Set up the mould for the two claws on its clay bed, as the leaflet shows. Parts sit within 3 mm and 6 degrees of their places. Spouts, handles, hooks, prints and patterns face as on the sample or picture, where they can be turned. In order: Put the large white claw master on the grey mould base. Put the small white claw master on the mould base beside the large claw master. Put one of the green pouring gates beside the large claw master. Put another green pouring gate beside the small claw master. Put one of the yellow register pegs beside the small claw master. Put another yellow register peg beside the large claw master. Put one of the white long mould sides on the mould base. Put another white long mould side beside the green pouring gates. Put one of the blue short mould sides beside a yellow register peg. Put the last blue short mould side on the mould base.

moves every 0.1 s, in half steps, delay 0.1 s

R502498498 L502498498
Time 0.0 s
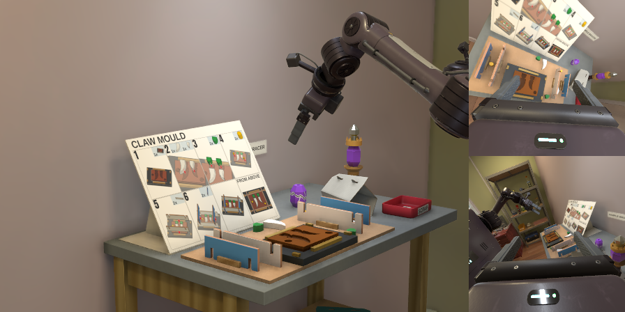C511 R637552776420507441444525579110e754570773 L538566683473575560550458575110e599542586

B500503501
B499509505
L500500498 B497518510
R497498494 B496528515
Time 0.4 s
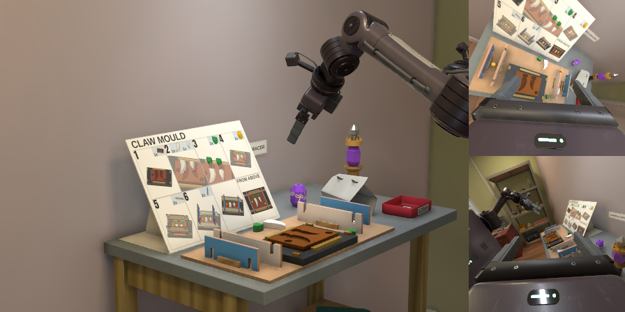C511 R635552775420507440443525579110e752570772 L537565681472575560550458576110e598542585

B494537519
B493544523
B492549527
B491554529
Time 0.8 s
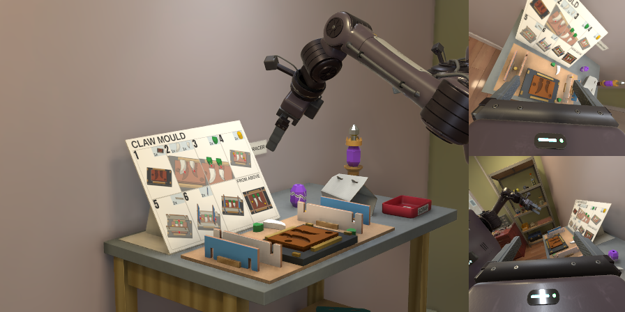C511 R614552760424507435438525575110e734570766 L522565660468575558545458579110e590542570

B491558531
B490560532
B490560533
B490560533
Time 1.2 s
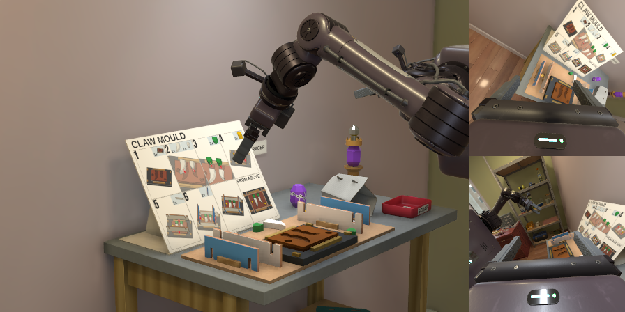C511 R585552737431507428431525568110e704570755 L503566628463575555537458583110e580542546

B491558532
B491555529
R504500501 B492550527
B493544524
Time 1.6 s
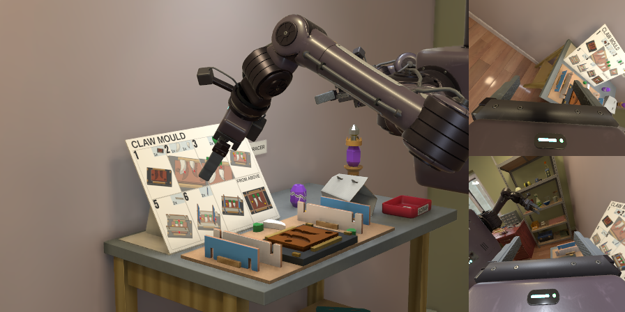C511 R558552711438508422425525562110e675570740 L487566595458575551528457586110e572542520

B494537520
B496529515
B497521511
B498512507
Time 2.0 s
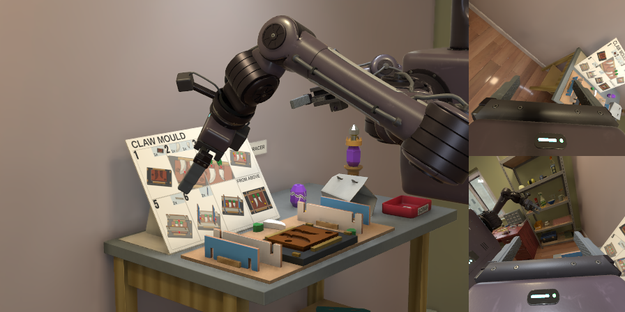C511 R544552694443508418422525557110e657570729 L480566574455575549523457587110e568542503

hold
hold
hold
hold
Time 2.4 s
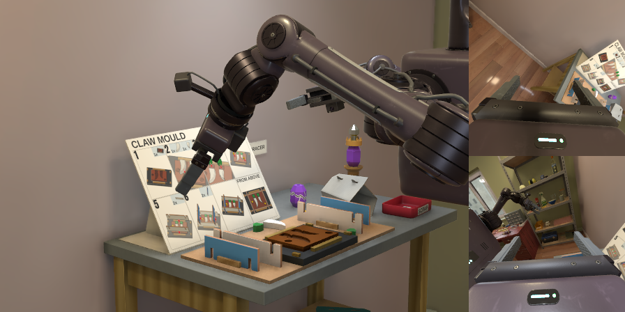C511 R543552693443507418421525557110e654570727 L480565572454575548523458588110e568542500

hold
hold
hold
hold
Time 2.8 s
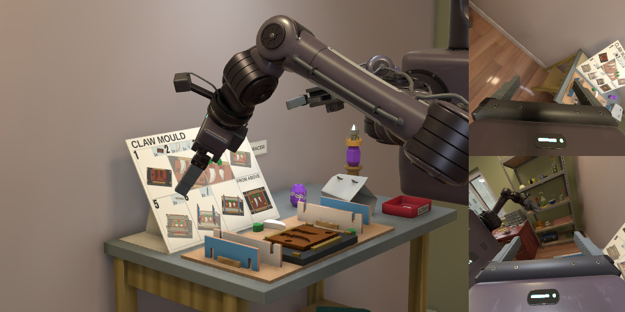C511 R542552692443507418421525557110e654570727 L479566571455575548523457588110e568542500

hold
R501506504502502500500
R497514507504506499500
R495522509506512497500
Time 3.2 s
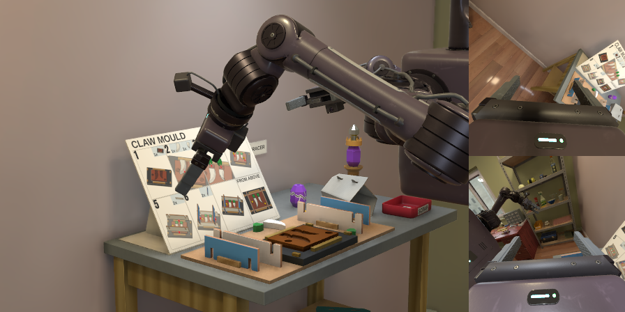C511 R542553693442508419422524558110e654570727 L479566572455575548523458588110e568542500

R492528514510518496500
R491532518513524496500
R489538520515528493488
R488542522515528491500
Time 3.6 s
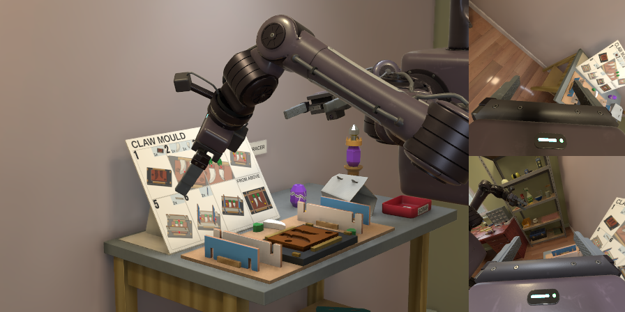C511 R540560696431517430433522571110e659570726 L479565572455575548523458588110e568542500

R486544525514528489472
R484548527516530487500
R484552527514530487473
R487552531512530488500
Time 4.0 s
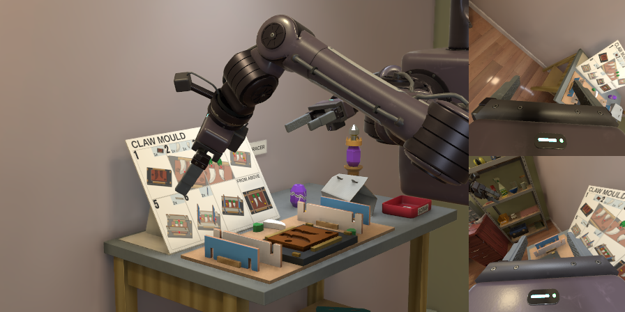C511 R536570702419530449452517586075e664569725 L479565572455575548523458588110e568542500

R486554533512528488482
R484556533512528486500
R484558535511528484490
R486558537511530484500
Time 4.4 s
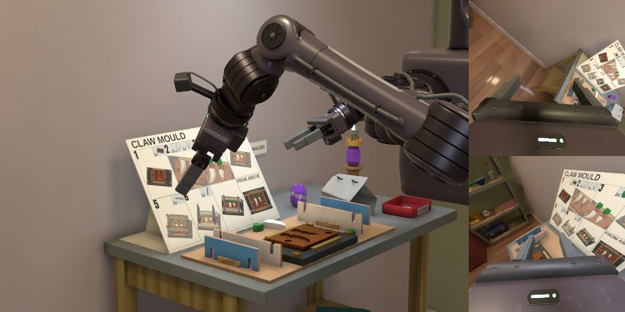C511 R532583709414543471474513596043e664570724 L479565572454575548523458588110e568542500

R486558535509530484500
R486560535507528483500
R486560535507528483500
R488558535505528483500
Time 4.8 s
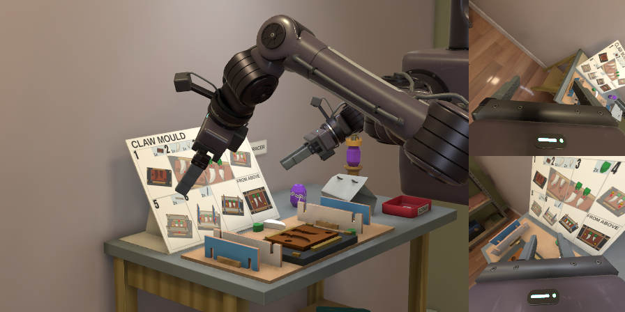C511 R528597718417555493497509600041e660573724 L479565572455575548523458588110e568542500

R489558532505530483500
R491556530505530481500
R493552528503528481500
R494548525501528482500
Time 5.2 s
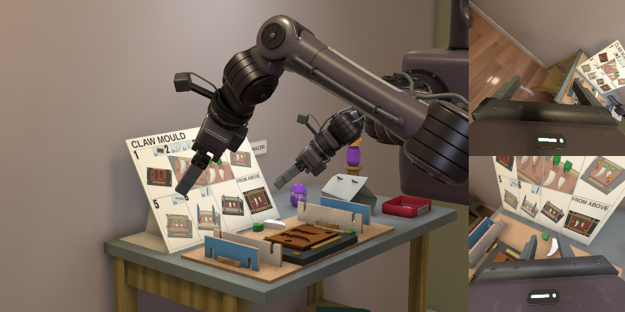C511 R525610725426566513520504598041e652578723 L479566572454575548523458588110e568542500

R496544521499528482500
R498534514497524484500
R502526510498520486500
R503518508498514490500
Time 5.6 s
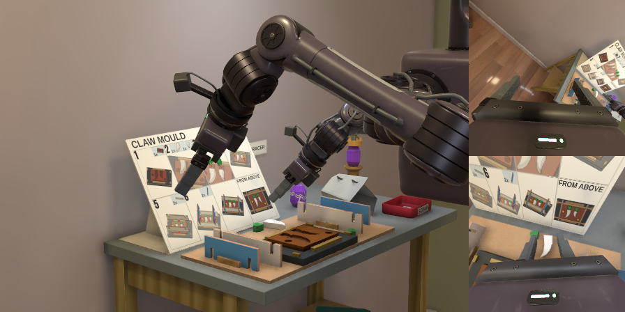C511 R524619729439575525539501592041e642581722 L479566572455575548523458588110e568542500

R503512504499508494500
R502506502
hold
hold
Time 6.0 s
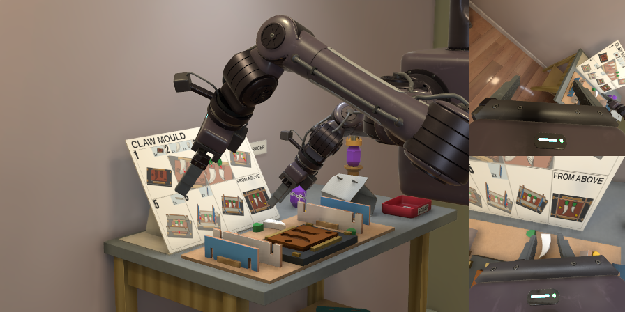C511 R524621730444578528544500590041e638581722 L479566571455575548523457588110e568542500

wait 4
R504498501
hold
R504498499
hold
hold
R502508500
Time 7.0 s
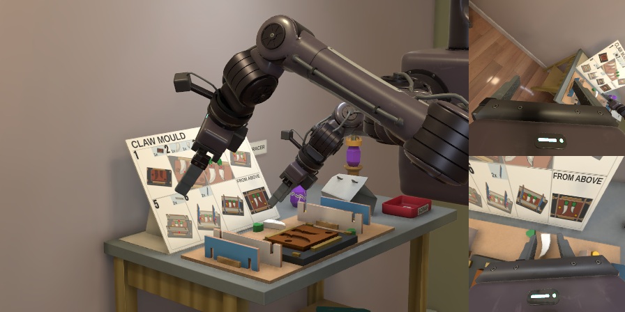C511 R524621730444578528544500590041e638581722 L479566571455575548523457588110e568542500

R500518498
R497532496
R495540497
R498538498
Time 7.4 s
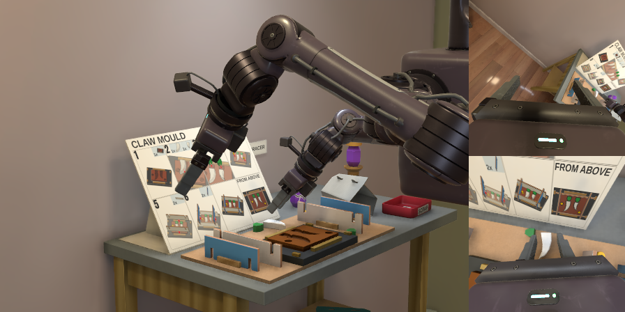C511 R523627729444578528544500590041e638582721 L479566571455575548523457588110e568542500

R500530500
R502522500
R504516499
R504508499
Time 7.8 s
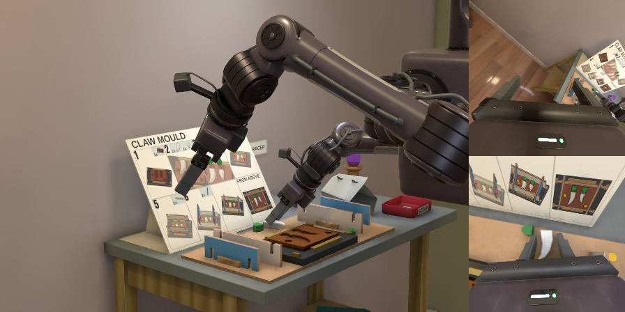C511 R523633729444578528544500590041e639584720 L479566571455575548523457588110e568542500

hold
hold
R502498500500498500472
hold
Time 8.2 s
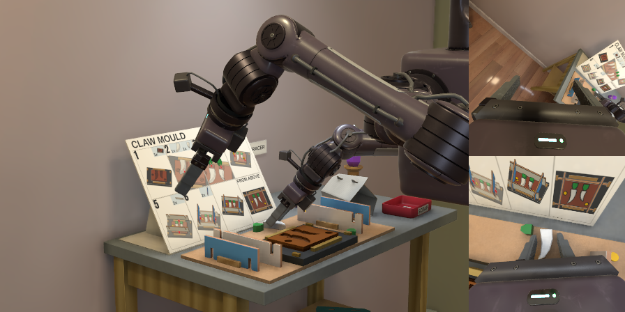C511 R523634729444578527544500590041e639584720 L479566571455575548523457588110e568542500

R502498502
hold
hold
hold
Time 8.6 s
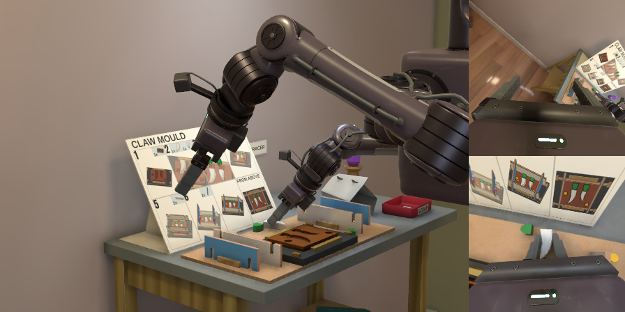C511 R523634729444578527543500590023e639584720 L479566571455575548523457588110e568542500

R502496500
R502488500
R502478498500502502500
R505466491
R509456480500504500500
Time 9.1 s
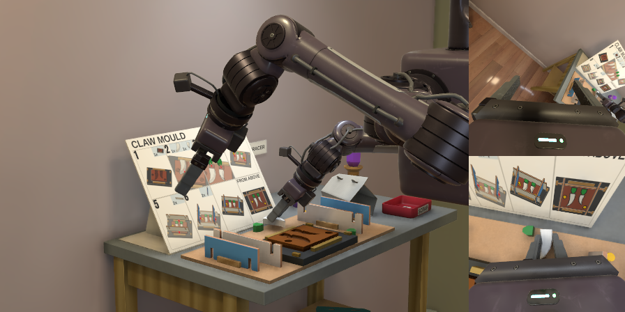C511 R523631729443578528544500590023e639584720 L479566572455575548523457588110e568542500

R514456455502506500500
R520462431502506502500e490518488
R526474418500508502500
R527482410500508502500
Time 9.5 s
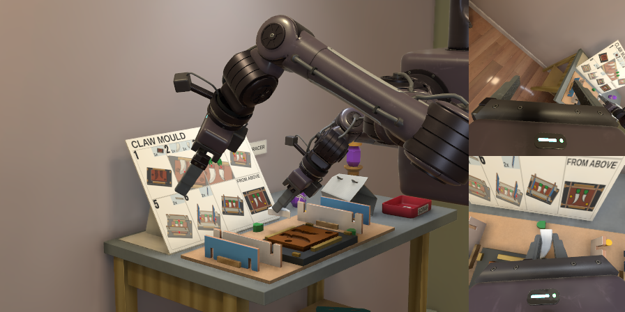C511 R526622717444577531548500588023e638585719 L479566571455575548523457588110e568542500

R528490408500506500500
R525494410500506500500
R516494428500504502500e450486503
R509496450500502502500e444418552
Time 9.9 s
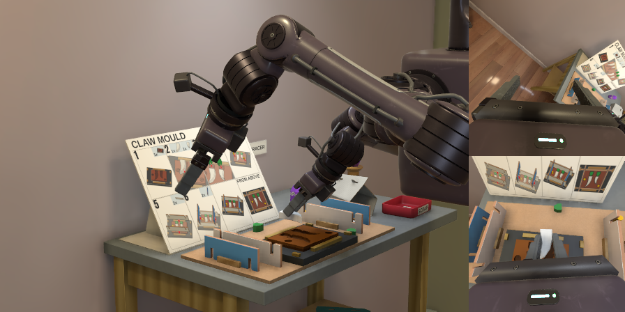C511 R531620697444576533552500586023e631592713 L479566571455575548523457588110e568542500

R513502467500502500500e440376565
R514504473500504498500e435378546
R516502473500504498500e433392522
R514504467500506500500e426400505
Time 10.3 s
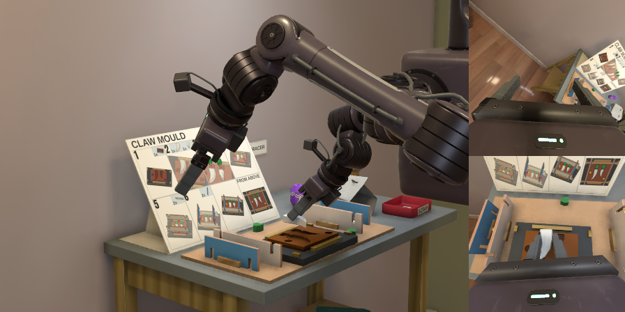C511 R533620690444575535553500585023e619570724 L479566572455575548523458588110e568542500

R514508467500506500500e425406487
R511512482e453438488
R506514497500502500500e483474495
R502512502e495492497
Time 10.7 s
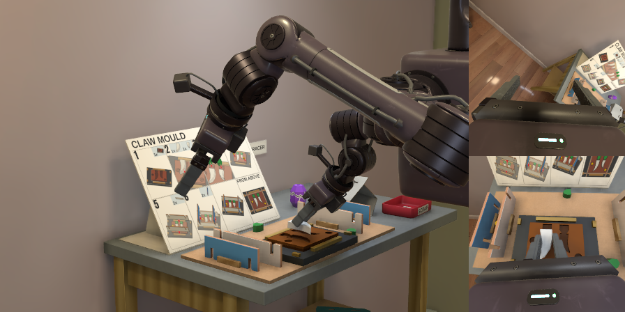C511 R535622684446575538556499583023e605551723 L479566571455575548523457588110e568542500

R502506500e495494497
Re496494499
R502500500
R502500500
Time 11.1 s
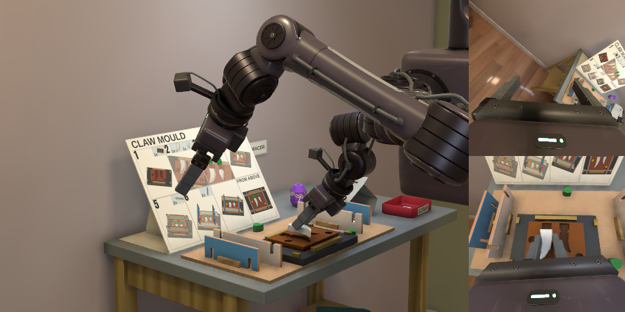C511 R535624685445575538556499583023e604550723 L479566572455575548523458588110e568542500

hold
hold
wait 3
R502502500
R502508500500502500500e489490494
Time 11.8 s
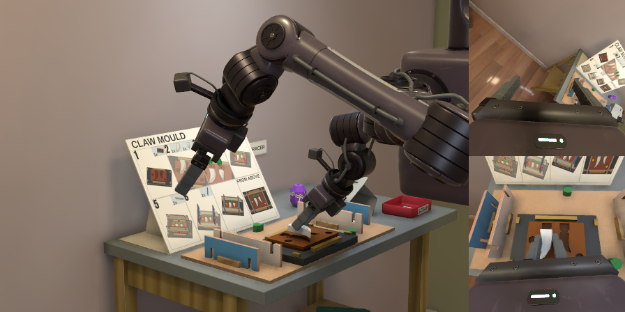C511 R535624685445575538556500583023e604550723 L479566571455575548523457588110e568542500

R502510500e486486492
R500510500e493494495
R502510500e495494497
R504508499
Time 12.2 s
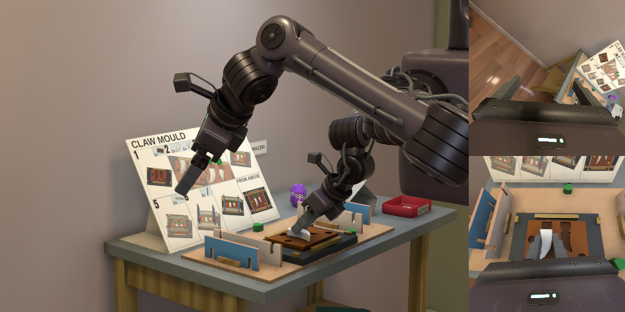C511 R535626684446575538557499582023e602548722 L479566571455575548523457588110e568542500

R504510499
R504514499
R506518499
R506520501
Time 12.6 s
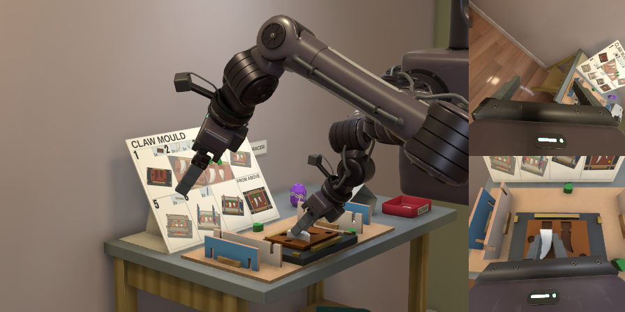C511 R535627685445574539557500582023e602548722 L479565571454575548523457588110e568542500

R502498500500500498500
R504496499
hold
hold
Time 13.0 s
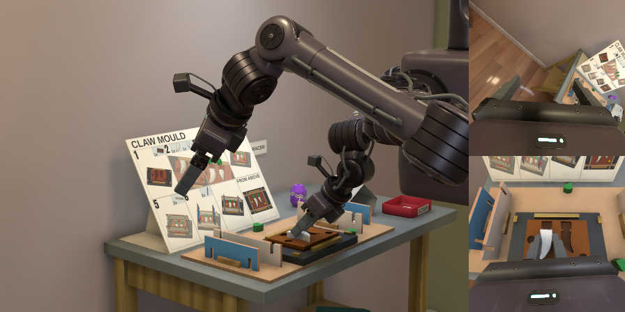C511 R535628685446574539557499582023e601548721 L479566572455575548523458588110e568542500

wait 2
R506498499
R506502499
R506508499
R506512499
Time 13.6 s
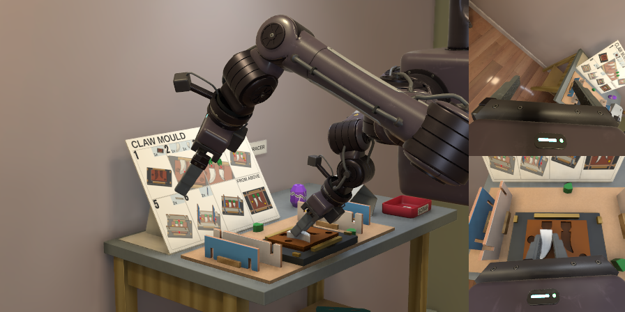C511 R535628685445574539557499582023e602548721 L479566571455575548523457588110e568542500

R506518499
R508522499
R508526499
R508530499
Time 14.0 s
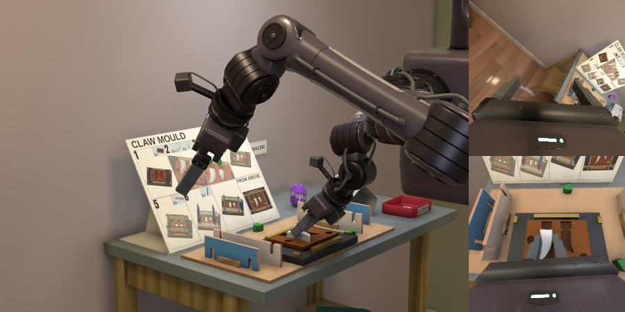C511 R535628685444573540558500582023e602549722 L480565571454575548523457588110e568542500

R508534499
R508536499
R508540499496498490500
R510542498
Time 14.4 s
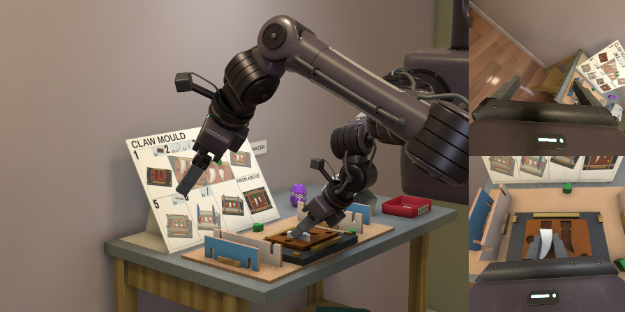C511 R535629685443572540558500581024e602550721 L480565571454575548523457588110e568542500

R500502502500500500500 L499500504
hold
hold
hold
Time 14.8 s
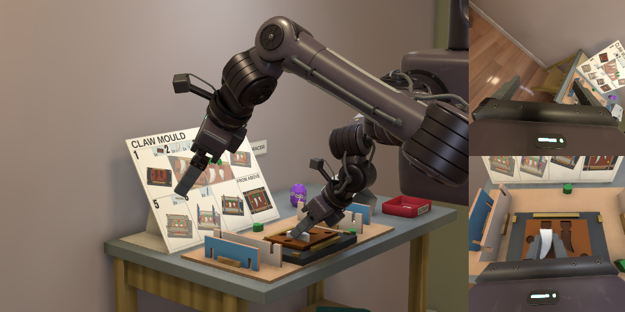C511 R535629685443572540558500581023e602550721 L479566572455575548523458588110e568542500

hold
hold
R502498500
hold
hold
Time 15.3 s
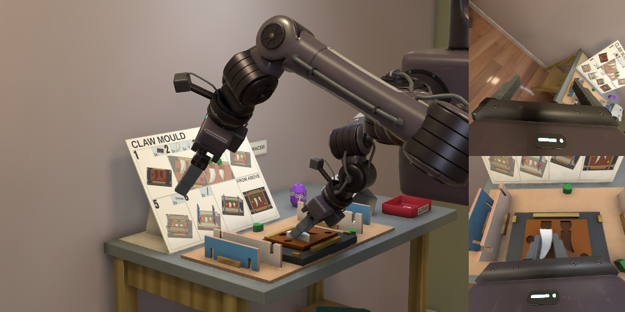C511 R535629685443572540558500581023e602550721 L479566571455575548523457588110e568542500

hold
R502498500500500500513
hold
hold
hold
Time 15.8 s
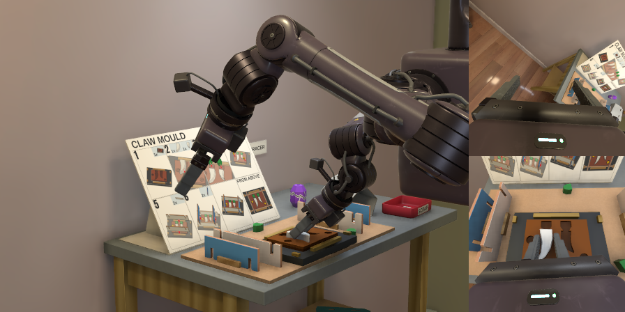C511 R534629685443572541558500581035e601550721 L479566572455575548523457588110e568542500

R504500501498500498500
R504496501495500493500
R504494499492500489500
R504492499490500488500e504482501
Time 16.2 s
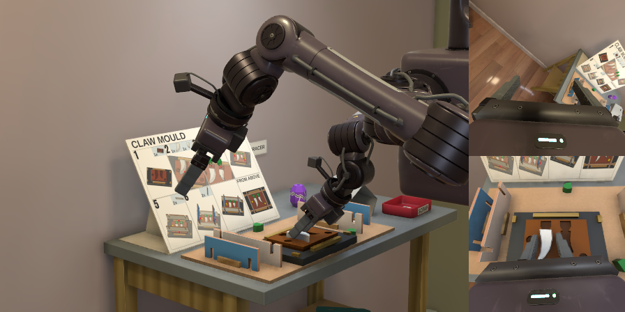C511 R535628685446575539558500581036e602549722 L479566572455575548523457588110e568542500

R504492499490500488500e500472502
R504490497490500488500e498470500
R506490497489500486500e500478500
R506490499489500486500e500476502
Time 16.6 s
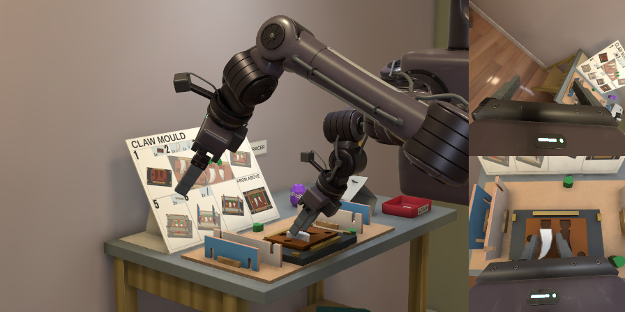C511 R535627685454583532558501581036e602544722 L479566571455575548523457588110e568542500

R504492499489500486463e498472498
R504496497486500480500e493470495
R506502497481500475500e495468495
R506502497481500473500e490470492
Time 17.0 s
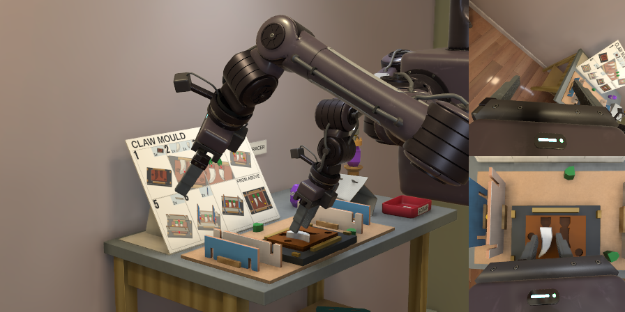C511 R535625684467591524558500581036e602538722 L479566572455575548523458588110e568542500

R506500497481498473500e488476490
R506500497481500473500
R505502495479500473500e486496490
R505502495479500473500e481490485
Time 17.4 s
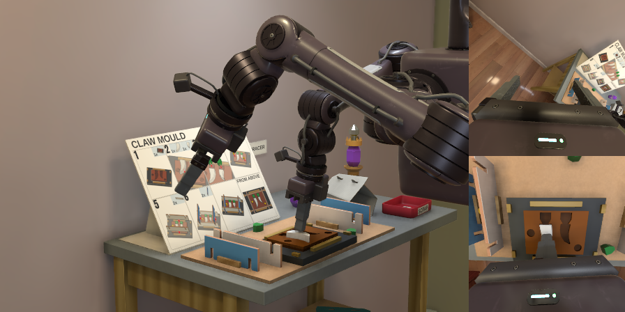C511 R536626684487599510558500581000e600533720 L479566571454575548523458588110e568542500

R504502497484500478500e476486480
R504502499492500487500
R504502499
R504506501
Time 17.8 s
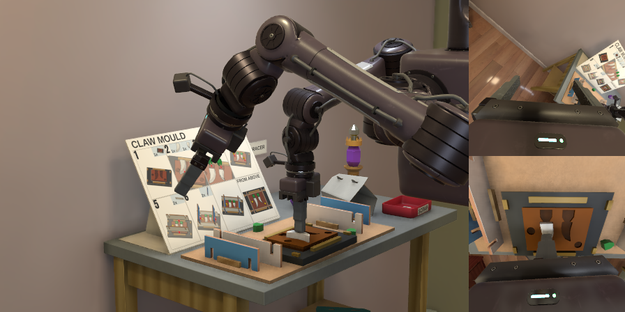C511 R536627683501600500558500581000e596531717 L479566571455575548523457588110e568542500

R504508501
R504512501
R504518501
R504522501500500500500
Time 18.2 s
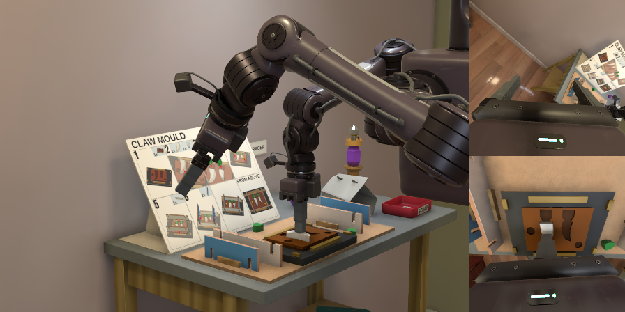C511 R536627683500600499558500581000e596531717 L480566571454575548523457588110e568542500

R504526501
R506532501
R507536503
R507538503
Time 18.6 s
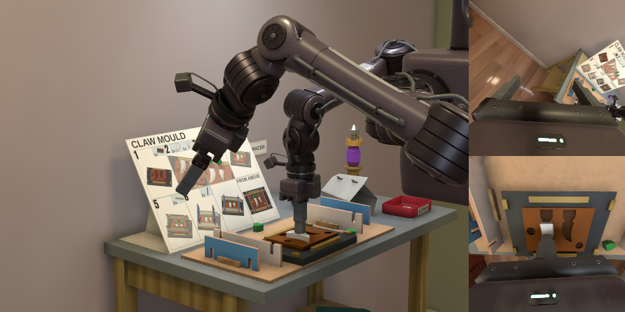C511 R536628683500600499558501581000e596532717 L480566571454575548523457588110e568542500

R500500502500500500500
R502500502
hold
hold
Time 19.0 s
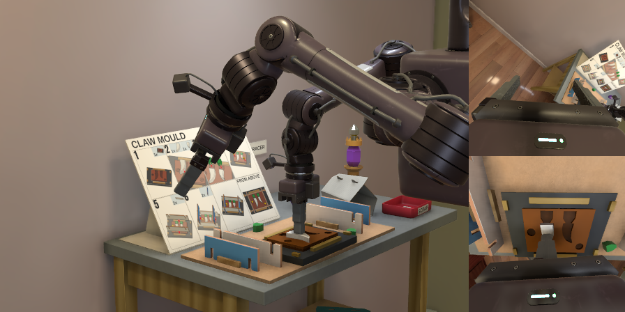C511 R536628683500600498558501581000e597532718 L479566572455575548523458588110e568542500

hold
L504498499
R506500501502500500500
R506500501
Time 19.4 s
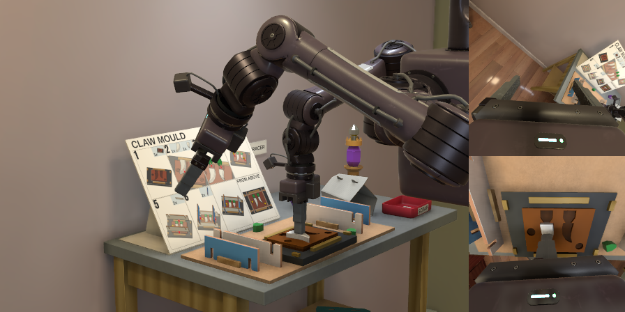C511 R536628683499600499558501581000e597532718 L479566571455575548523457588110e568542500

R506498501
R504490501
R502480502500498500500e497474492
R505472503500492500500e501458492
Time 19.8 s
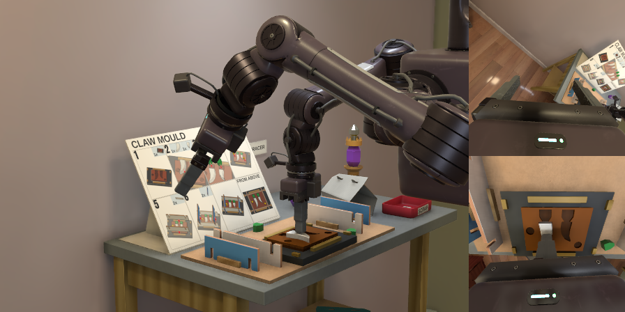C511 R537627683500600500558501581000e597532718 L479566572455575548523458588110e568542500

R507470507502482502500
R513478514503474506500
R518484519501468506511
R521488525501466506500
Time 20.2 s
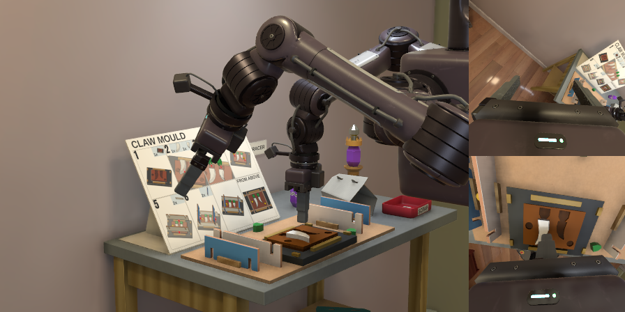C511 R538621685498600501545500590000e599524718 L479566571455575548523457588110e568542500

R524488530503466506527
R530492533503466506500
R533492537501464506540
R536494542499464506534
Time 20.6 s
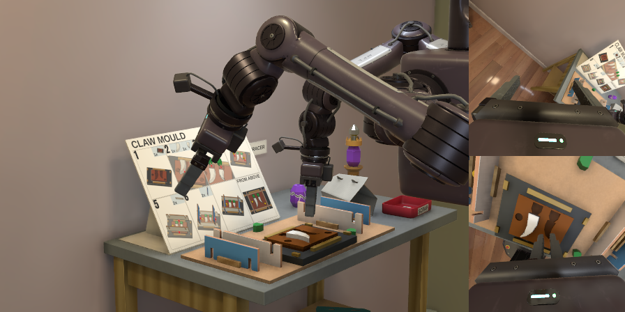C511 R544619692493600501519500598019e608521722 L479566572455575548523457588110e568542500

R536496544499466506535
R541498546501466506500
R541498548501466506514e562492516
R541498548499466506500e565494513
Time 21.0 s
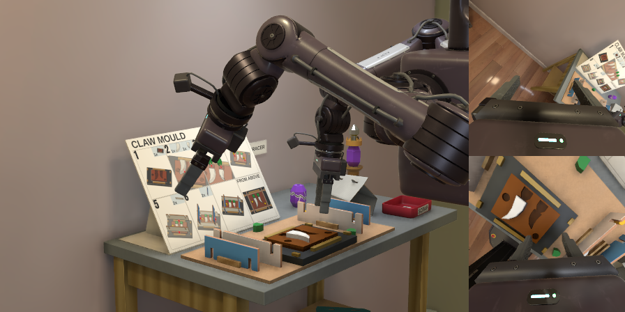C511 R552619703488599499492500600068e622520727 L479566572455575548523457588110e568542500

R541498546499466506500e565500511
R543500547499466506500e560504508
R541500546497464507500e563516509
R538502542497464507500e558524508
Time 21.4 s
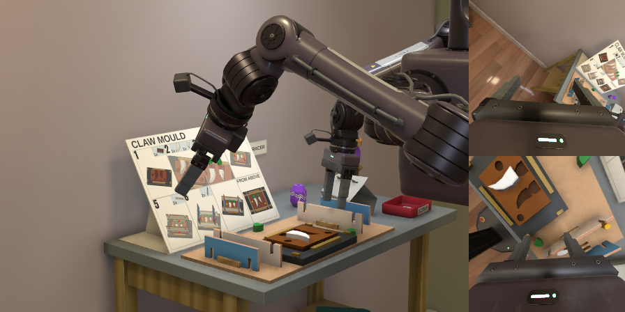C511 R560618713485599494466500594069e636519730 L479566572455575548523457588110e568542500

R538504540497466505500e552522505
R535506537497466505500e541524503
R532506533499464504500e535524502
R527506528497464505500
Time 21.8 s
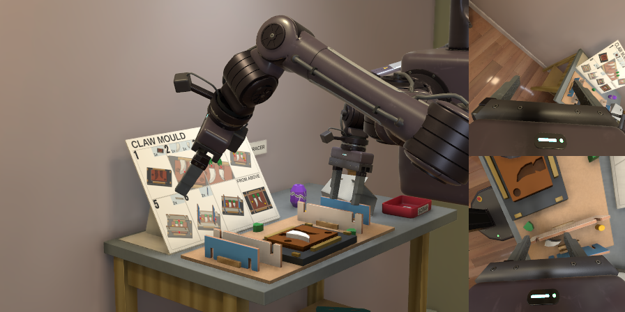C511 R568620722483598487442501581069e649525731 L479566572455575548523457588110e568542500

R522508522497466505500e516516501
R517510517497470505500e509518503
R514512512496476503500e500512502
R509512506498484502500e496506501
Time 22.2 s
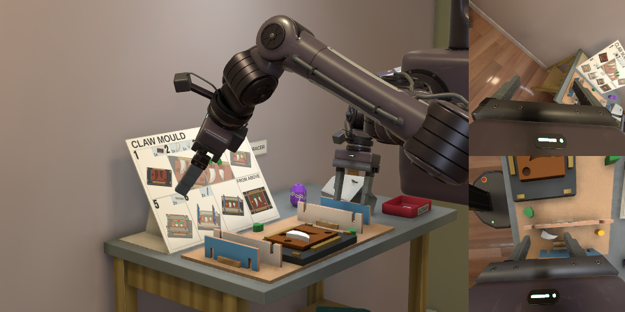C511 R572622727484597480424500565069e653529732 L479566572455575548523458588110e568542500

R505510503500490500500e496504503
R504506499500496500500e494502501
R502502500
hold
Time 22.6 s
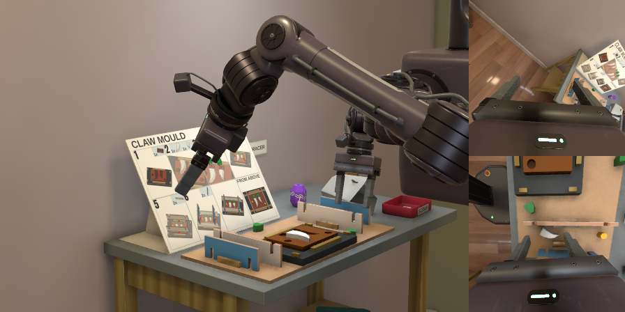C511 R573624727485596479420501560069e653530732 L479566572455575548523458588110e568542500

hold
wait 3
R502508498
R502518498
R504528497
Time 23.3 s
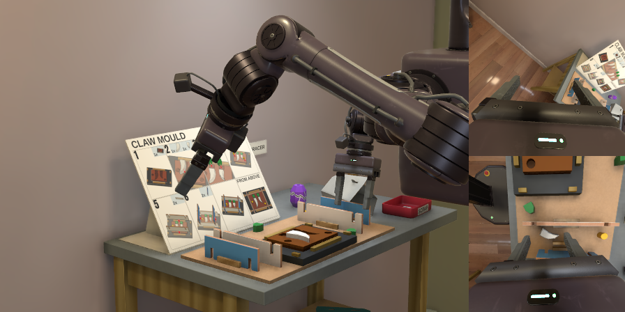C511 R573625727485596479420500560069e653530732 L479566572455575548523458588110e568542500

R504534499
R502534500
R502528498
R502520498
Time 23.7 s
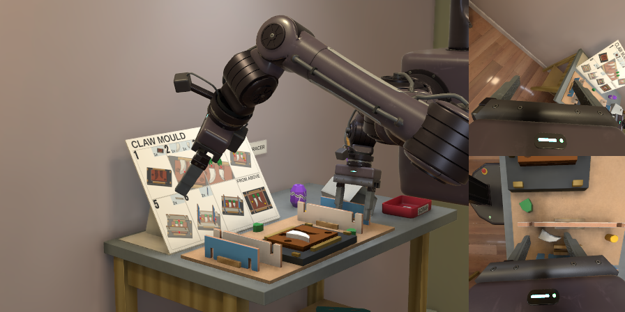C511 R573632727485596479420501560069e651532732 L479566572455575548523458588110e568542500

R502514500
R508506497
R515500493
R519498491
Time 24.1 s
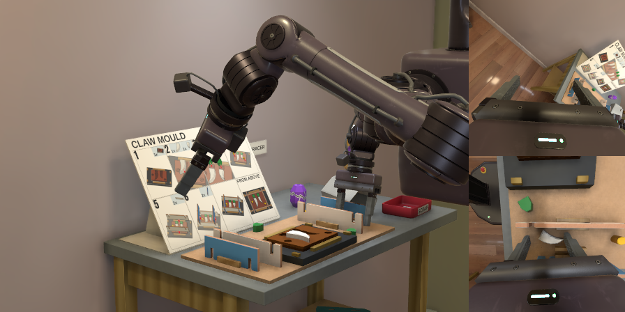C511 R574635726485597479420500560069e651534733 L479566572455575548523458588110e568542500

R521498490
R523498492
R523500490
R523500492e522512496
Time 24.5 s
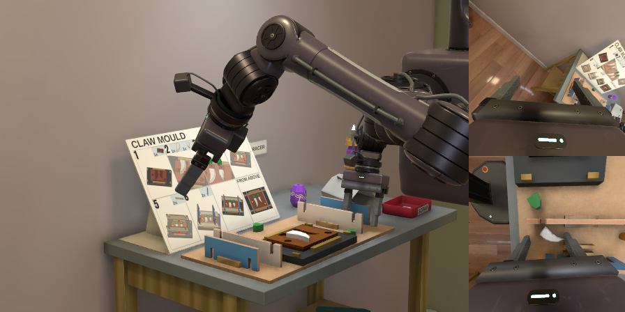C511 R579635725484596479420500560069e655534732 L479566572455575548523458588110e568542500

R523500494e528514497
R524500496
R524498498
R522498500
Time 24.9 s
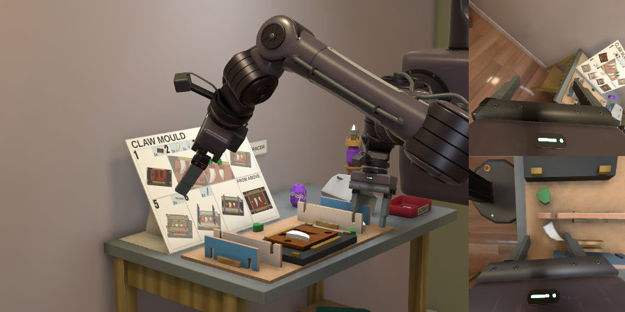C511 R583635723485596479420500560069e661536731 L479566572455575548523458588110e568542500

R518498499
R508492501
R498484502
R494476501498500502500
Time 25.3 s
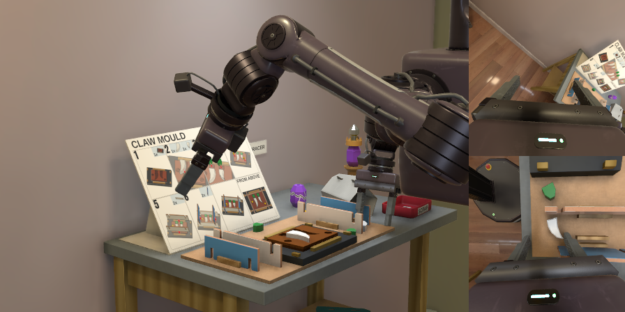C511 R586634724484596479420500560069e664537730 L479566572454575548523458588110e568542500

R493472497495500505495
R489474496488502510500
R484476493480502516479
R480478491477502518500
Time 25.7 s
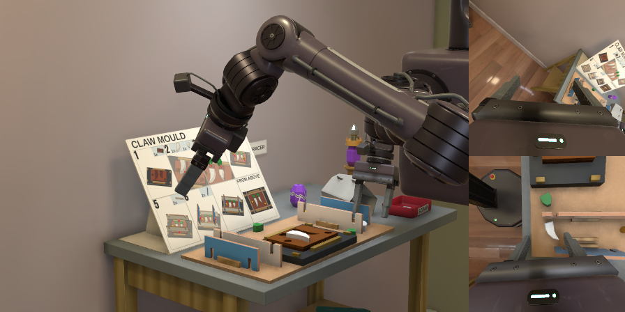C511 R583628723479594472420500560068e666536729 L479566572455575548523458588110e568542500

R478480490475502519476
R480480491477502518500
R484480493480502516500
R491482495488502510500
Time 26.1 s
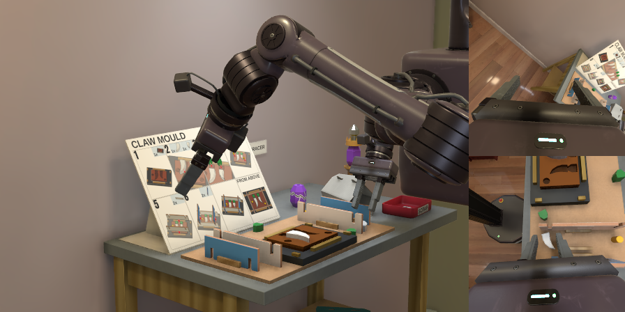C511 R579624721466584457421500562037e669538728 L479566572455575548523458588110e568542500

R495484497493500505500
R498490498496500503500
hold
hold
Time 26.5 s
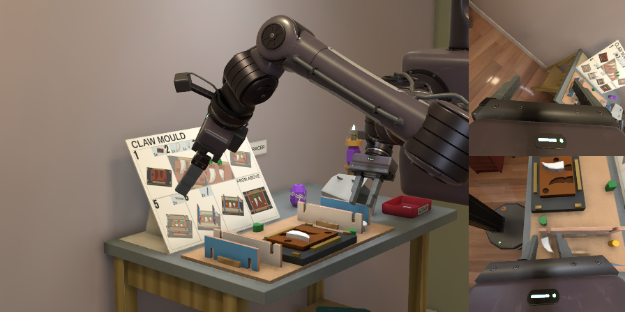C511 R577621721463580453421500562037e670538728 L479566572454575548523458588110e568542500

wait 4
R502500498500496502500
R504502497500492502500
R506504497500488500500
R508508497500482500500
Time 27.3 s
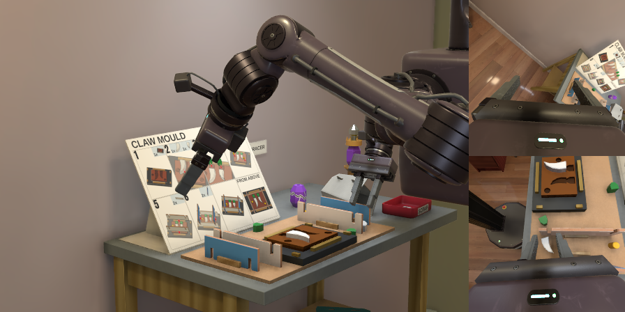C511 R578622721464580451419500559037e669538728 L479566572454575548523458588110e568542500

R508520497500480500500
R507534495500482500500
R506540497500488500500
R502540500
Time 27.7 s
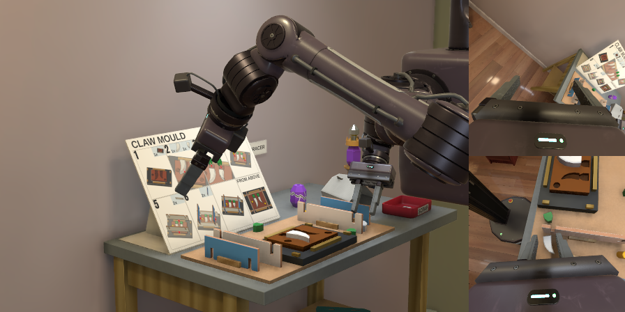C511 R579628720472580447412500547037e664538730 L479566572455575548523458588110e568542500

R504532499e487504504
R504522497e490500502
R502510498
hold
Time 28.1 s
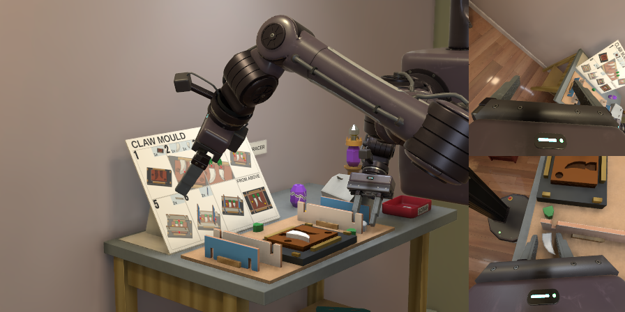C511 R579634720472580446411500546037e660539731 L479566572454575548523458588110e568542500

hold
R500498500500500500472
hold
hold
hold
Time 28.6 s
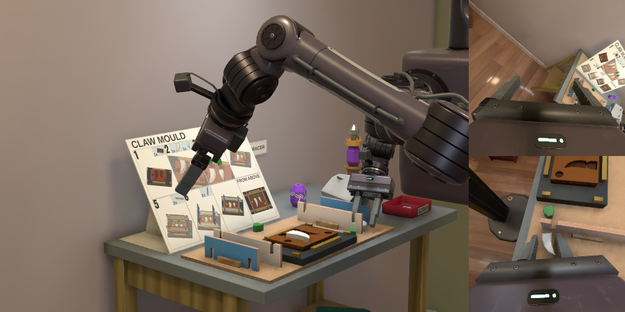C511 R579634720472580446411500546037e660540731 L479566572454575548523458588110e568542500

hold
hold
R502498500
R502488500
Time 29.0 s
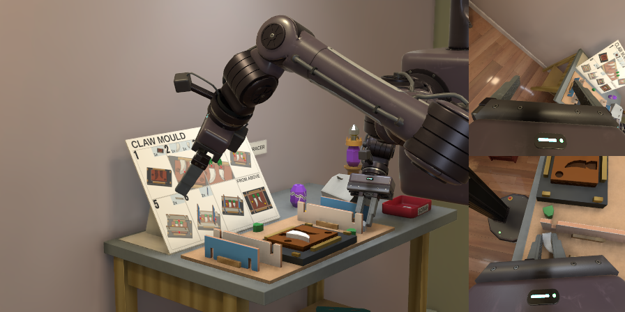C511 R579634720472580446411500546019e660540731 L479566572454575548523458588110e568542500

R502476500
R502458500
R500444498500502500500
R497442496500510500500
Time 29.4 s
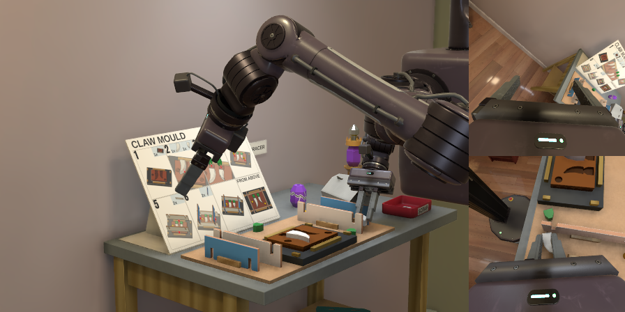C511 R579629720472580447411500546019e662538731 L479566572455575548523458588110e568542500

R493446495500520500500
R489456494498528500500
R484466491498534500500
R480474489500536500500
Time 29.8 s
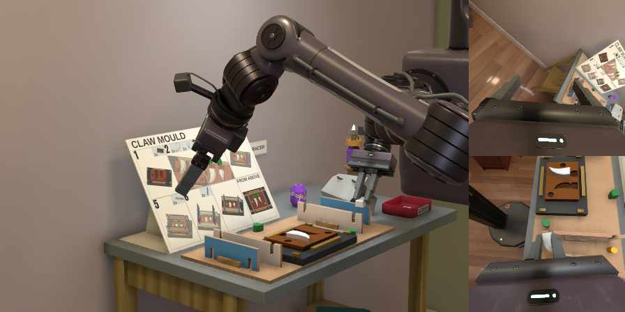C511 R577618719465580451419500558019e670537728 L479566572454575548523458588110e568542500

R477478486500536502500
R475482482498536502500
R470484481498536502500
R470488479500536500500
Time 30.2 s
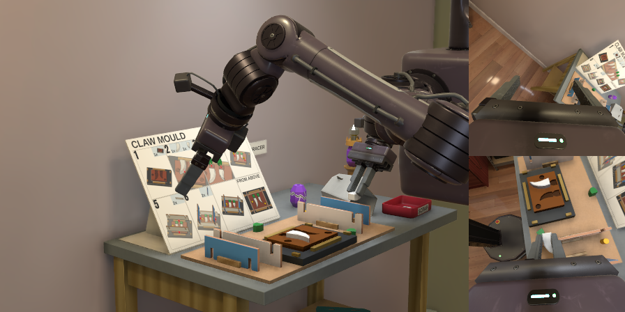C511 R572613716452579462438500579019e677539725 L479566572454575548523458588110e568542500

R468490477500536500500
R466492478498536502500
R465492476498536502500
R461494476500536500500
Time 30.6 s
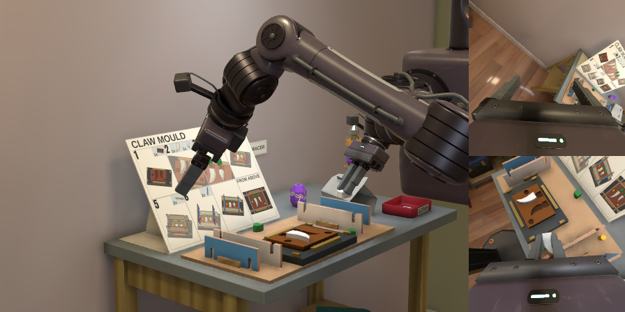C511 R564611712443579476462500593019e677540725 L479566572454575548523458588110e568542500

R459496477500536500500e454486518
R458498479500536502500
R456496481500536502500
R458500479500536500500
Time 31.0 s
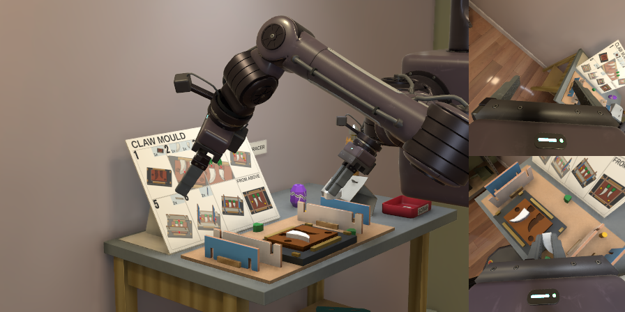C511 R555610707438578493489500599019e669537728 L479566572455575548523458588110e568543500

R460502479500536500500
R466502478500536502500
R473502476500536502500
R479504475500538500500
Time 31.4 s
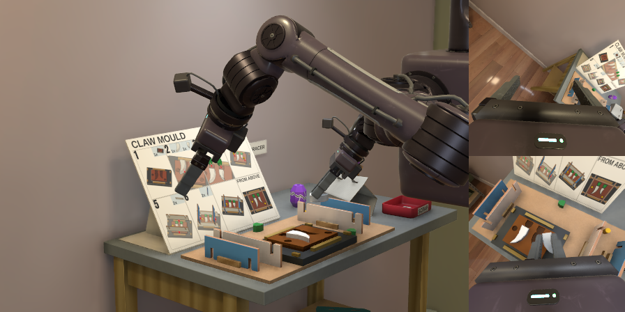C511 R546610702438578510517500599019e651535733 L479566572455575548523458588110e568543500

R486508478500538500500
R490510479500536500500
R495512483500536500500
R496512487500536502500
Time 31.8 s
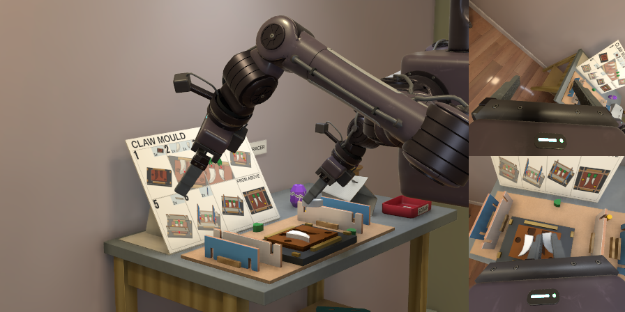C511 R542612697444578527544500590019e628533732 L479566572455575548523458588110e568543500

R496514489500534502500e402492464
R499518492500528500500e416482462
R499522496500522500500e439478466
R502524500e463484476
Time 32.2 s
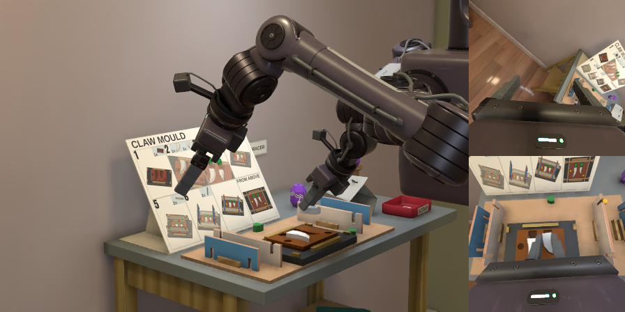C511 R540616694451577540564500577019e608531725 L479566571454575548523458588110e568542500

R502518502500504500500e484492489
R504516501e491502495
R504514499
R502514500
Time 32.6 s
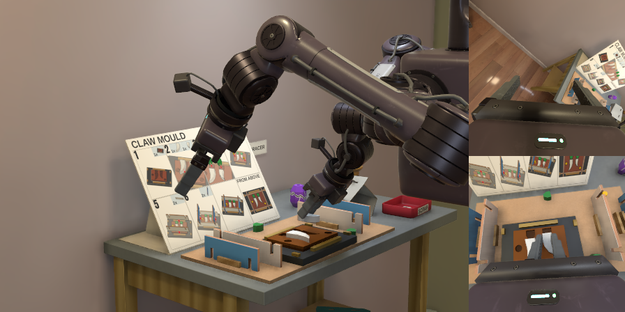C511 R540620694454577543568500573019e602529721 L479566572455575548523458588110e568542500

R502514500
R504512499
R504508499
R502504500
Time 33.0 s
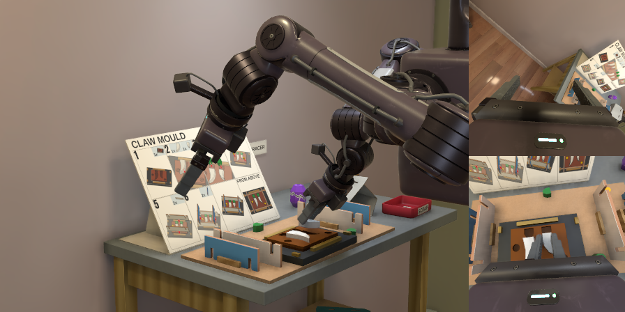C511 R540624694454578543568500573019e602531721 L479566572455575548523457588110e568542500

hold
hold
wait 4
R502500500
R504506499500502502500
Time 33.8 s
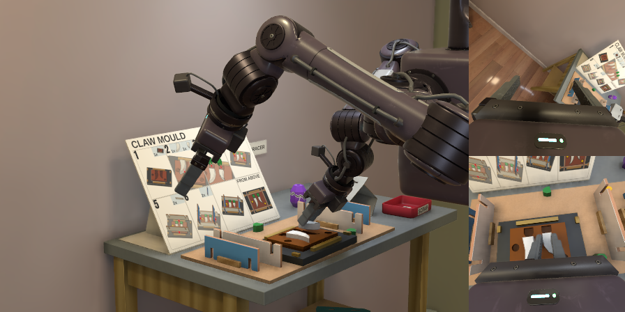C511 R540624694454578543568500573019e601532721 L479566572455575548523457588110e568542500

R504510497
R502510498
R502508500
R504508499
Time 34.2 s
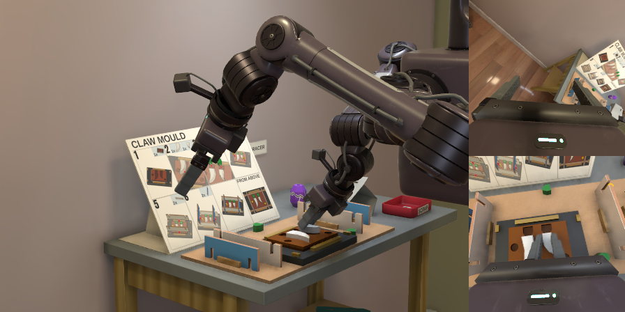C511 R540627694454577544569501572019e600533721 L479566572455575548523457588110e568542500

R504510499
R504514499
R504516499
R506520499
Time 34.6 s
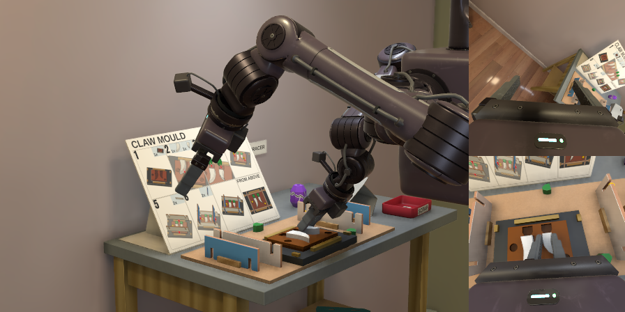C511 R540628694453576544569501573019e600534720 L479566571454575548523457588110e568542500

R504498499500500500500
R504496499500500498500
hold
hold
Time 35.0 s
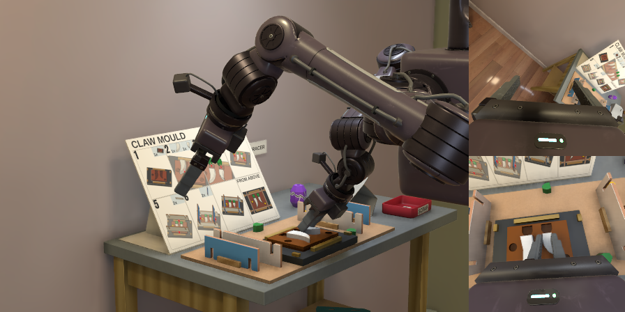C511 R540628694453577544569500573019e600535720 L479566572455575548523458588110e568542500

hold
hold
R502498500
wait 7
R502498500500500500513
hold
hold
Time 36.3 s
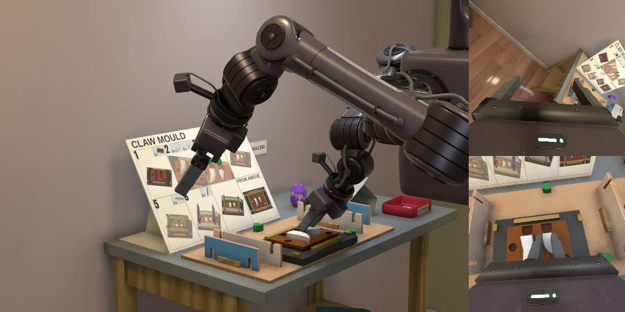C511 R540628694453577544569500573019e600535720 L479566572455575548523457588110e568542500

hold
hold
R504496501495500497500
R506492499490500492500
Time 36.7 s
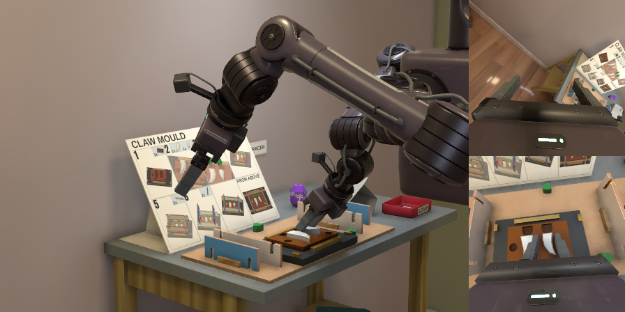C511 R540628694454577544569500573032e600535720 L479566571455575548523457588110e568542500

R506488499490500490500
R506488499490500488500
R504490499488500488500
R504490497488500488500
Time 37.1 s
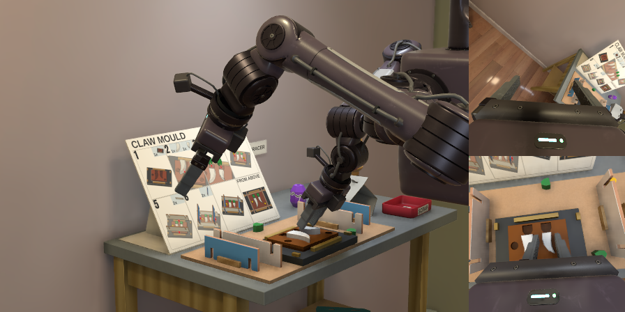C511 R541626693461584537569500573032e603532722 L479566572455575548523457588110e568542500

R504490497490500488500
R504492497487500486468
R506496499483500483500
R506500499480500481500
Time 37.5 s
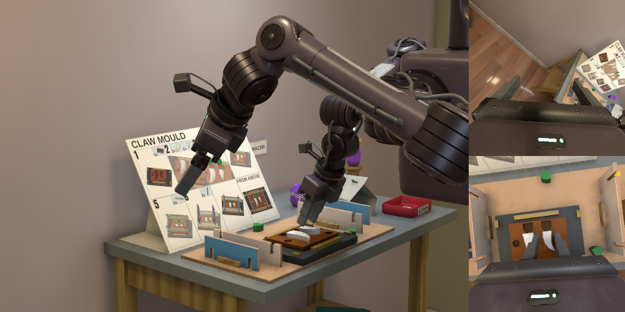C511 R541624693470591528569500573032e606531724 L479566571455575548523457588110e568542500

R506502499480500479500
R506502497478500479500
R506500497478500479500
R506502497480500477500e486496492
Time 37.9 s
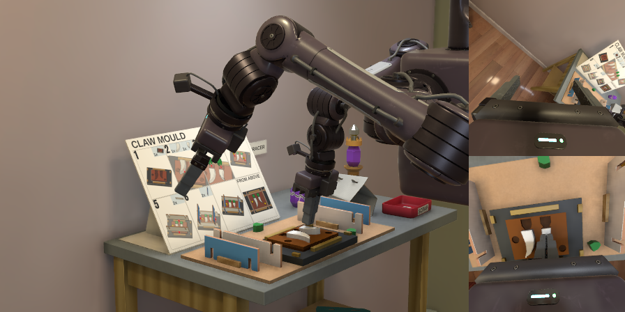C511 R542625693486598513569501573000e607532724 L479566572455575548523457588110e568542500

R506502497480500477500e479486487
R504500499483500483500e484484489
R502500500
R504502499
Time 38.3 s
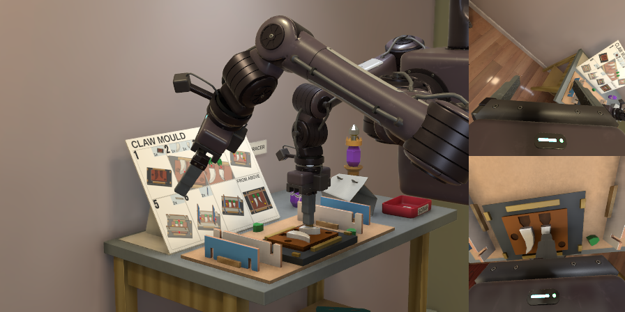C511 R542625692500600500569500573000e604530723 L479566571455575548523457588110e568542500

R504506501
R504510501
R502510500
R502510500
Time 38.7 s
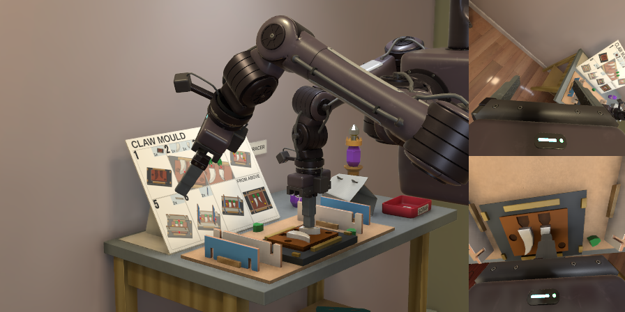C511 R542627692500600500569500573000e604530722 L479566572455575548523458588110e568542500

R502512500
R502516500
R502520502
R502524500
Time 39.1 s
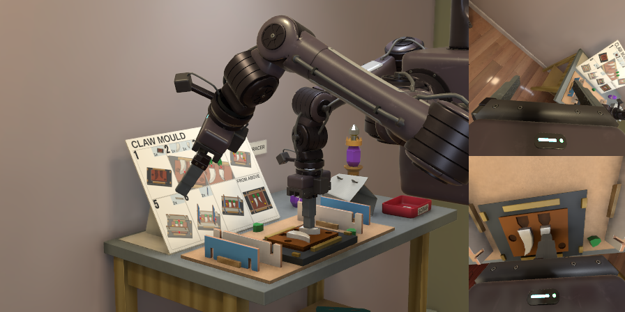C511 R542627692500600500569500572000e604531722 L480566571454575548523457588110e568542500

R504528499
R504532499
R506534499
R506540499
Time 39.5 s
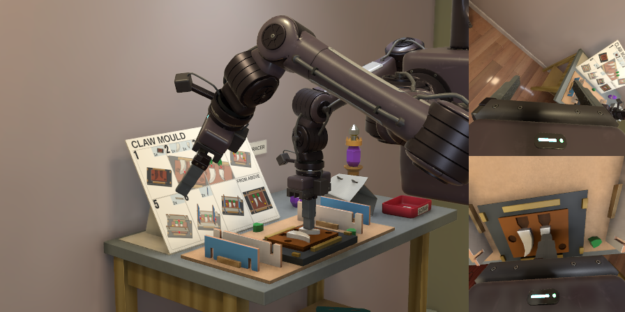C511 R542628692500600500569500572000e604531722 L480566571454575548523457588110e568542500

R500502502
L499500504
hold
R506502499
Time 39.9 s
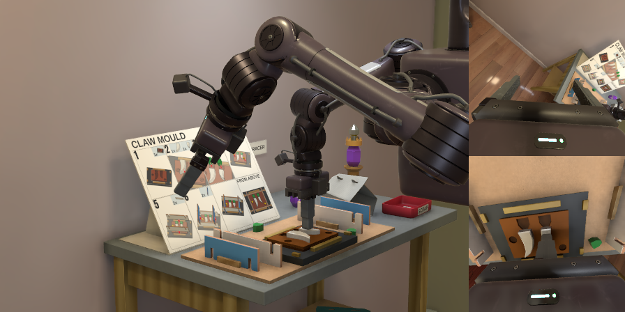C511 R542628693501600500569500573000e603531722 L479566572455575548523458588110e568542500

hold
hold
R508502497
R508500497
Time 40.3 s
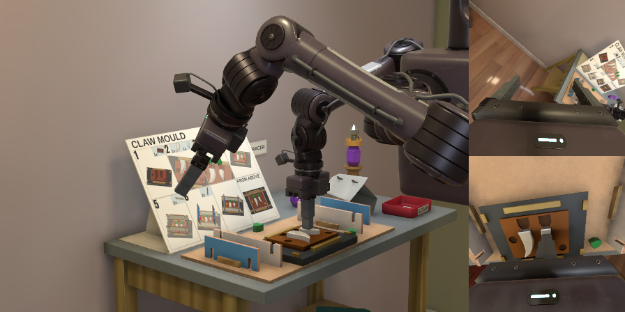C511 R542628693500600500569500572000e604531722 L479566572455575548523457588110e568542500

R508492497
R504482499500502500500e499478496
R495476505503506504500e497470492
R488480510505510507500e497476492
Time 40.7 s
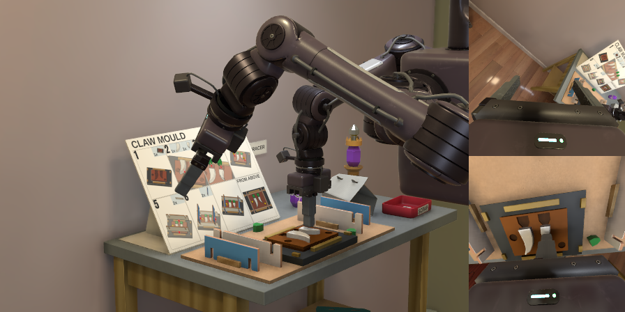C511 R542626692500600500570500572000e604529722 L479566572455575548523458588110e568542500

R477486518510516508500
R466490528514522512510
R454492537517526513500
R447494544519528513521
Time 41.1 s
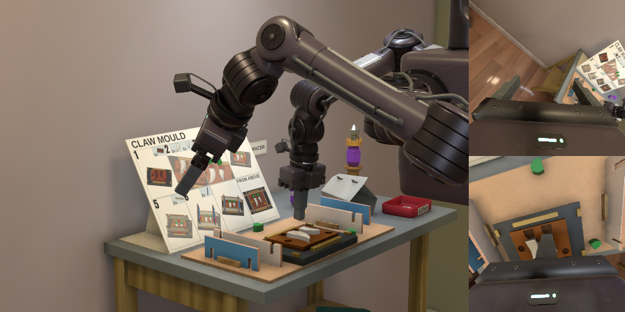C511 R535623697493599509579500561000e603526721 L479566572455575548523457588110e568542500

R446496548519526513500
R446496550520526511522
R450498551520528511500
R454498551520528511500
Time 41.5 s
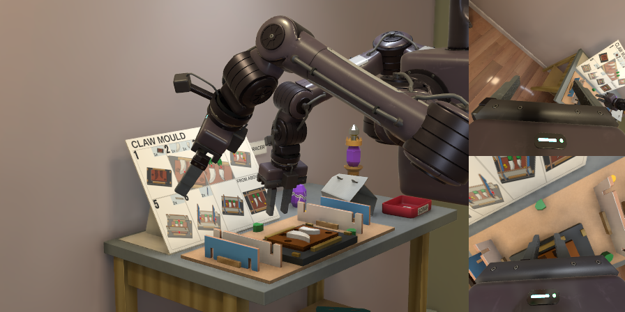C511 R523622708488596526590500543029e596527716 L479566572455575548523458588110e568542500

R462498549522526508500
R469498544523526506500
R478498538521528506500
R488498535523528504503
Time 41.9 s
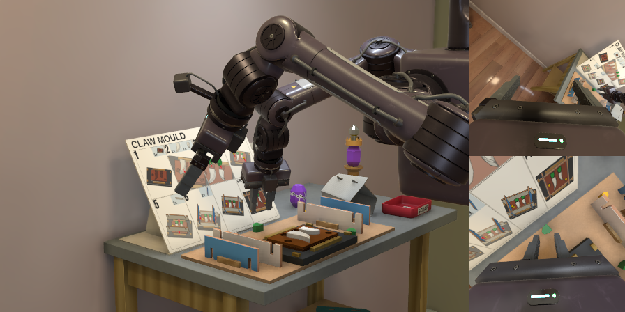C511 R514622718490590543597500523029e587530708 L479566572455575548523458588110e568542500

R495498529523526504500
R502498522523526502500
R507496515520524500500
R510498508516520501500
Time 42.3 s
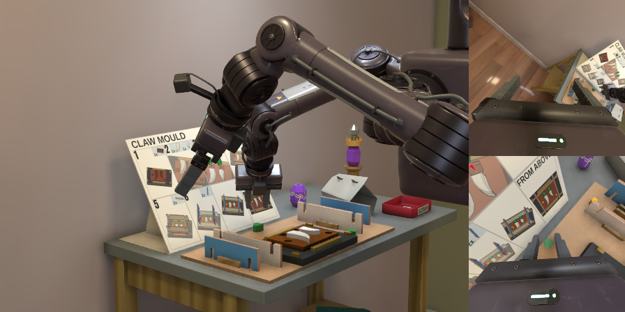C511 R513622724499581559600499503032e579534699 L479566572455575548523458588110e568542500

R509498505510514500500
R507500503506508501500
hold
R504498501502500500500
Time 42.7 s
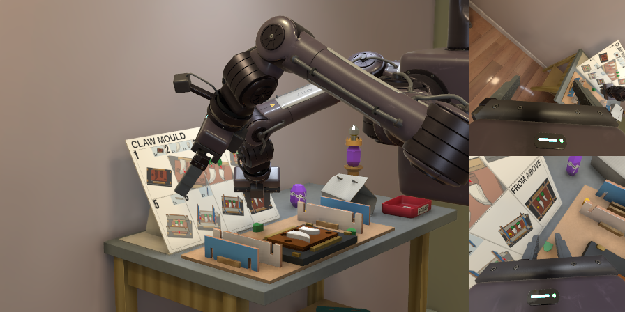C511 R514622725504576565600500493032e575538693 L479566572455575548523457588110e568542500

hold
R504498499
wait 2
R502506500
R502514500
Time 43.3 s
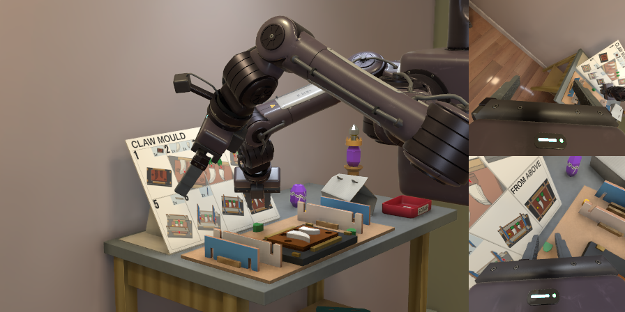C511 R514622726504576565600500493032e575538693 L479566572455575548523457588110e568542500

R504522499
R504524499500498500500
R504526499
R504524499
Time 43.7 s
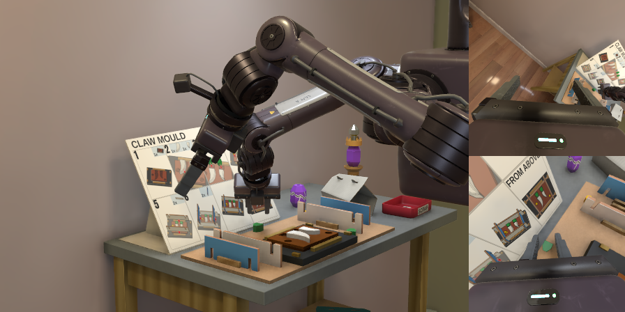C511 R514626725504576565600500494032e575541692 L479566572455575548523457588110e568542500

R504524499
R502522500
R502518500
R502512500
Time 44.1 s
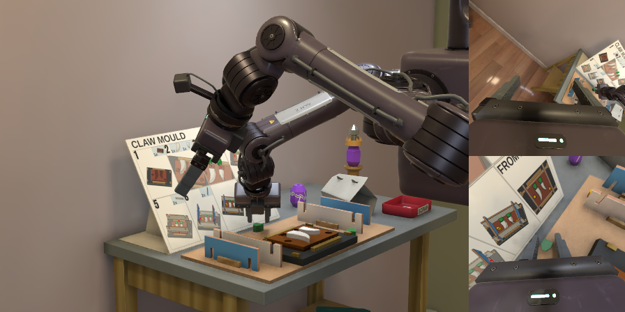C511 R514632725504576565600500494032e574545691 L479566572455575548523458588110e568542500

R504506499
hold
hold
R502498502500500500481
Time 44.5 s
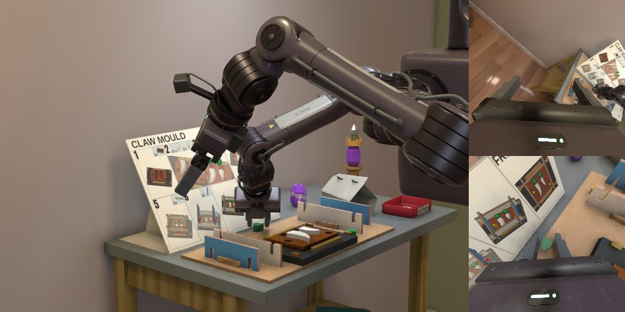C511 R514634725504576565600500494032e574546691 L479566572455575548523457588110e568542500

hold
hold
hold
hold
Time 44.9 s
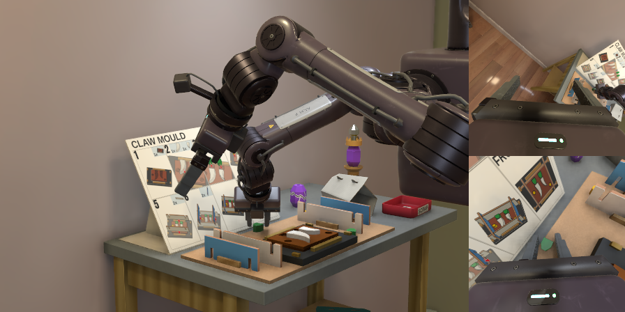C511 R514634725504576565600500494027e574546690 L479566572455575548523457588110e568542500

hold
R504496499
R504488499e499486496
R504480499500498502500
R501480496500488500500
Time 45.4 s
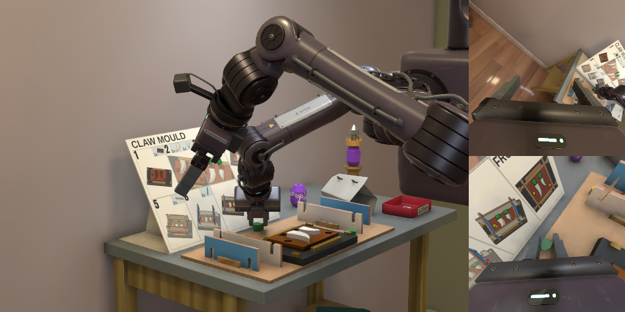C511 R514633725504576565600500494025e574545690 L479566572455575548523457588110e568542500

R503484493500478500500
R504486489500470500500
R505486485500466500500
R508484478498466500500
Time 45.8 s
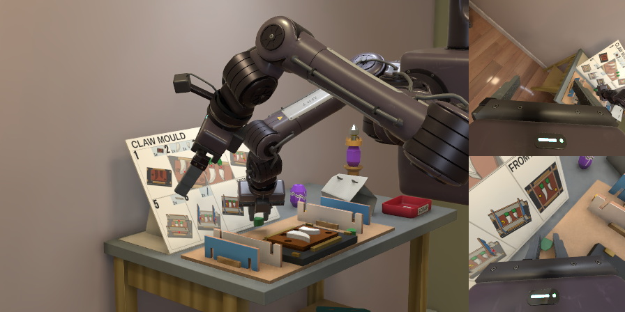C511 R514630724494575565600500510025e577538697 L479566572455575548523457588110e568542500

R510484474498464500500
R511486472500464500500
R514486467500464500500
R516484465500464500500
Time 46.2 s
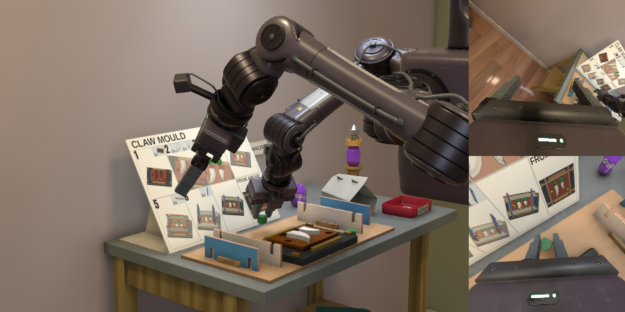C511 R515627718476576561593500536025e584529704 L479566572455575548523457588110e568542500

R516484463500464502500
R516484463498466502500
R515484461498466500500e527468516
R515486461500464500500
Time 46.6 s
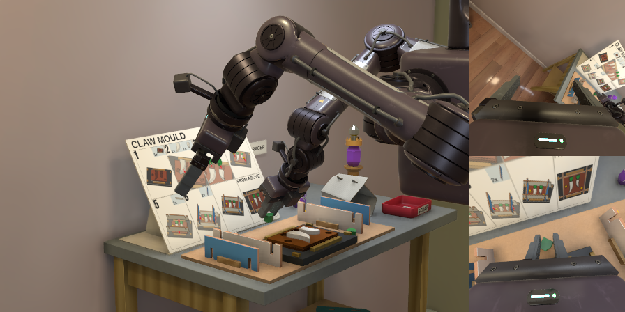C511 R518623710460575552580501560025e591522710 L479566572455575548523457588110e568542500

R517488460500464500500e535486524
R517488460500464500500e542498533
R516488463500464500500e544498533
R514488467500464500500e547506534
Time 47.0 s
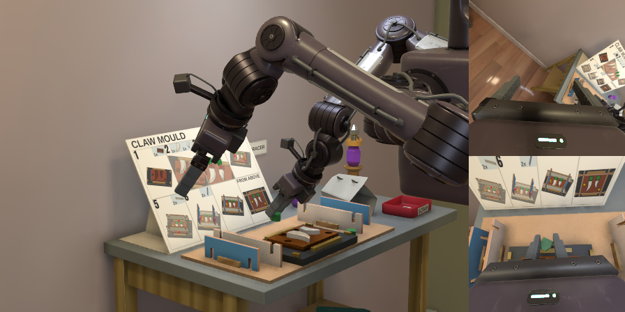C511 R522621701447576539560500580025e598518715 L479566571455575548523457588110e568542500

R513490469498464500500e551508534
R512494474498464500500e550512532
R510496476500464500500e550518532
R507498481500470502500e546526529
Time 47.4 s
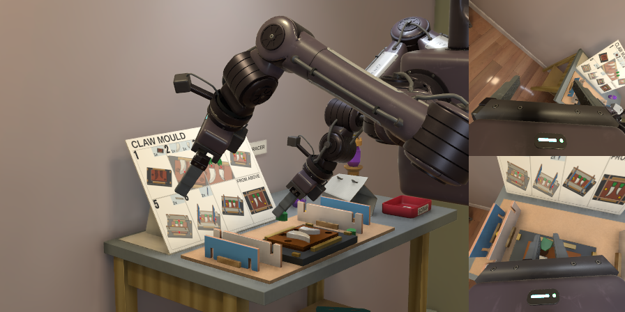C511 R524619694439576523536500593025e609520723 L479566572455575548523457588110e568542500

R506500487500476502500e536528522
R505506493500486500500e521520513
R504512497500494500500
R504514499
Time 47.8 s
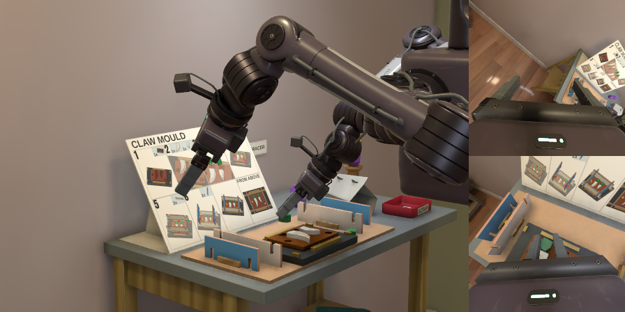C511 R525619691435575512518500598025e617525727 L479566572455575548523458588110e568542500

R504510499
R502504500
hold
hold
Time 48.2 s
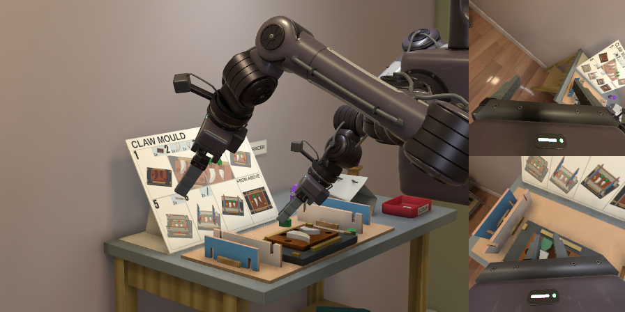C511 R525622691435576511517500598025e617526728 L479566572455575548523457588110e568542500

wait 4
R502502502500498500500
R502506502
R502510500
R502510500
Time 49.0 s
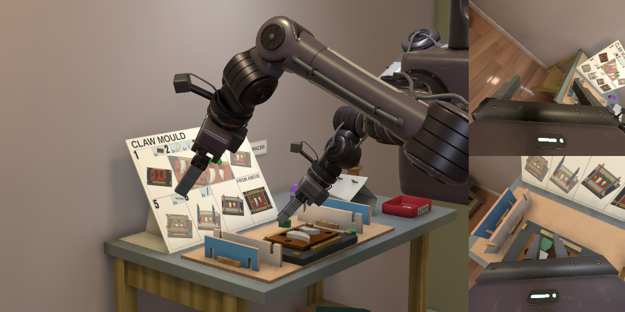C511 R525622691435576511517500599025e617526728 L479566572455575548523457588110e568542500

R504510499e501518504
R506510499e507522507
R504510499e505522505
R504510499e498518502
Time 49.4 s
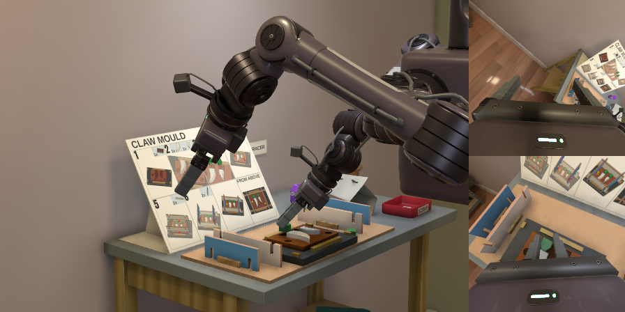C511 R525625691435576511517500599025e617530728 L479566572455575548523457588110e568542500

R504510499
R504510499
R504510499
R504514499
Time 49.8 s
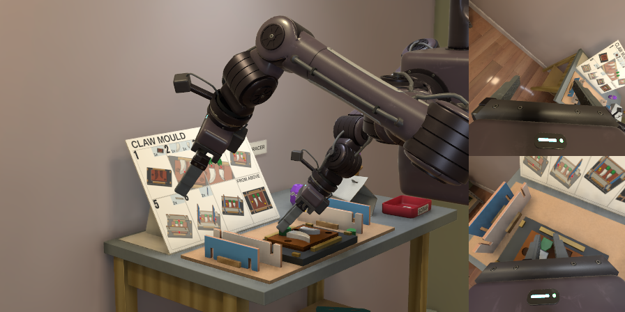C511 R525627691435575511517500599025e617532729 L479566572455575548523457588110e568542500

R506518499
R508522499
R504498501500500498500
R508494499
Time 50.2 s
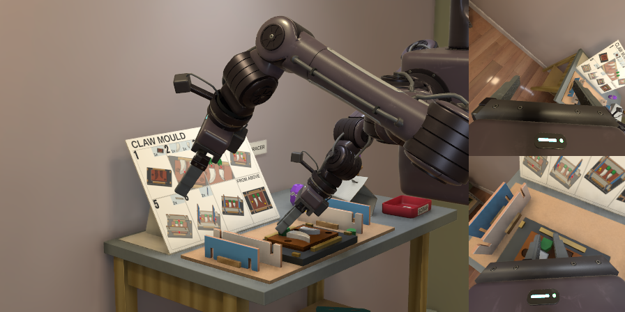C511 R524628691434574512517500598025e617533729 L479566571455575548523457588110e568542500

hold
hold
hold
hold
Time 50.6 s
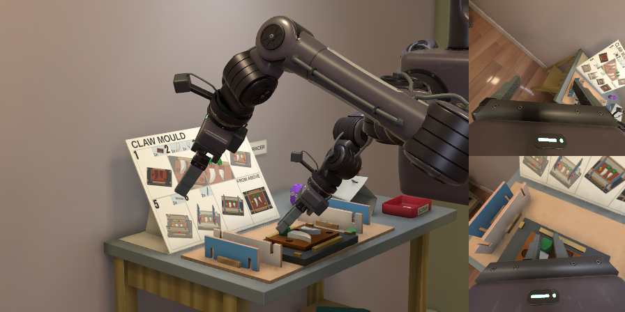C511 R525627691435575511517500599025e617533729 L479566572455575548523458588110e568542500

R506498501500498498513
hold
hold
hold
hold
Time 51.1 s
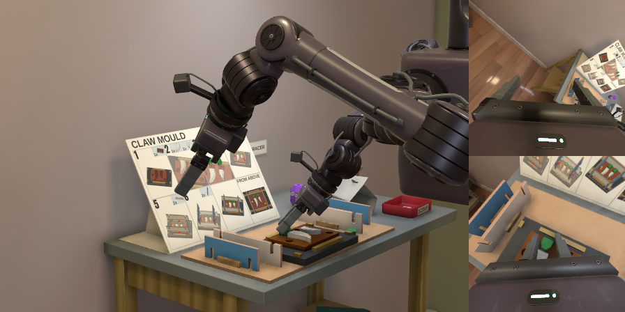C511 R525628691435576511516500599038e617533729 L479566572455575548523457588110e568542500

R502498500
R502498500500500498500
R502494500498500490500
R504490499497500484500
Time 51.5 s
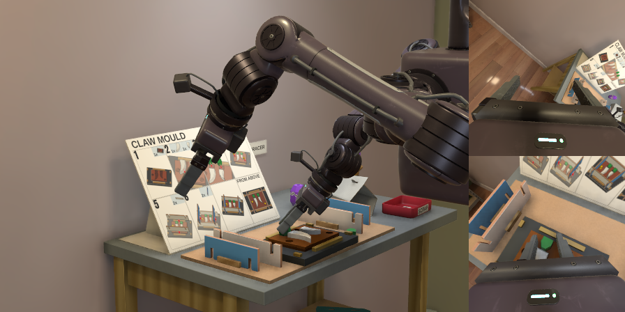C511 R526627691437577510516500599038e617532729 L479566572455575548523457588110e568542500

R506490499497500480500
R508492497497500480500
R506490499497500480500
R506490499496500478462
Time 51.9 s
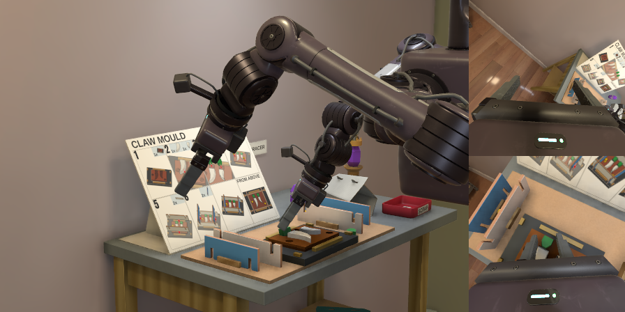C511 R526625690449585508516500599038e613529727 L479566572455575548523457588110e568542500

R508496501495500474500
R508500499495500470500
R508502499495500470500
R508500497497500470500
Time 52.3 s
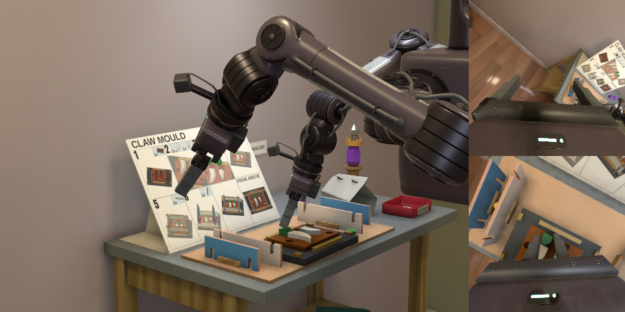C511 R527625690467594505516500599021e607526723 L479566572454575548523458588110e568542500

R508502499496500468500
R508502499494500468500
R508502497495500470500
R508500497495500472500
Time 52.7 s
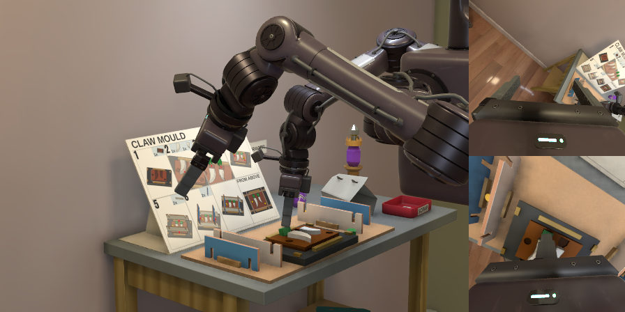C511 R529625690491600502516500599000e598525717 L479566572455575548523458588110e568542500

R506500499497500482500
R504502499
R504504501
R504508501
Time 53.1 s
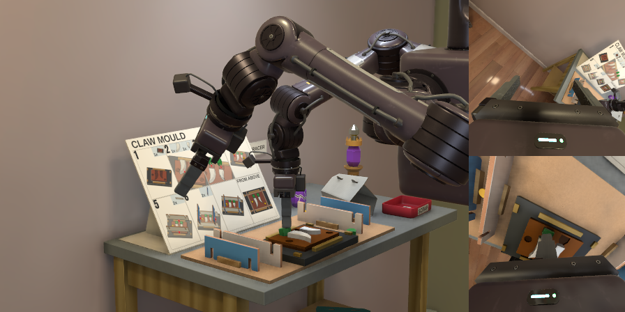C511 R529626689502600500516500599000e592526713 L479566572455575548523457588110e568542500

R502510502
R502512502
R502512502
R502512502
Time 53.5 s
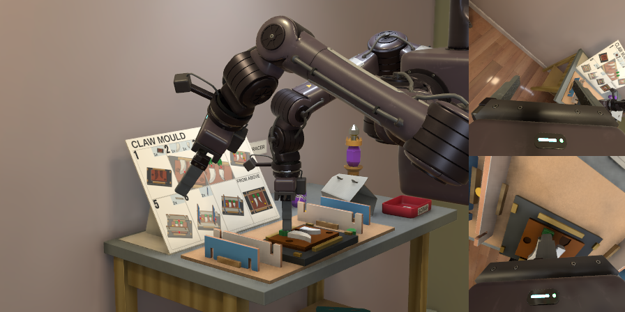C511 R529628689502600500516500599000e592527713 L479566571455575548523457588110e568542500

R502516502
R502520502
R504526501
R504530501
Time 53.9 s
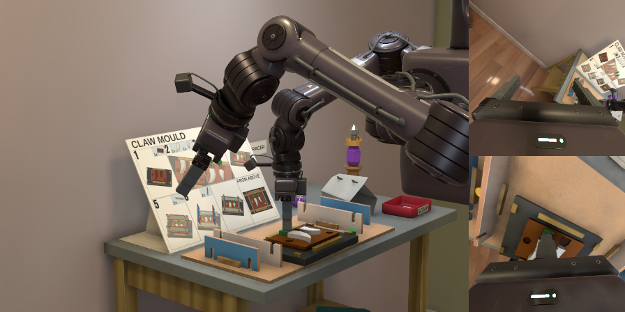C511 R529628689501600500516500599000e592527713 L480566571454575548523457588110e568542500

R504536501
R504540501
R500502502
hold
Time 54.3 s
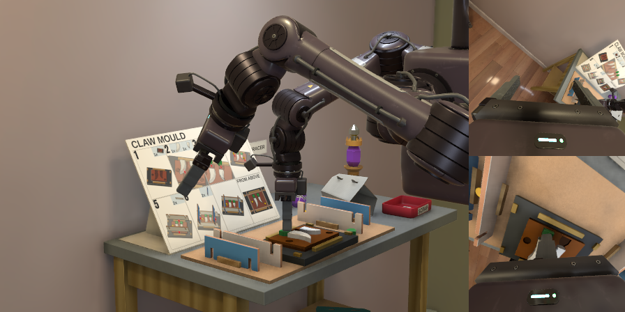C511 R529628689501600500516500599000e592527713 L480566571454575548523457588110e568542500

hold
R504502499500500502500
R504502499
hold
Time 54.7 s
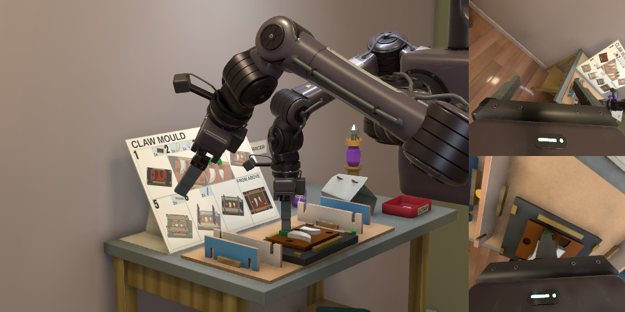C511 R529628690501600500516500599000e592527713 L479566572455575548523457588110e568542500

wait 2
R504496499
R504486499
R506478499500496500500
R512478500500488502500
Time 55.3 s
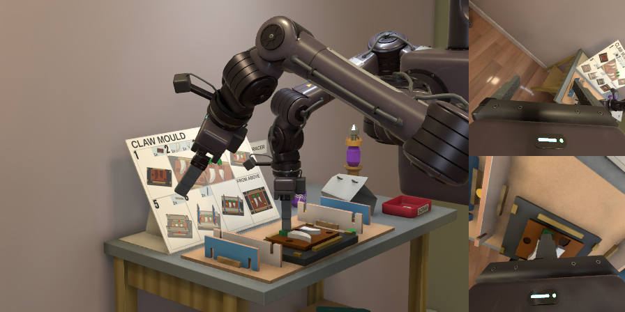C511 R529627690501600500516500599000e592526713 L479566572455575548523457588110e568542500

R520484500501480504500
R531488501501472504500
R539492501499466504510
R545494504499464504509
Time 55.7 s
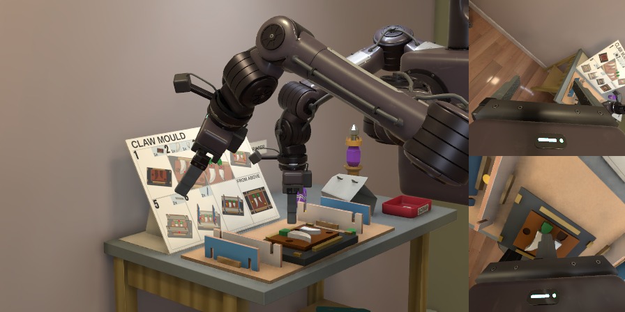C511 R533623689499600500501500600000e596523715 L479566572455575548523457588110e568542500

R552496505499464504517
R556496506499464504500
R559498510499464504525
R559498514499464504500
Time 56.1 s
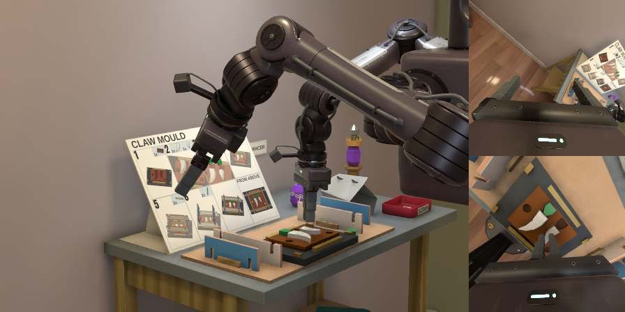C511 R544622691496600499474500596008e607520721 L479566572455575548523457588110e568542500

R557498514497464505528e556486521
R556500519497466505500
R552500519497464505508
R548500520496464503500
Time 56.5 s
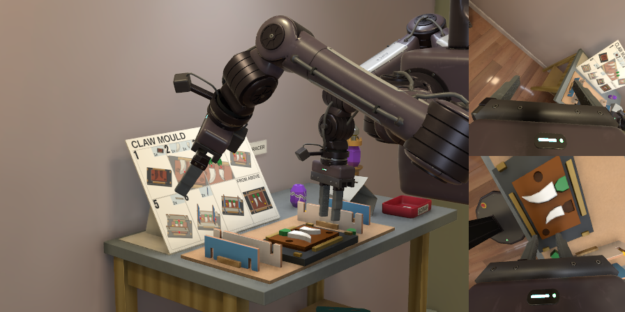C511 R556622694493600496448500586036e620517726 L479566572455575548523457588110e568542500

R543500523498464502500
R537500526499464504500e551518513
R531500525496464503500e547522514
R527500524496464503500e538520510
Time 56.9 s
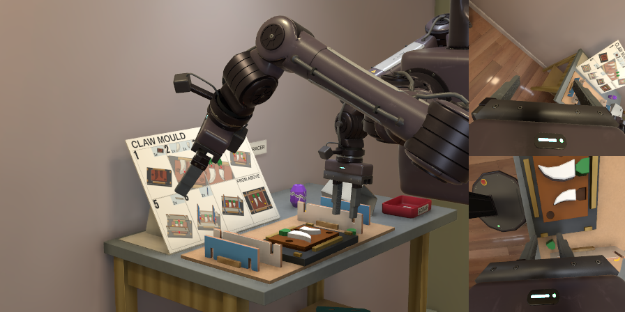C511 R565622699492599492426500568039e632518729 L479566571455575548523457588110e568542500

R518500523496464503500e528522507
R514502522496464501500e517512505 L502500500
R509502517496466501500e509502503
R506500513496470503500e504496499
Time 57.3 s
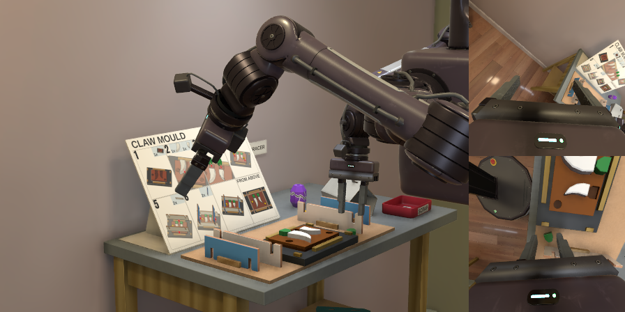C511 R569623704494599486410500545039e639522731 L479566572455575548523458588110e568542500

R504500510496476503500
R501498506498484500500
R502500502500492500500
R502500502
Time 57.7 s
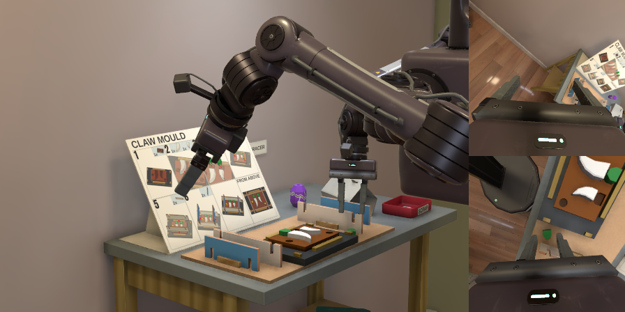C511 R570623707495598483404500527039e639522731 L479566572455575548523458588110e568542500

hold
R502498500500500500500
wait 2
R502508500
R502518500
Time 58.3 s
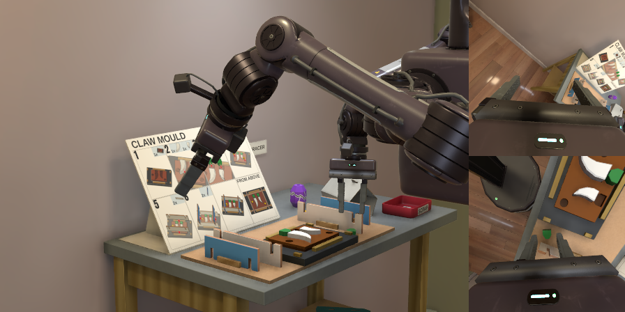C511 R570623707496598483403500526039e639521731 L479566572455575548523458588110e568542500

R504532499e493524505
R504540499e493536507
R504538499e495530507
R502530500
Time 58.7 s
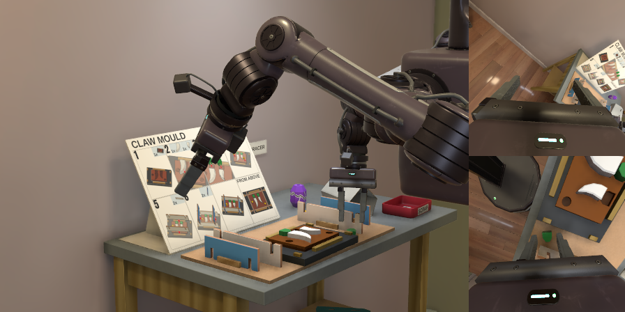C511 R570629707496598483403500526039e638526732 L479566572455575548523457588110e568542500

R502520500
R502514500
R502508500
hold
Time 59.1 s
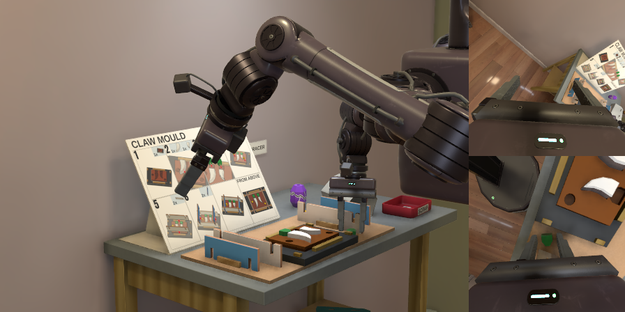C511 R570635707496598483403500526039e636529732 L479566572455575548523458588110e568542500

hold
R502498500500500500472
hold
hold
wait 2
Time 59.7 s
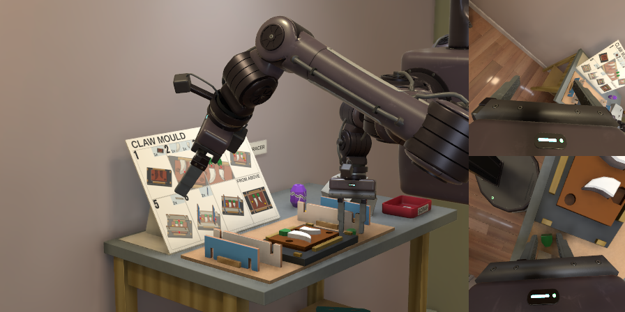C511 R570635706496598483403500526030e636529732 L479566572455575548523457588110e568542500

hold
R504498499
R504488499
R502476502500502500500
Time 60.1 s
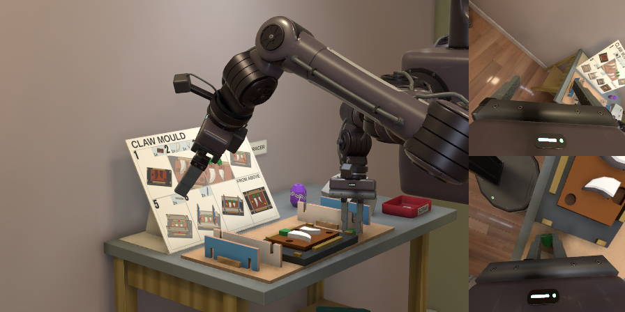C511 R570635706496598483403500526021e636529732 L479566572455575548523458588110e568542500

R500464500500506500500
R498460498500512500500
R496468499500522500500
R491480497500532500500
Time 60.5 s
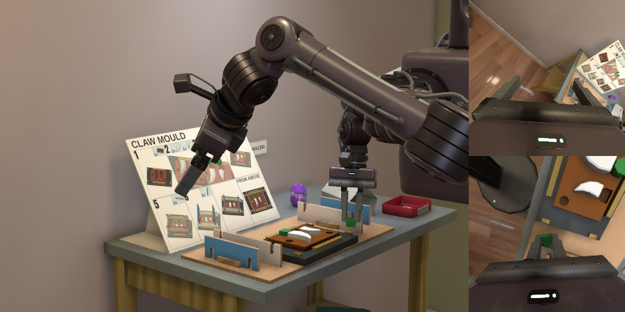C511 R569627707494598483406500533021e639527732 L479566572455575548523457588110e568542500

R487486496500536500500
R487488496500538500500
R483488497500538500500
R481488495500536500500
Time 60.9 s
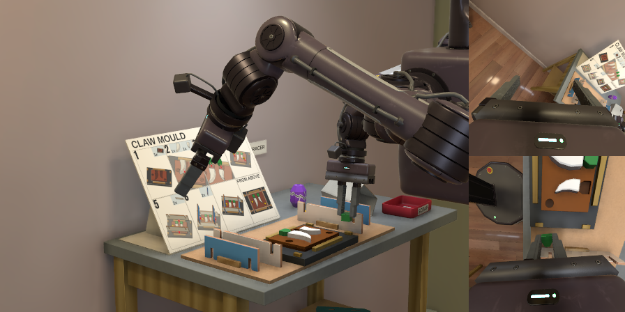C511 R566624706490598486419500558021e640527732 L479566572455575548523458588110e568542500

R479488494500536500500
R477488494500536500500
R475490496500536502500e481494497
R475492494500536500500
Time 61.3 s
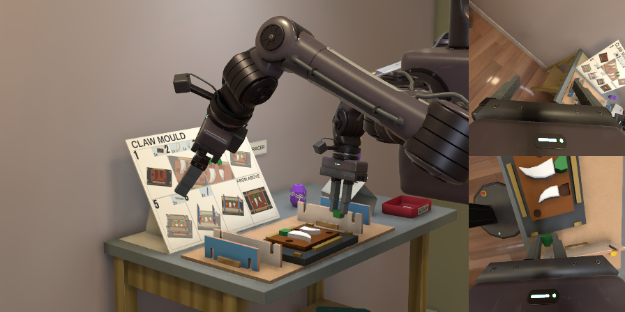C511 R561622705487598489438501578021e637527732 L479566572455575548523458588110e568542500

R474490492500538500500
R472490493500538500500
R472490493500536500500
R472492493500536500500
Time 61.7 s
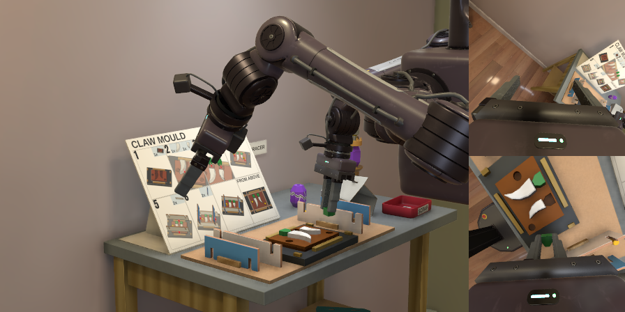C511 R554620703484599493463501593021e632527731 L479566572455575548523458588110e568542500

R473492495500536502500
R473492495500536502500
R472492493500538500500
R474494492500538500500
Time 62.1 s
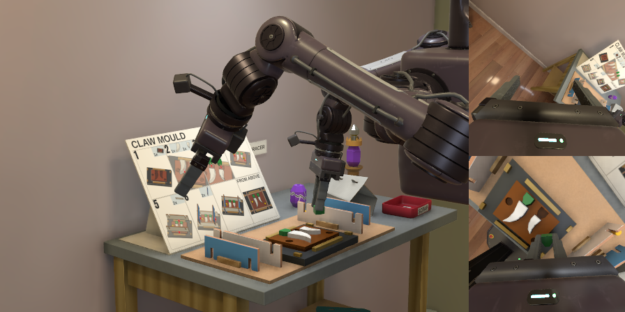C511 R547618702483598498491501600021e626527730 L479566572455575548523458588110e568542500

R475494494500536500500
R477494496500536500500
R479494494500536500500
R481496495500538500500e467498487
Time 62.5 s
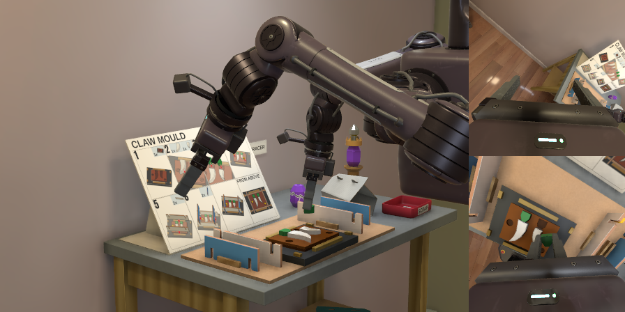C511 R541617700483599503519501598021e618528728 L479566572455575548523458588110e568542500

R483498497500538500500e469496487
R485498497502536500500
R489500496502536500500
R491500497500536500500
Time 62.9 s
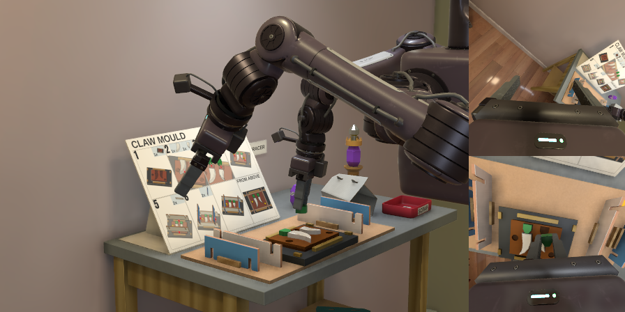C511 R537617699485599508547500588021e611527726 L479566572455575548523458588110e568542500

R494502499500530502500
R496504499500522502500e484496491
R500510500500514500500e486490490
R500514500e488490492
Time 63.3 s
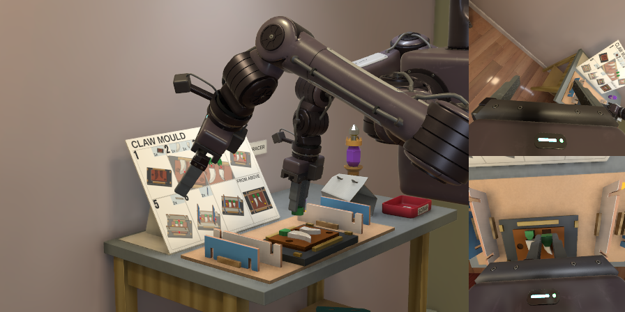C511 R535618699487598511564500577021e607528724 L479566572454575548523458588110e568542500

R502516500500502500500
R504514501
R504512499
R502510500
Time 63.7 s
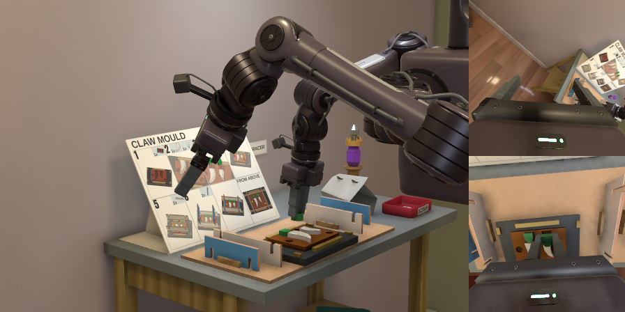C511 R535622699487599511565500576021e606527723 L479566572455575548523457588110e568542500

hold
hold
hold
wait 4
R502502500
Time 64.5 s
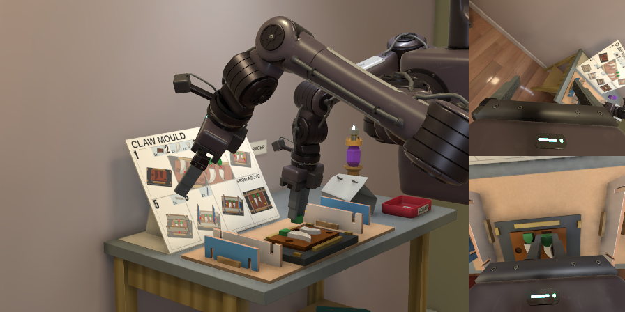C511 R535623699487599511565500576021e605528723 L479566572455575548523457588110e568542500

R502506500
R502510502
R502510502
R502510500500500502500
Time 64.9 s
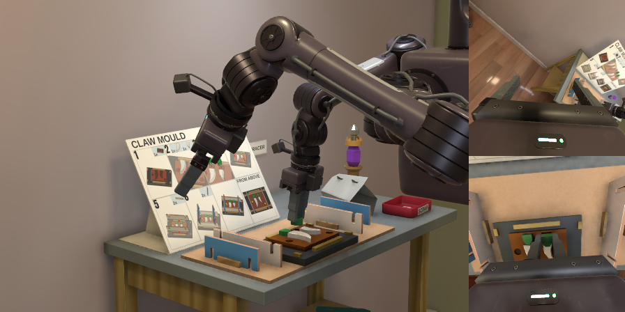C511 R535624699487599511565500576021e605529723 L479566572455575548523457588110e568542500

R502510500
R504510499
R504510499
R504510499
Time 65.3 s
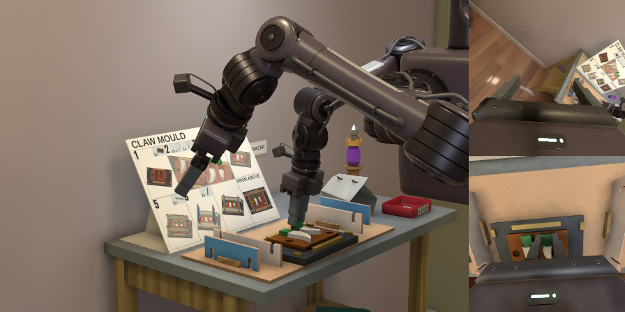C511 R535627699486598511565500576021e605530723 L479566572455575548523457588110e568542500

R504508499
R502508500
R504510499
R504512499
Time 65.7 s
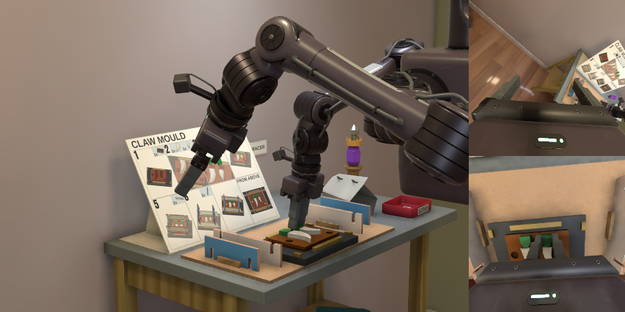C511 R535629699486598511565500576021e605532723 L479566572455575548523457588110e568542500

R504512499
R504516499
R502500502
hold
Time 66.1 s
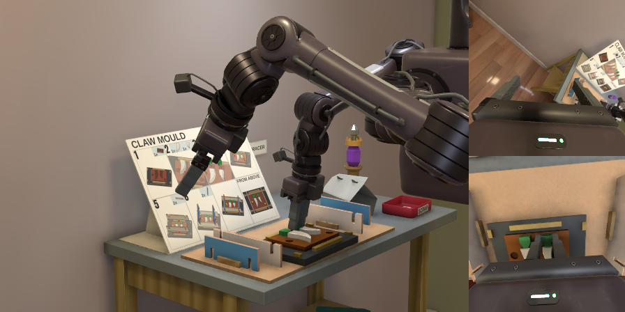C511 R535629699486598512565500576021e605532723 L479566571454575548523457588110e568542500

hold
hold
hold
hold
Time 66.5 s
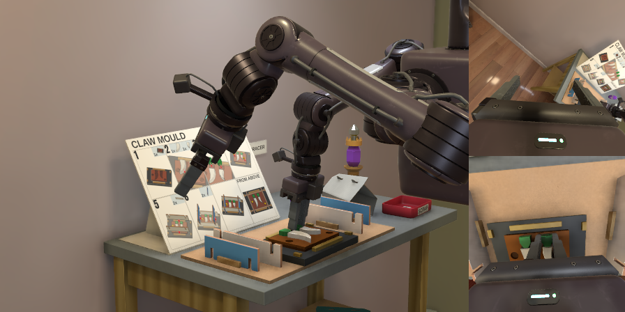C511 R535629699486598511565500576021e605532723 L479566572455575548523457588110e568542500

R502500500500500500513
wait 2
R504500501
hold
R502498500
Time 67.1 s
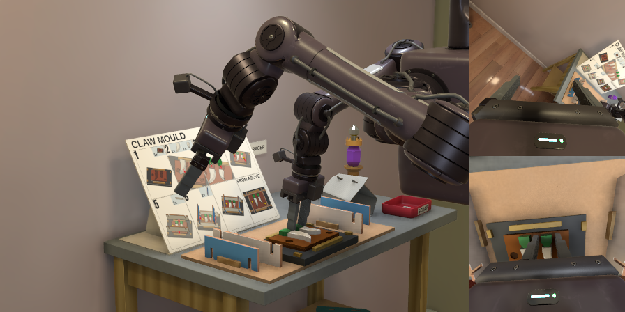C511 R536630699486598511565500576034e605532723 L479566572455575548523457588110e568542500

hold
R502490500 L503502506500502500500
R502480500 L505508515498506500500
R502470502500498500500 L495514519496512499500
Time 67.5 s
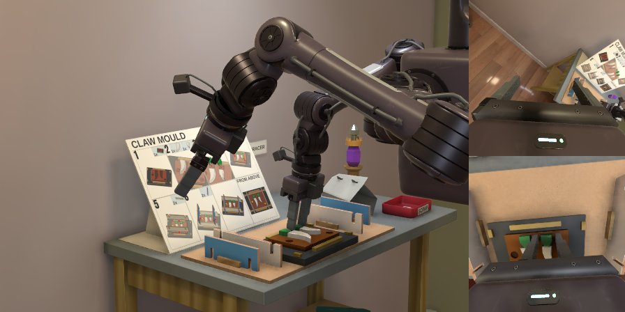C511 R535628699486598511565500576034e605532723 L479567573455575549524458587110e568542500

R503464504500494502500 L481518520495520497500
R501470508503486504500 L476520523493528497500
R502482512505478505500 L481522528491532497493
R503490520505472507500 L503524538489534498500
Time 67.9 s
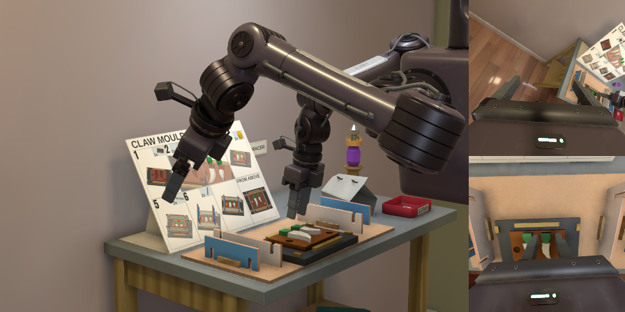C511 R535622700484598512559500581034e607528724 L475571577466578552538461584110e559538500

R507492527506468509500 L527524550489534498480
R509494531504466511500 L539524558490534500500
R509494537504466511500 L537524559490534500465e444500514
R507494541504466511500 L533526559490534500500
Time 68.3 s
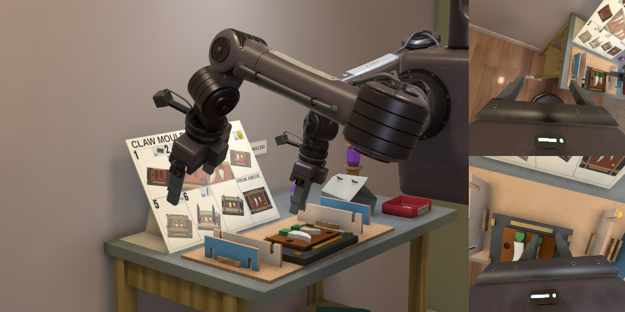C511 R536621706474596510537501593034e616527728 L480577589481583553559467574089e548535502

R508496545504466510500 L529530560490534502477
R511498549502468510500e553502513 L529532560490534502500
R513498551500468512500e557498510 L529530562490534502482
R513498552500466512500e554504509 L530530564490534504500
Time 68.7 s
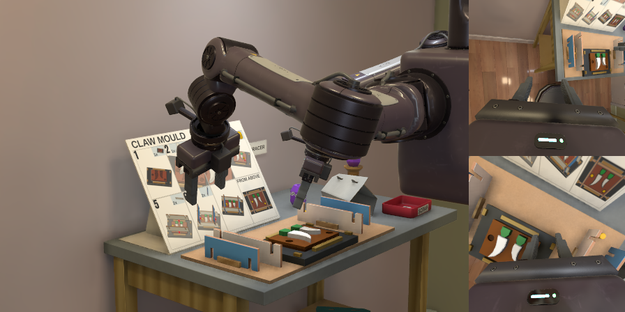C511 R538620717464593504513500599034e628527731 L486584602494587549577472558052e534535507

R514498554500466512500 L528530564490534504486
R514498554500466510500 L524532565490534504500
R512498555500466510500 L522532567492534503493
R512498555498468513500 L522532565492534503500
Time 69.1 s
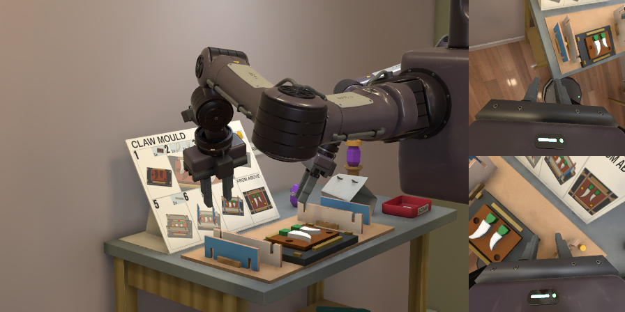C511 R540620729457590493486501599034e639529732 L491592617504590543590478537024e518538518

R515500550498468513500 L519534564493534505500
R514500546498466511500 L520532566493534507500
R514500544495466509500 L518532566493534507500e446512585
R511500541495466509500 L517534562493534507500e452500586
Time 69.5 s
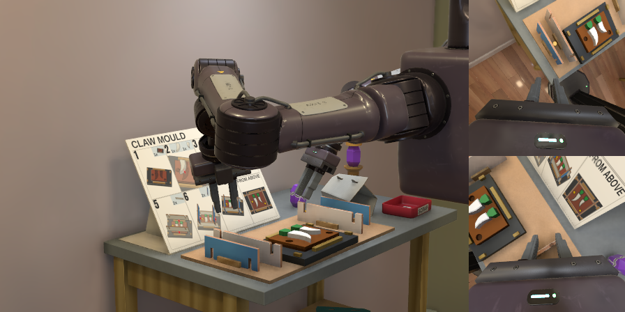C511 R542620740453586480461501592034e643530733 L495599632512593535598483513023e504544534

R511502537496466511500e476514502 L515532560493534507500e462492584
R509502529494468511500e468516502 L514534558493534507500e468486581
R510502523494468509500e457514497 L514532556495534509500e475482577
R509500517495470507500e455508498 L513530551495534509500e479478577
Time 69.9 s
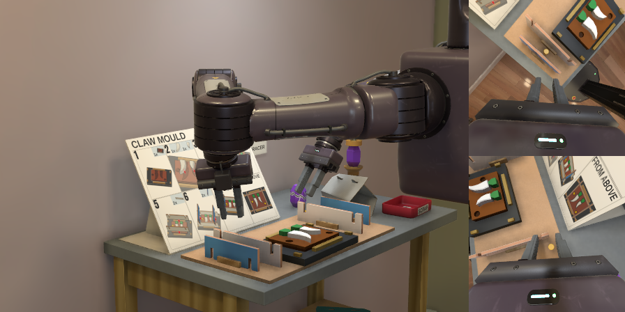C511 R545621748454581464439501579034e639532733 L498607646515595526598488487023e495542552

R506500511495476507500 L510530547495534509500e487472577
R505502505497482505500 L510528545497534509500e493474576
R505504503498488502500 L509528539497534509500e496486570
L508526533497534509500
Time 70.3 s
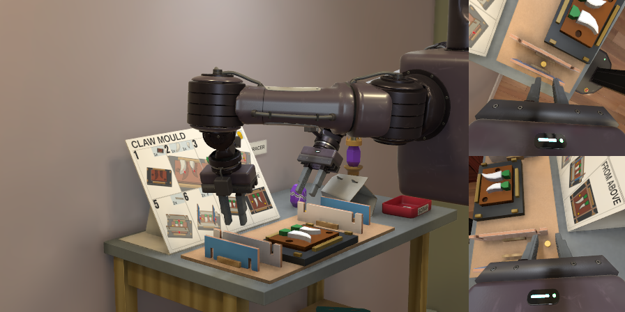C511 R545621751458578454426500568034e632534733 L500614657514597519592494461023e492537568

R504502497 L507526527497534509500
L506522523499532508500
R502498498 L505520517499528508500
L504516511501520506500
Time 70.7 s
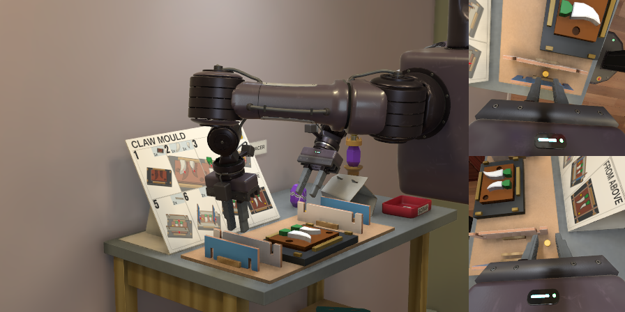C511 R546622751458577453426500567034e631534732 L501620663512598514579498439023e492536580

L501514506500510502500
L500508502500504500500
hold
hold
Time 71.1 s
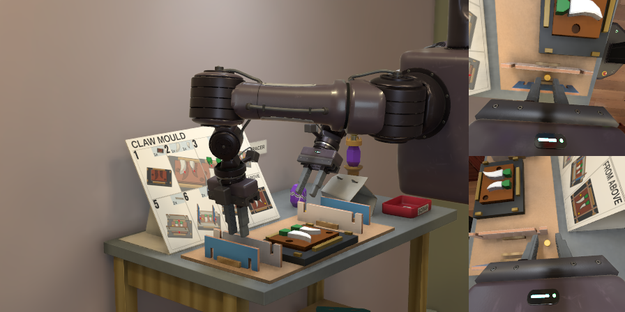C511 R546622751458578453426500567034e631534732 L501623665512598513575500433023e492537584

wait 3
L501500496
R501498496 L501498496
L501498496
hold
L502498498
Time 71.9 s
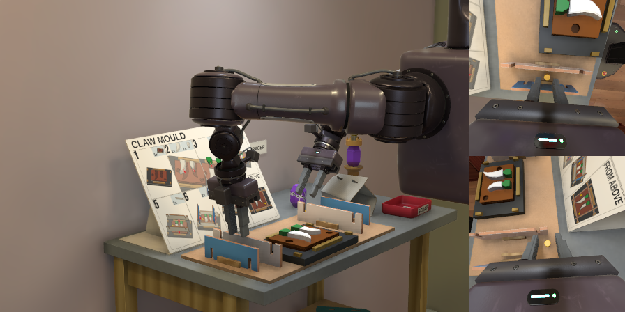C511 R546622751458578453426500567034e631534732 L501623665512598513575500434023e492537583

R500498498
hold
R501506496
R501514496
R501526496
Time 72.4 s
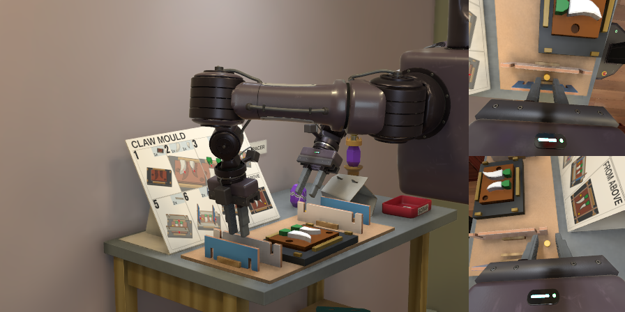C511 R546622751458578453426500567034e631534732 L501623665512598513575500434023e492537583

R501538496
R501538496
R501530496
R501520496
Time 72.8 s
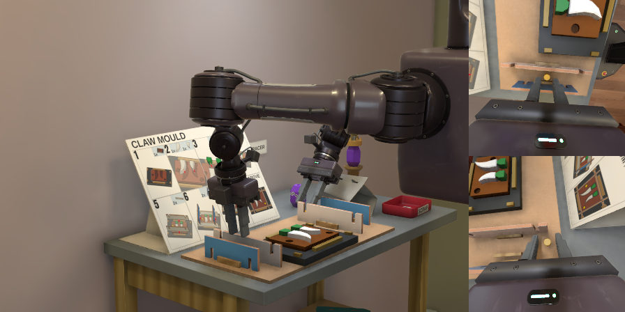C511 R546630750458578453426500567034e629539732 L501623665512598513575500434023e492537583

R502514498
hold
R502500498
R500498498500500500473
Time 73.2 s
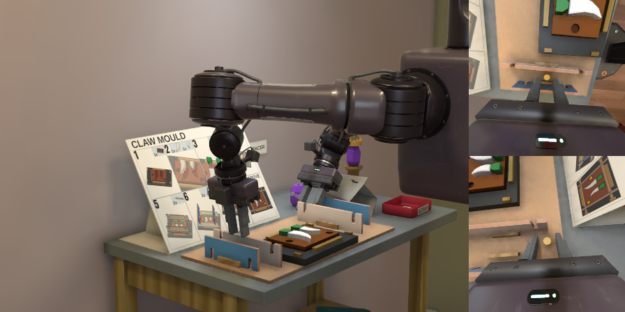C511 R546634750458578453426500567034e628541732 L501623665512598513575500434023e492537583

hold
hold
hold
hold
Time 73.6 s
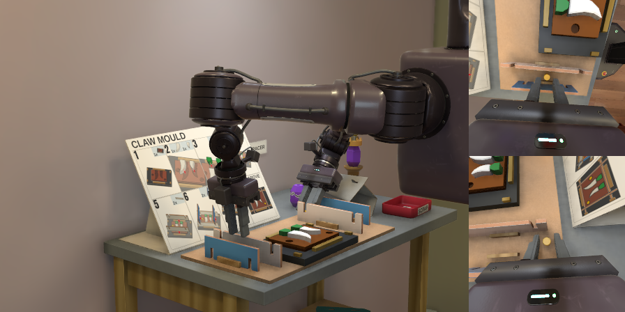C511 R545634750458577453426500567022e628541732 L501623665512598513575500434023e492537583

hold
R502496498
R502488498
R502478498
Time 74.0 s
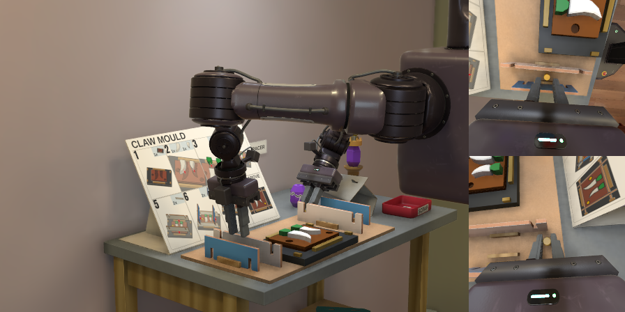C511 R545634750458577453426500567015e628541732 L501623665512598513575500434023e492537583

R502464498
R503450495
R502444489500504500500
R502448477500510500500
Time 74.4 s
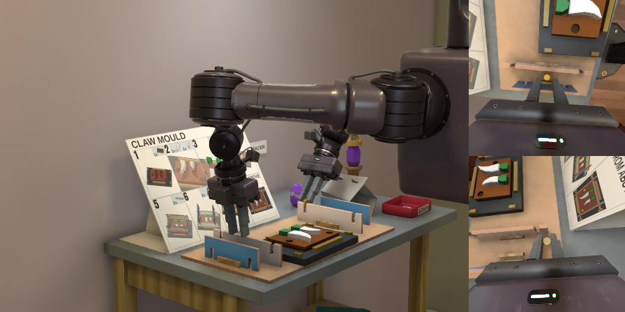C511 R546625750458578453426500567015e630536732 L501623665512598513575500434023e492537583

R506460452500518500500
R511470427500522500500
R513476410500520500500
R513484402500518500500
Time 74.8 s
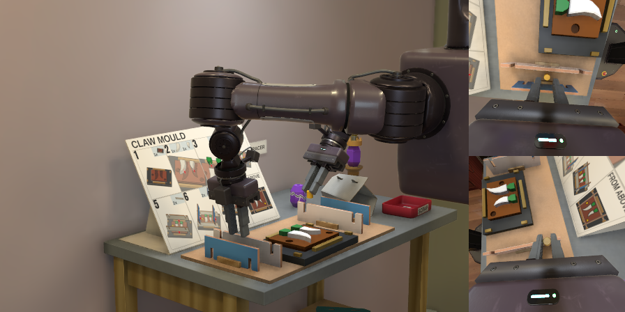C511 R547617738452578460436500577015e644533733 L501623665512598513575500434023e492537583

R513490398498518500500
R512494396498518500500
R513496398500518500500
R515498400500518500500
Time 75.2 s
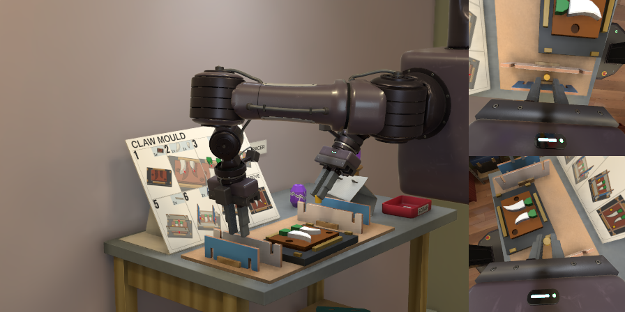C511 R550615716446578467448500585015e658535732 L501623665512598513575500434023e492537583

R514500404500520500500
R511504413500520500500e498500500
R509510435498518500500e490502502
R505514460498514500500
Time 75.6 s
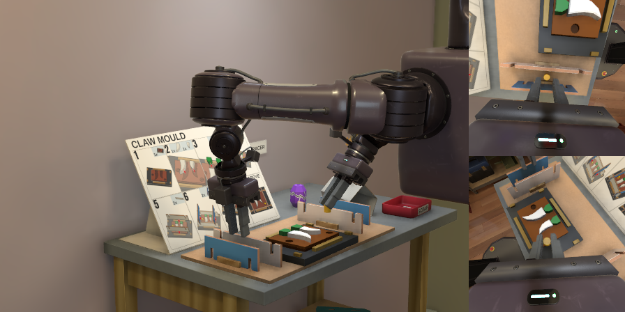C511 R553616696442578476461500592015e662536731 L501623665512598513575500434023e492537583

R504516479500508500500
R503516491
R502516498
R502514500
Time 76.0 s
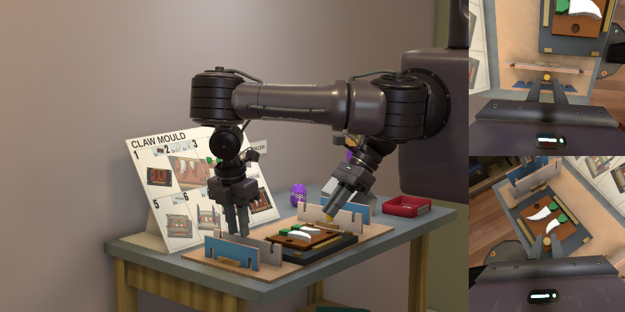C511 R553620692441578478467501594015e661538731 L501623665512598513575500434023e492537584

R502514500
R502514500
R500512498
R500508498
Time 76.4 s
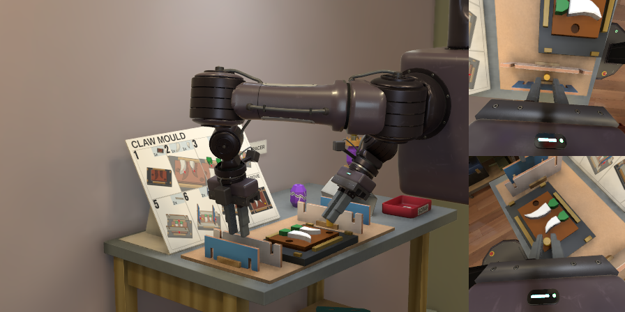C511 R553623693441578478467501594015e660539731 L501623665512598513575500434023e492537583

R502504498
hold
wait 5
R500500500
R500504498
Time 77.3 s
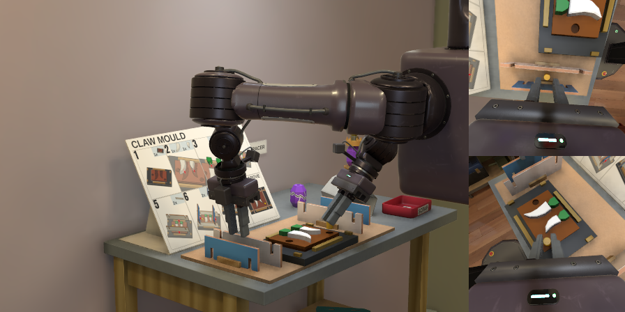C511 R553624693441578478467501594015e659540731 L501623665512598513575500434023e492537583

R502508498500500502500
R502510498
R502510498
R502510498
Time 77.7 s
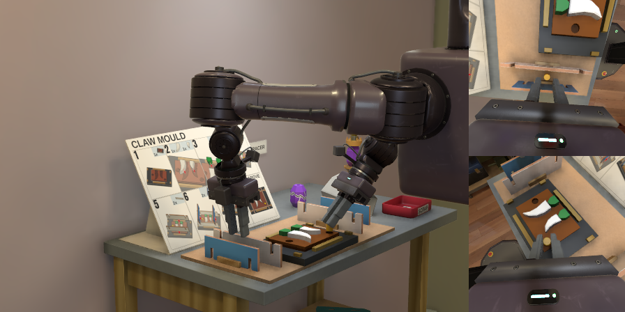C511 R553626693440577478467500594015e659540731 L501623665512598513575500434023e492537583

R502510498
R502512500
R504516499
R500500500500500500500
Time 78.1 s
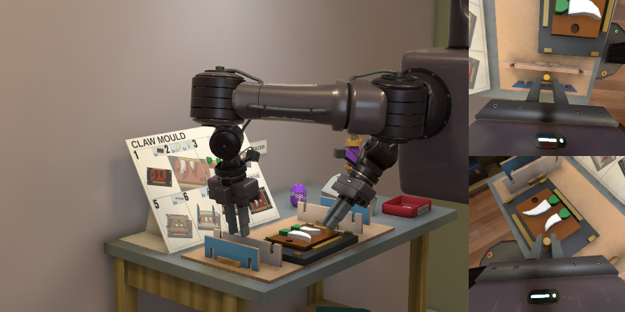C511 R553627692439576479466500594015e659541732 L501622664512598513575500434023e492537584

hold
hold
hold
hold
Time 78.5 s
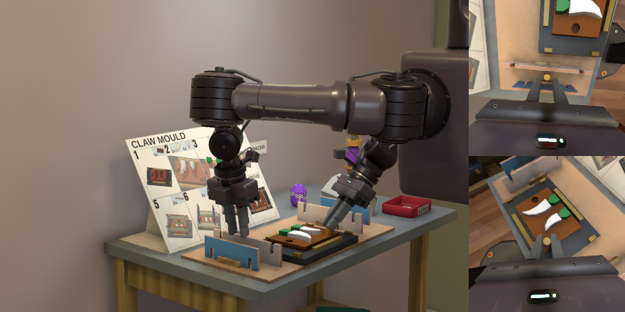C511 R553627692440577478466500594015e659541732 L501623665512598513575500434023e492537584

hold
R502496498502500500513
hold
hold
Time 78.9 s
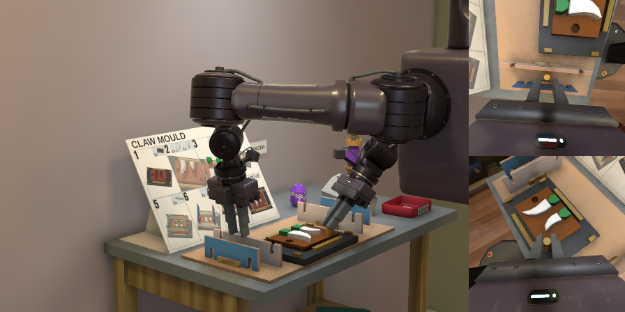C511 R553627692440577479466500594015e659541732 L501623665512598513575500434023e492537583

hold
hold
R502496500503500493500
R502494500504500487500
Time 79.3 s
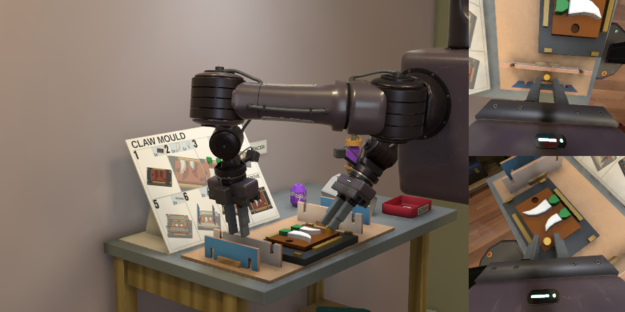C511 R553627692440577479466500594028e659541732 L501623665512598513575500434023e492537583

R502492500505502483500
R504490499505500483500
R504488499507500484500
R504490497507500483500
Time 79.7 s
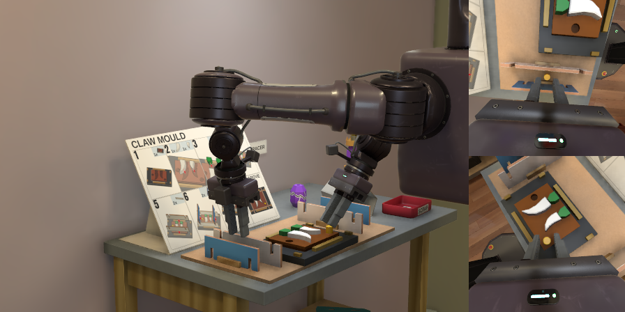C511 R553625693450585482467500594028e653538733 L501623665512598513575500434023e492537584

R504492497507500481471
R504496499508500478500
R504500499510500474500
R504502499509500472500
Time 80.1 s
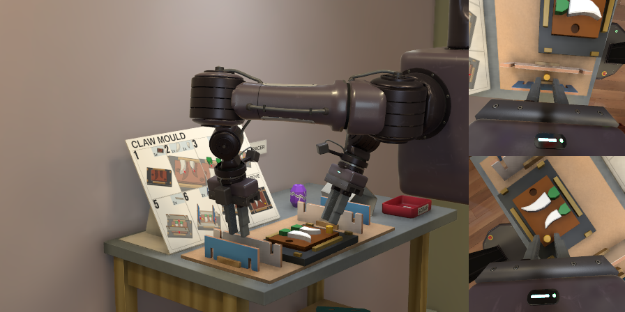C511 R554624693464592488467499594028e643533733 L501623665512598513575500434023e492537583

R502500500509500472500
R502500500511500472500
R504502499511500472500
R504502497509500472500e420482473
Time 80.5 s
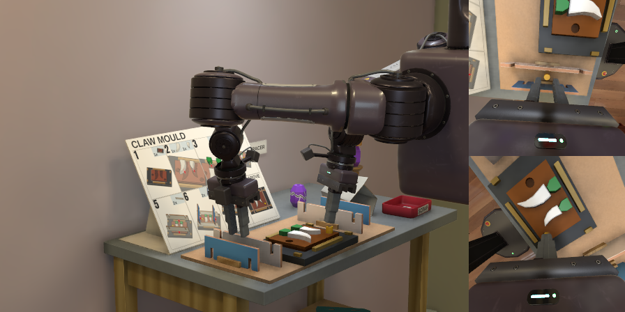C511 R554625693485599495467499594000e626528731 L501623665512598513575500434023e492537583

R502500498510500474500
R502500500507500484500
R504502499
R504506499
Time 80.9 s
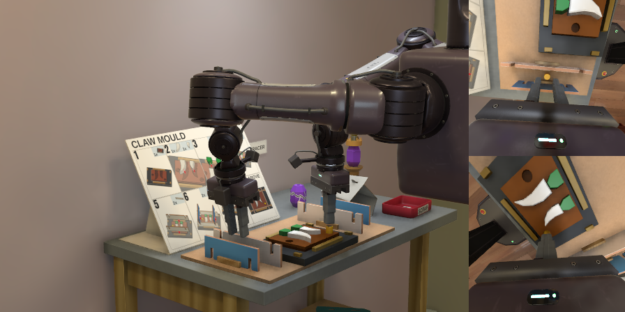C511 R554625693500600501467499594000e613525726 L501623664512598513575500434023e492537583

R504508499
R502508500
R502510500
R502510498
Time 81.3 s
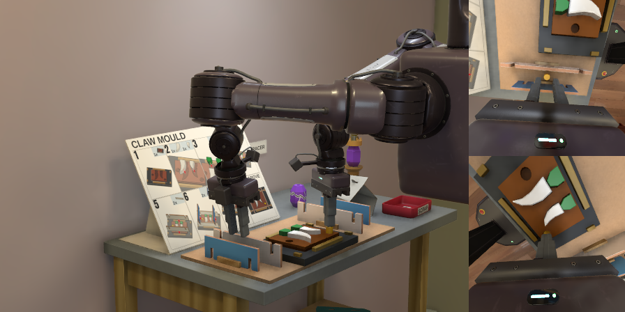C511 R555627693500600501467499594000e612526726 L501623664512598513575500434023e492537583

R504516499
R504520499
R504524499
R504528499
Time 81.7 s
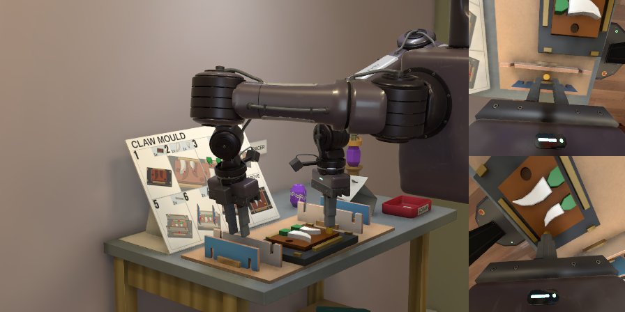C511 R555627693500600501467499594000e612526726 L501623664512598513575500434023e492537584

R504532499
R506534499
R506536499
R500500502500500500500
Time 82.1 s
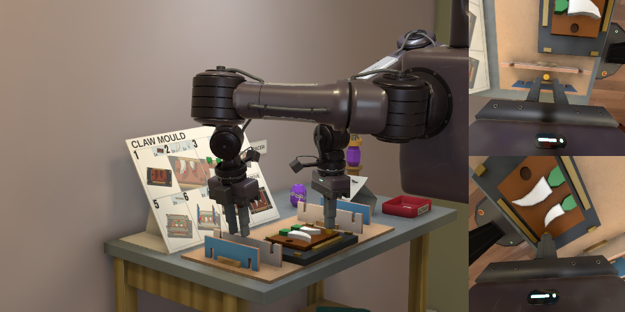C511 R555628693499600502467498594000e612527726 L501623664512598513575500434023e492537584

R502500500498500498500
hold
hold
hold
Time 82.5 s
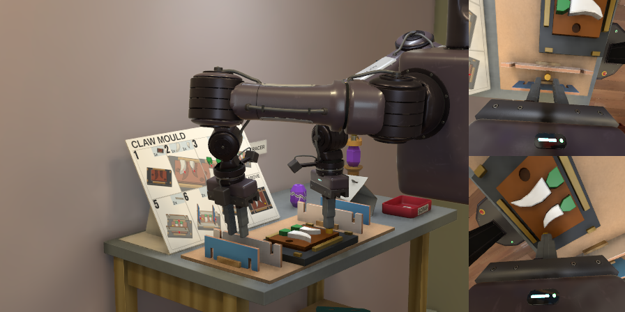C511 R554628693500600501467499594000e612527726 L501623665512598513575499434023e492537584

hold
L502508500500500500505
L502516500
L504522497
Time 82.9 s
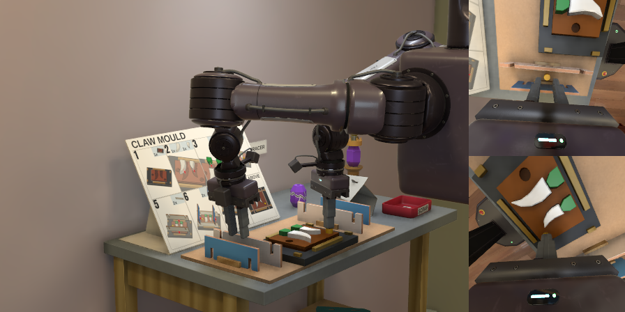C511 R554628693500600501467499594000e612527726 L501624664512598513575500434023e492537584

L506524497
L506524497
L504524497500500502500
L502526500
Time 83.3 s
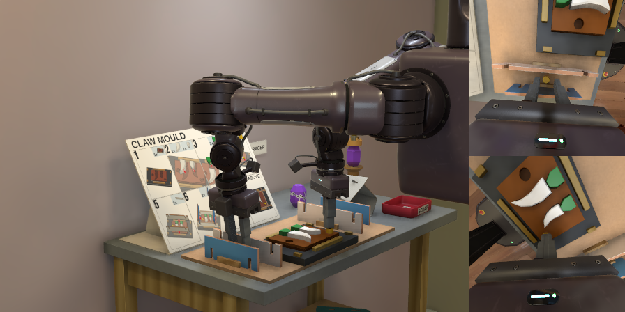C511 R554628693500600501467499594000e612527726 L501629664512598513575500434028e492540584

L502522500
L502518500
L502514500
L502506500
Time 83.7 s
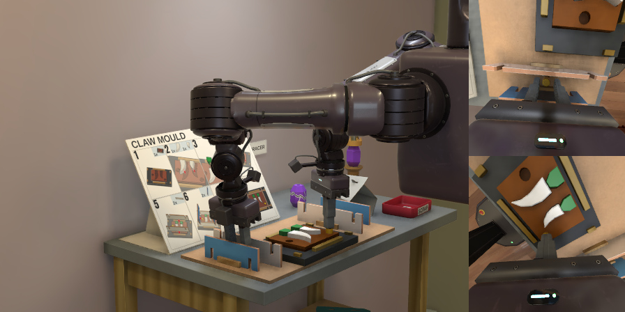C511 R554628693500600501467499594000e612527726 L501635664511599513575500434028e492542585

hold
L502498500500500500479
hold
hold
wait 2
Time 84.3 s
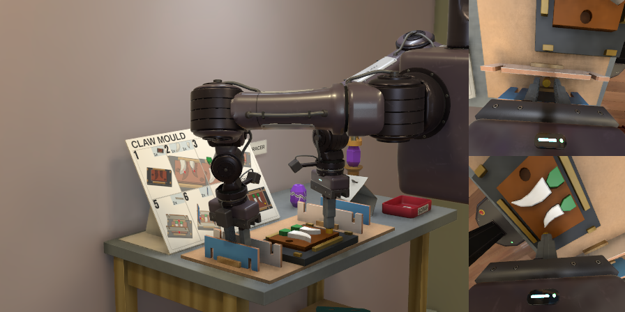C511 R554628693500600501467499594000e612527726 L501635664512599513575500434026e492542585

hold
hold
R506492497
R506482499
R501476504499506504500 L502488498
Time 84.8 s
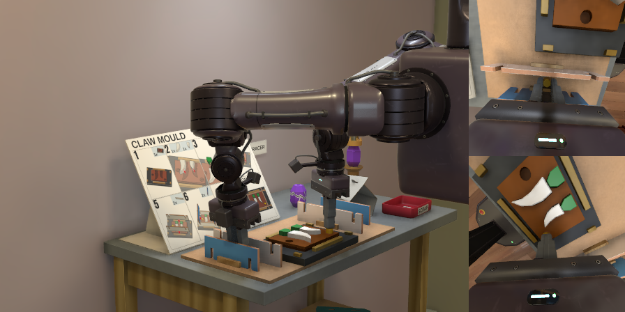C511 R555627693500600501467499594000e613526726 L501635664512599513575500434015e492543585

R501478506497514507500 L502474498
R502484510496522511500 L502456500
R501488516497526515510 L504446499
R502490524497528517508 L517444505
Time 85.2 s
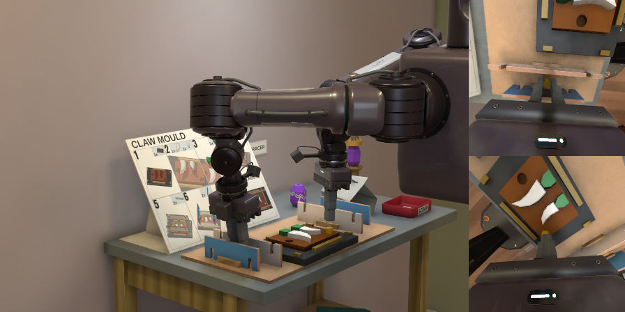C511 R555623694495600499476500597000e618526728 L501630664511598513575500434015e492540584

R503492530497530519513 L533448514e503468516
R504492536499530518500 L559460526e506474533
R507494539499528518515 L580474537500498500500e511486551
R508494543501528518500 L590486541e517478562
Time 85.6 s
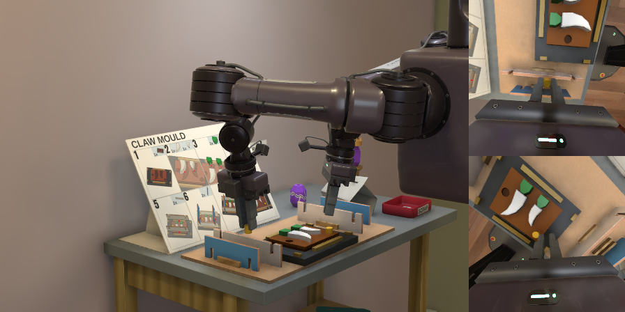C511 R555621701481598500499500600006e630527731 L509619668511598513575500434015e493534587

R506494548503530518517 L588492541e519482564
R506492548503530518500 L570502530e518498554
R506494548503530518500 L550512520502498498500
R504494546505528517500 L524516510
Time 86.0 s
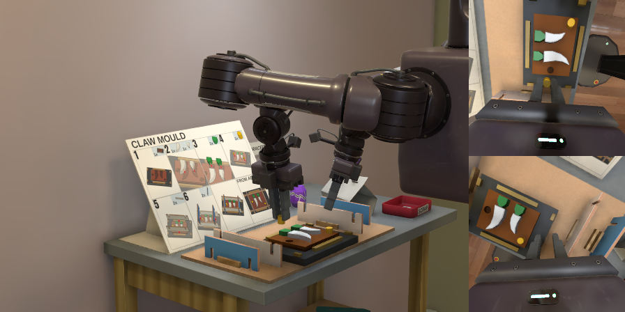C511 R556620712469595507522500598023e643530733 L527617676511599513575500434015e496531599

R504494546507528517500 L506518501
R504494544507530517500 L501518496500500500500
R505494540509530515500 L500516498
R506494535509528515500 L500514498
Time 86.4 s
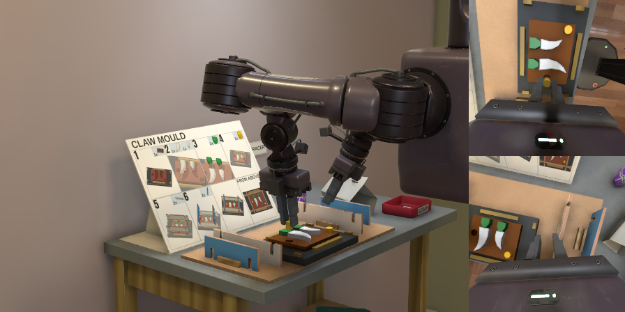C511 R557619722459589519543501590023e653533732 L530621678512598513576500435015e497534602

R505494530509528515500 L499514496
R504494522510526512500e494498501 L499512496
R500494514510520510500 L500508498
R499496508505514507500 L500504498
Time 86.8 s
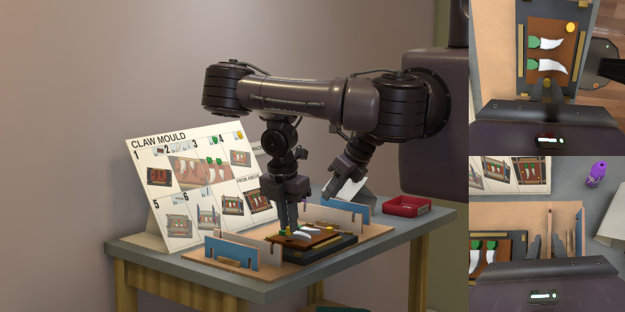C511 R558618730456583534561500579023e655534732 L530625678512598513576500435015e497535602

R503498504503508504500
R502498500502504502500
hold
R500498498
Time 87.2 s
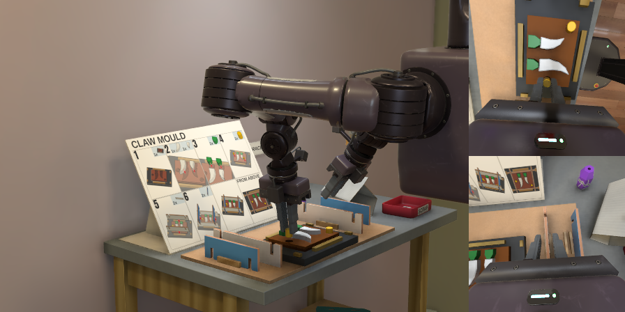C511 R558618731455580540567501574023e655535732 L530625678512598513576500435015e497536602

R500498498
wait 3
L501502496
L501506496
L499508494
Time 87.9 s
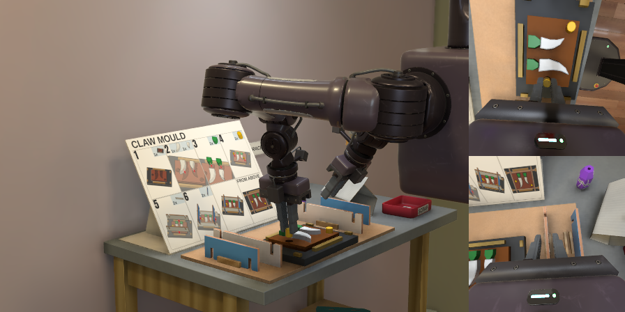C511 R558618731455580540567501574023e654535732 L530626678512598513576500435015e497536602

L499510496
L501510496
L501510496
L501510496
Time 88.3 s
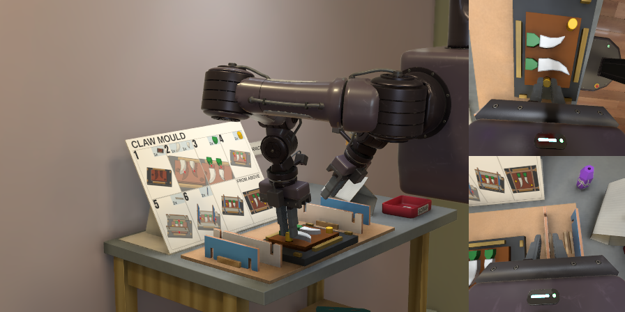C511 R558618731455580540567501574023e654535732 L530628678512598513576500435015e497537602

L499514496
L499518496500500500500
L500500498
hold
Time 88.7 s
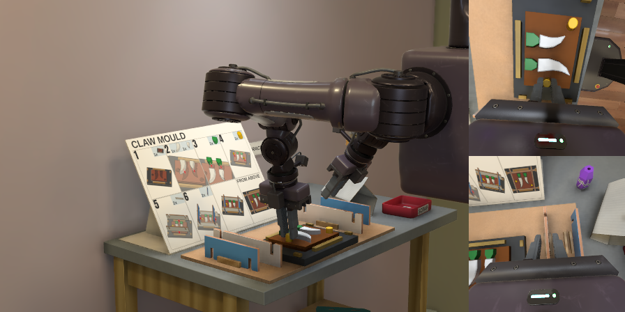C511 R558618731455580540567501574023e654534732 L530628678512598514576500435015e497537602

hold
hold
hold
hold
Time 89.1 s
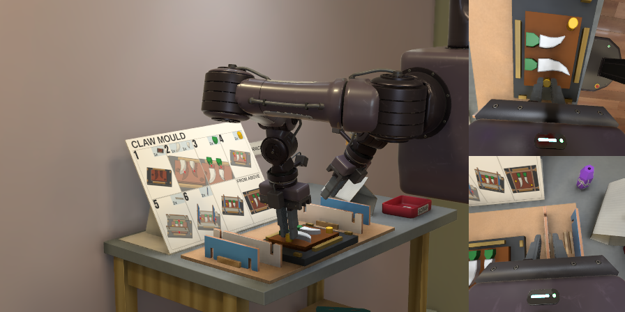C511 R558618731455580540567501574023e654535732 L530628678512598513576500435015e497537602

L500498498500500500514
hold
hold
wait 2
L501496496498500502500
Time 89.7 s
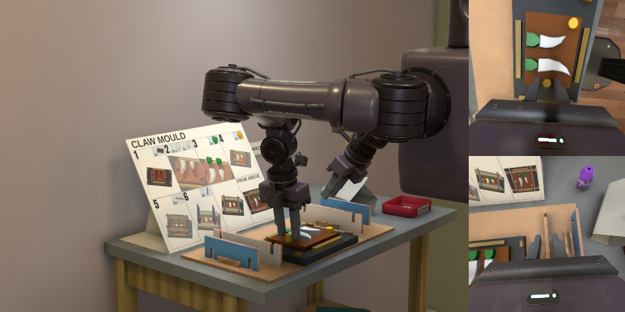C511 R558618731455580540567501574023e654535732 L530628678512598513576500435029e497537602

L501492496495500507500
L501490496493500507500
L502488498491500508500
L500488498491500508500e515478528
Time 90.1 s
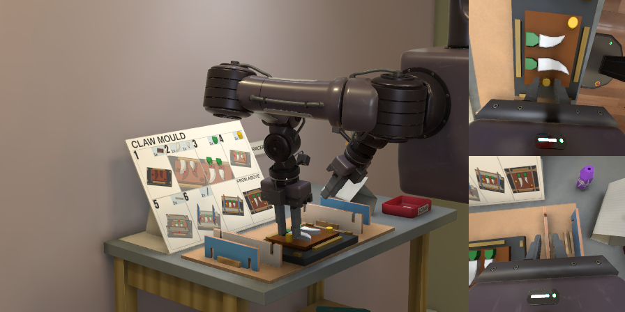C511 R558618731455580540567501574023e654535732 L530627677508599510576500435029e498536605

L500490498491500508471e517476529
L500494498490500510500e520478533
L500498498491500508500
L500500498495500505500e514486520
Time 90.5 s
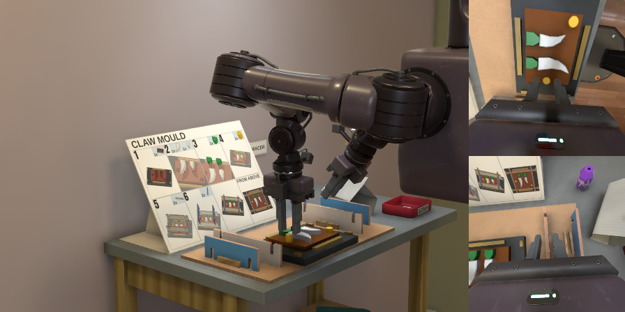C511 R558618731455580540567501574023e654534732 L530625677502600503576500435024e502531611

L499502496e510486512
L499506496
L501508496
L502510498
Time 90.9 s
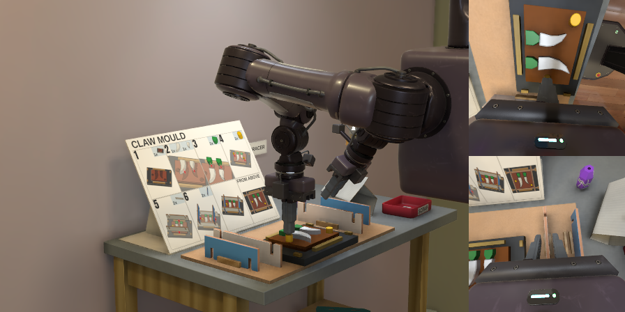C511 R558618731455580540567500574023e654535732 L530626677500600500576500435000e504529614

L500510498
L500514498
L499520496
L499524496
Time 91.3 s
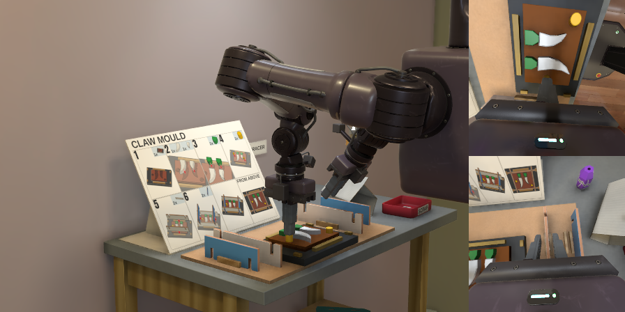C511 R558618731455580540567501574023e654534732 L530627677499600500576501435000e504529614

L499528496
L499532496
L499536494
L499536494
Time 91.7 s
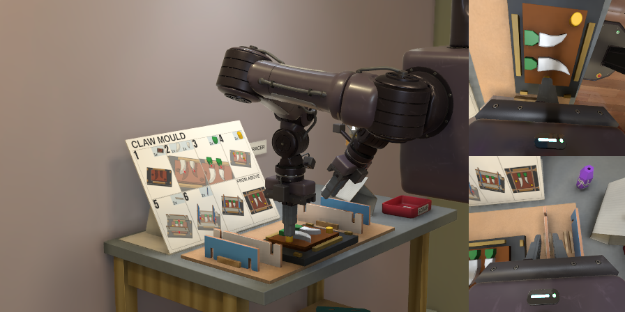C511 R558618731455580540567501574023e654534732 L530628677499600501576501435000e504530615

L498500500
L500500498
hold
hold
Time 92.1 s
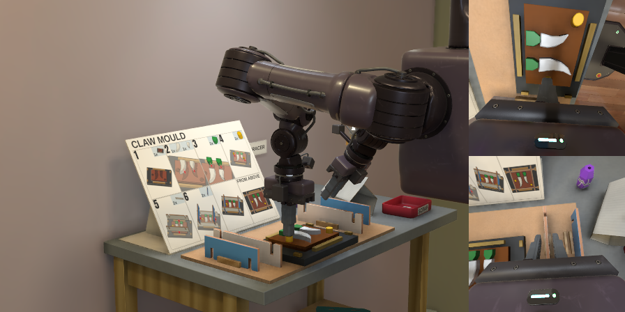C511 R558618732455580540567501574023e654535732 L529628678500600500576500435000e504530615

hold
hold
R500508498
R499516496
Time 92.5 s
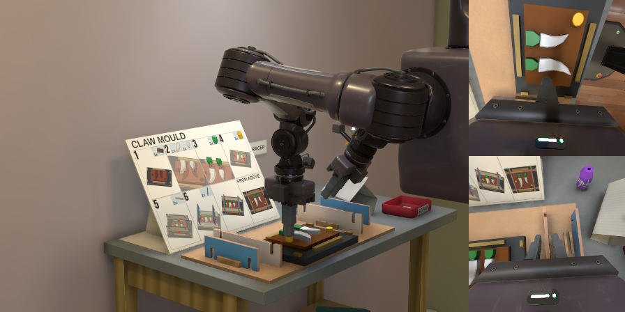C511 R558618731455580540567501574023e654534732 L530628678499600500576501435000e504530614

R501528494
R501536496502500500500
R502532498
R501524496
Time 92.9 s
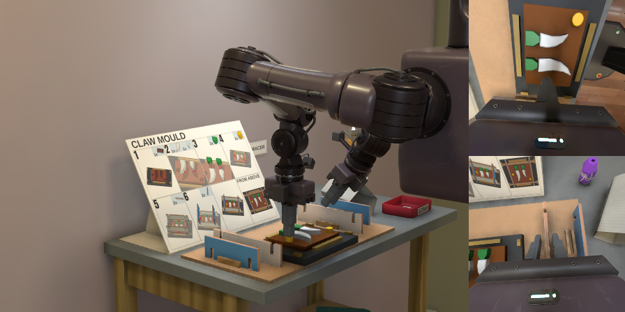C511 R558624731455580540567500574023e653537733 L530628678499600500576501435000e504530614

R501520496
R500514498
R500506498
hold
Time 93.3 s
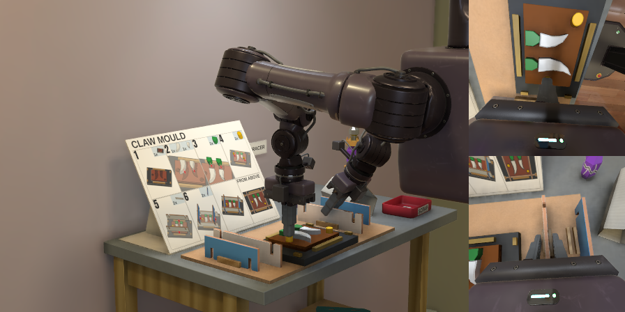C511 R558629731455580540567500574023e652539733 L530628678499600500576501435000e504530614

hold
R500498498500500500477
hold
hold
hold
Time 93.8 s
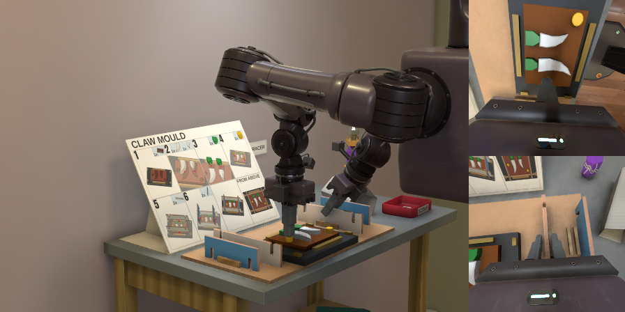C511 R558629731455580540567500574012e652539733 L530628678499600500576501435000e504530614

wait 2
R501496496 L501500496
R501486496 L501490496
R500476498500498500500 L501480494
R499470494500490500500 L499474494505494495500
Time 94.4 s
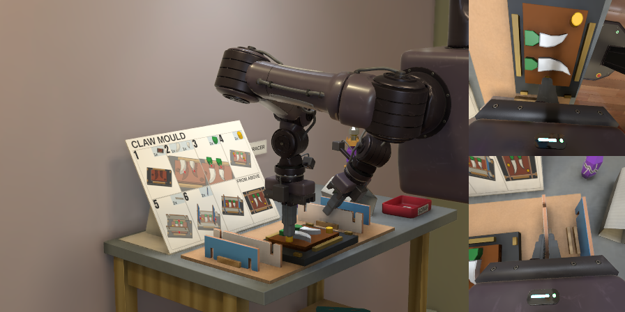C511 R558628731455580540567500574007e652539733 L530627677500600500576500435000e504529614

R498468486500482502500 L499476492511488492500
R494470479500474502500 L495480485516484489500
R492478475500466500500 L490482475520478484510
R490484467500464500500e521492494 L486484466524476484508
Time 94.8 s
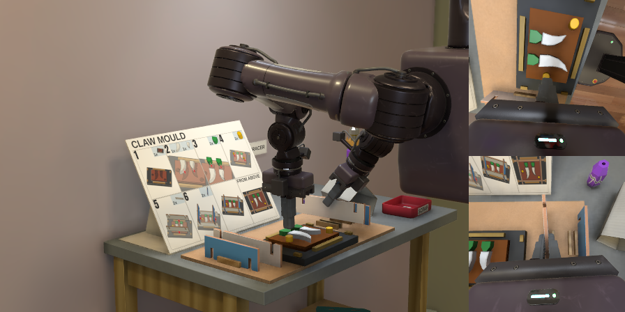C511 R558622729450580534557500582007e658537732 L529622676505600508581501441000e499529606

R491486463500464500500 L483484458526476485510
R492484457500464500500 L481484452524476488500
R492486453500464500500 L479484451524476488500
R489488451500464502500 L477486451527476489500
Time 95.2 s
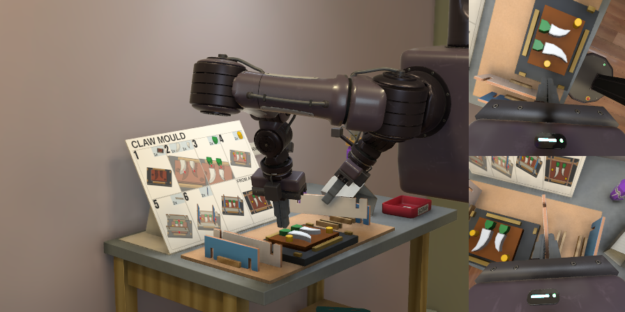C511 R556619721443580519531500595007e663536730 L525619667512595527591500458006e492532581

R489488447500464502500 L476486454527476489500
R490488443500464500500 L473486460527476491500
R490490441500464500500 L472488470527476493500
R492492443500464500500 L482490477523480494500
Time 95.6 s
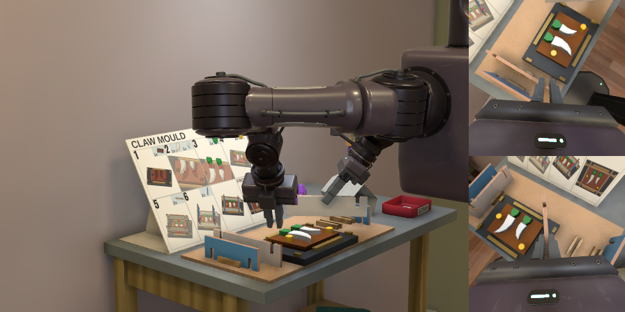C511 R553616709440580502504500600007e663536730 L520616658512586549597500476010e495538553

R492492445500464500500 L491492481520484497500
R492492445500464500500e468486506 L500494486514488498500
R493492446498464500500 L504496489508492499500
R495492448498464500500 L503498493504496499500
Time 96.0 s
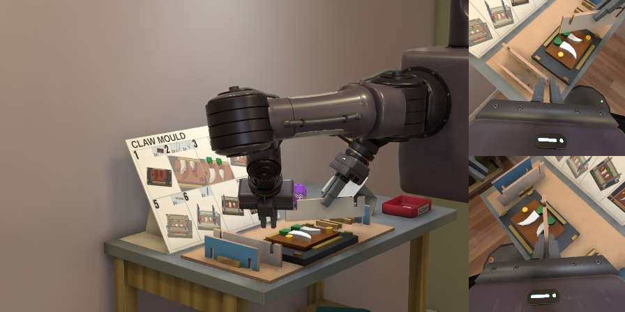C511 R551615696441580486476500597007e658534731 L517614654508578563599500489010e501541538

R495494450500464500500
R496496456500464500500
R497496460500464500500
R500498464500464500500
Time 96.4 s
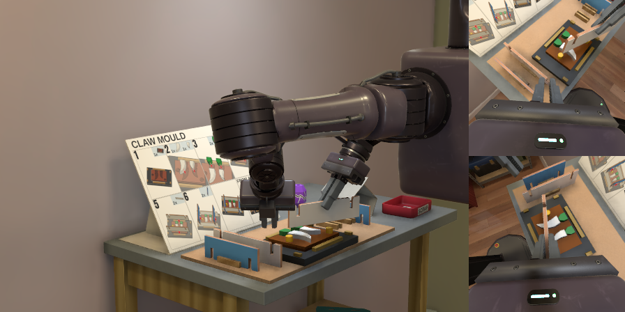C511 R549614686448580469450500586007e652532732 L517614653507577564600499490010e502542536

R501498469500466500500
R500500478500470500500
R502502486500476502500
R503508491500486502500
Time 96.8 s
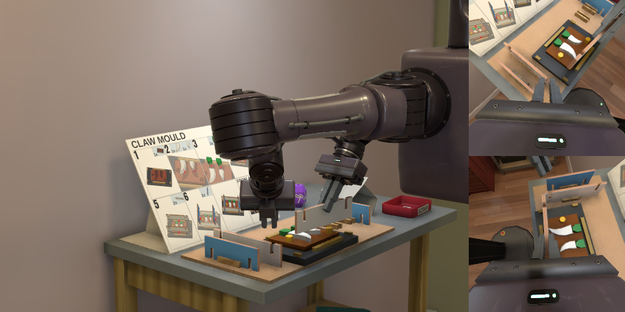C511 R549614679458580457429501571007e645531733 L517614653507577564600499490010e502542536

R503512495500494500500
R502512498 L504498499
R502510500
hold
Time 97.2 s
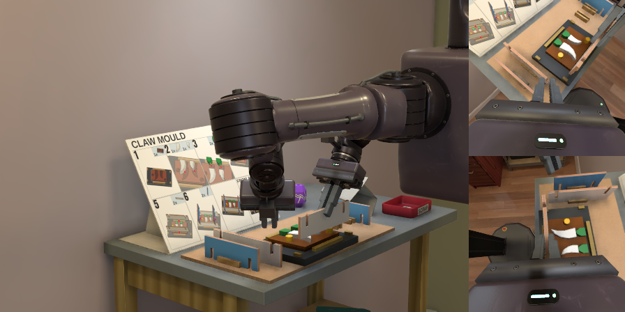C511 R549616678461580454424500565007e643532733 L517614653507577564600499490010e502542536

R502500500
hold
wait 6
Re494492499 L502500500
hold
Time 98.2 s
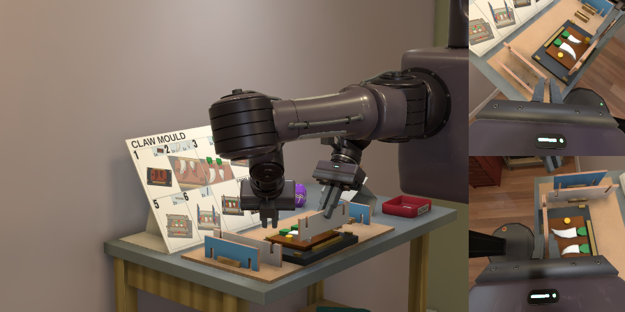C511 R549617678461580454424500565007e643532733 L517614653507577564600499490010e502542536

hold
hold
hold
R504502499
R506508499502498498500
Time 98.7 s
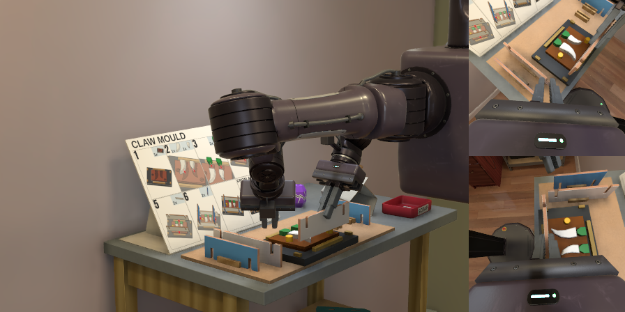C511 R549617678461580454424500565007e642531733 L517614653507577564600499490010e502541536

R506514499505498495500
R506516499505498495500
R504514499504498497500
R502512500502500500500
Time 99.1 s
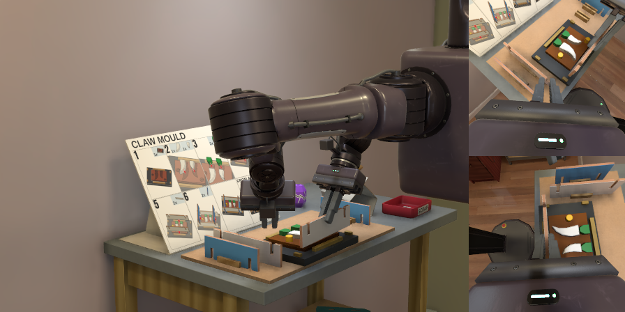C511 R550620678464582456423501564007e640531733 L517614653507577564600499490010e502541536

R498508502
R497504505
R497502505
R498504502
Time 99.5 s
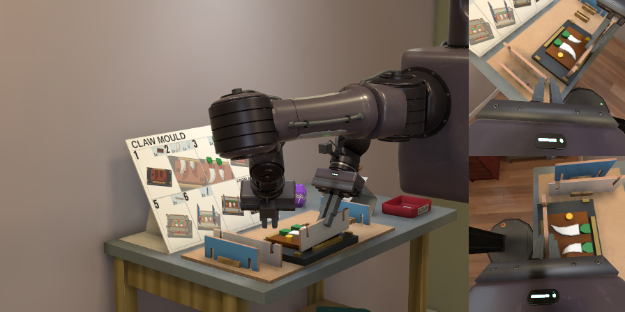C511 R549622678464582456423501564007e638532733 L517614653507577564600499490010e502541536

R495504497
R494504491
R497504492498500502500
R504506497497500505500
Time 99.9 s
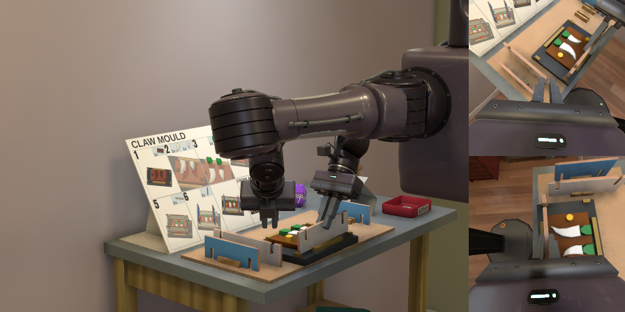C511 R548623677464582457424501565007e637533733 L517614653507577564600499490010e502541536

R506506501497500505500 L504498499
R507506503496500503500
R507504503
hold
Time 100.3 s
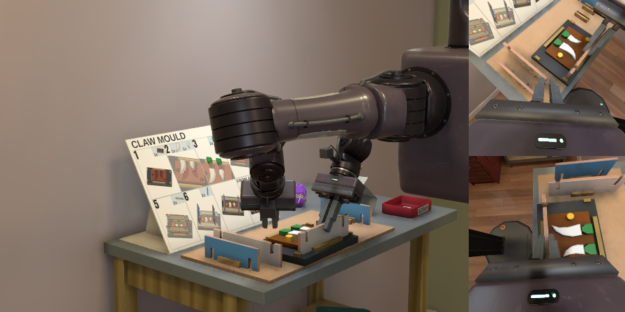C511 R549625678462580454424500565007e639535733 L518614653507577564600499490010e502541536

R504500501
hold
R504500501500500500513
hold
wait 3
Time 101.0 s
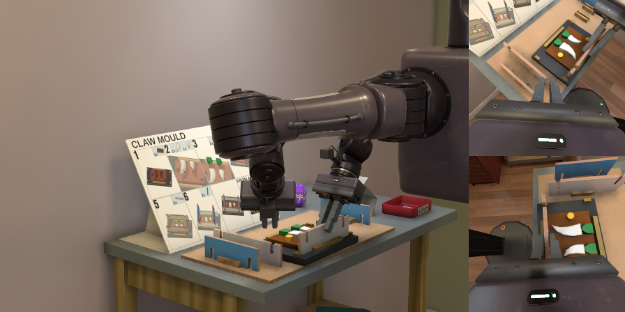C511 R549625678462580454424500565018e639535733 L518614653507577564600499490010e502541536

hold
R502496500 L500498500
R502488500 L497500505500496500500
R502478500 L490500512500492500500
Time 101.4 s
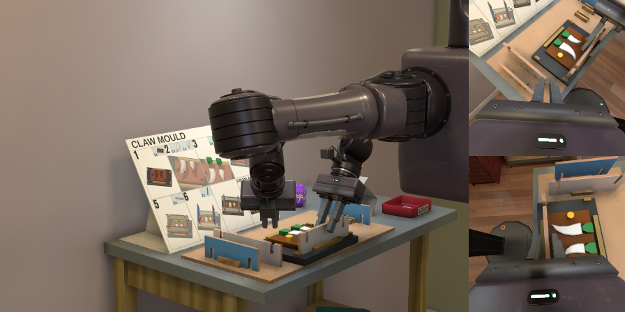C511 R549625678462580454424500565020e640535733 L517614653507577564600499490010e502541536

R502466502500502500500 L480500524500486500500
R503458504500508500500 L471500532500478502504
R502464512500518500500 L478500526500472502500
R503476520500526500500 L491502518500468500510e482494538
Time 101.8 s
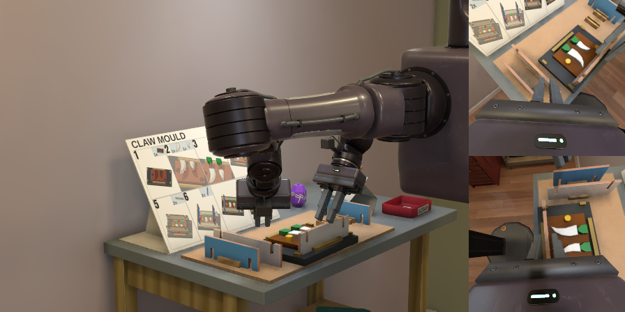C511 R549618678460580455426500567020e643532733 L513614658499577564600500501010e499542542

R509484527500532500500 L495502515498464500500e480494548
R510488535498536502500 L493502517498464500503e477498555
R512490543498536502500 L493504517500464500500
R515492548500534500500 L489502518500464500500
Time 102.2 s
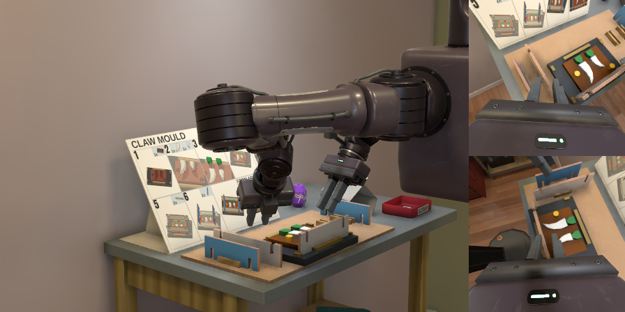C511 R550614685450580466444500583020e652533732 L510615662483577561596499527023e495541551

R515492552500534500500 L485502521498464500500
R518494558500536500503e545502490 L484504523498464500500
R519496564500536500500e541500489 L484504523500464500500
R521496563500534502500 L485502521500464500500
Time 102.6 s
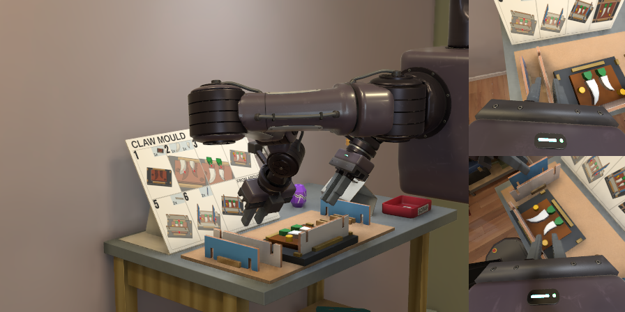C511 R554613697443579480468501595020e662534730 L507616667467578554585500553023e492541567

R522496565500534502500 L490502514500468500500
R524498567500534500500 L493502507500474500500
R524500567500536500500 L496504501500482500500
R522500567502536500500 L498504498500490500500
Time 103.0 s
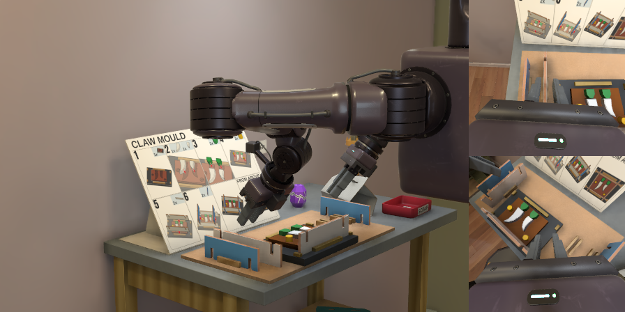C511 R558612712439579496494501600023e672536727 L504617671455578544570500571023e492542582

R522500567502534500500
R522500565500534500500 L500498498500498500500
R521502561500536502500
R520502557502536502500
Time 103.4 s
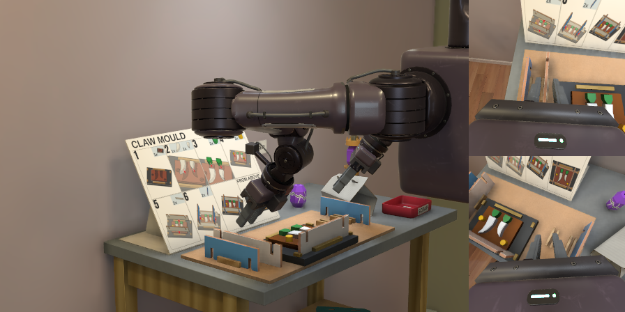C511 R563613727440579512522501598023e678538724 L504618671453578542567500575023e492542585

R522504553502534500500
R519506548500534500500
R516506542500536500500
R514506534502536500500
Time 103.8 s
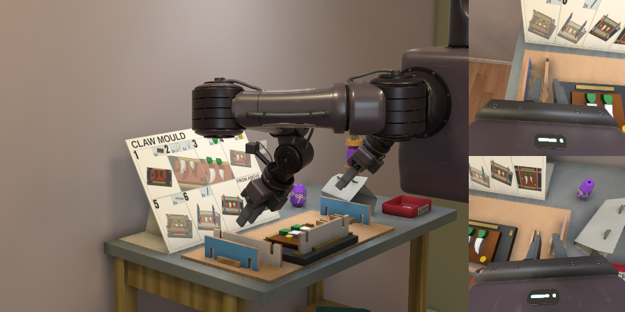C511 R568614740445578528547501588023e679539724 L504617671453578542567500575023e492542585

R512508524502530500500e475490510
R509510517502524500500
R506510511502516500500
R505512505500510500500
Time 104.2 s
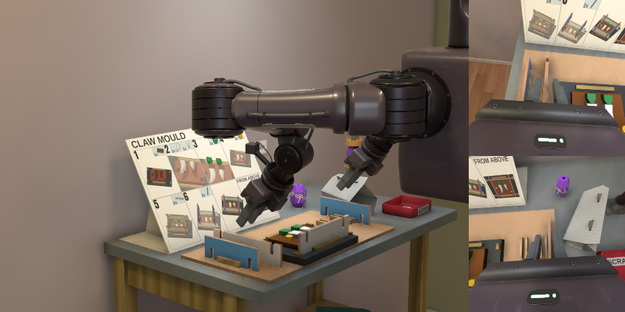C511 R570616747453578541566500575023e675538726 L504618671453578542567500575023e492542585

R502506502
hold
hold
hold
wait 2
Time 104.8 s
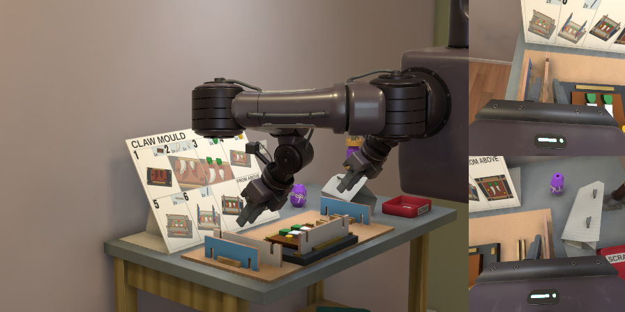C511 R571618748455578543570500572023e674538726 L504617671453578542567500575023e492542585

hold
R499498496 L499500496
hold
R499498496
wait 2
L502506498
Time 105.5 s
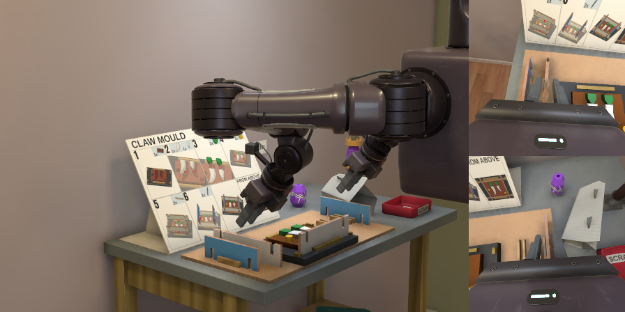C511 R570618747455578543570500572023e673538727 L504618671453578542567500575023e492542585

L501514496
L499528496
L499536496
L501534496
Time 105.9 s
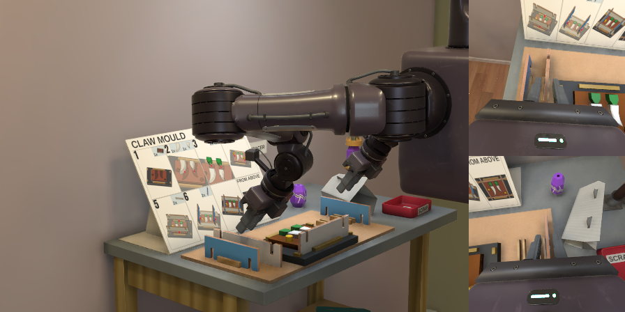C511 R570618747455578543570500572023e673538727 L504623671453578542566500575023e492544585

L502526498500502500500
L502518498
L500512498
hold
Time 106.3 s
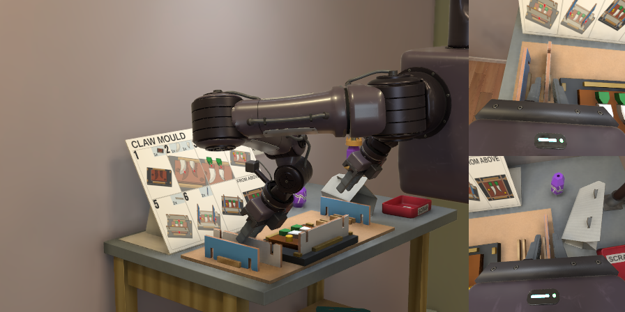C511 R570618747455578543570500572023e673538727 L504628671454578542567500574023e492547584

hold
hold
L502498498500500500477
hold
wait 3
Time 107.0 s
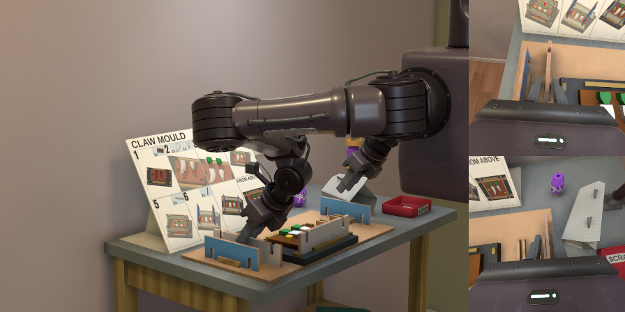C511 R570618747455578543570500572023e673538727 L504629671453578542567500574023e492547584

hold
hold
hold
L502494498e501494504
L502484498e496488503
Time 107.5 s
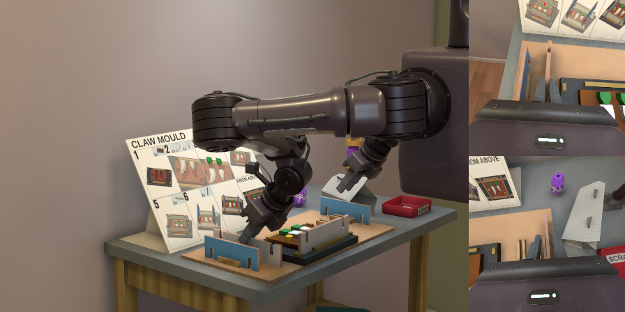C511 R570618747455578543570500572023e673538727 L504628670454578542567500574006e492547584

L502472500500504500500e497484496
L502462502500512500500
L507462505502520500500
L510470510502528500500
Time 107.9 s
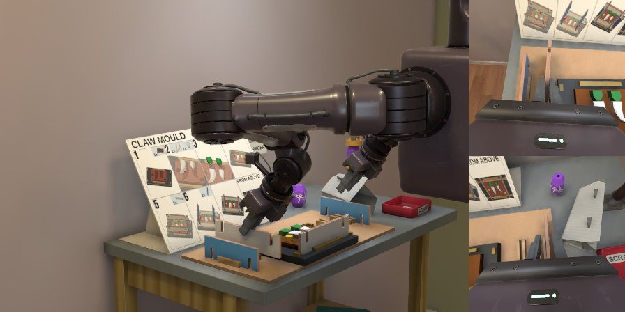C511 R570618747455578543570501572023e673537727 L504622671456578545572500570006e492544583

L515476514500534500500
L515480518500536500500
L520482521502536500500
L523484524502536500500
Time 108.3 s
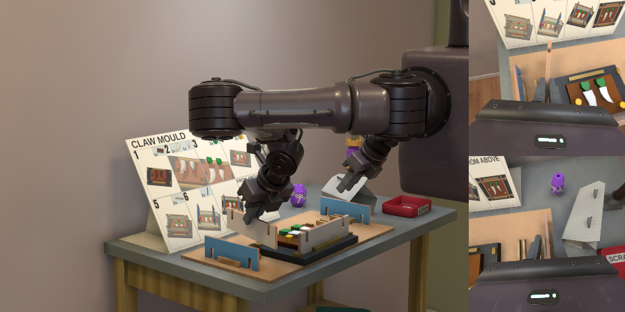C511 R570618747455578543570500572023e673537727 L507617675469578554587500549006e491541575

L523486526500536500500
L525488526500536500500
L527490528502536500500
L527492528502536500500e500492510
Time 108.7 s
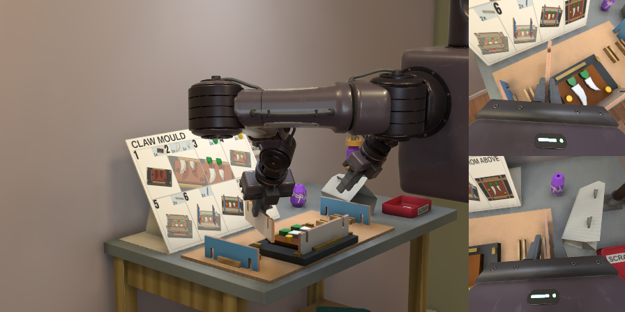C511 R570618747455578543570500572023e673537727 L513615681486578561597500523006e491540573

L527492528500536500500
L527492528500534500500
L527494528500534500500
L527496528500536500500
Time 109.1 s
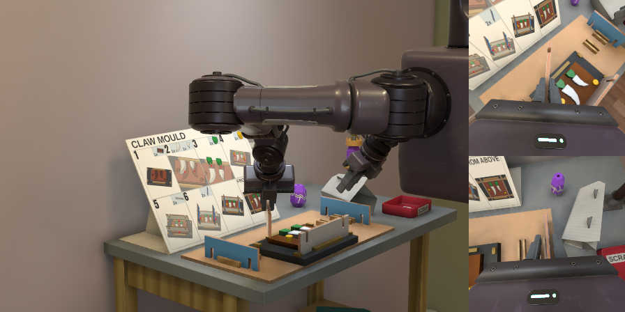C511 R570618747455578543570500572023e673538727 L519614688503578563600500496006e491538576

L527496526502536500500
L526496522502536500500
L524496518500534500500
L521498517500534500500
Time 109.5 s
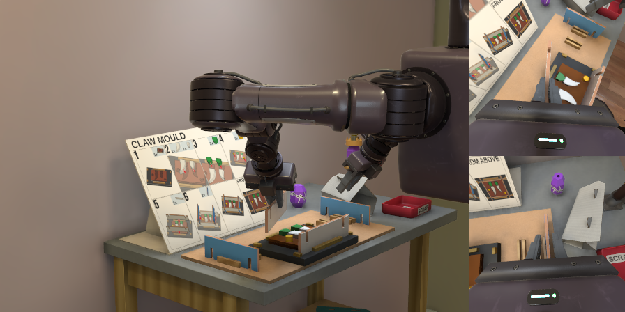C511 R570618747455578543570500572023e673538727 L525613694520577560595500468006e492538581

L519500515500534500500
L516500511500534500500
L513500506500532500500
L509502503500526500500
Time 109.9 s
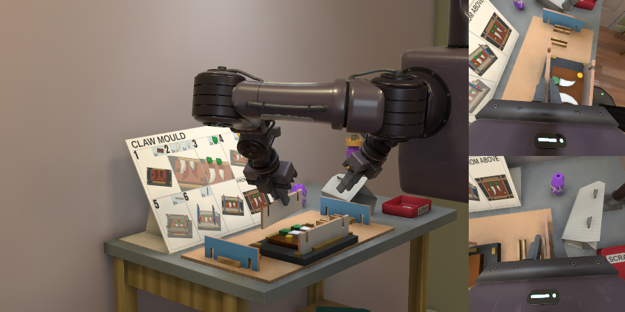C511 R570618747455578543570500572023e673538727 L528613698535578552583500445006e493537588

L506506501500518500500
L504512499
L502514498500502500500
L500510498
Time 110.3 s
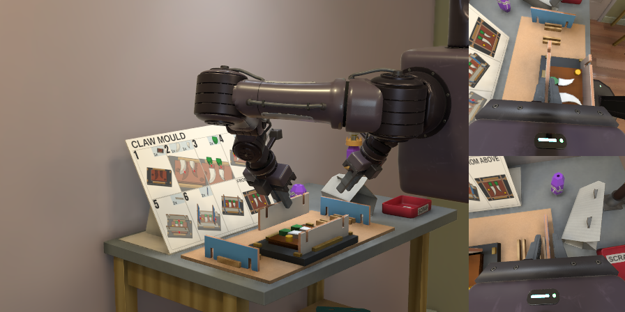C511 R570618747455578543570500572023e674538726 L530616699541578548576499436006e494537592

L500506498
hold
hold
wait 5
L499502496
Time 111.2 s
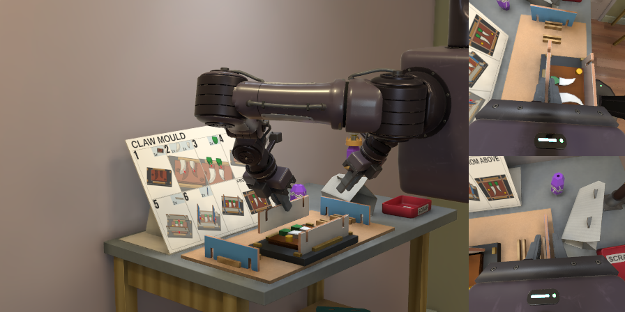C511 R570618747455578543570500572023e674538726 L530617699541578548576499435006e494538593

L499508496498502502500
L499512496497502505500
L499514496497502505500
L499514496
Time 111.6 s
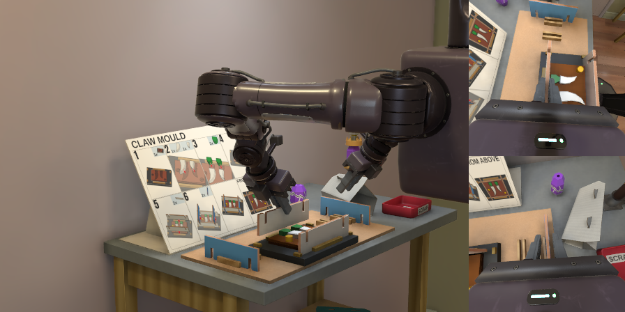C511 R570618747455578543570500572023e674538726 L529619698540579546576500435006e494538594

L499510496
L503506493
L506502491
L505504493
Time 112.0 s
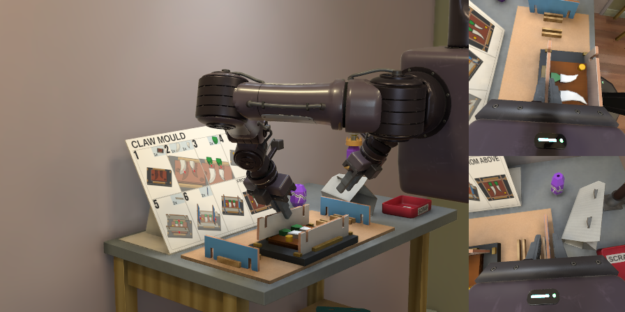C511 R570618747455578543570500572023e674538726 L530622698539580546575500434006e494539595

L505506495
L506506501
L509504506
L505504505500500498500
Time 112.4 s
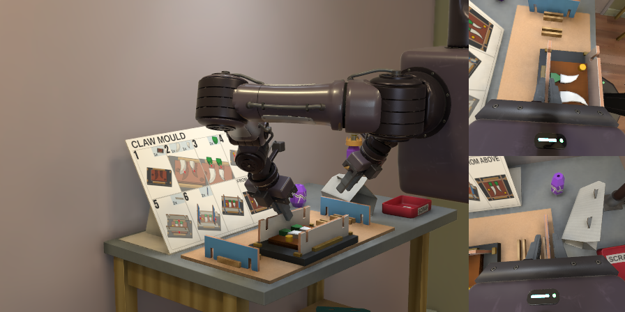C511 R570618747455578543570500572023e674538726 L530623698539580546576501435006e494540595

L500504500503500495500
L499506496505500495500
L497506494506500497500
hold
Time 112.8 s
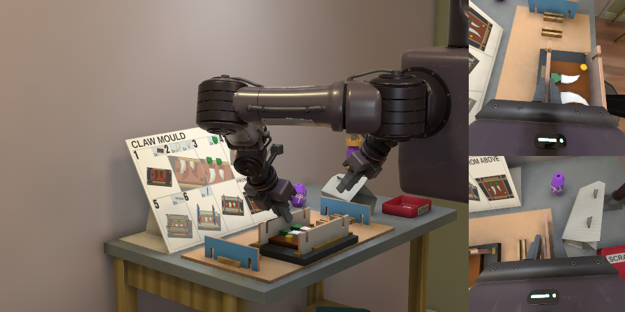C511 R570618747455578543570500572023e674538726 L530624698541578547576500435006e494541595

hold
L499502496
hold
R500500498
R500506498
R501514496
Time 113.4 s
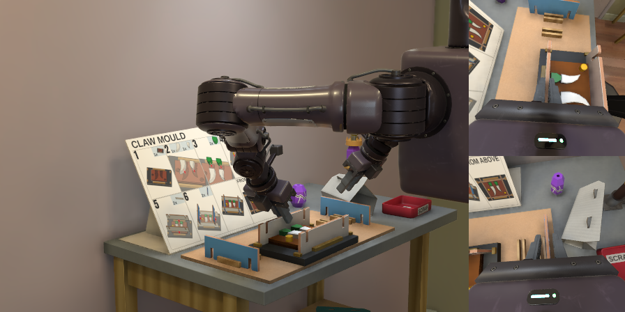C511 R570618747455578543570501572023e673538727 L530624698541577548576500435006e494542594

R501526496502502500500
R499534496
R499532496
R502526498
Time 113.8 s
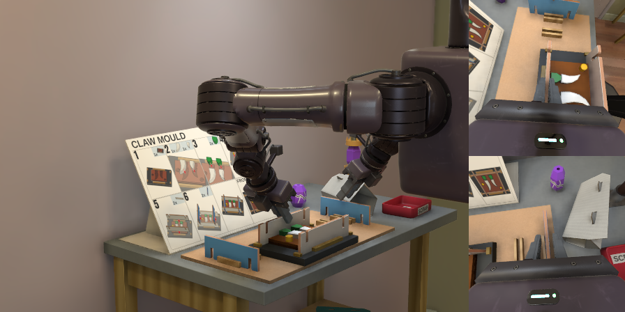C511 R570624747455578544570500571023e671539727 L530624698541577548576500435006e494542594

R502518498
R499512496
Re498512502
R500500498 Le501496506
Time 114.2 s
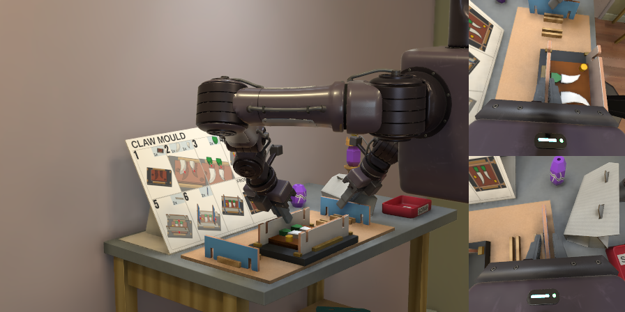C511 R570629747455578544570500571023e670540728 L530624698541577548576500435006e494542594

hold
R500496498500500502477 L499502496500500500513
hold
hold
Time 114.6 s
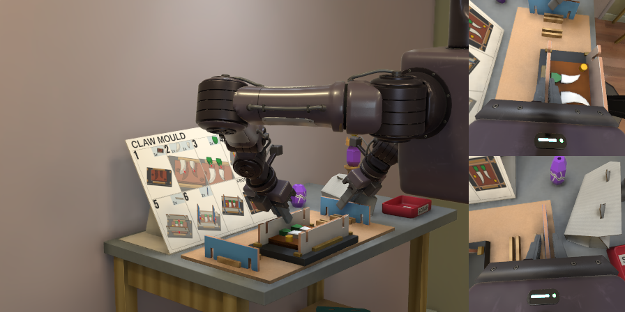C511 R570629747455578544570500571023e671541728 L530624698541577548576500435006e494541594

hold
hold
R502498498
R502496498 L502496498
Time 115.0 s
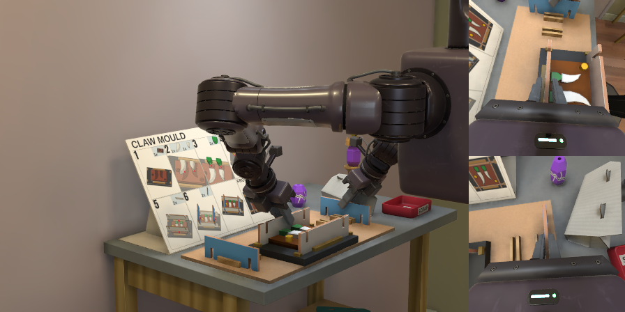C511 R570629747455578544570500571007e671542727 L530625698541577548576500435019e494541594

R502488498 L501488496
R499476496 L499476496
R494462489 L497466496500496500500
R488450476500498500500 L497464496500492500500
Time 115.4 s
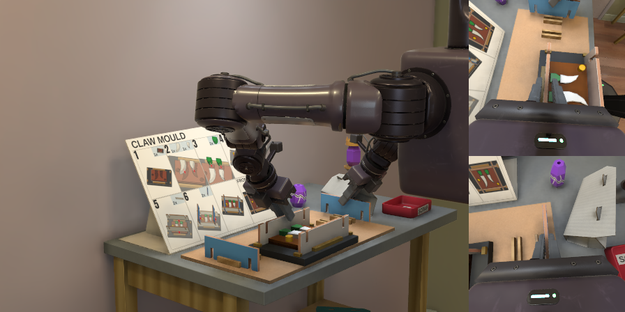C511 R570625747455578544570501571007e672541727 L530621698541577548576500435019e494540594

R477450449500496498500e468480512 L493474493500482500500
R464454425e439476523 L486484490500472500500
R453460417502498500500e413476527 L483492483500466500500
R446468414500496500500e397474524 L480494479500464500500
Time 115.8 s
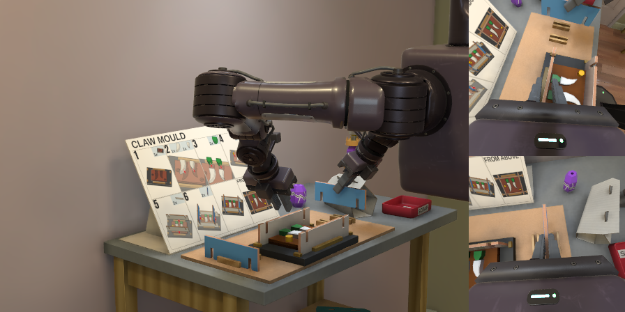C511 R564615735454578543569500573007e666537729 L528616697533578554586500448019e493538589

R443470417e381472517 L475496474500464500500
R441472419500498500500e372474508 L471492473500464500503
R446478426500498500500e382476496 L470498467500464500500
R454482437498498500500 L469498463500464500500
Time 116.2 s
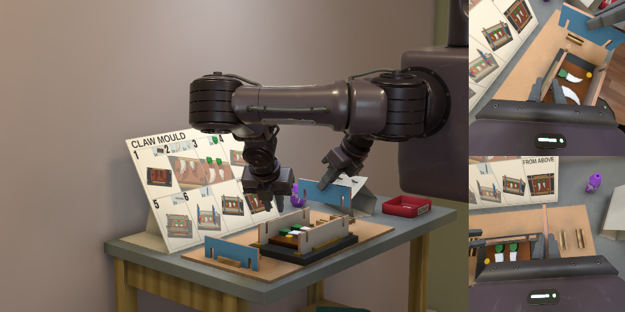C511 R551609717453578542567500574007e642531733 L522616691516578561597500474019e492539580

R471486452 L469498461500464500500
R489492463500498500500e453482488 L467498461500464500500
R513496469e476472490 L464500460500464500500
R529500470500498500500e490468492 L464500458500464500500
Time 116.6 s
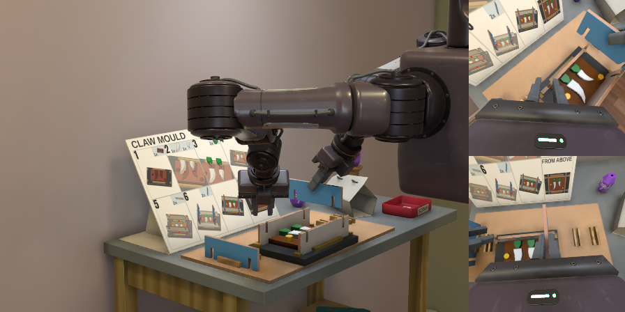C511 R546607707453578541566500575007e625527730 L514615683499578563600499502022e492540571

R525508479 L466500457500464500500
R510512490 L466502457498464500500
R502514498 L465502462498464500500
R500510500 L467502463500464502500
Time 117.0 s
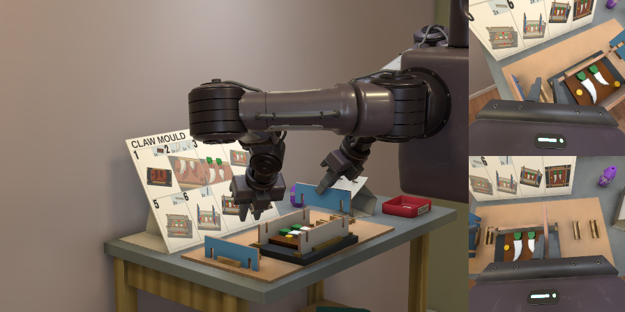C511 R550609703452578541565500576007e623524729 L506616673482578560595499530022e492540564

L471502462500464502500
L476500466500464500500e499494506
L477500472500464500500
L479502475498466500500
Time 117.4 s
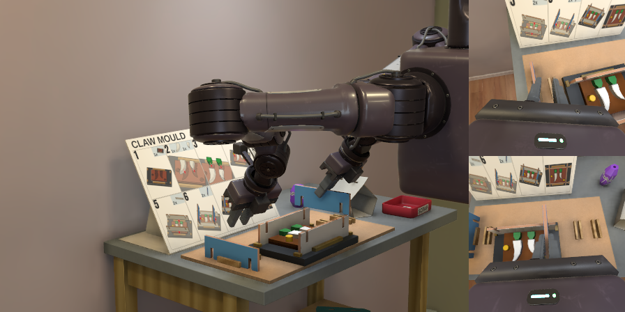C511 R550610703452578541565500576007e622525729 L499616665466578553583499555022e493540562

L484502480498470500500
R502500500 L489502486500474500500
L494502489500480500500
L499502492500488500500
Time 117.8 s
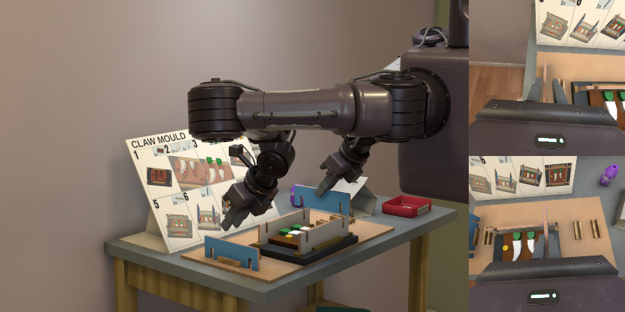C511 R550610703452578541565500576007e623525729 L495617662455578544569499572022e492540567

hold
hold
hold
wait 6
R504498499 L504498501
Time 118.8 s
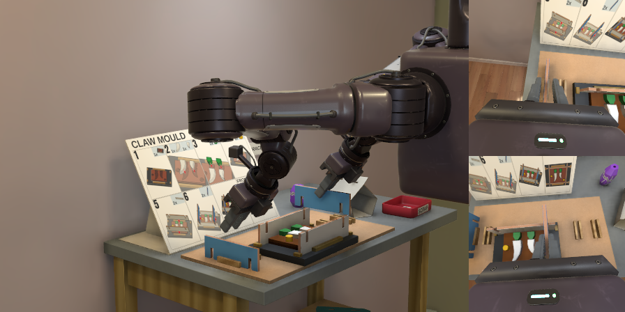C511 R550610703452578541565500576007e623525729 L495618661454578542567499574022e492540568

hold
hold
hold
R502506500
R502516500
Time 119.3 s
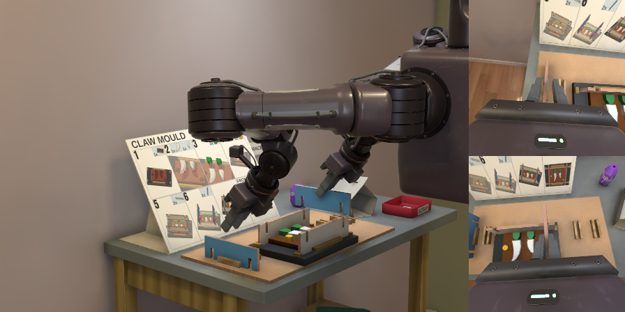C511 R550610704452578541565500576007e623525729 L495618661454578542567499574022e492540569

R502520500500502502500
R502522498
R502524498
R502522500
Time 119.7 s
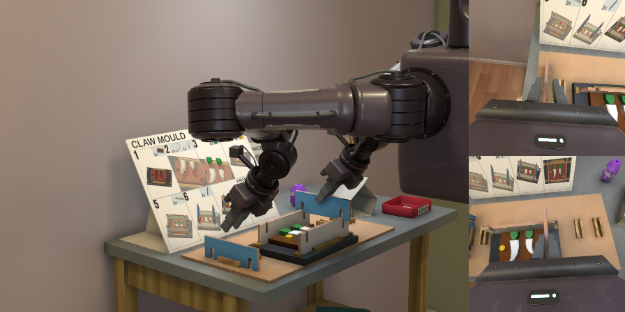C511 R550614704452578541566501575007e622528730 L495618661454578542567499574022e492540569

R502520500
R504518499
R504514499
R507514503
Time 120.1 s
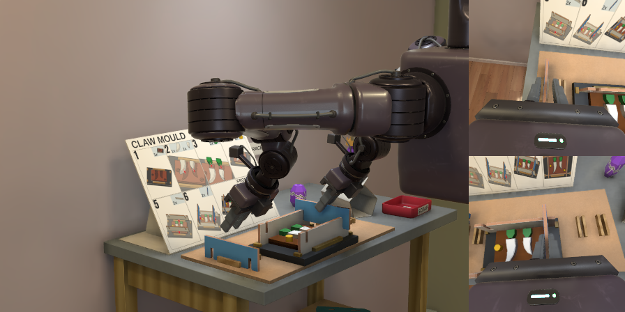C511 R550619704452577541566501575007e621531730 L495618661454578542567499574022e492540569

R503518504
R503516504e494502499
R502516500e491504497
R502516498
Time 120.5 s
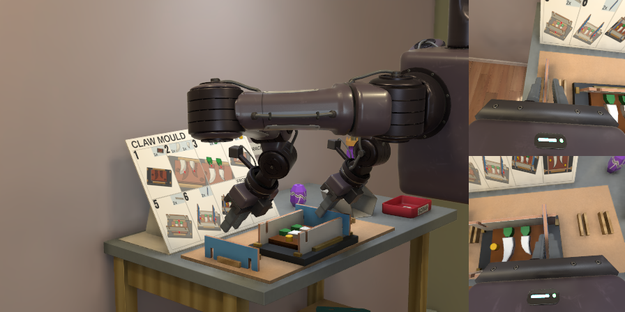C511 R550623704452578541566501575007e621532730 L495618661454578542567499574022e492540569

R502510498
hold
hold
L500506498
L500516498
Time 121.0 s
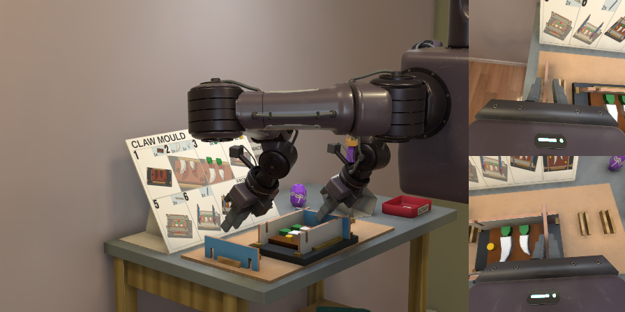C511 R550625704452577541566501575007e620533730 L495618661454578542567499574022e492541569

L500528498500500502500
L502536498
L502534498
L502526500
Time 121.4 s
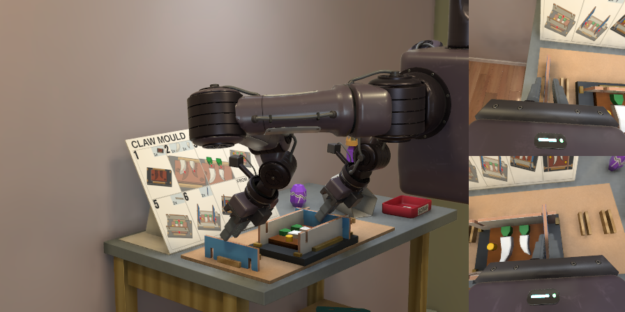C511 R550625704452577541566500575007e620533730 L495624661453578542567500574022e492543569

L502518500
L502512500
L502506500
hold
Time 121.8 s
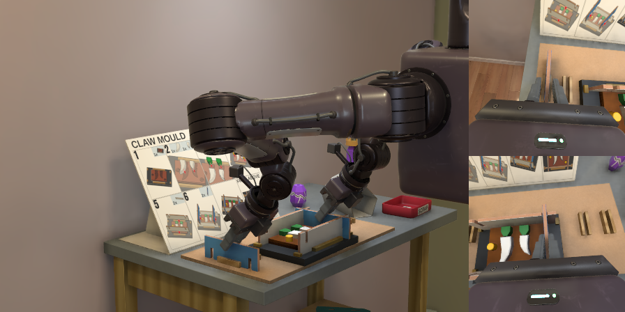C511 R550625704452577541566500575007e620533730 L495628661453578542567500574022e492545569

hold
R502504500500500500513 L502498500500500500478
hold
hold
hold
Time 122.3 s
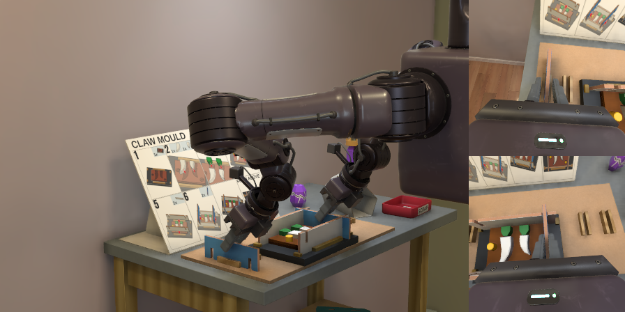C511 R550625703452578541566500575013e620533730 L495629661453578542567500574022e492546569

hold
hold
hold
hold
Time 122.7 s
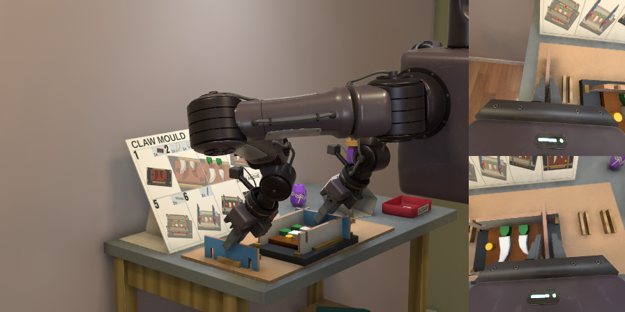C511 R550625704452578541566500575020e620533730 L495629661453578542567500574007e492546569

R502496498
R502488498 L502490500
R502478500 L502478500
R502468500500498500500 L506458501e499480508
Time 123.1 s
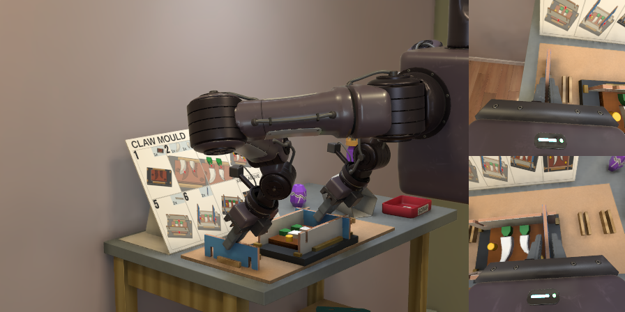C511 R550624704452578541566501575020e620533730 L495627661453578542567500574007e492545569

R502462502500496500500 L515444505e497474519
R494470513500490500500 L537440516e498474547
R490482524500484500503 L562444528e500472581
R502488536500482500500 L578452537498498500500e510456614
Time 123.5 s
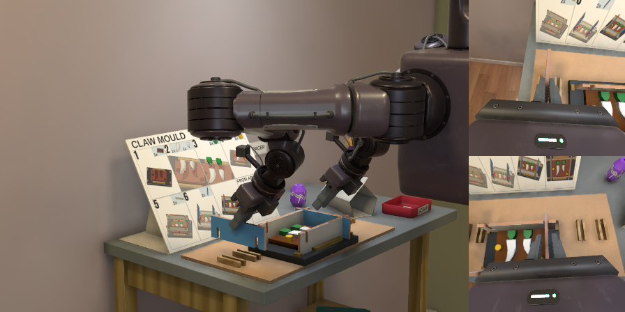C511 R549617705450578538561500579020e625529731 L500616663453578543567499574007e491540573

R516488546500480502508 L584462540e527428629
R536492557500476502500 L584470536500498500500e544418624
R552492564500474502509 L579474533e553422604
R564492562500474502500e664546465 L563484523500498500500e551440580
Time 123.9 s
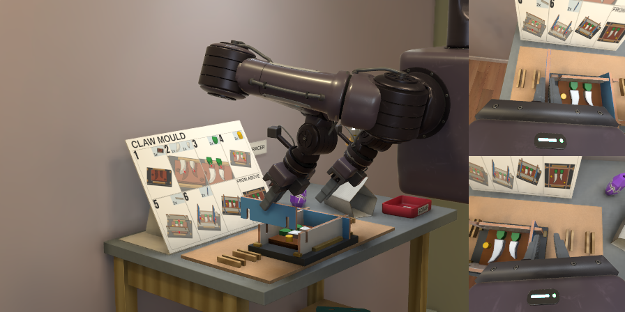C511 R554615717444577530548500588029e649530732 L518608672453578542566500575007e497526599

R571494557500474500500e651554449 L543496515e542460556
R571496546502474500500 L522506508e526478530
R563496536502476500500 L504514501e513490514
R547498522500482500500 L500514498e507492507
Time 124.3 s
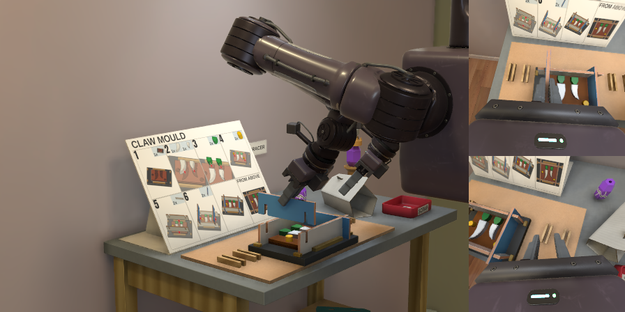C511 R569614729439577518530501595029e682540722 L526608676452578541565500576007e506516613

R534498508500486500500 L500508498e507492507
R532498484502488500500 Le505496503
R533498466500490500500 L502500498
R527498467500494500500
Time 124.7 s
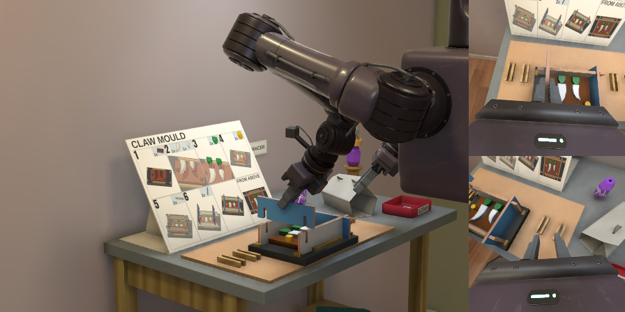C511 R577614729437577512519501598029e693544713 L526610676453578541566500576007e508514614

R518498476500494500500
hold
R501500496
hold
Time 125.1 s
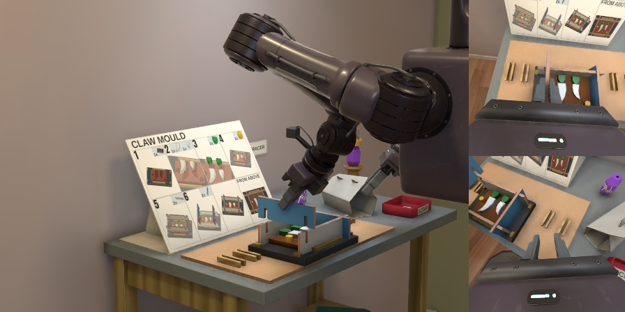C511 R580614725436577509516501599029e698545709 L526610676453578541566500575007e508514614

hold
hold
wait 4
L499498496
L497498494
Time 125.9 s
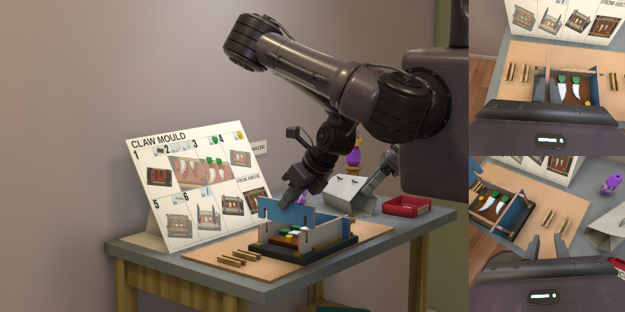C511 R580614725437577509516501599029e698545709 L526610676453578541566500575007e508515614

hold
hold
hold
R500498498 L499506496500500498500
L497512494497500496500
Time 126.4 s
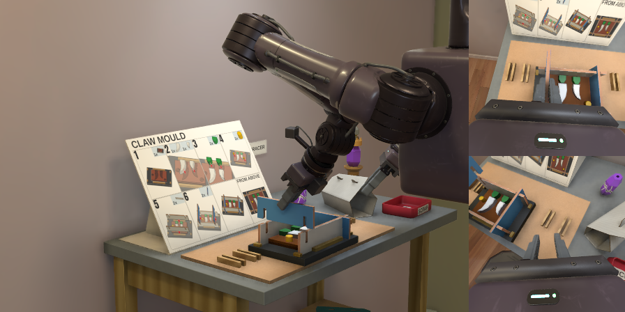C511 R580614725437577509516501599029e698545709 L526610675453578541566500575007e508514613

L497518494
L499522496
L501524496500502500500
L501524496
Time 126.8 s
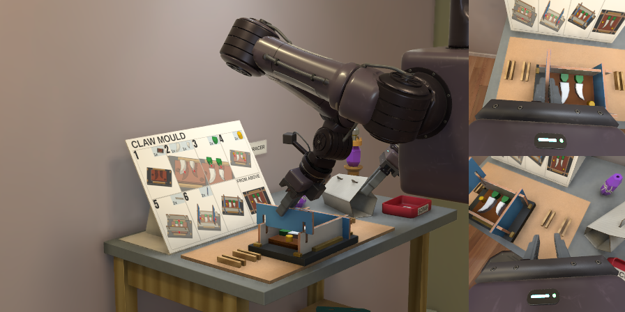C511 R580614725437577509516501599029e697545709 L525614675454579540566500575007e507517613

L502520498
L500518498
L499514496
L499514492
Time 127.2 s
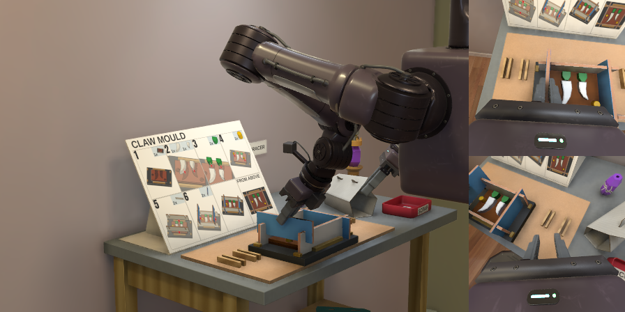C511 R580614725437577509516501599029e697545709 L525619675454579541566500575007e506520615

L497516492
L496522490
L501528492
R499498496 L505530491
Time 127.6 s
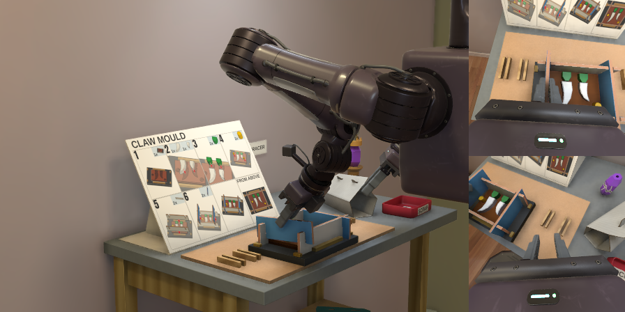C511 R580614725437577509516501599029e697545709 L525620676454579541566499575007e506521615

L506528489
hold
hold
hold
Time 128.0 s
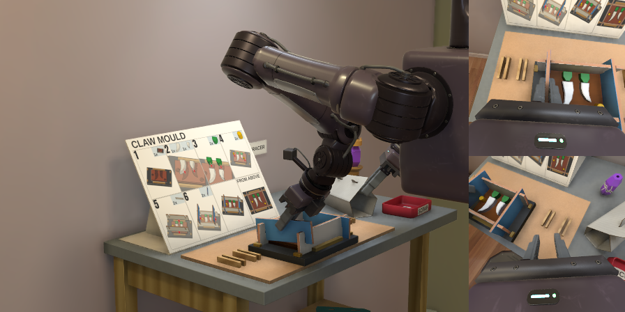C511 R580614725437577509516501599029e697545709 L525622676453578542566500575007e506523616

L505512491
L505502491e500494498
L505490491e501486496
L505476491
L505466491
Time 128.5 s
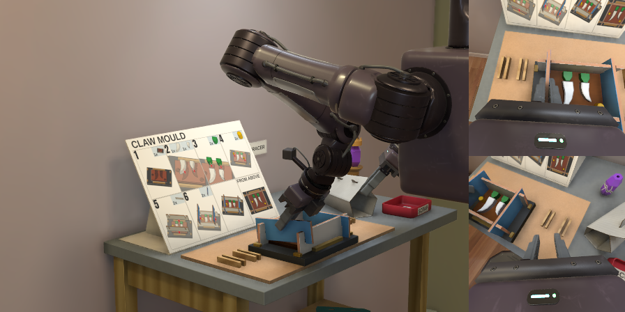C511 R580614725437577509516501599029e697545709 L525621675453578541566500575007e507521616

L505462493
L503464495
L497468496
L497472496e505476493
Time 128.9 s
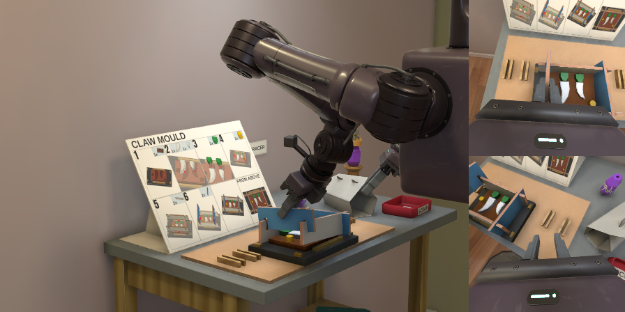C511 R580614725437577509516501599029e698545709 L526614675454579541566500575007e506517613

L499478496e510474498
L502486498e508484501
hold
hold
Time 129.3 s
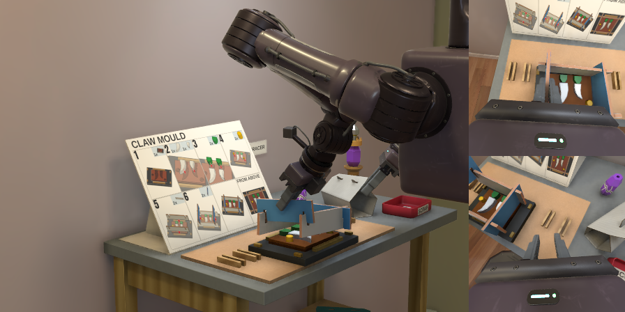C511 R580614725437577509516501599029e697545709 L525610675454579540566501575007e508512612

hold
hold
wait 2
L502500498502500502500
L502502498505498503500
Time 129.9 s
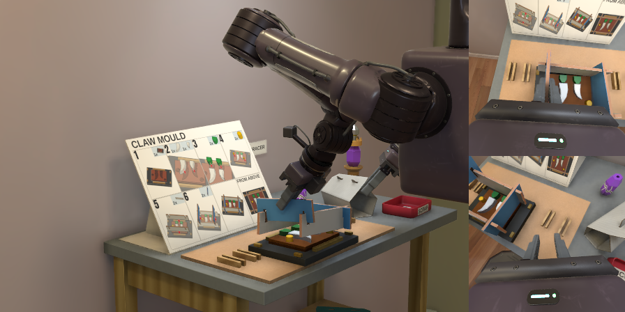C511 R580614725437577509516501599029e697545709 L525610675454579540566501575007e508512612

L504502497507498505500e511498516
L504502497505500505500e517490517
L504502499505500505500e520488519
L504502497505498503500e519490517
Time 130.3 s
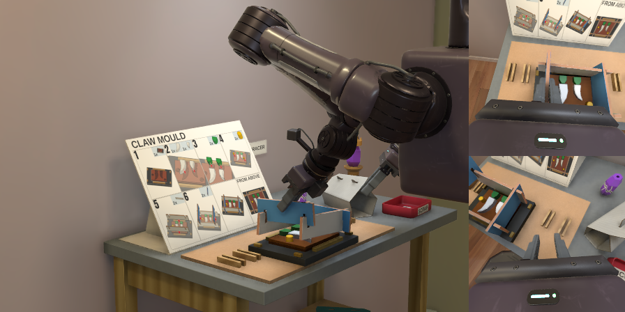C511 R580614725437577509516501599029e697545709 L526611675450576542566501575007e511511616

L504502497505498503500e515496516
L504502497507500505500e511502516
L504500497507500505500
L501502496505498505500e520496519
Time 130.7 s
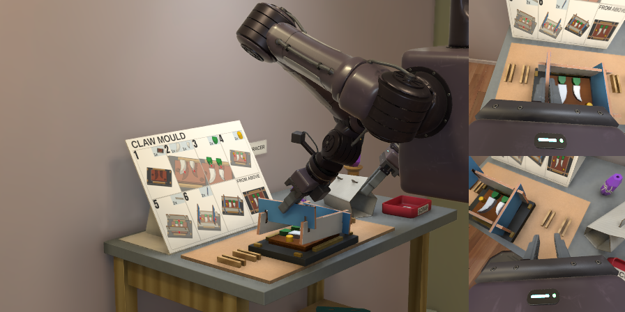C511 R580614725437577509516501599029e697545709 L526611675448572545565500576007e514510620

hold
hold
hold
hold
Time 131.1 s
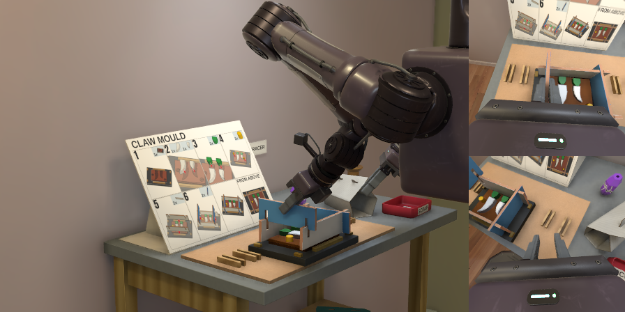C511 R580614725437577509516501599029e697545709 L526612675446571546564500576007e517510622

hold
hold
R495496505500502500500
R488494514500506500500
R478494526502508500500
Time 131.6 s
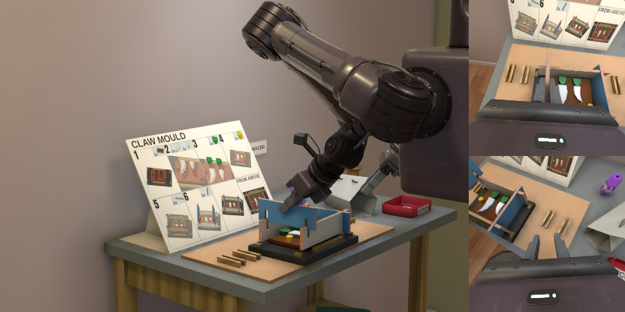C511 R580614726437577510516501599029e697545710 L526612675446571546564500576007e517510622

R469494534502508500500
R469494522500510500500
R472494501500512500497
R462494480500514498500
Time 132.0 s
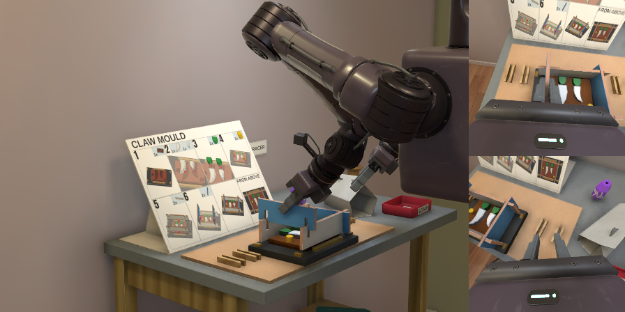C511 R574613732438577514523501597029e690542716 L526612675446571546564500577007e517510622

R448496469500518498500
R435498457500522498500e395464561
R427498446500524498497
R432494435502524498500
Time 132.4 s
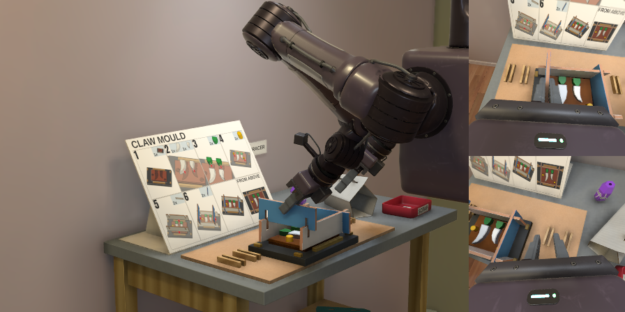C511 R563613726441578522536501593026e675537726 L526612675446571546564500577007e517510622

R443496429500524498500
R456496435500524498500
R470498446500522498500
R488498457498518498500
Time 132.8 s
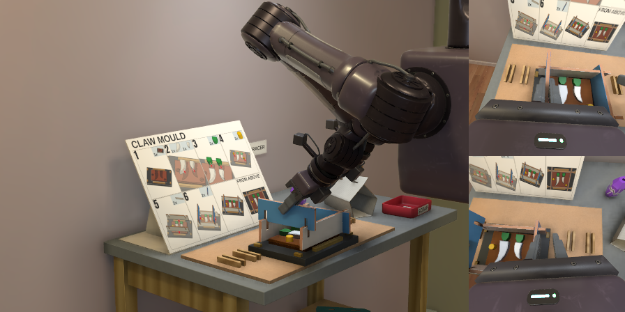C511 R550612712448579533552500585023e642530733 L526612675446571546564500577007e517510622

R506498466498516500500
R512500478500514500500
R509500484500510500500
hold
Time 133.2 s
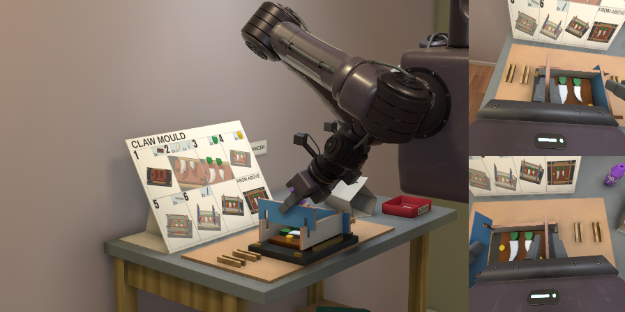C511 R549612705452579538562500578023e627528731 L526612675446571546564500576007e517510623

hold
hold
hold
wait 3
R501504496
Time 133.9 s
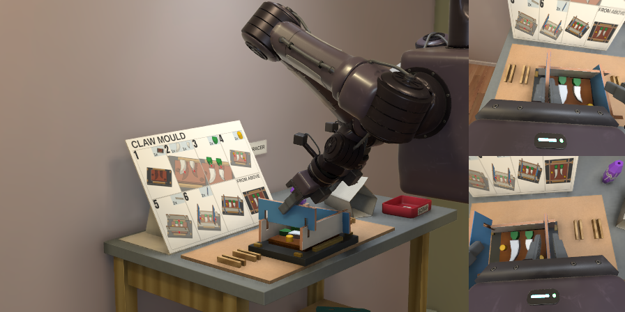C511 R550612704453579539564500577023e625528731 L526612675446571546564500577007e517510623

R501514496502500498500
R501524496
R503530495e496514501
R504526497e498510500
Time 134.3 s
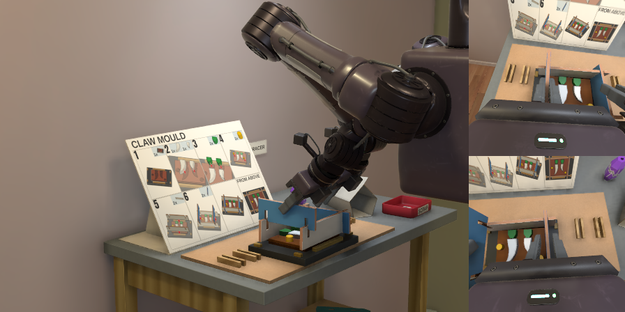C511 R550617704454580539564499577023e623530730 L526612675446571546564500577007e517510622

R502520498
R500514498 L502498498
R500510498
R501506496
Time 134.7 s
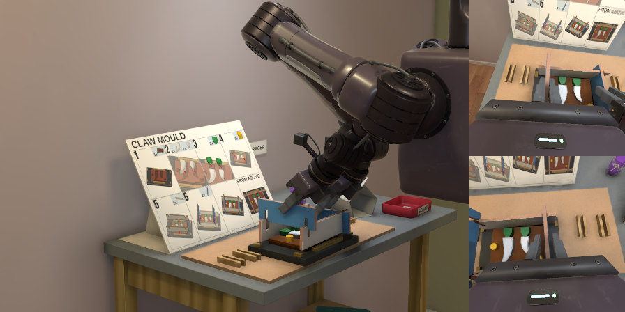C511 R550621704454579539564499577023e622532730 L526612675446571546564500577007e517510622

hold
hold
R500498498500498500477
hold
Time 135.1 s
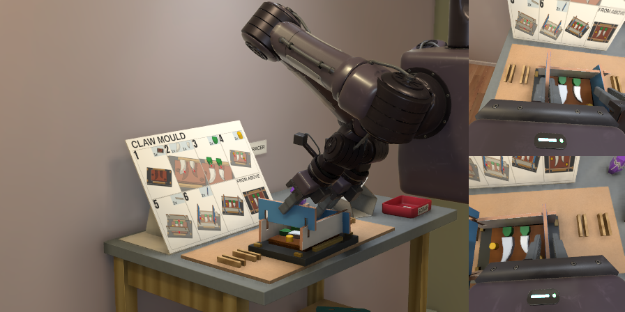C511 R550622704454580539564499577023e622533730 L526612675446571546564500577007e517510622

hold
hold
hold
hold
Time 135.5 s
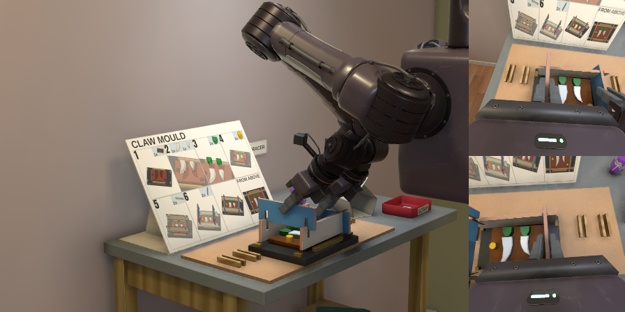C511 R550622704453580539563499577007e623533731 L526612675446571546564500577007e517510622

hold
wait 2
R501498496500502500500
R501498494 L499498496
R501498494 L497498496
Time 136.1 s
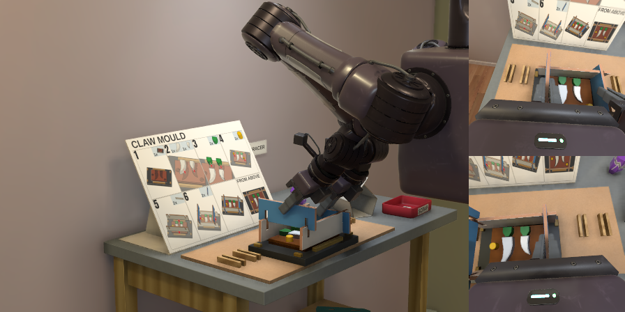C511 R550622704454580539564499577006e623533731 L526612675446571546564500577007e517510622

R501498494500502500500 L497498496500502500500
R503498493
R501498494 L499498496
R501498496
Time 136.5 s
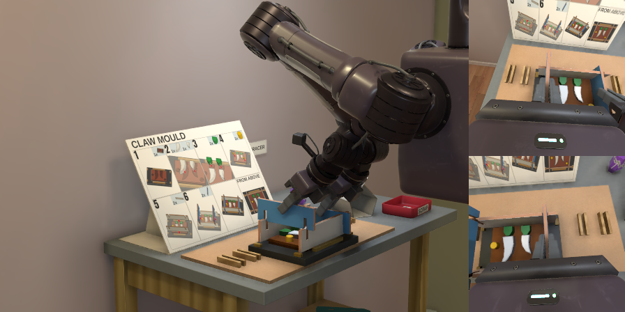C511 R550622703454580539565499576006e621533730 L526612675446571546565500576007e517510622

hold
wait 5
L502500498
R502498498502502502500 L502506498502500502500
R502500498 L502510498
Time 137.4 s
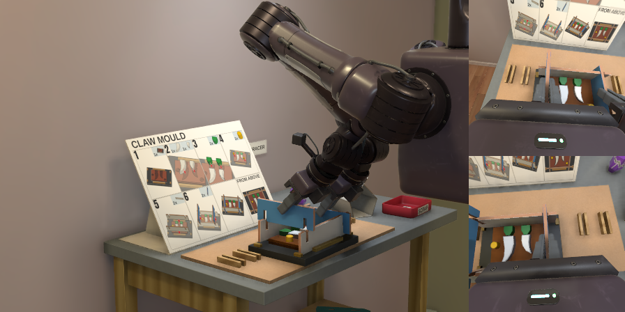C511 R550622703454579540565499576006e621533730 L526612675446570546565500576007e517510621

R500500498502500502500 L502510498
L502510498
R499500496502500502500 L502510498
L500508498
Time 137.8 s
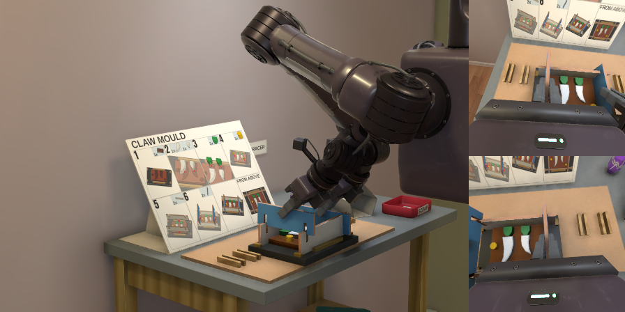C511 R550622703453578541565499576006e620533730 L526615675446570547565500576007e517512623

R502498498500500502500 L500508498
L502510498
L502510498
L501510496
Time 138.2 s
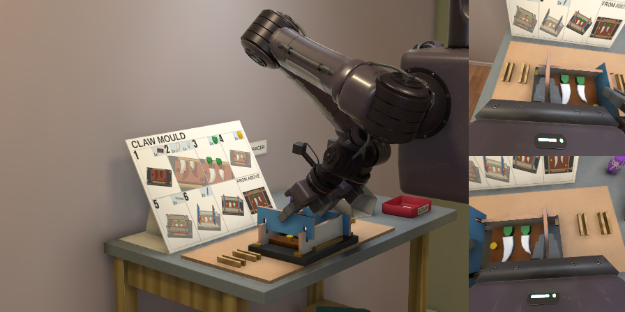C511 R550622703452578541565500576006e620534730 L526617675446570547565500576007e517513624

L501510496
L502510498
L502508498
L502506498
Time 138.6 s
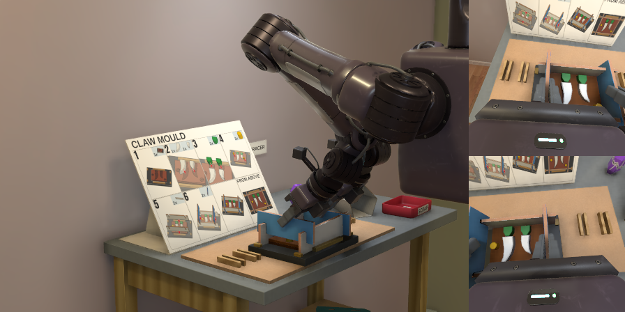C511 R550622703453578541565500576006e620534730 L526620675446570547565500576007e517515625

hold
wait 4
L500500498
R499498496 L499504496e500500502
R499500496 L499508496e500502502
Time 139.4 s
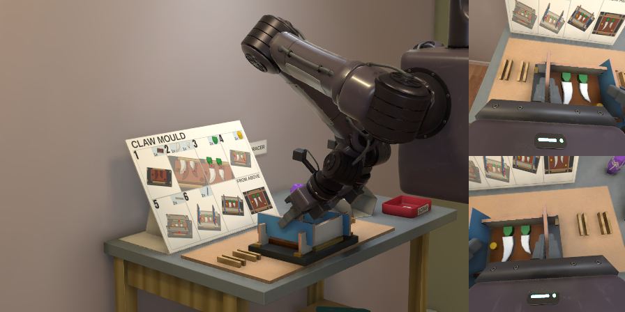C511 R550622703453578541565500576006e620534730 L526620675446570547565500576007e517516626

R500502498 L499510496e498506502
R500504498 L501508496
L501508496
R502504498 L500510498
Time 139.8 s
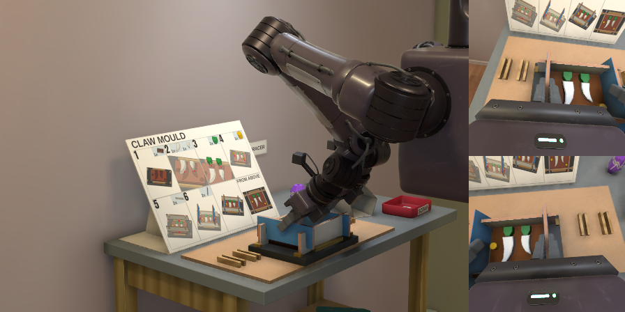C511 R550623703452578541565500576006e620534730 L525622675446570547565499576007e518517627

R502506498 L500510498
R502508498 L502510498
R502508498 L502510498
R500498498500500500500 L500498498
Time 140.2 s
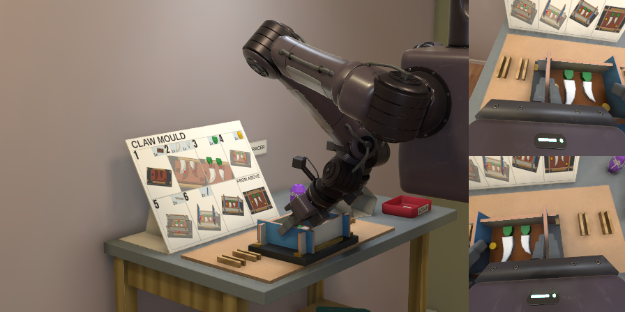C511 R550623703453578541565500576006e620534730 L526625675446570547565500576007e518519628

L500492498
hold
hold
hold
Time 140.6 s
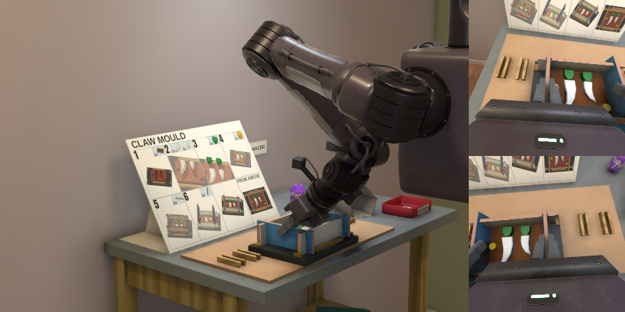C511 R550623703453578541565500576006e620534730 L525625675446570547565500576007e518519628

hold
R502500498 L502500498
R502502498 L502502498
R502504498502500502500 L502504498
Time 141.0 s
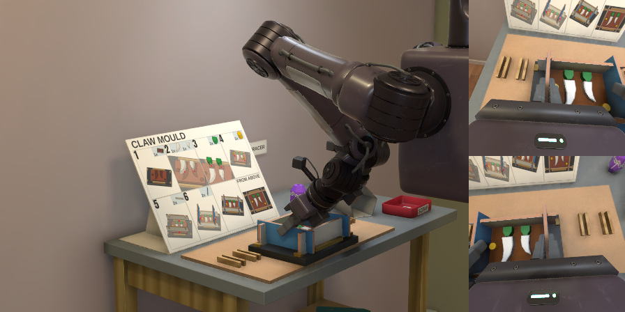C511 R550623703453578541565500576006e620534730 L525625675446570547565500576007e518519628

hold
L502500498
R499500496
hold
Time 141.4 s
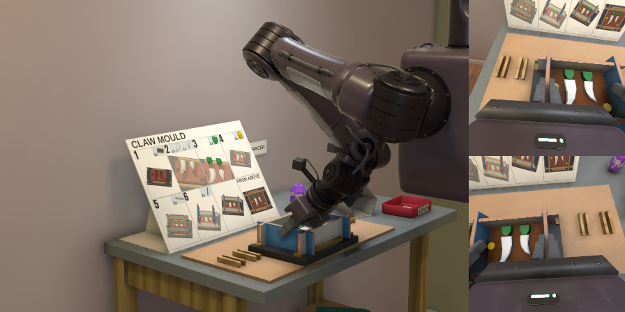C511 R550624703452577542565500576006e620535730 L525626675446570547565500576007e518519628

hold
hold
R502498498498500500513 L500500498500500500513
L500498498
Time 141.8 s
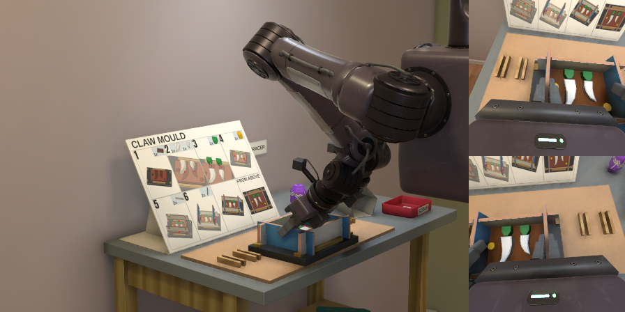C511 R550624703452577542565499576006e619535730 L526626675446570547565500576007e518519628

hold
hold
hold
hold
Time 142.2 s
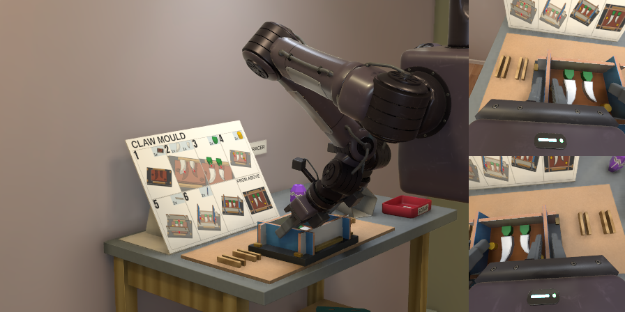C511 R550624703452577541565500576019e620535730 L525625675446570547565500576020e518519628

R500494498 L502494498
R500486498 L502488498
R501472496 L502474498
R501458496 L501458496
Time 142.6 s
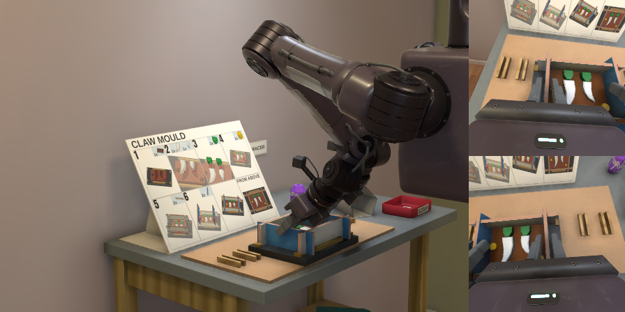C511 R550622703452577541565500576019e620534730 L526624675446570547565500576020e518518628

R504452501502500500508 L497452492500500500507
R510456508 L491456485
R518460521500500500525 L482462477500500500525
R531464535 L469466463
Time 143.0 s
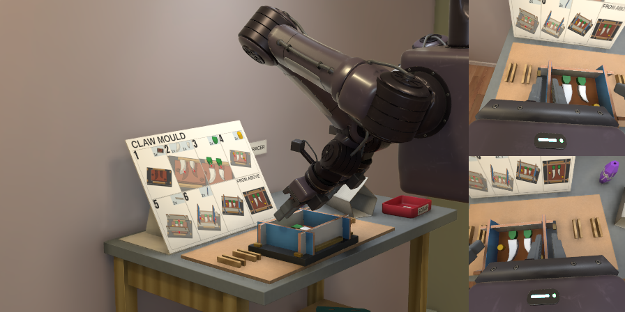C511 R552613705452577542565500576019e623529730 L524614673446570547565500576020e516512622

R540466542500500500533 L463466454500500500538e470466432
R542466543 L461466450e470466424
R539468540500500500506 L463468454500500500513
R533468537 L466468457
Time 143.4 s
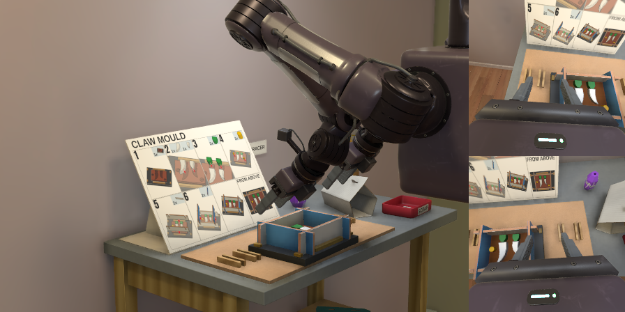C511 R560605715452577541565500576059e643528732 L516607663446570547565500576060e510504608

R525470528 L474470468e471500426
R515476514 L487478482e475512448
R505484505 L494486491e487510472
Le494504491
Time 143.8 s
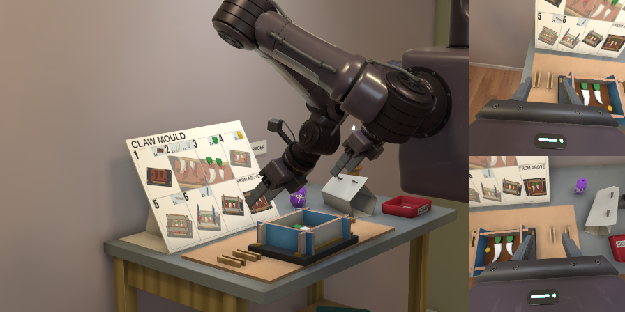C511 R565599720452577541565500576059e658528731 L511601657446570546565500576060e504503592

hold
hold
hold
hold
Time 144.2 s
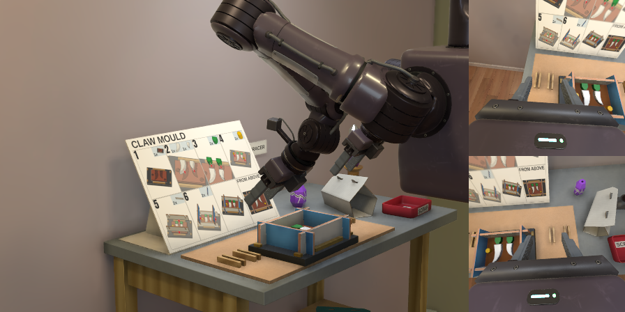C511 R565599720452577541565500576059e658528731 L511601657446570546565500576060e503503591

hold
hold
hold
hold
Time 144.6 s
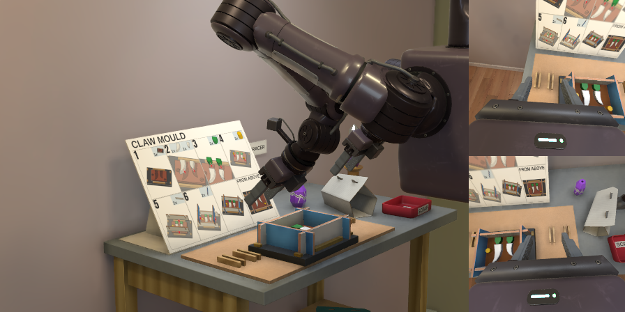C511 R565599720452577541565500576059e658528731 L511601657446570546565500576060e503503591

hold
hold
hold
hold
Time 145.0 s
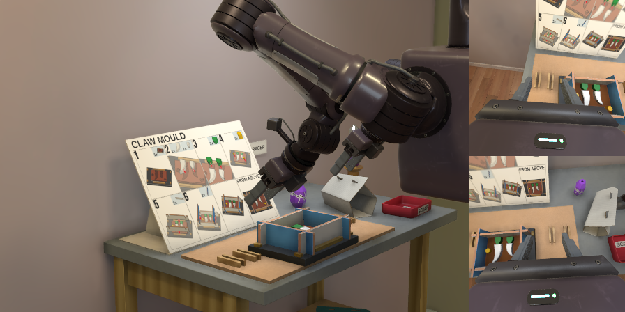C511 R565599720452577541565500576059e658528731 L511601657446570546565500576060e503503591

done
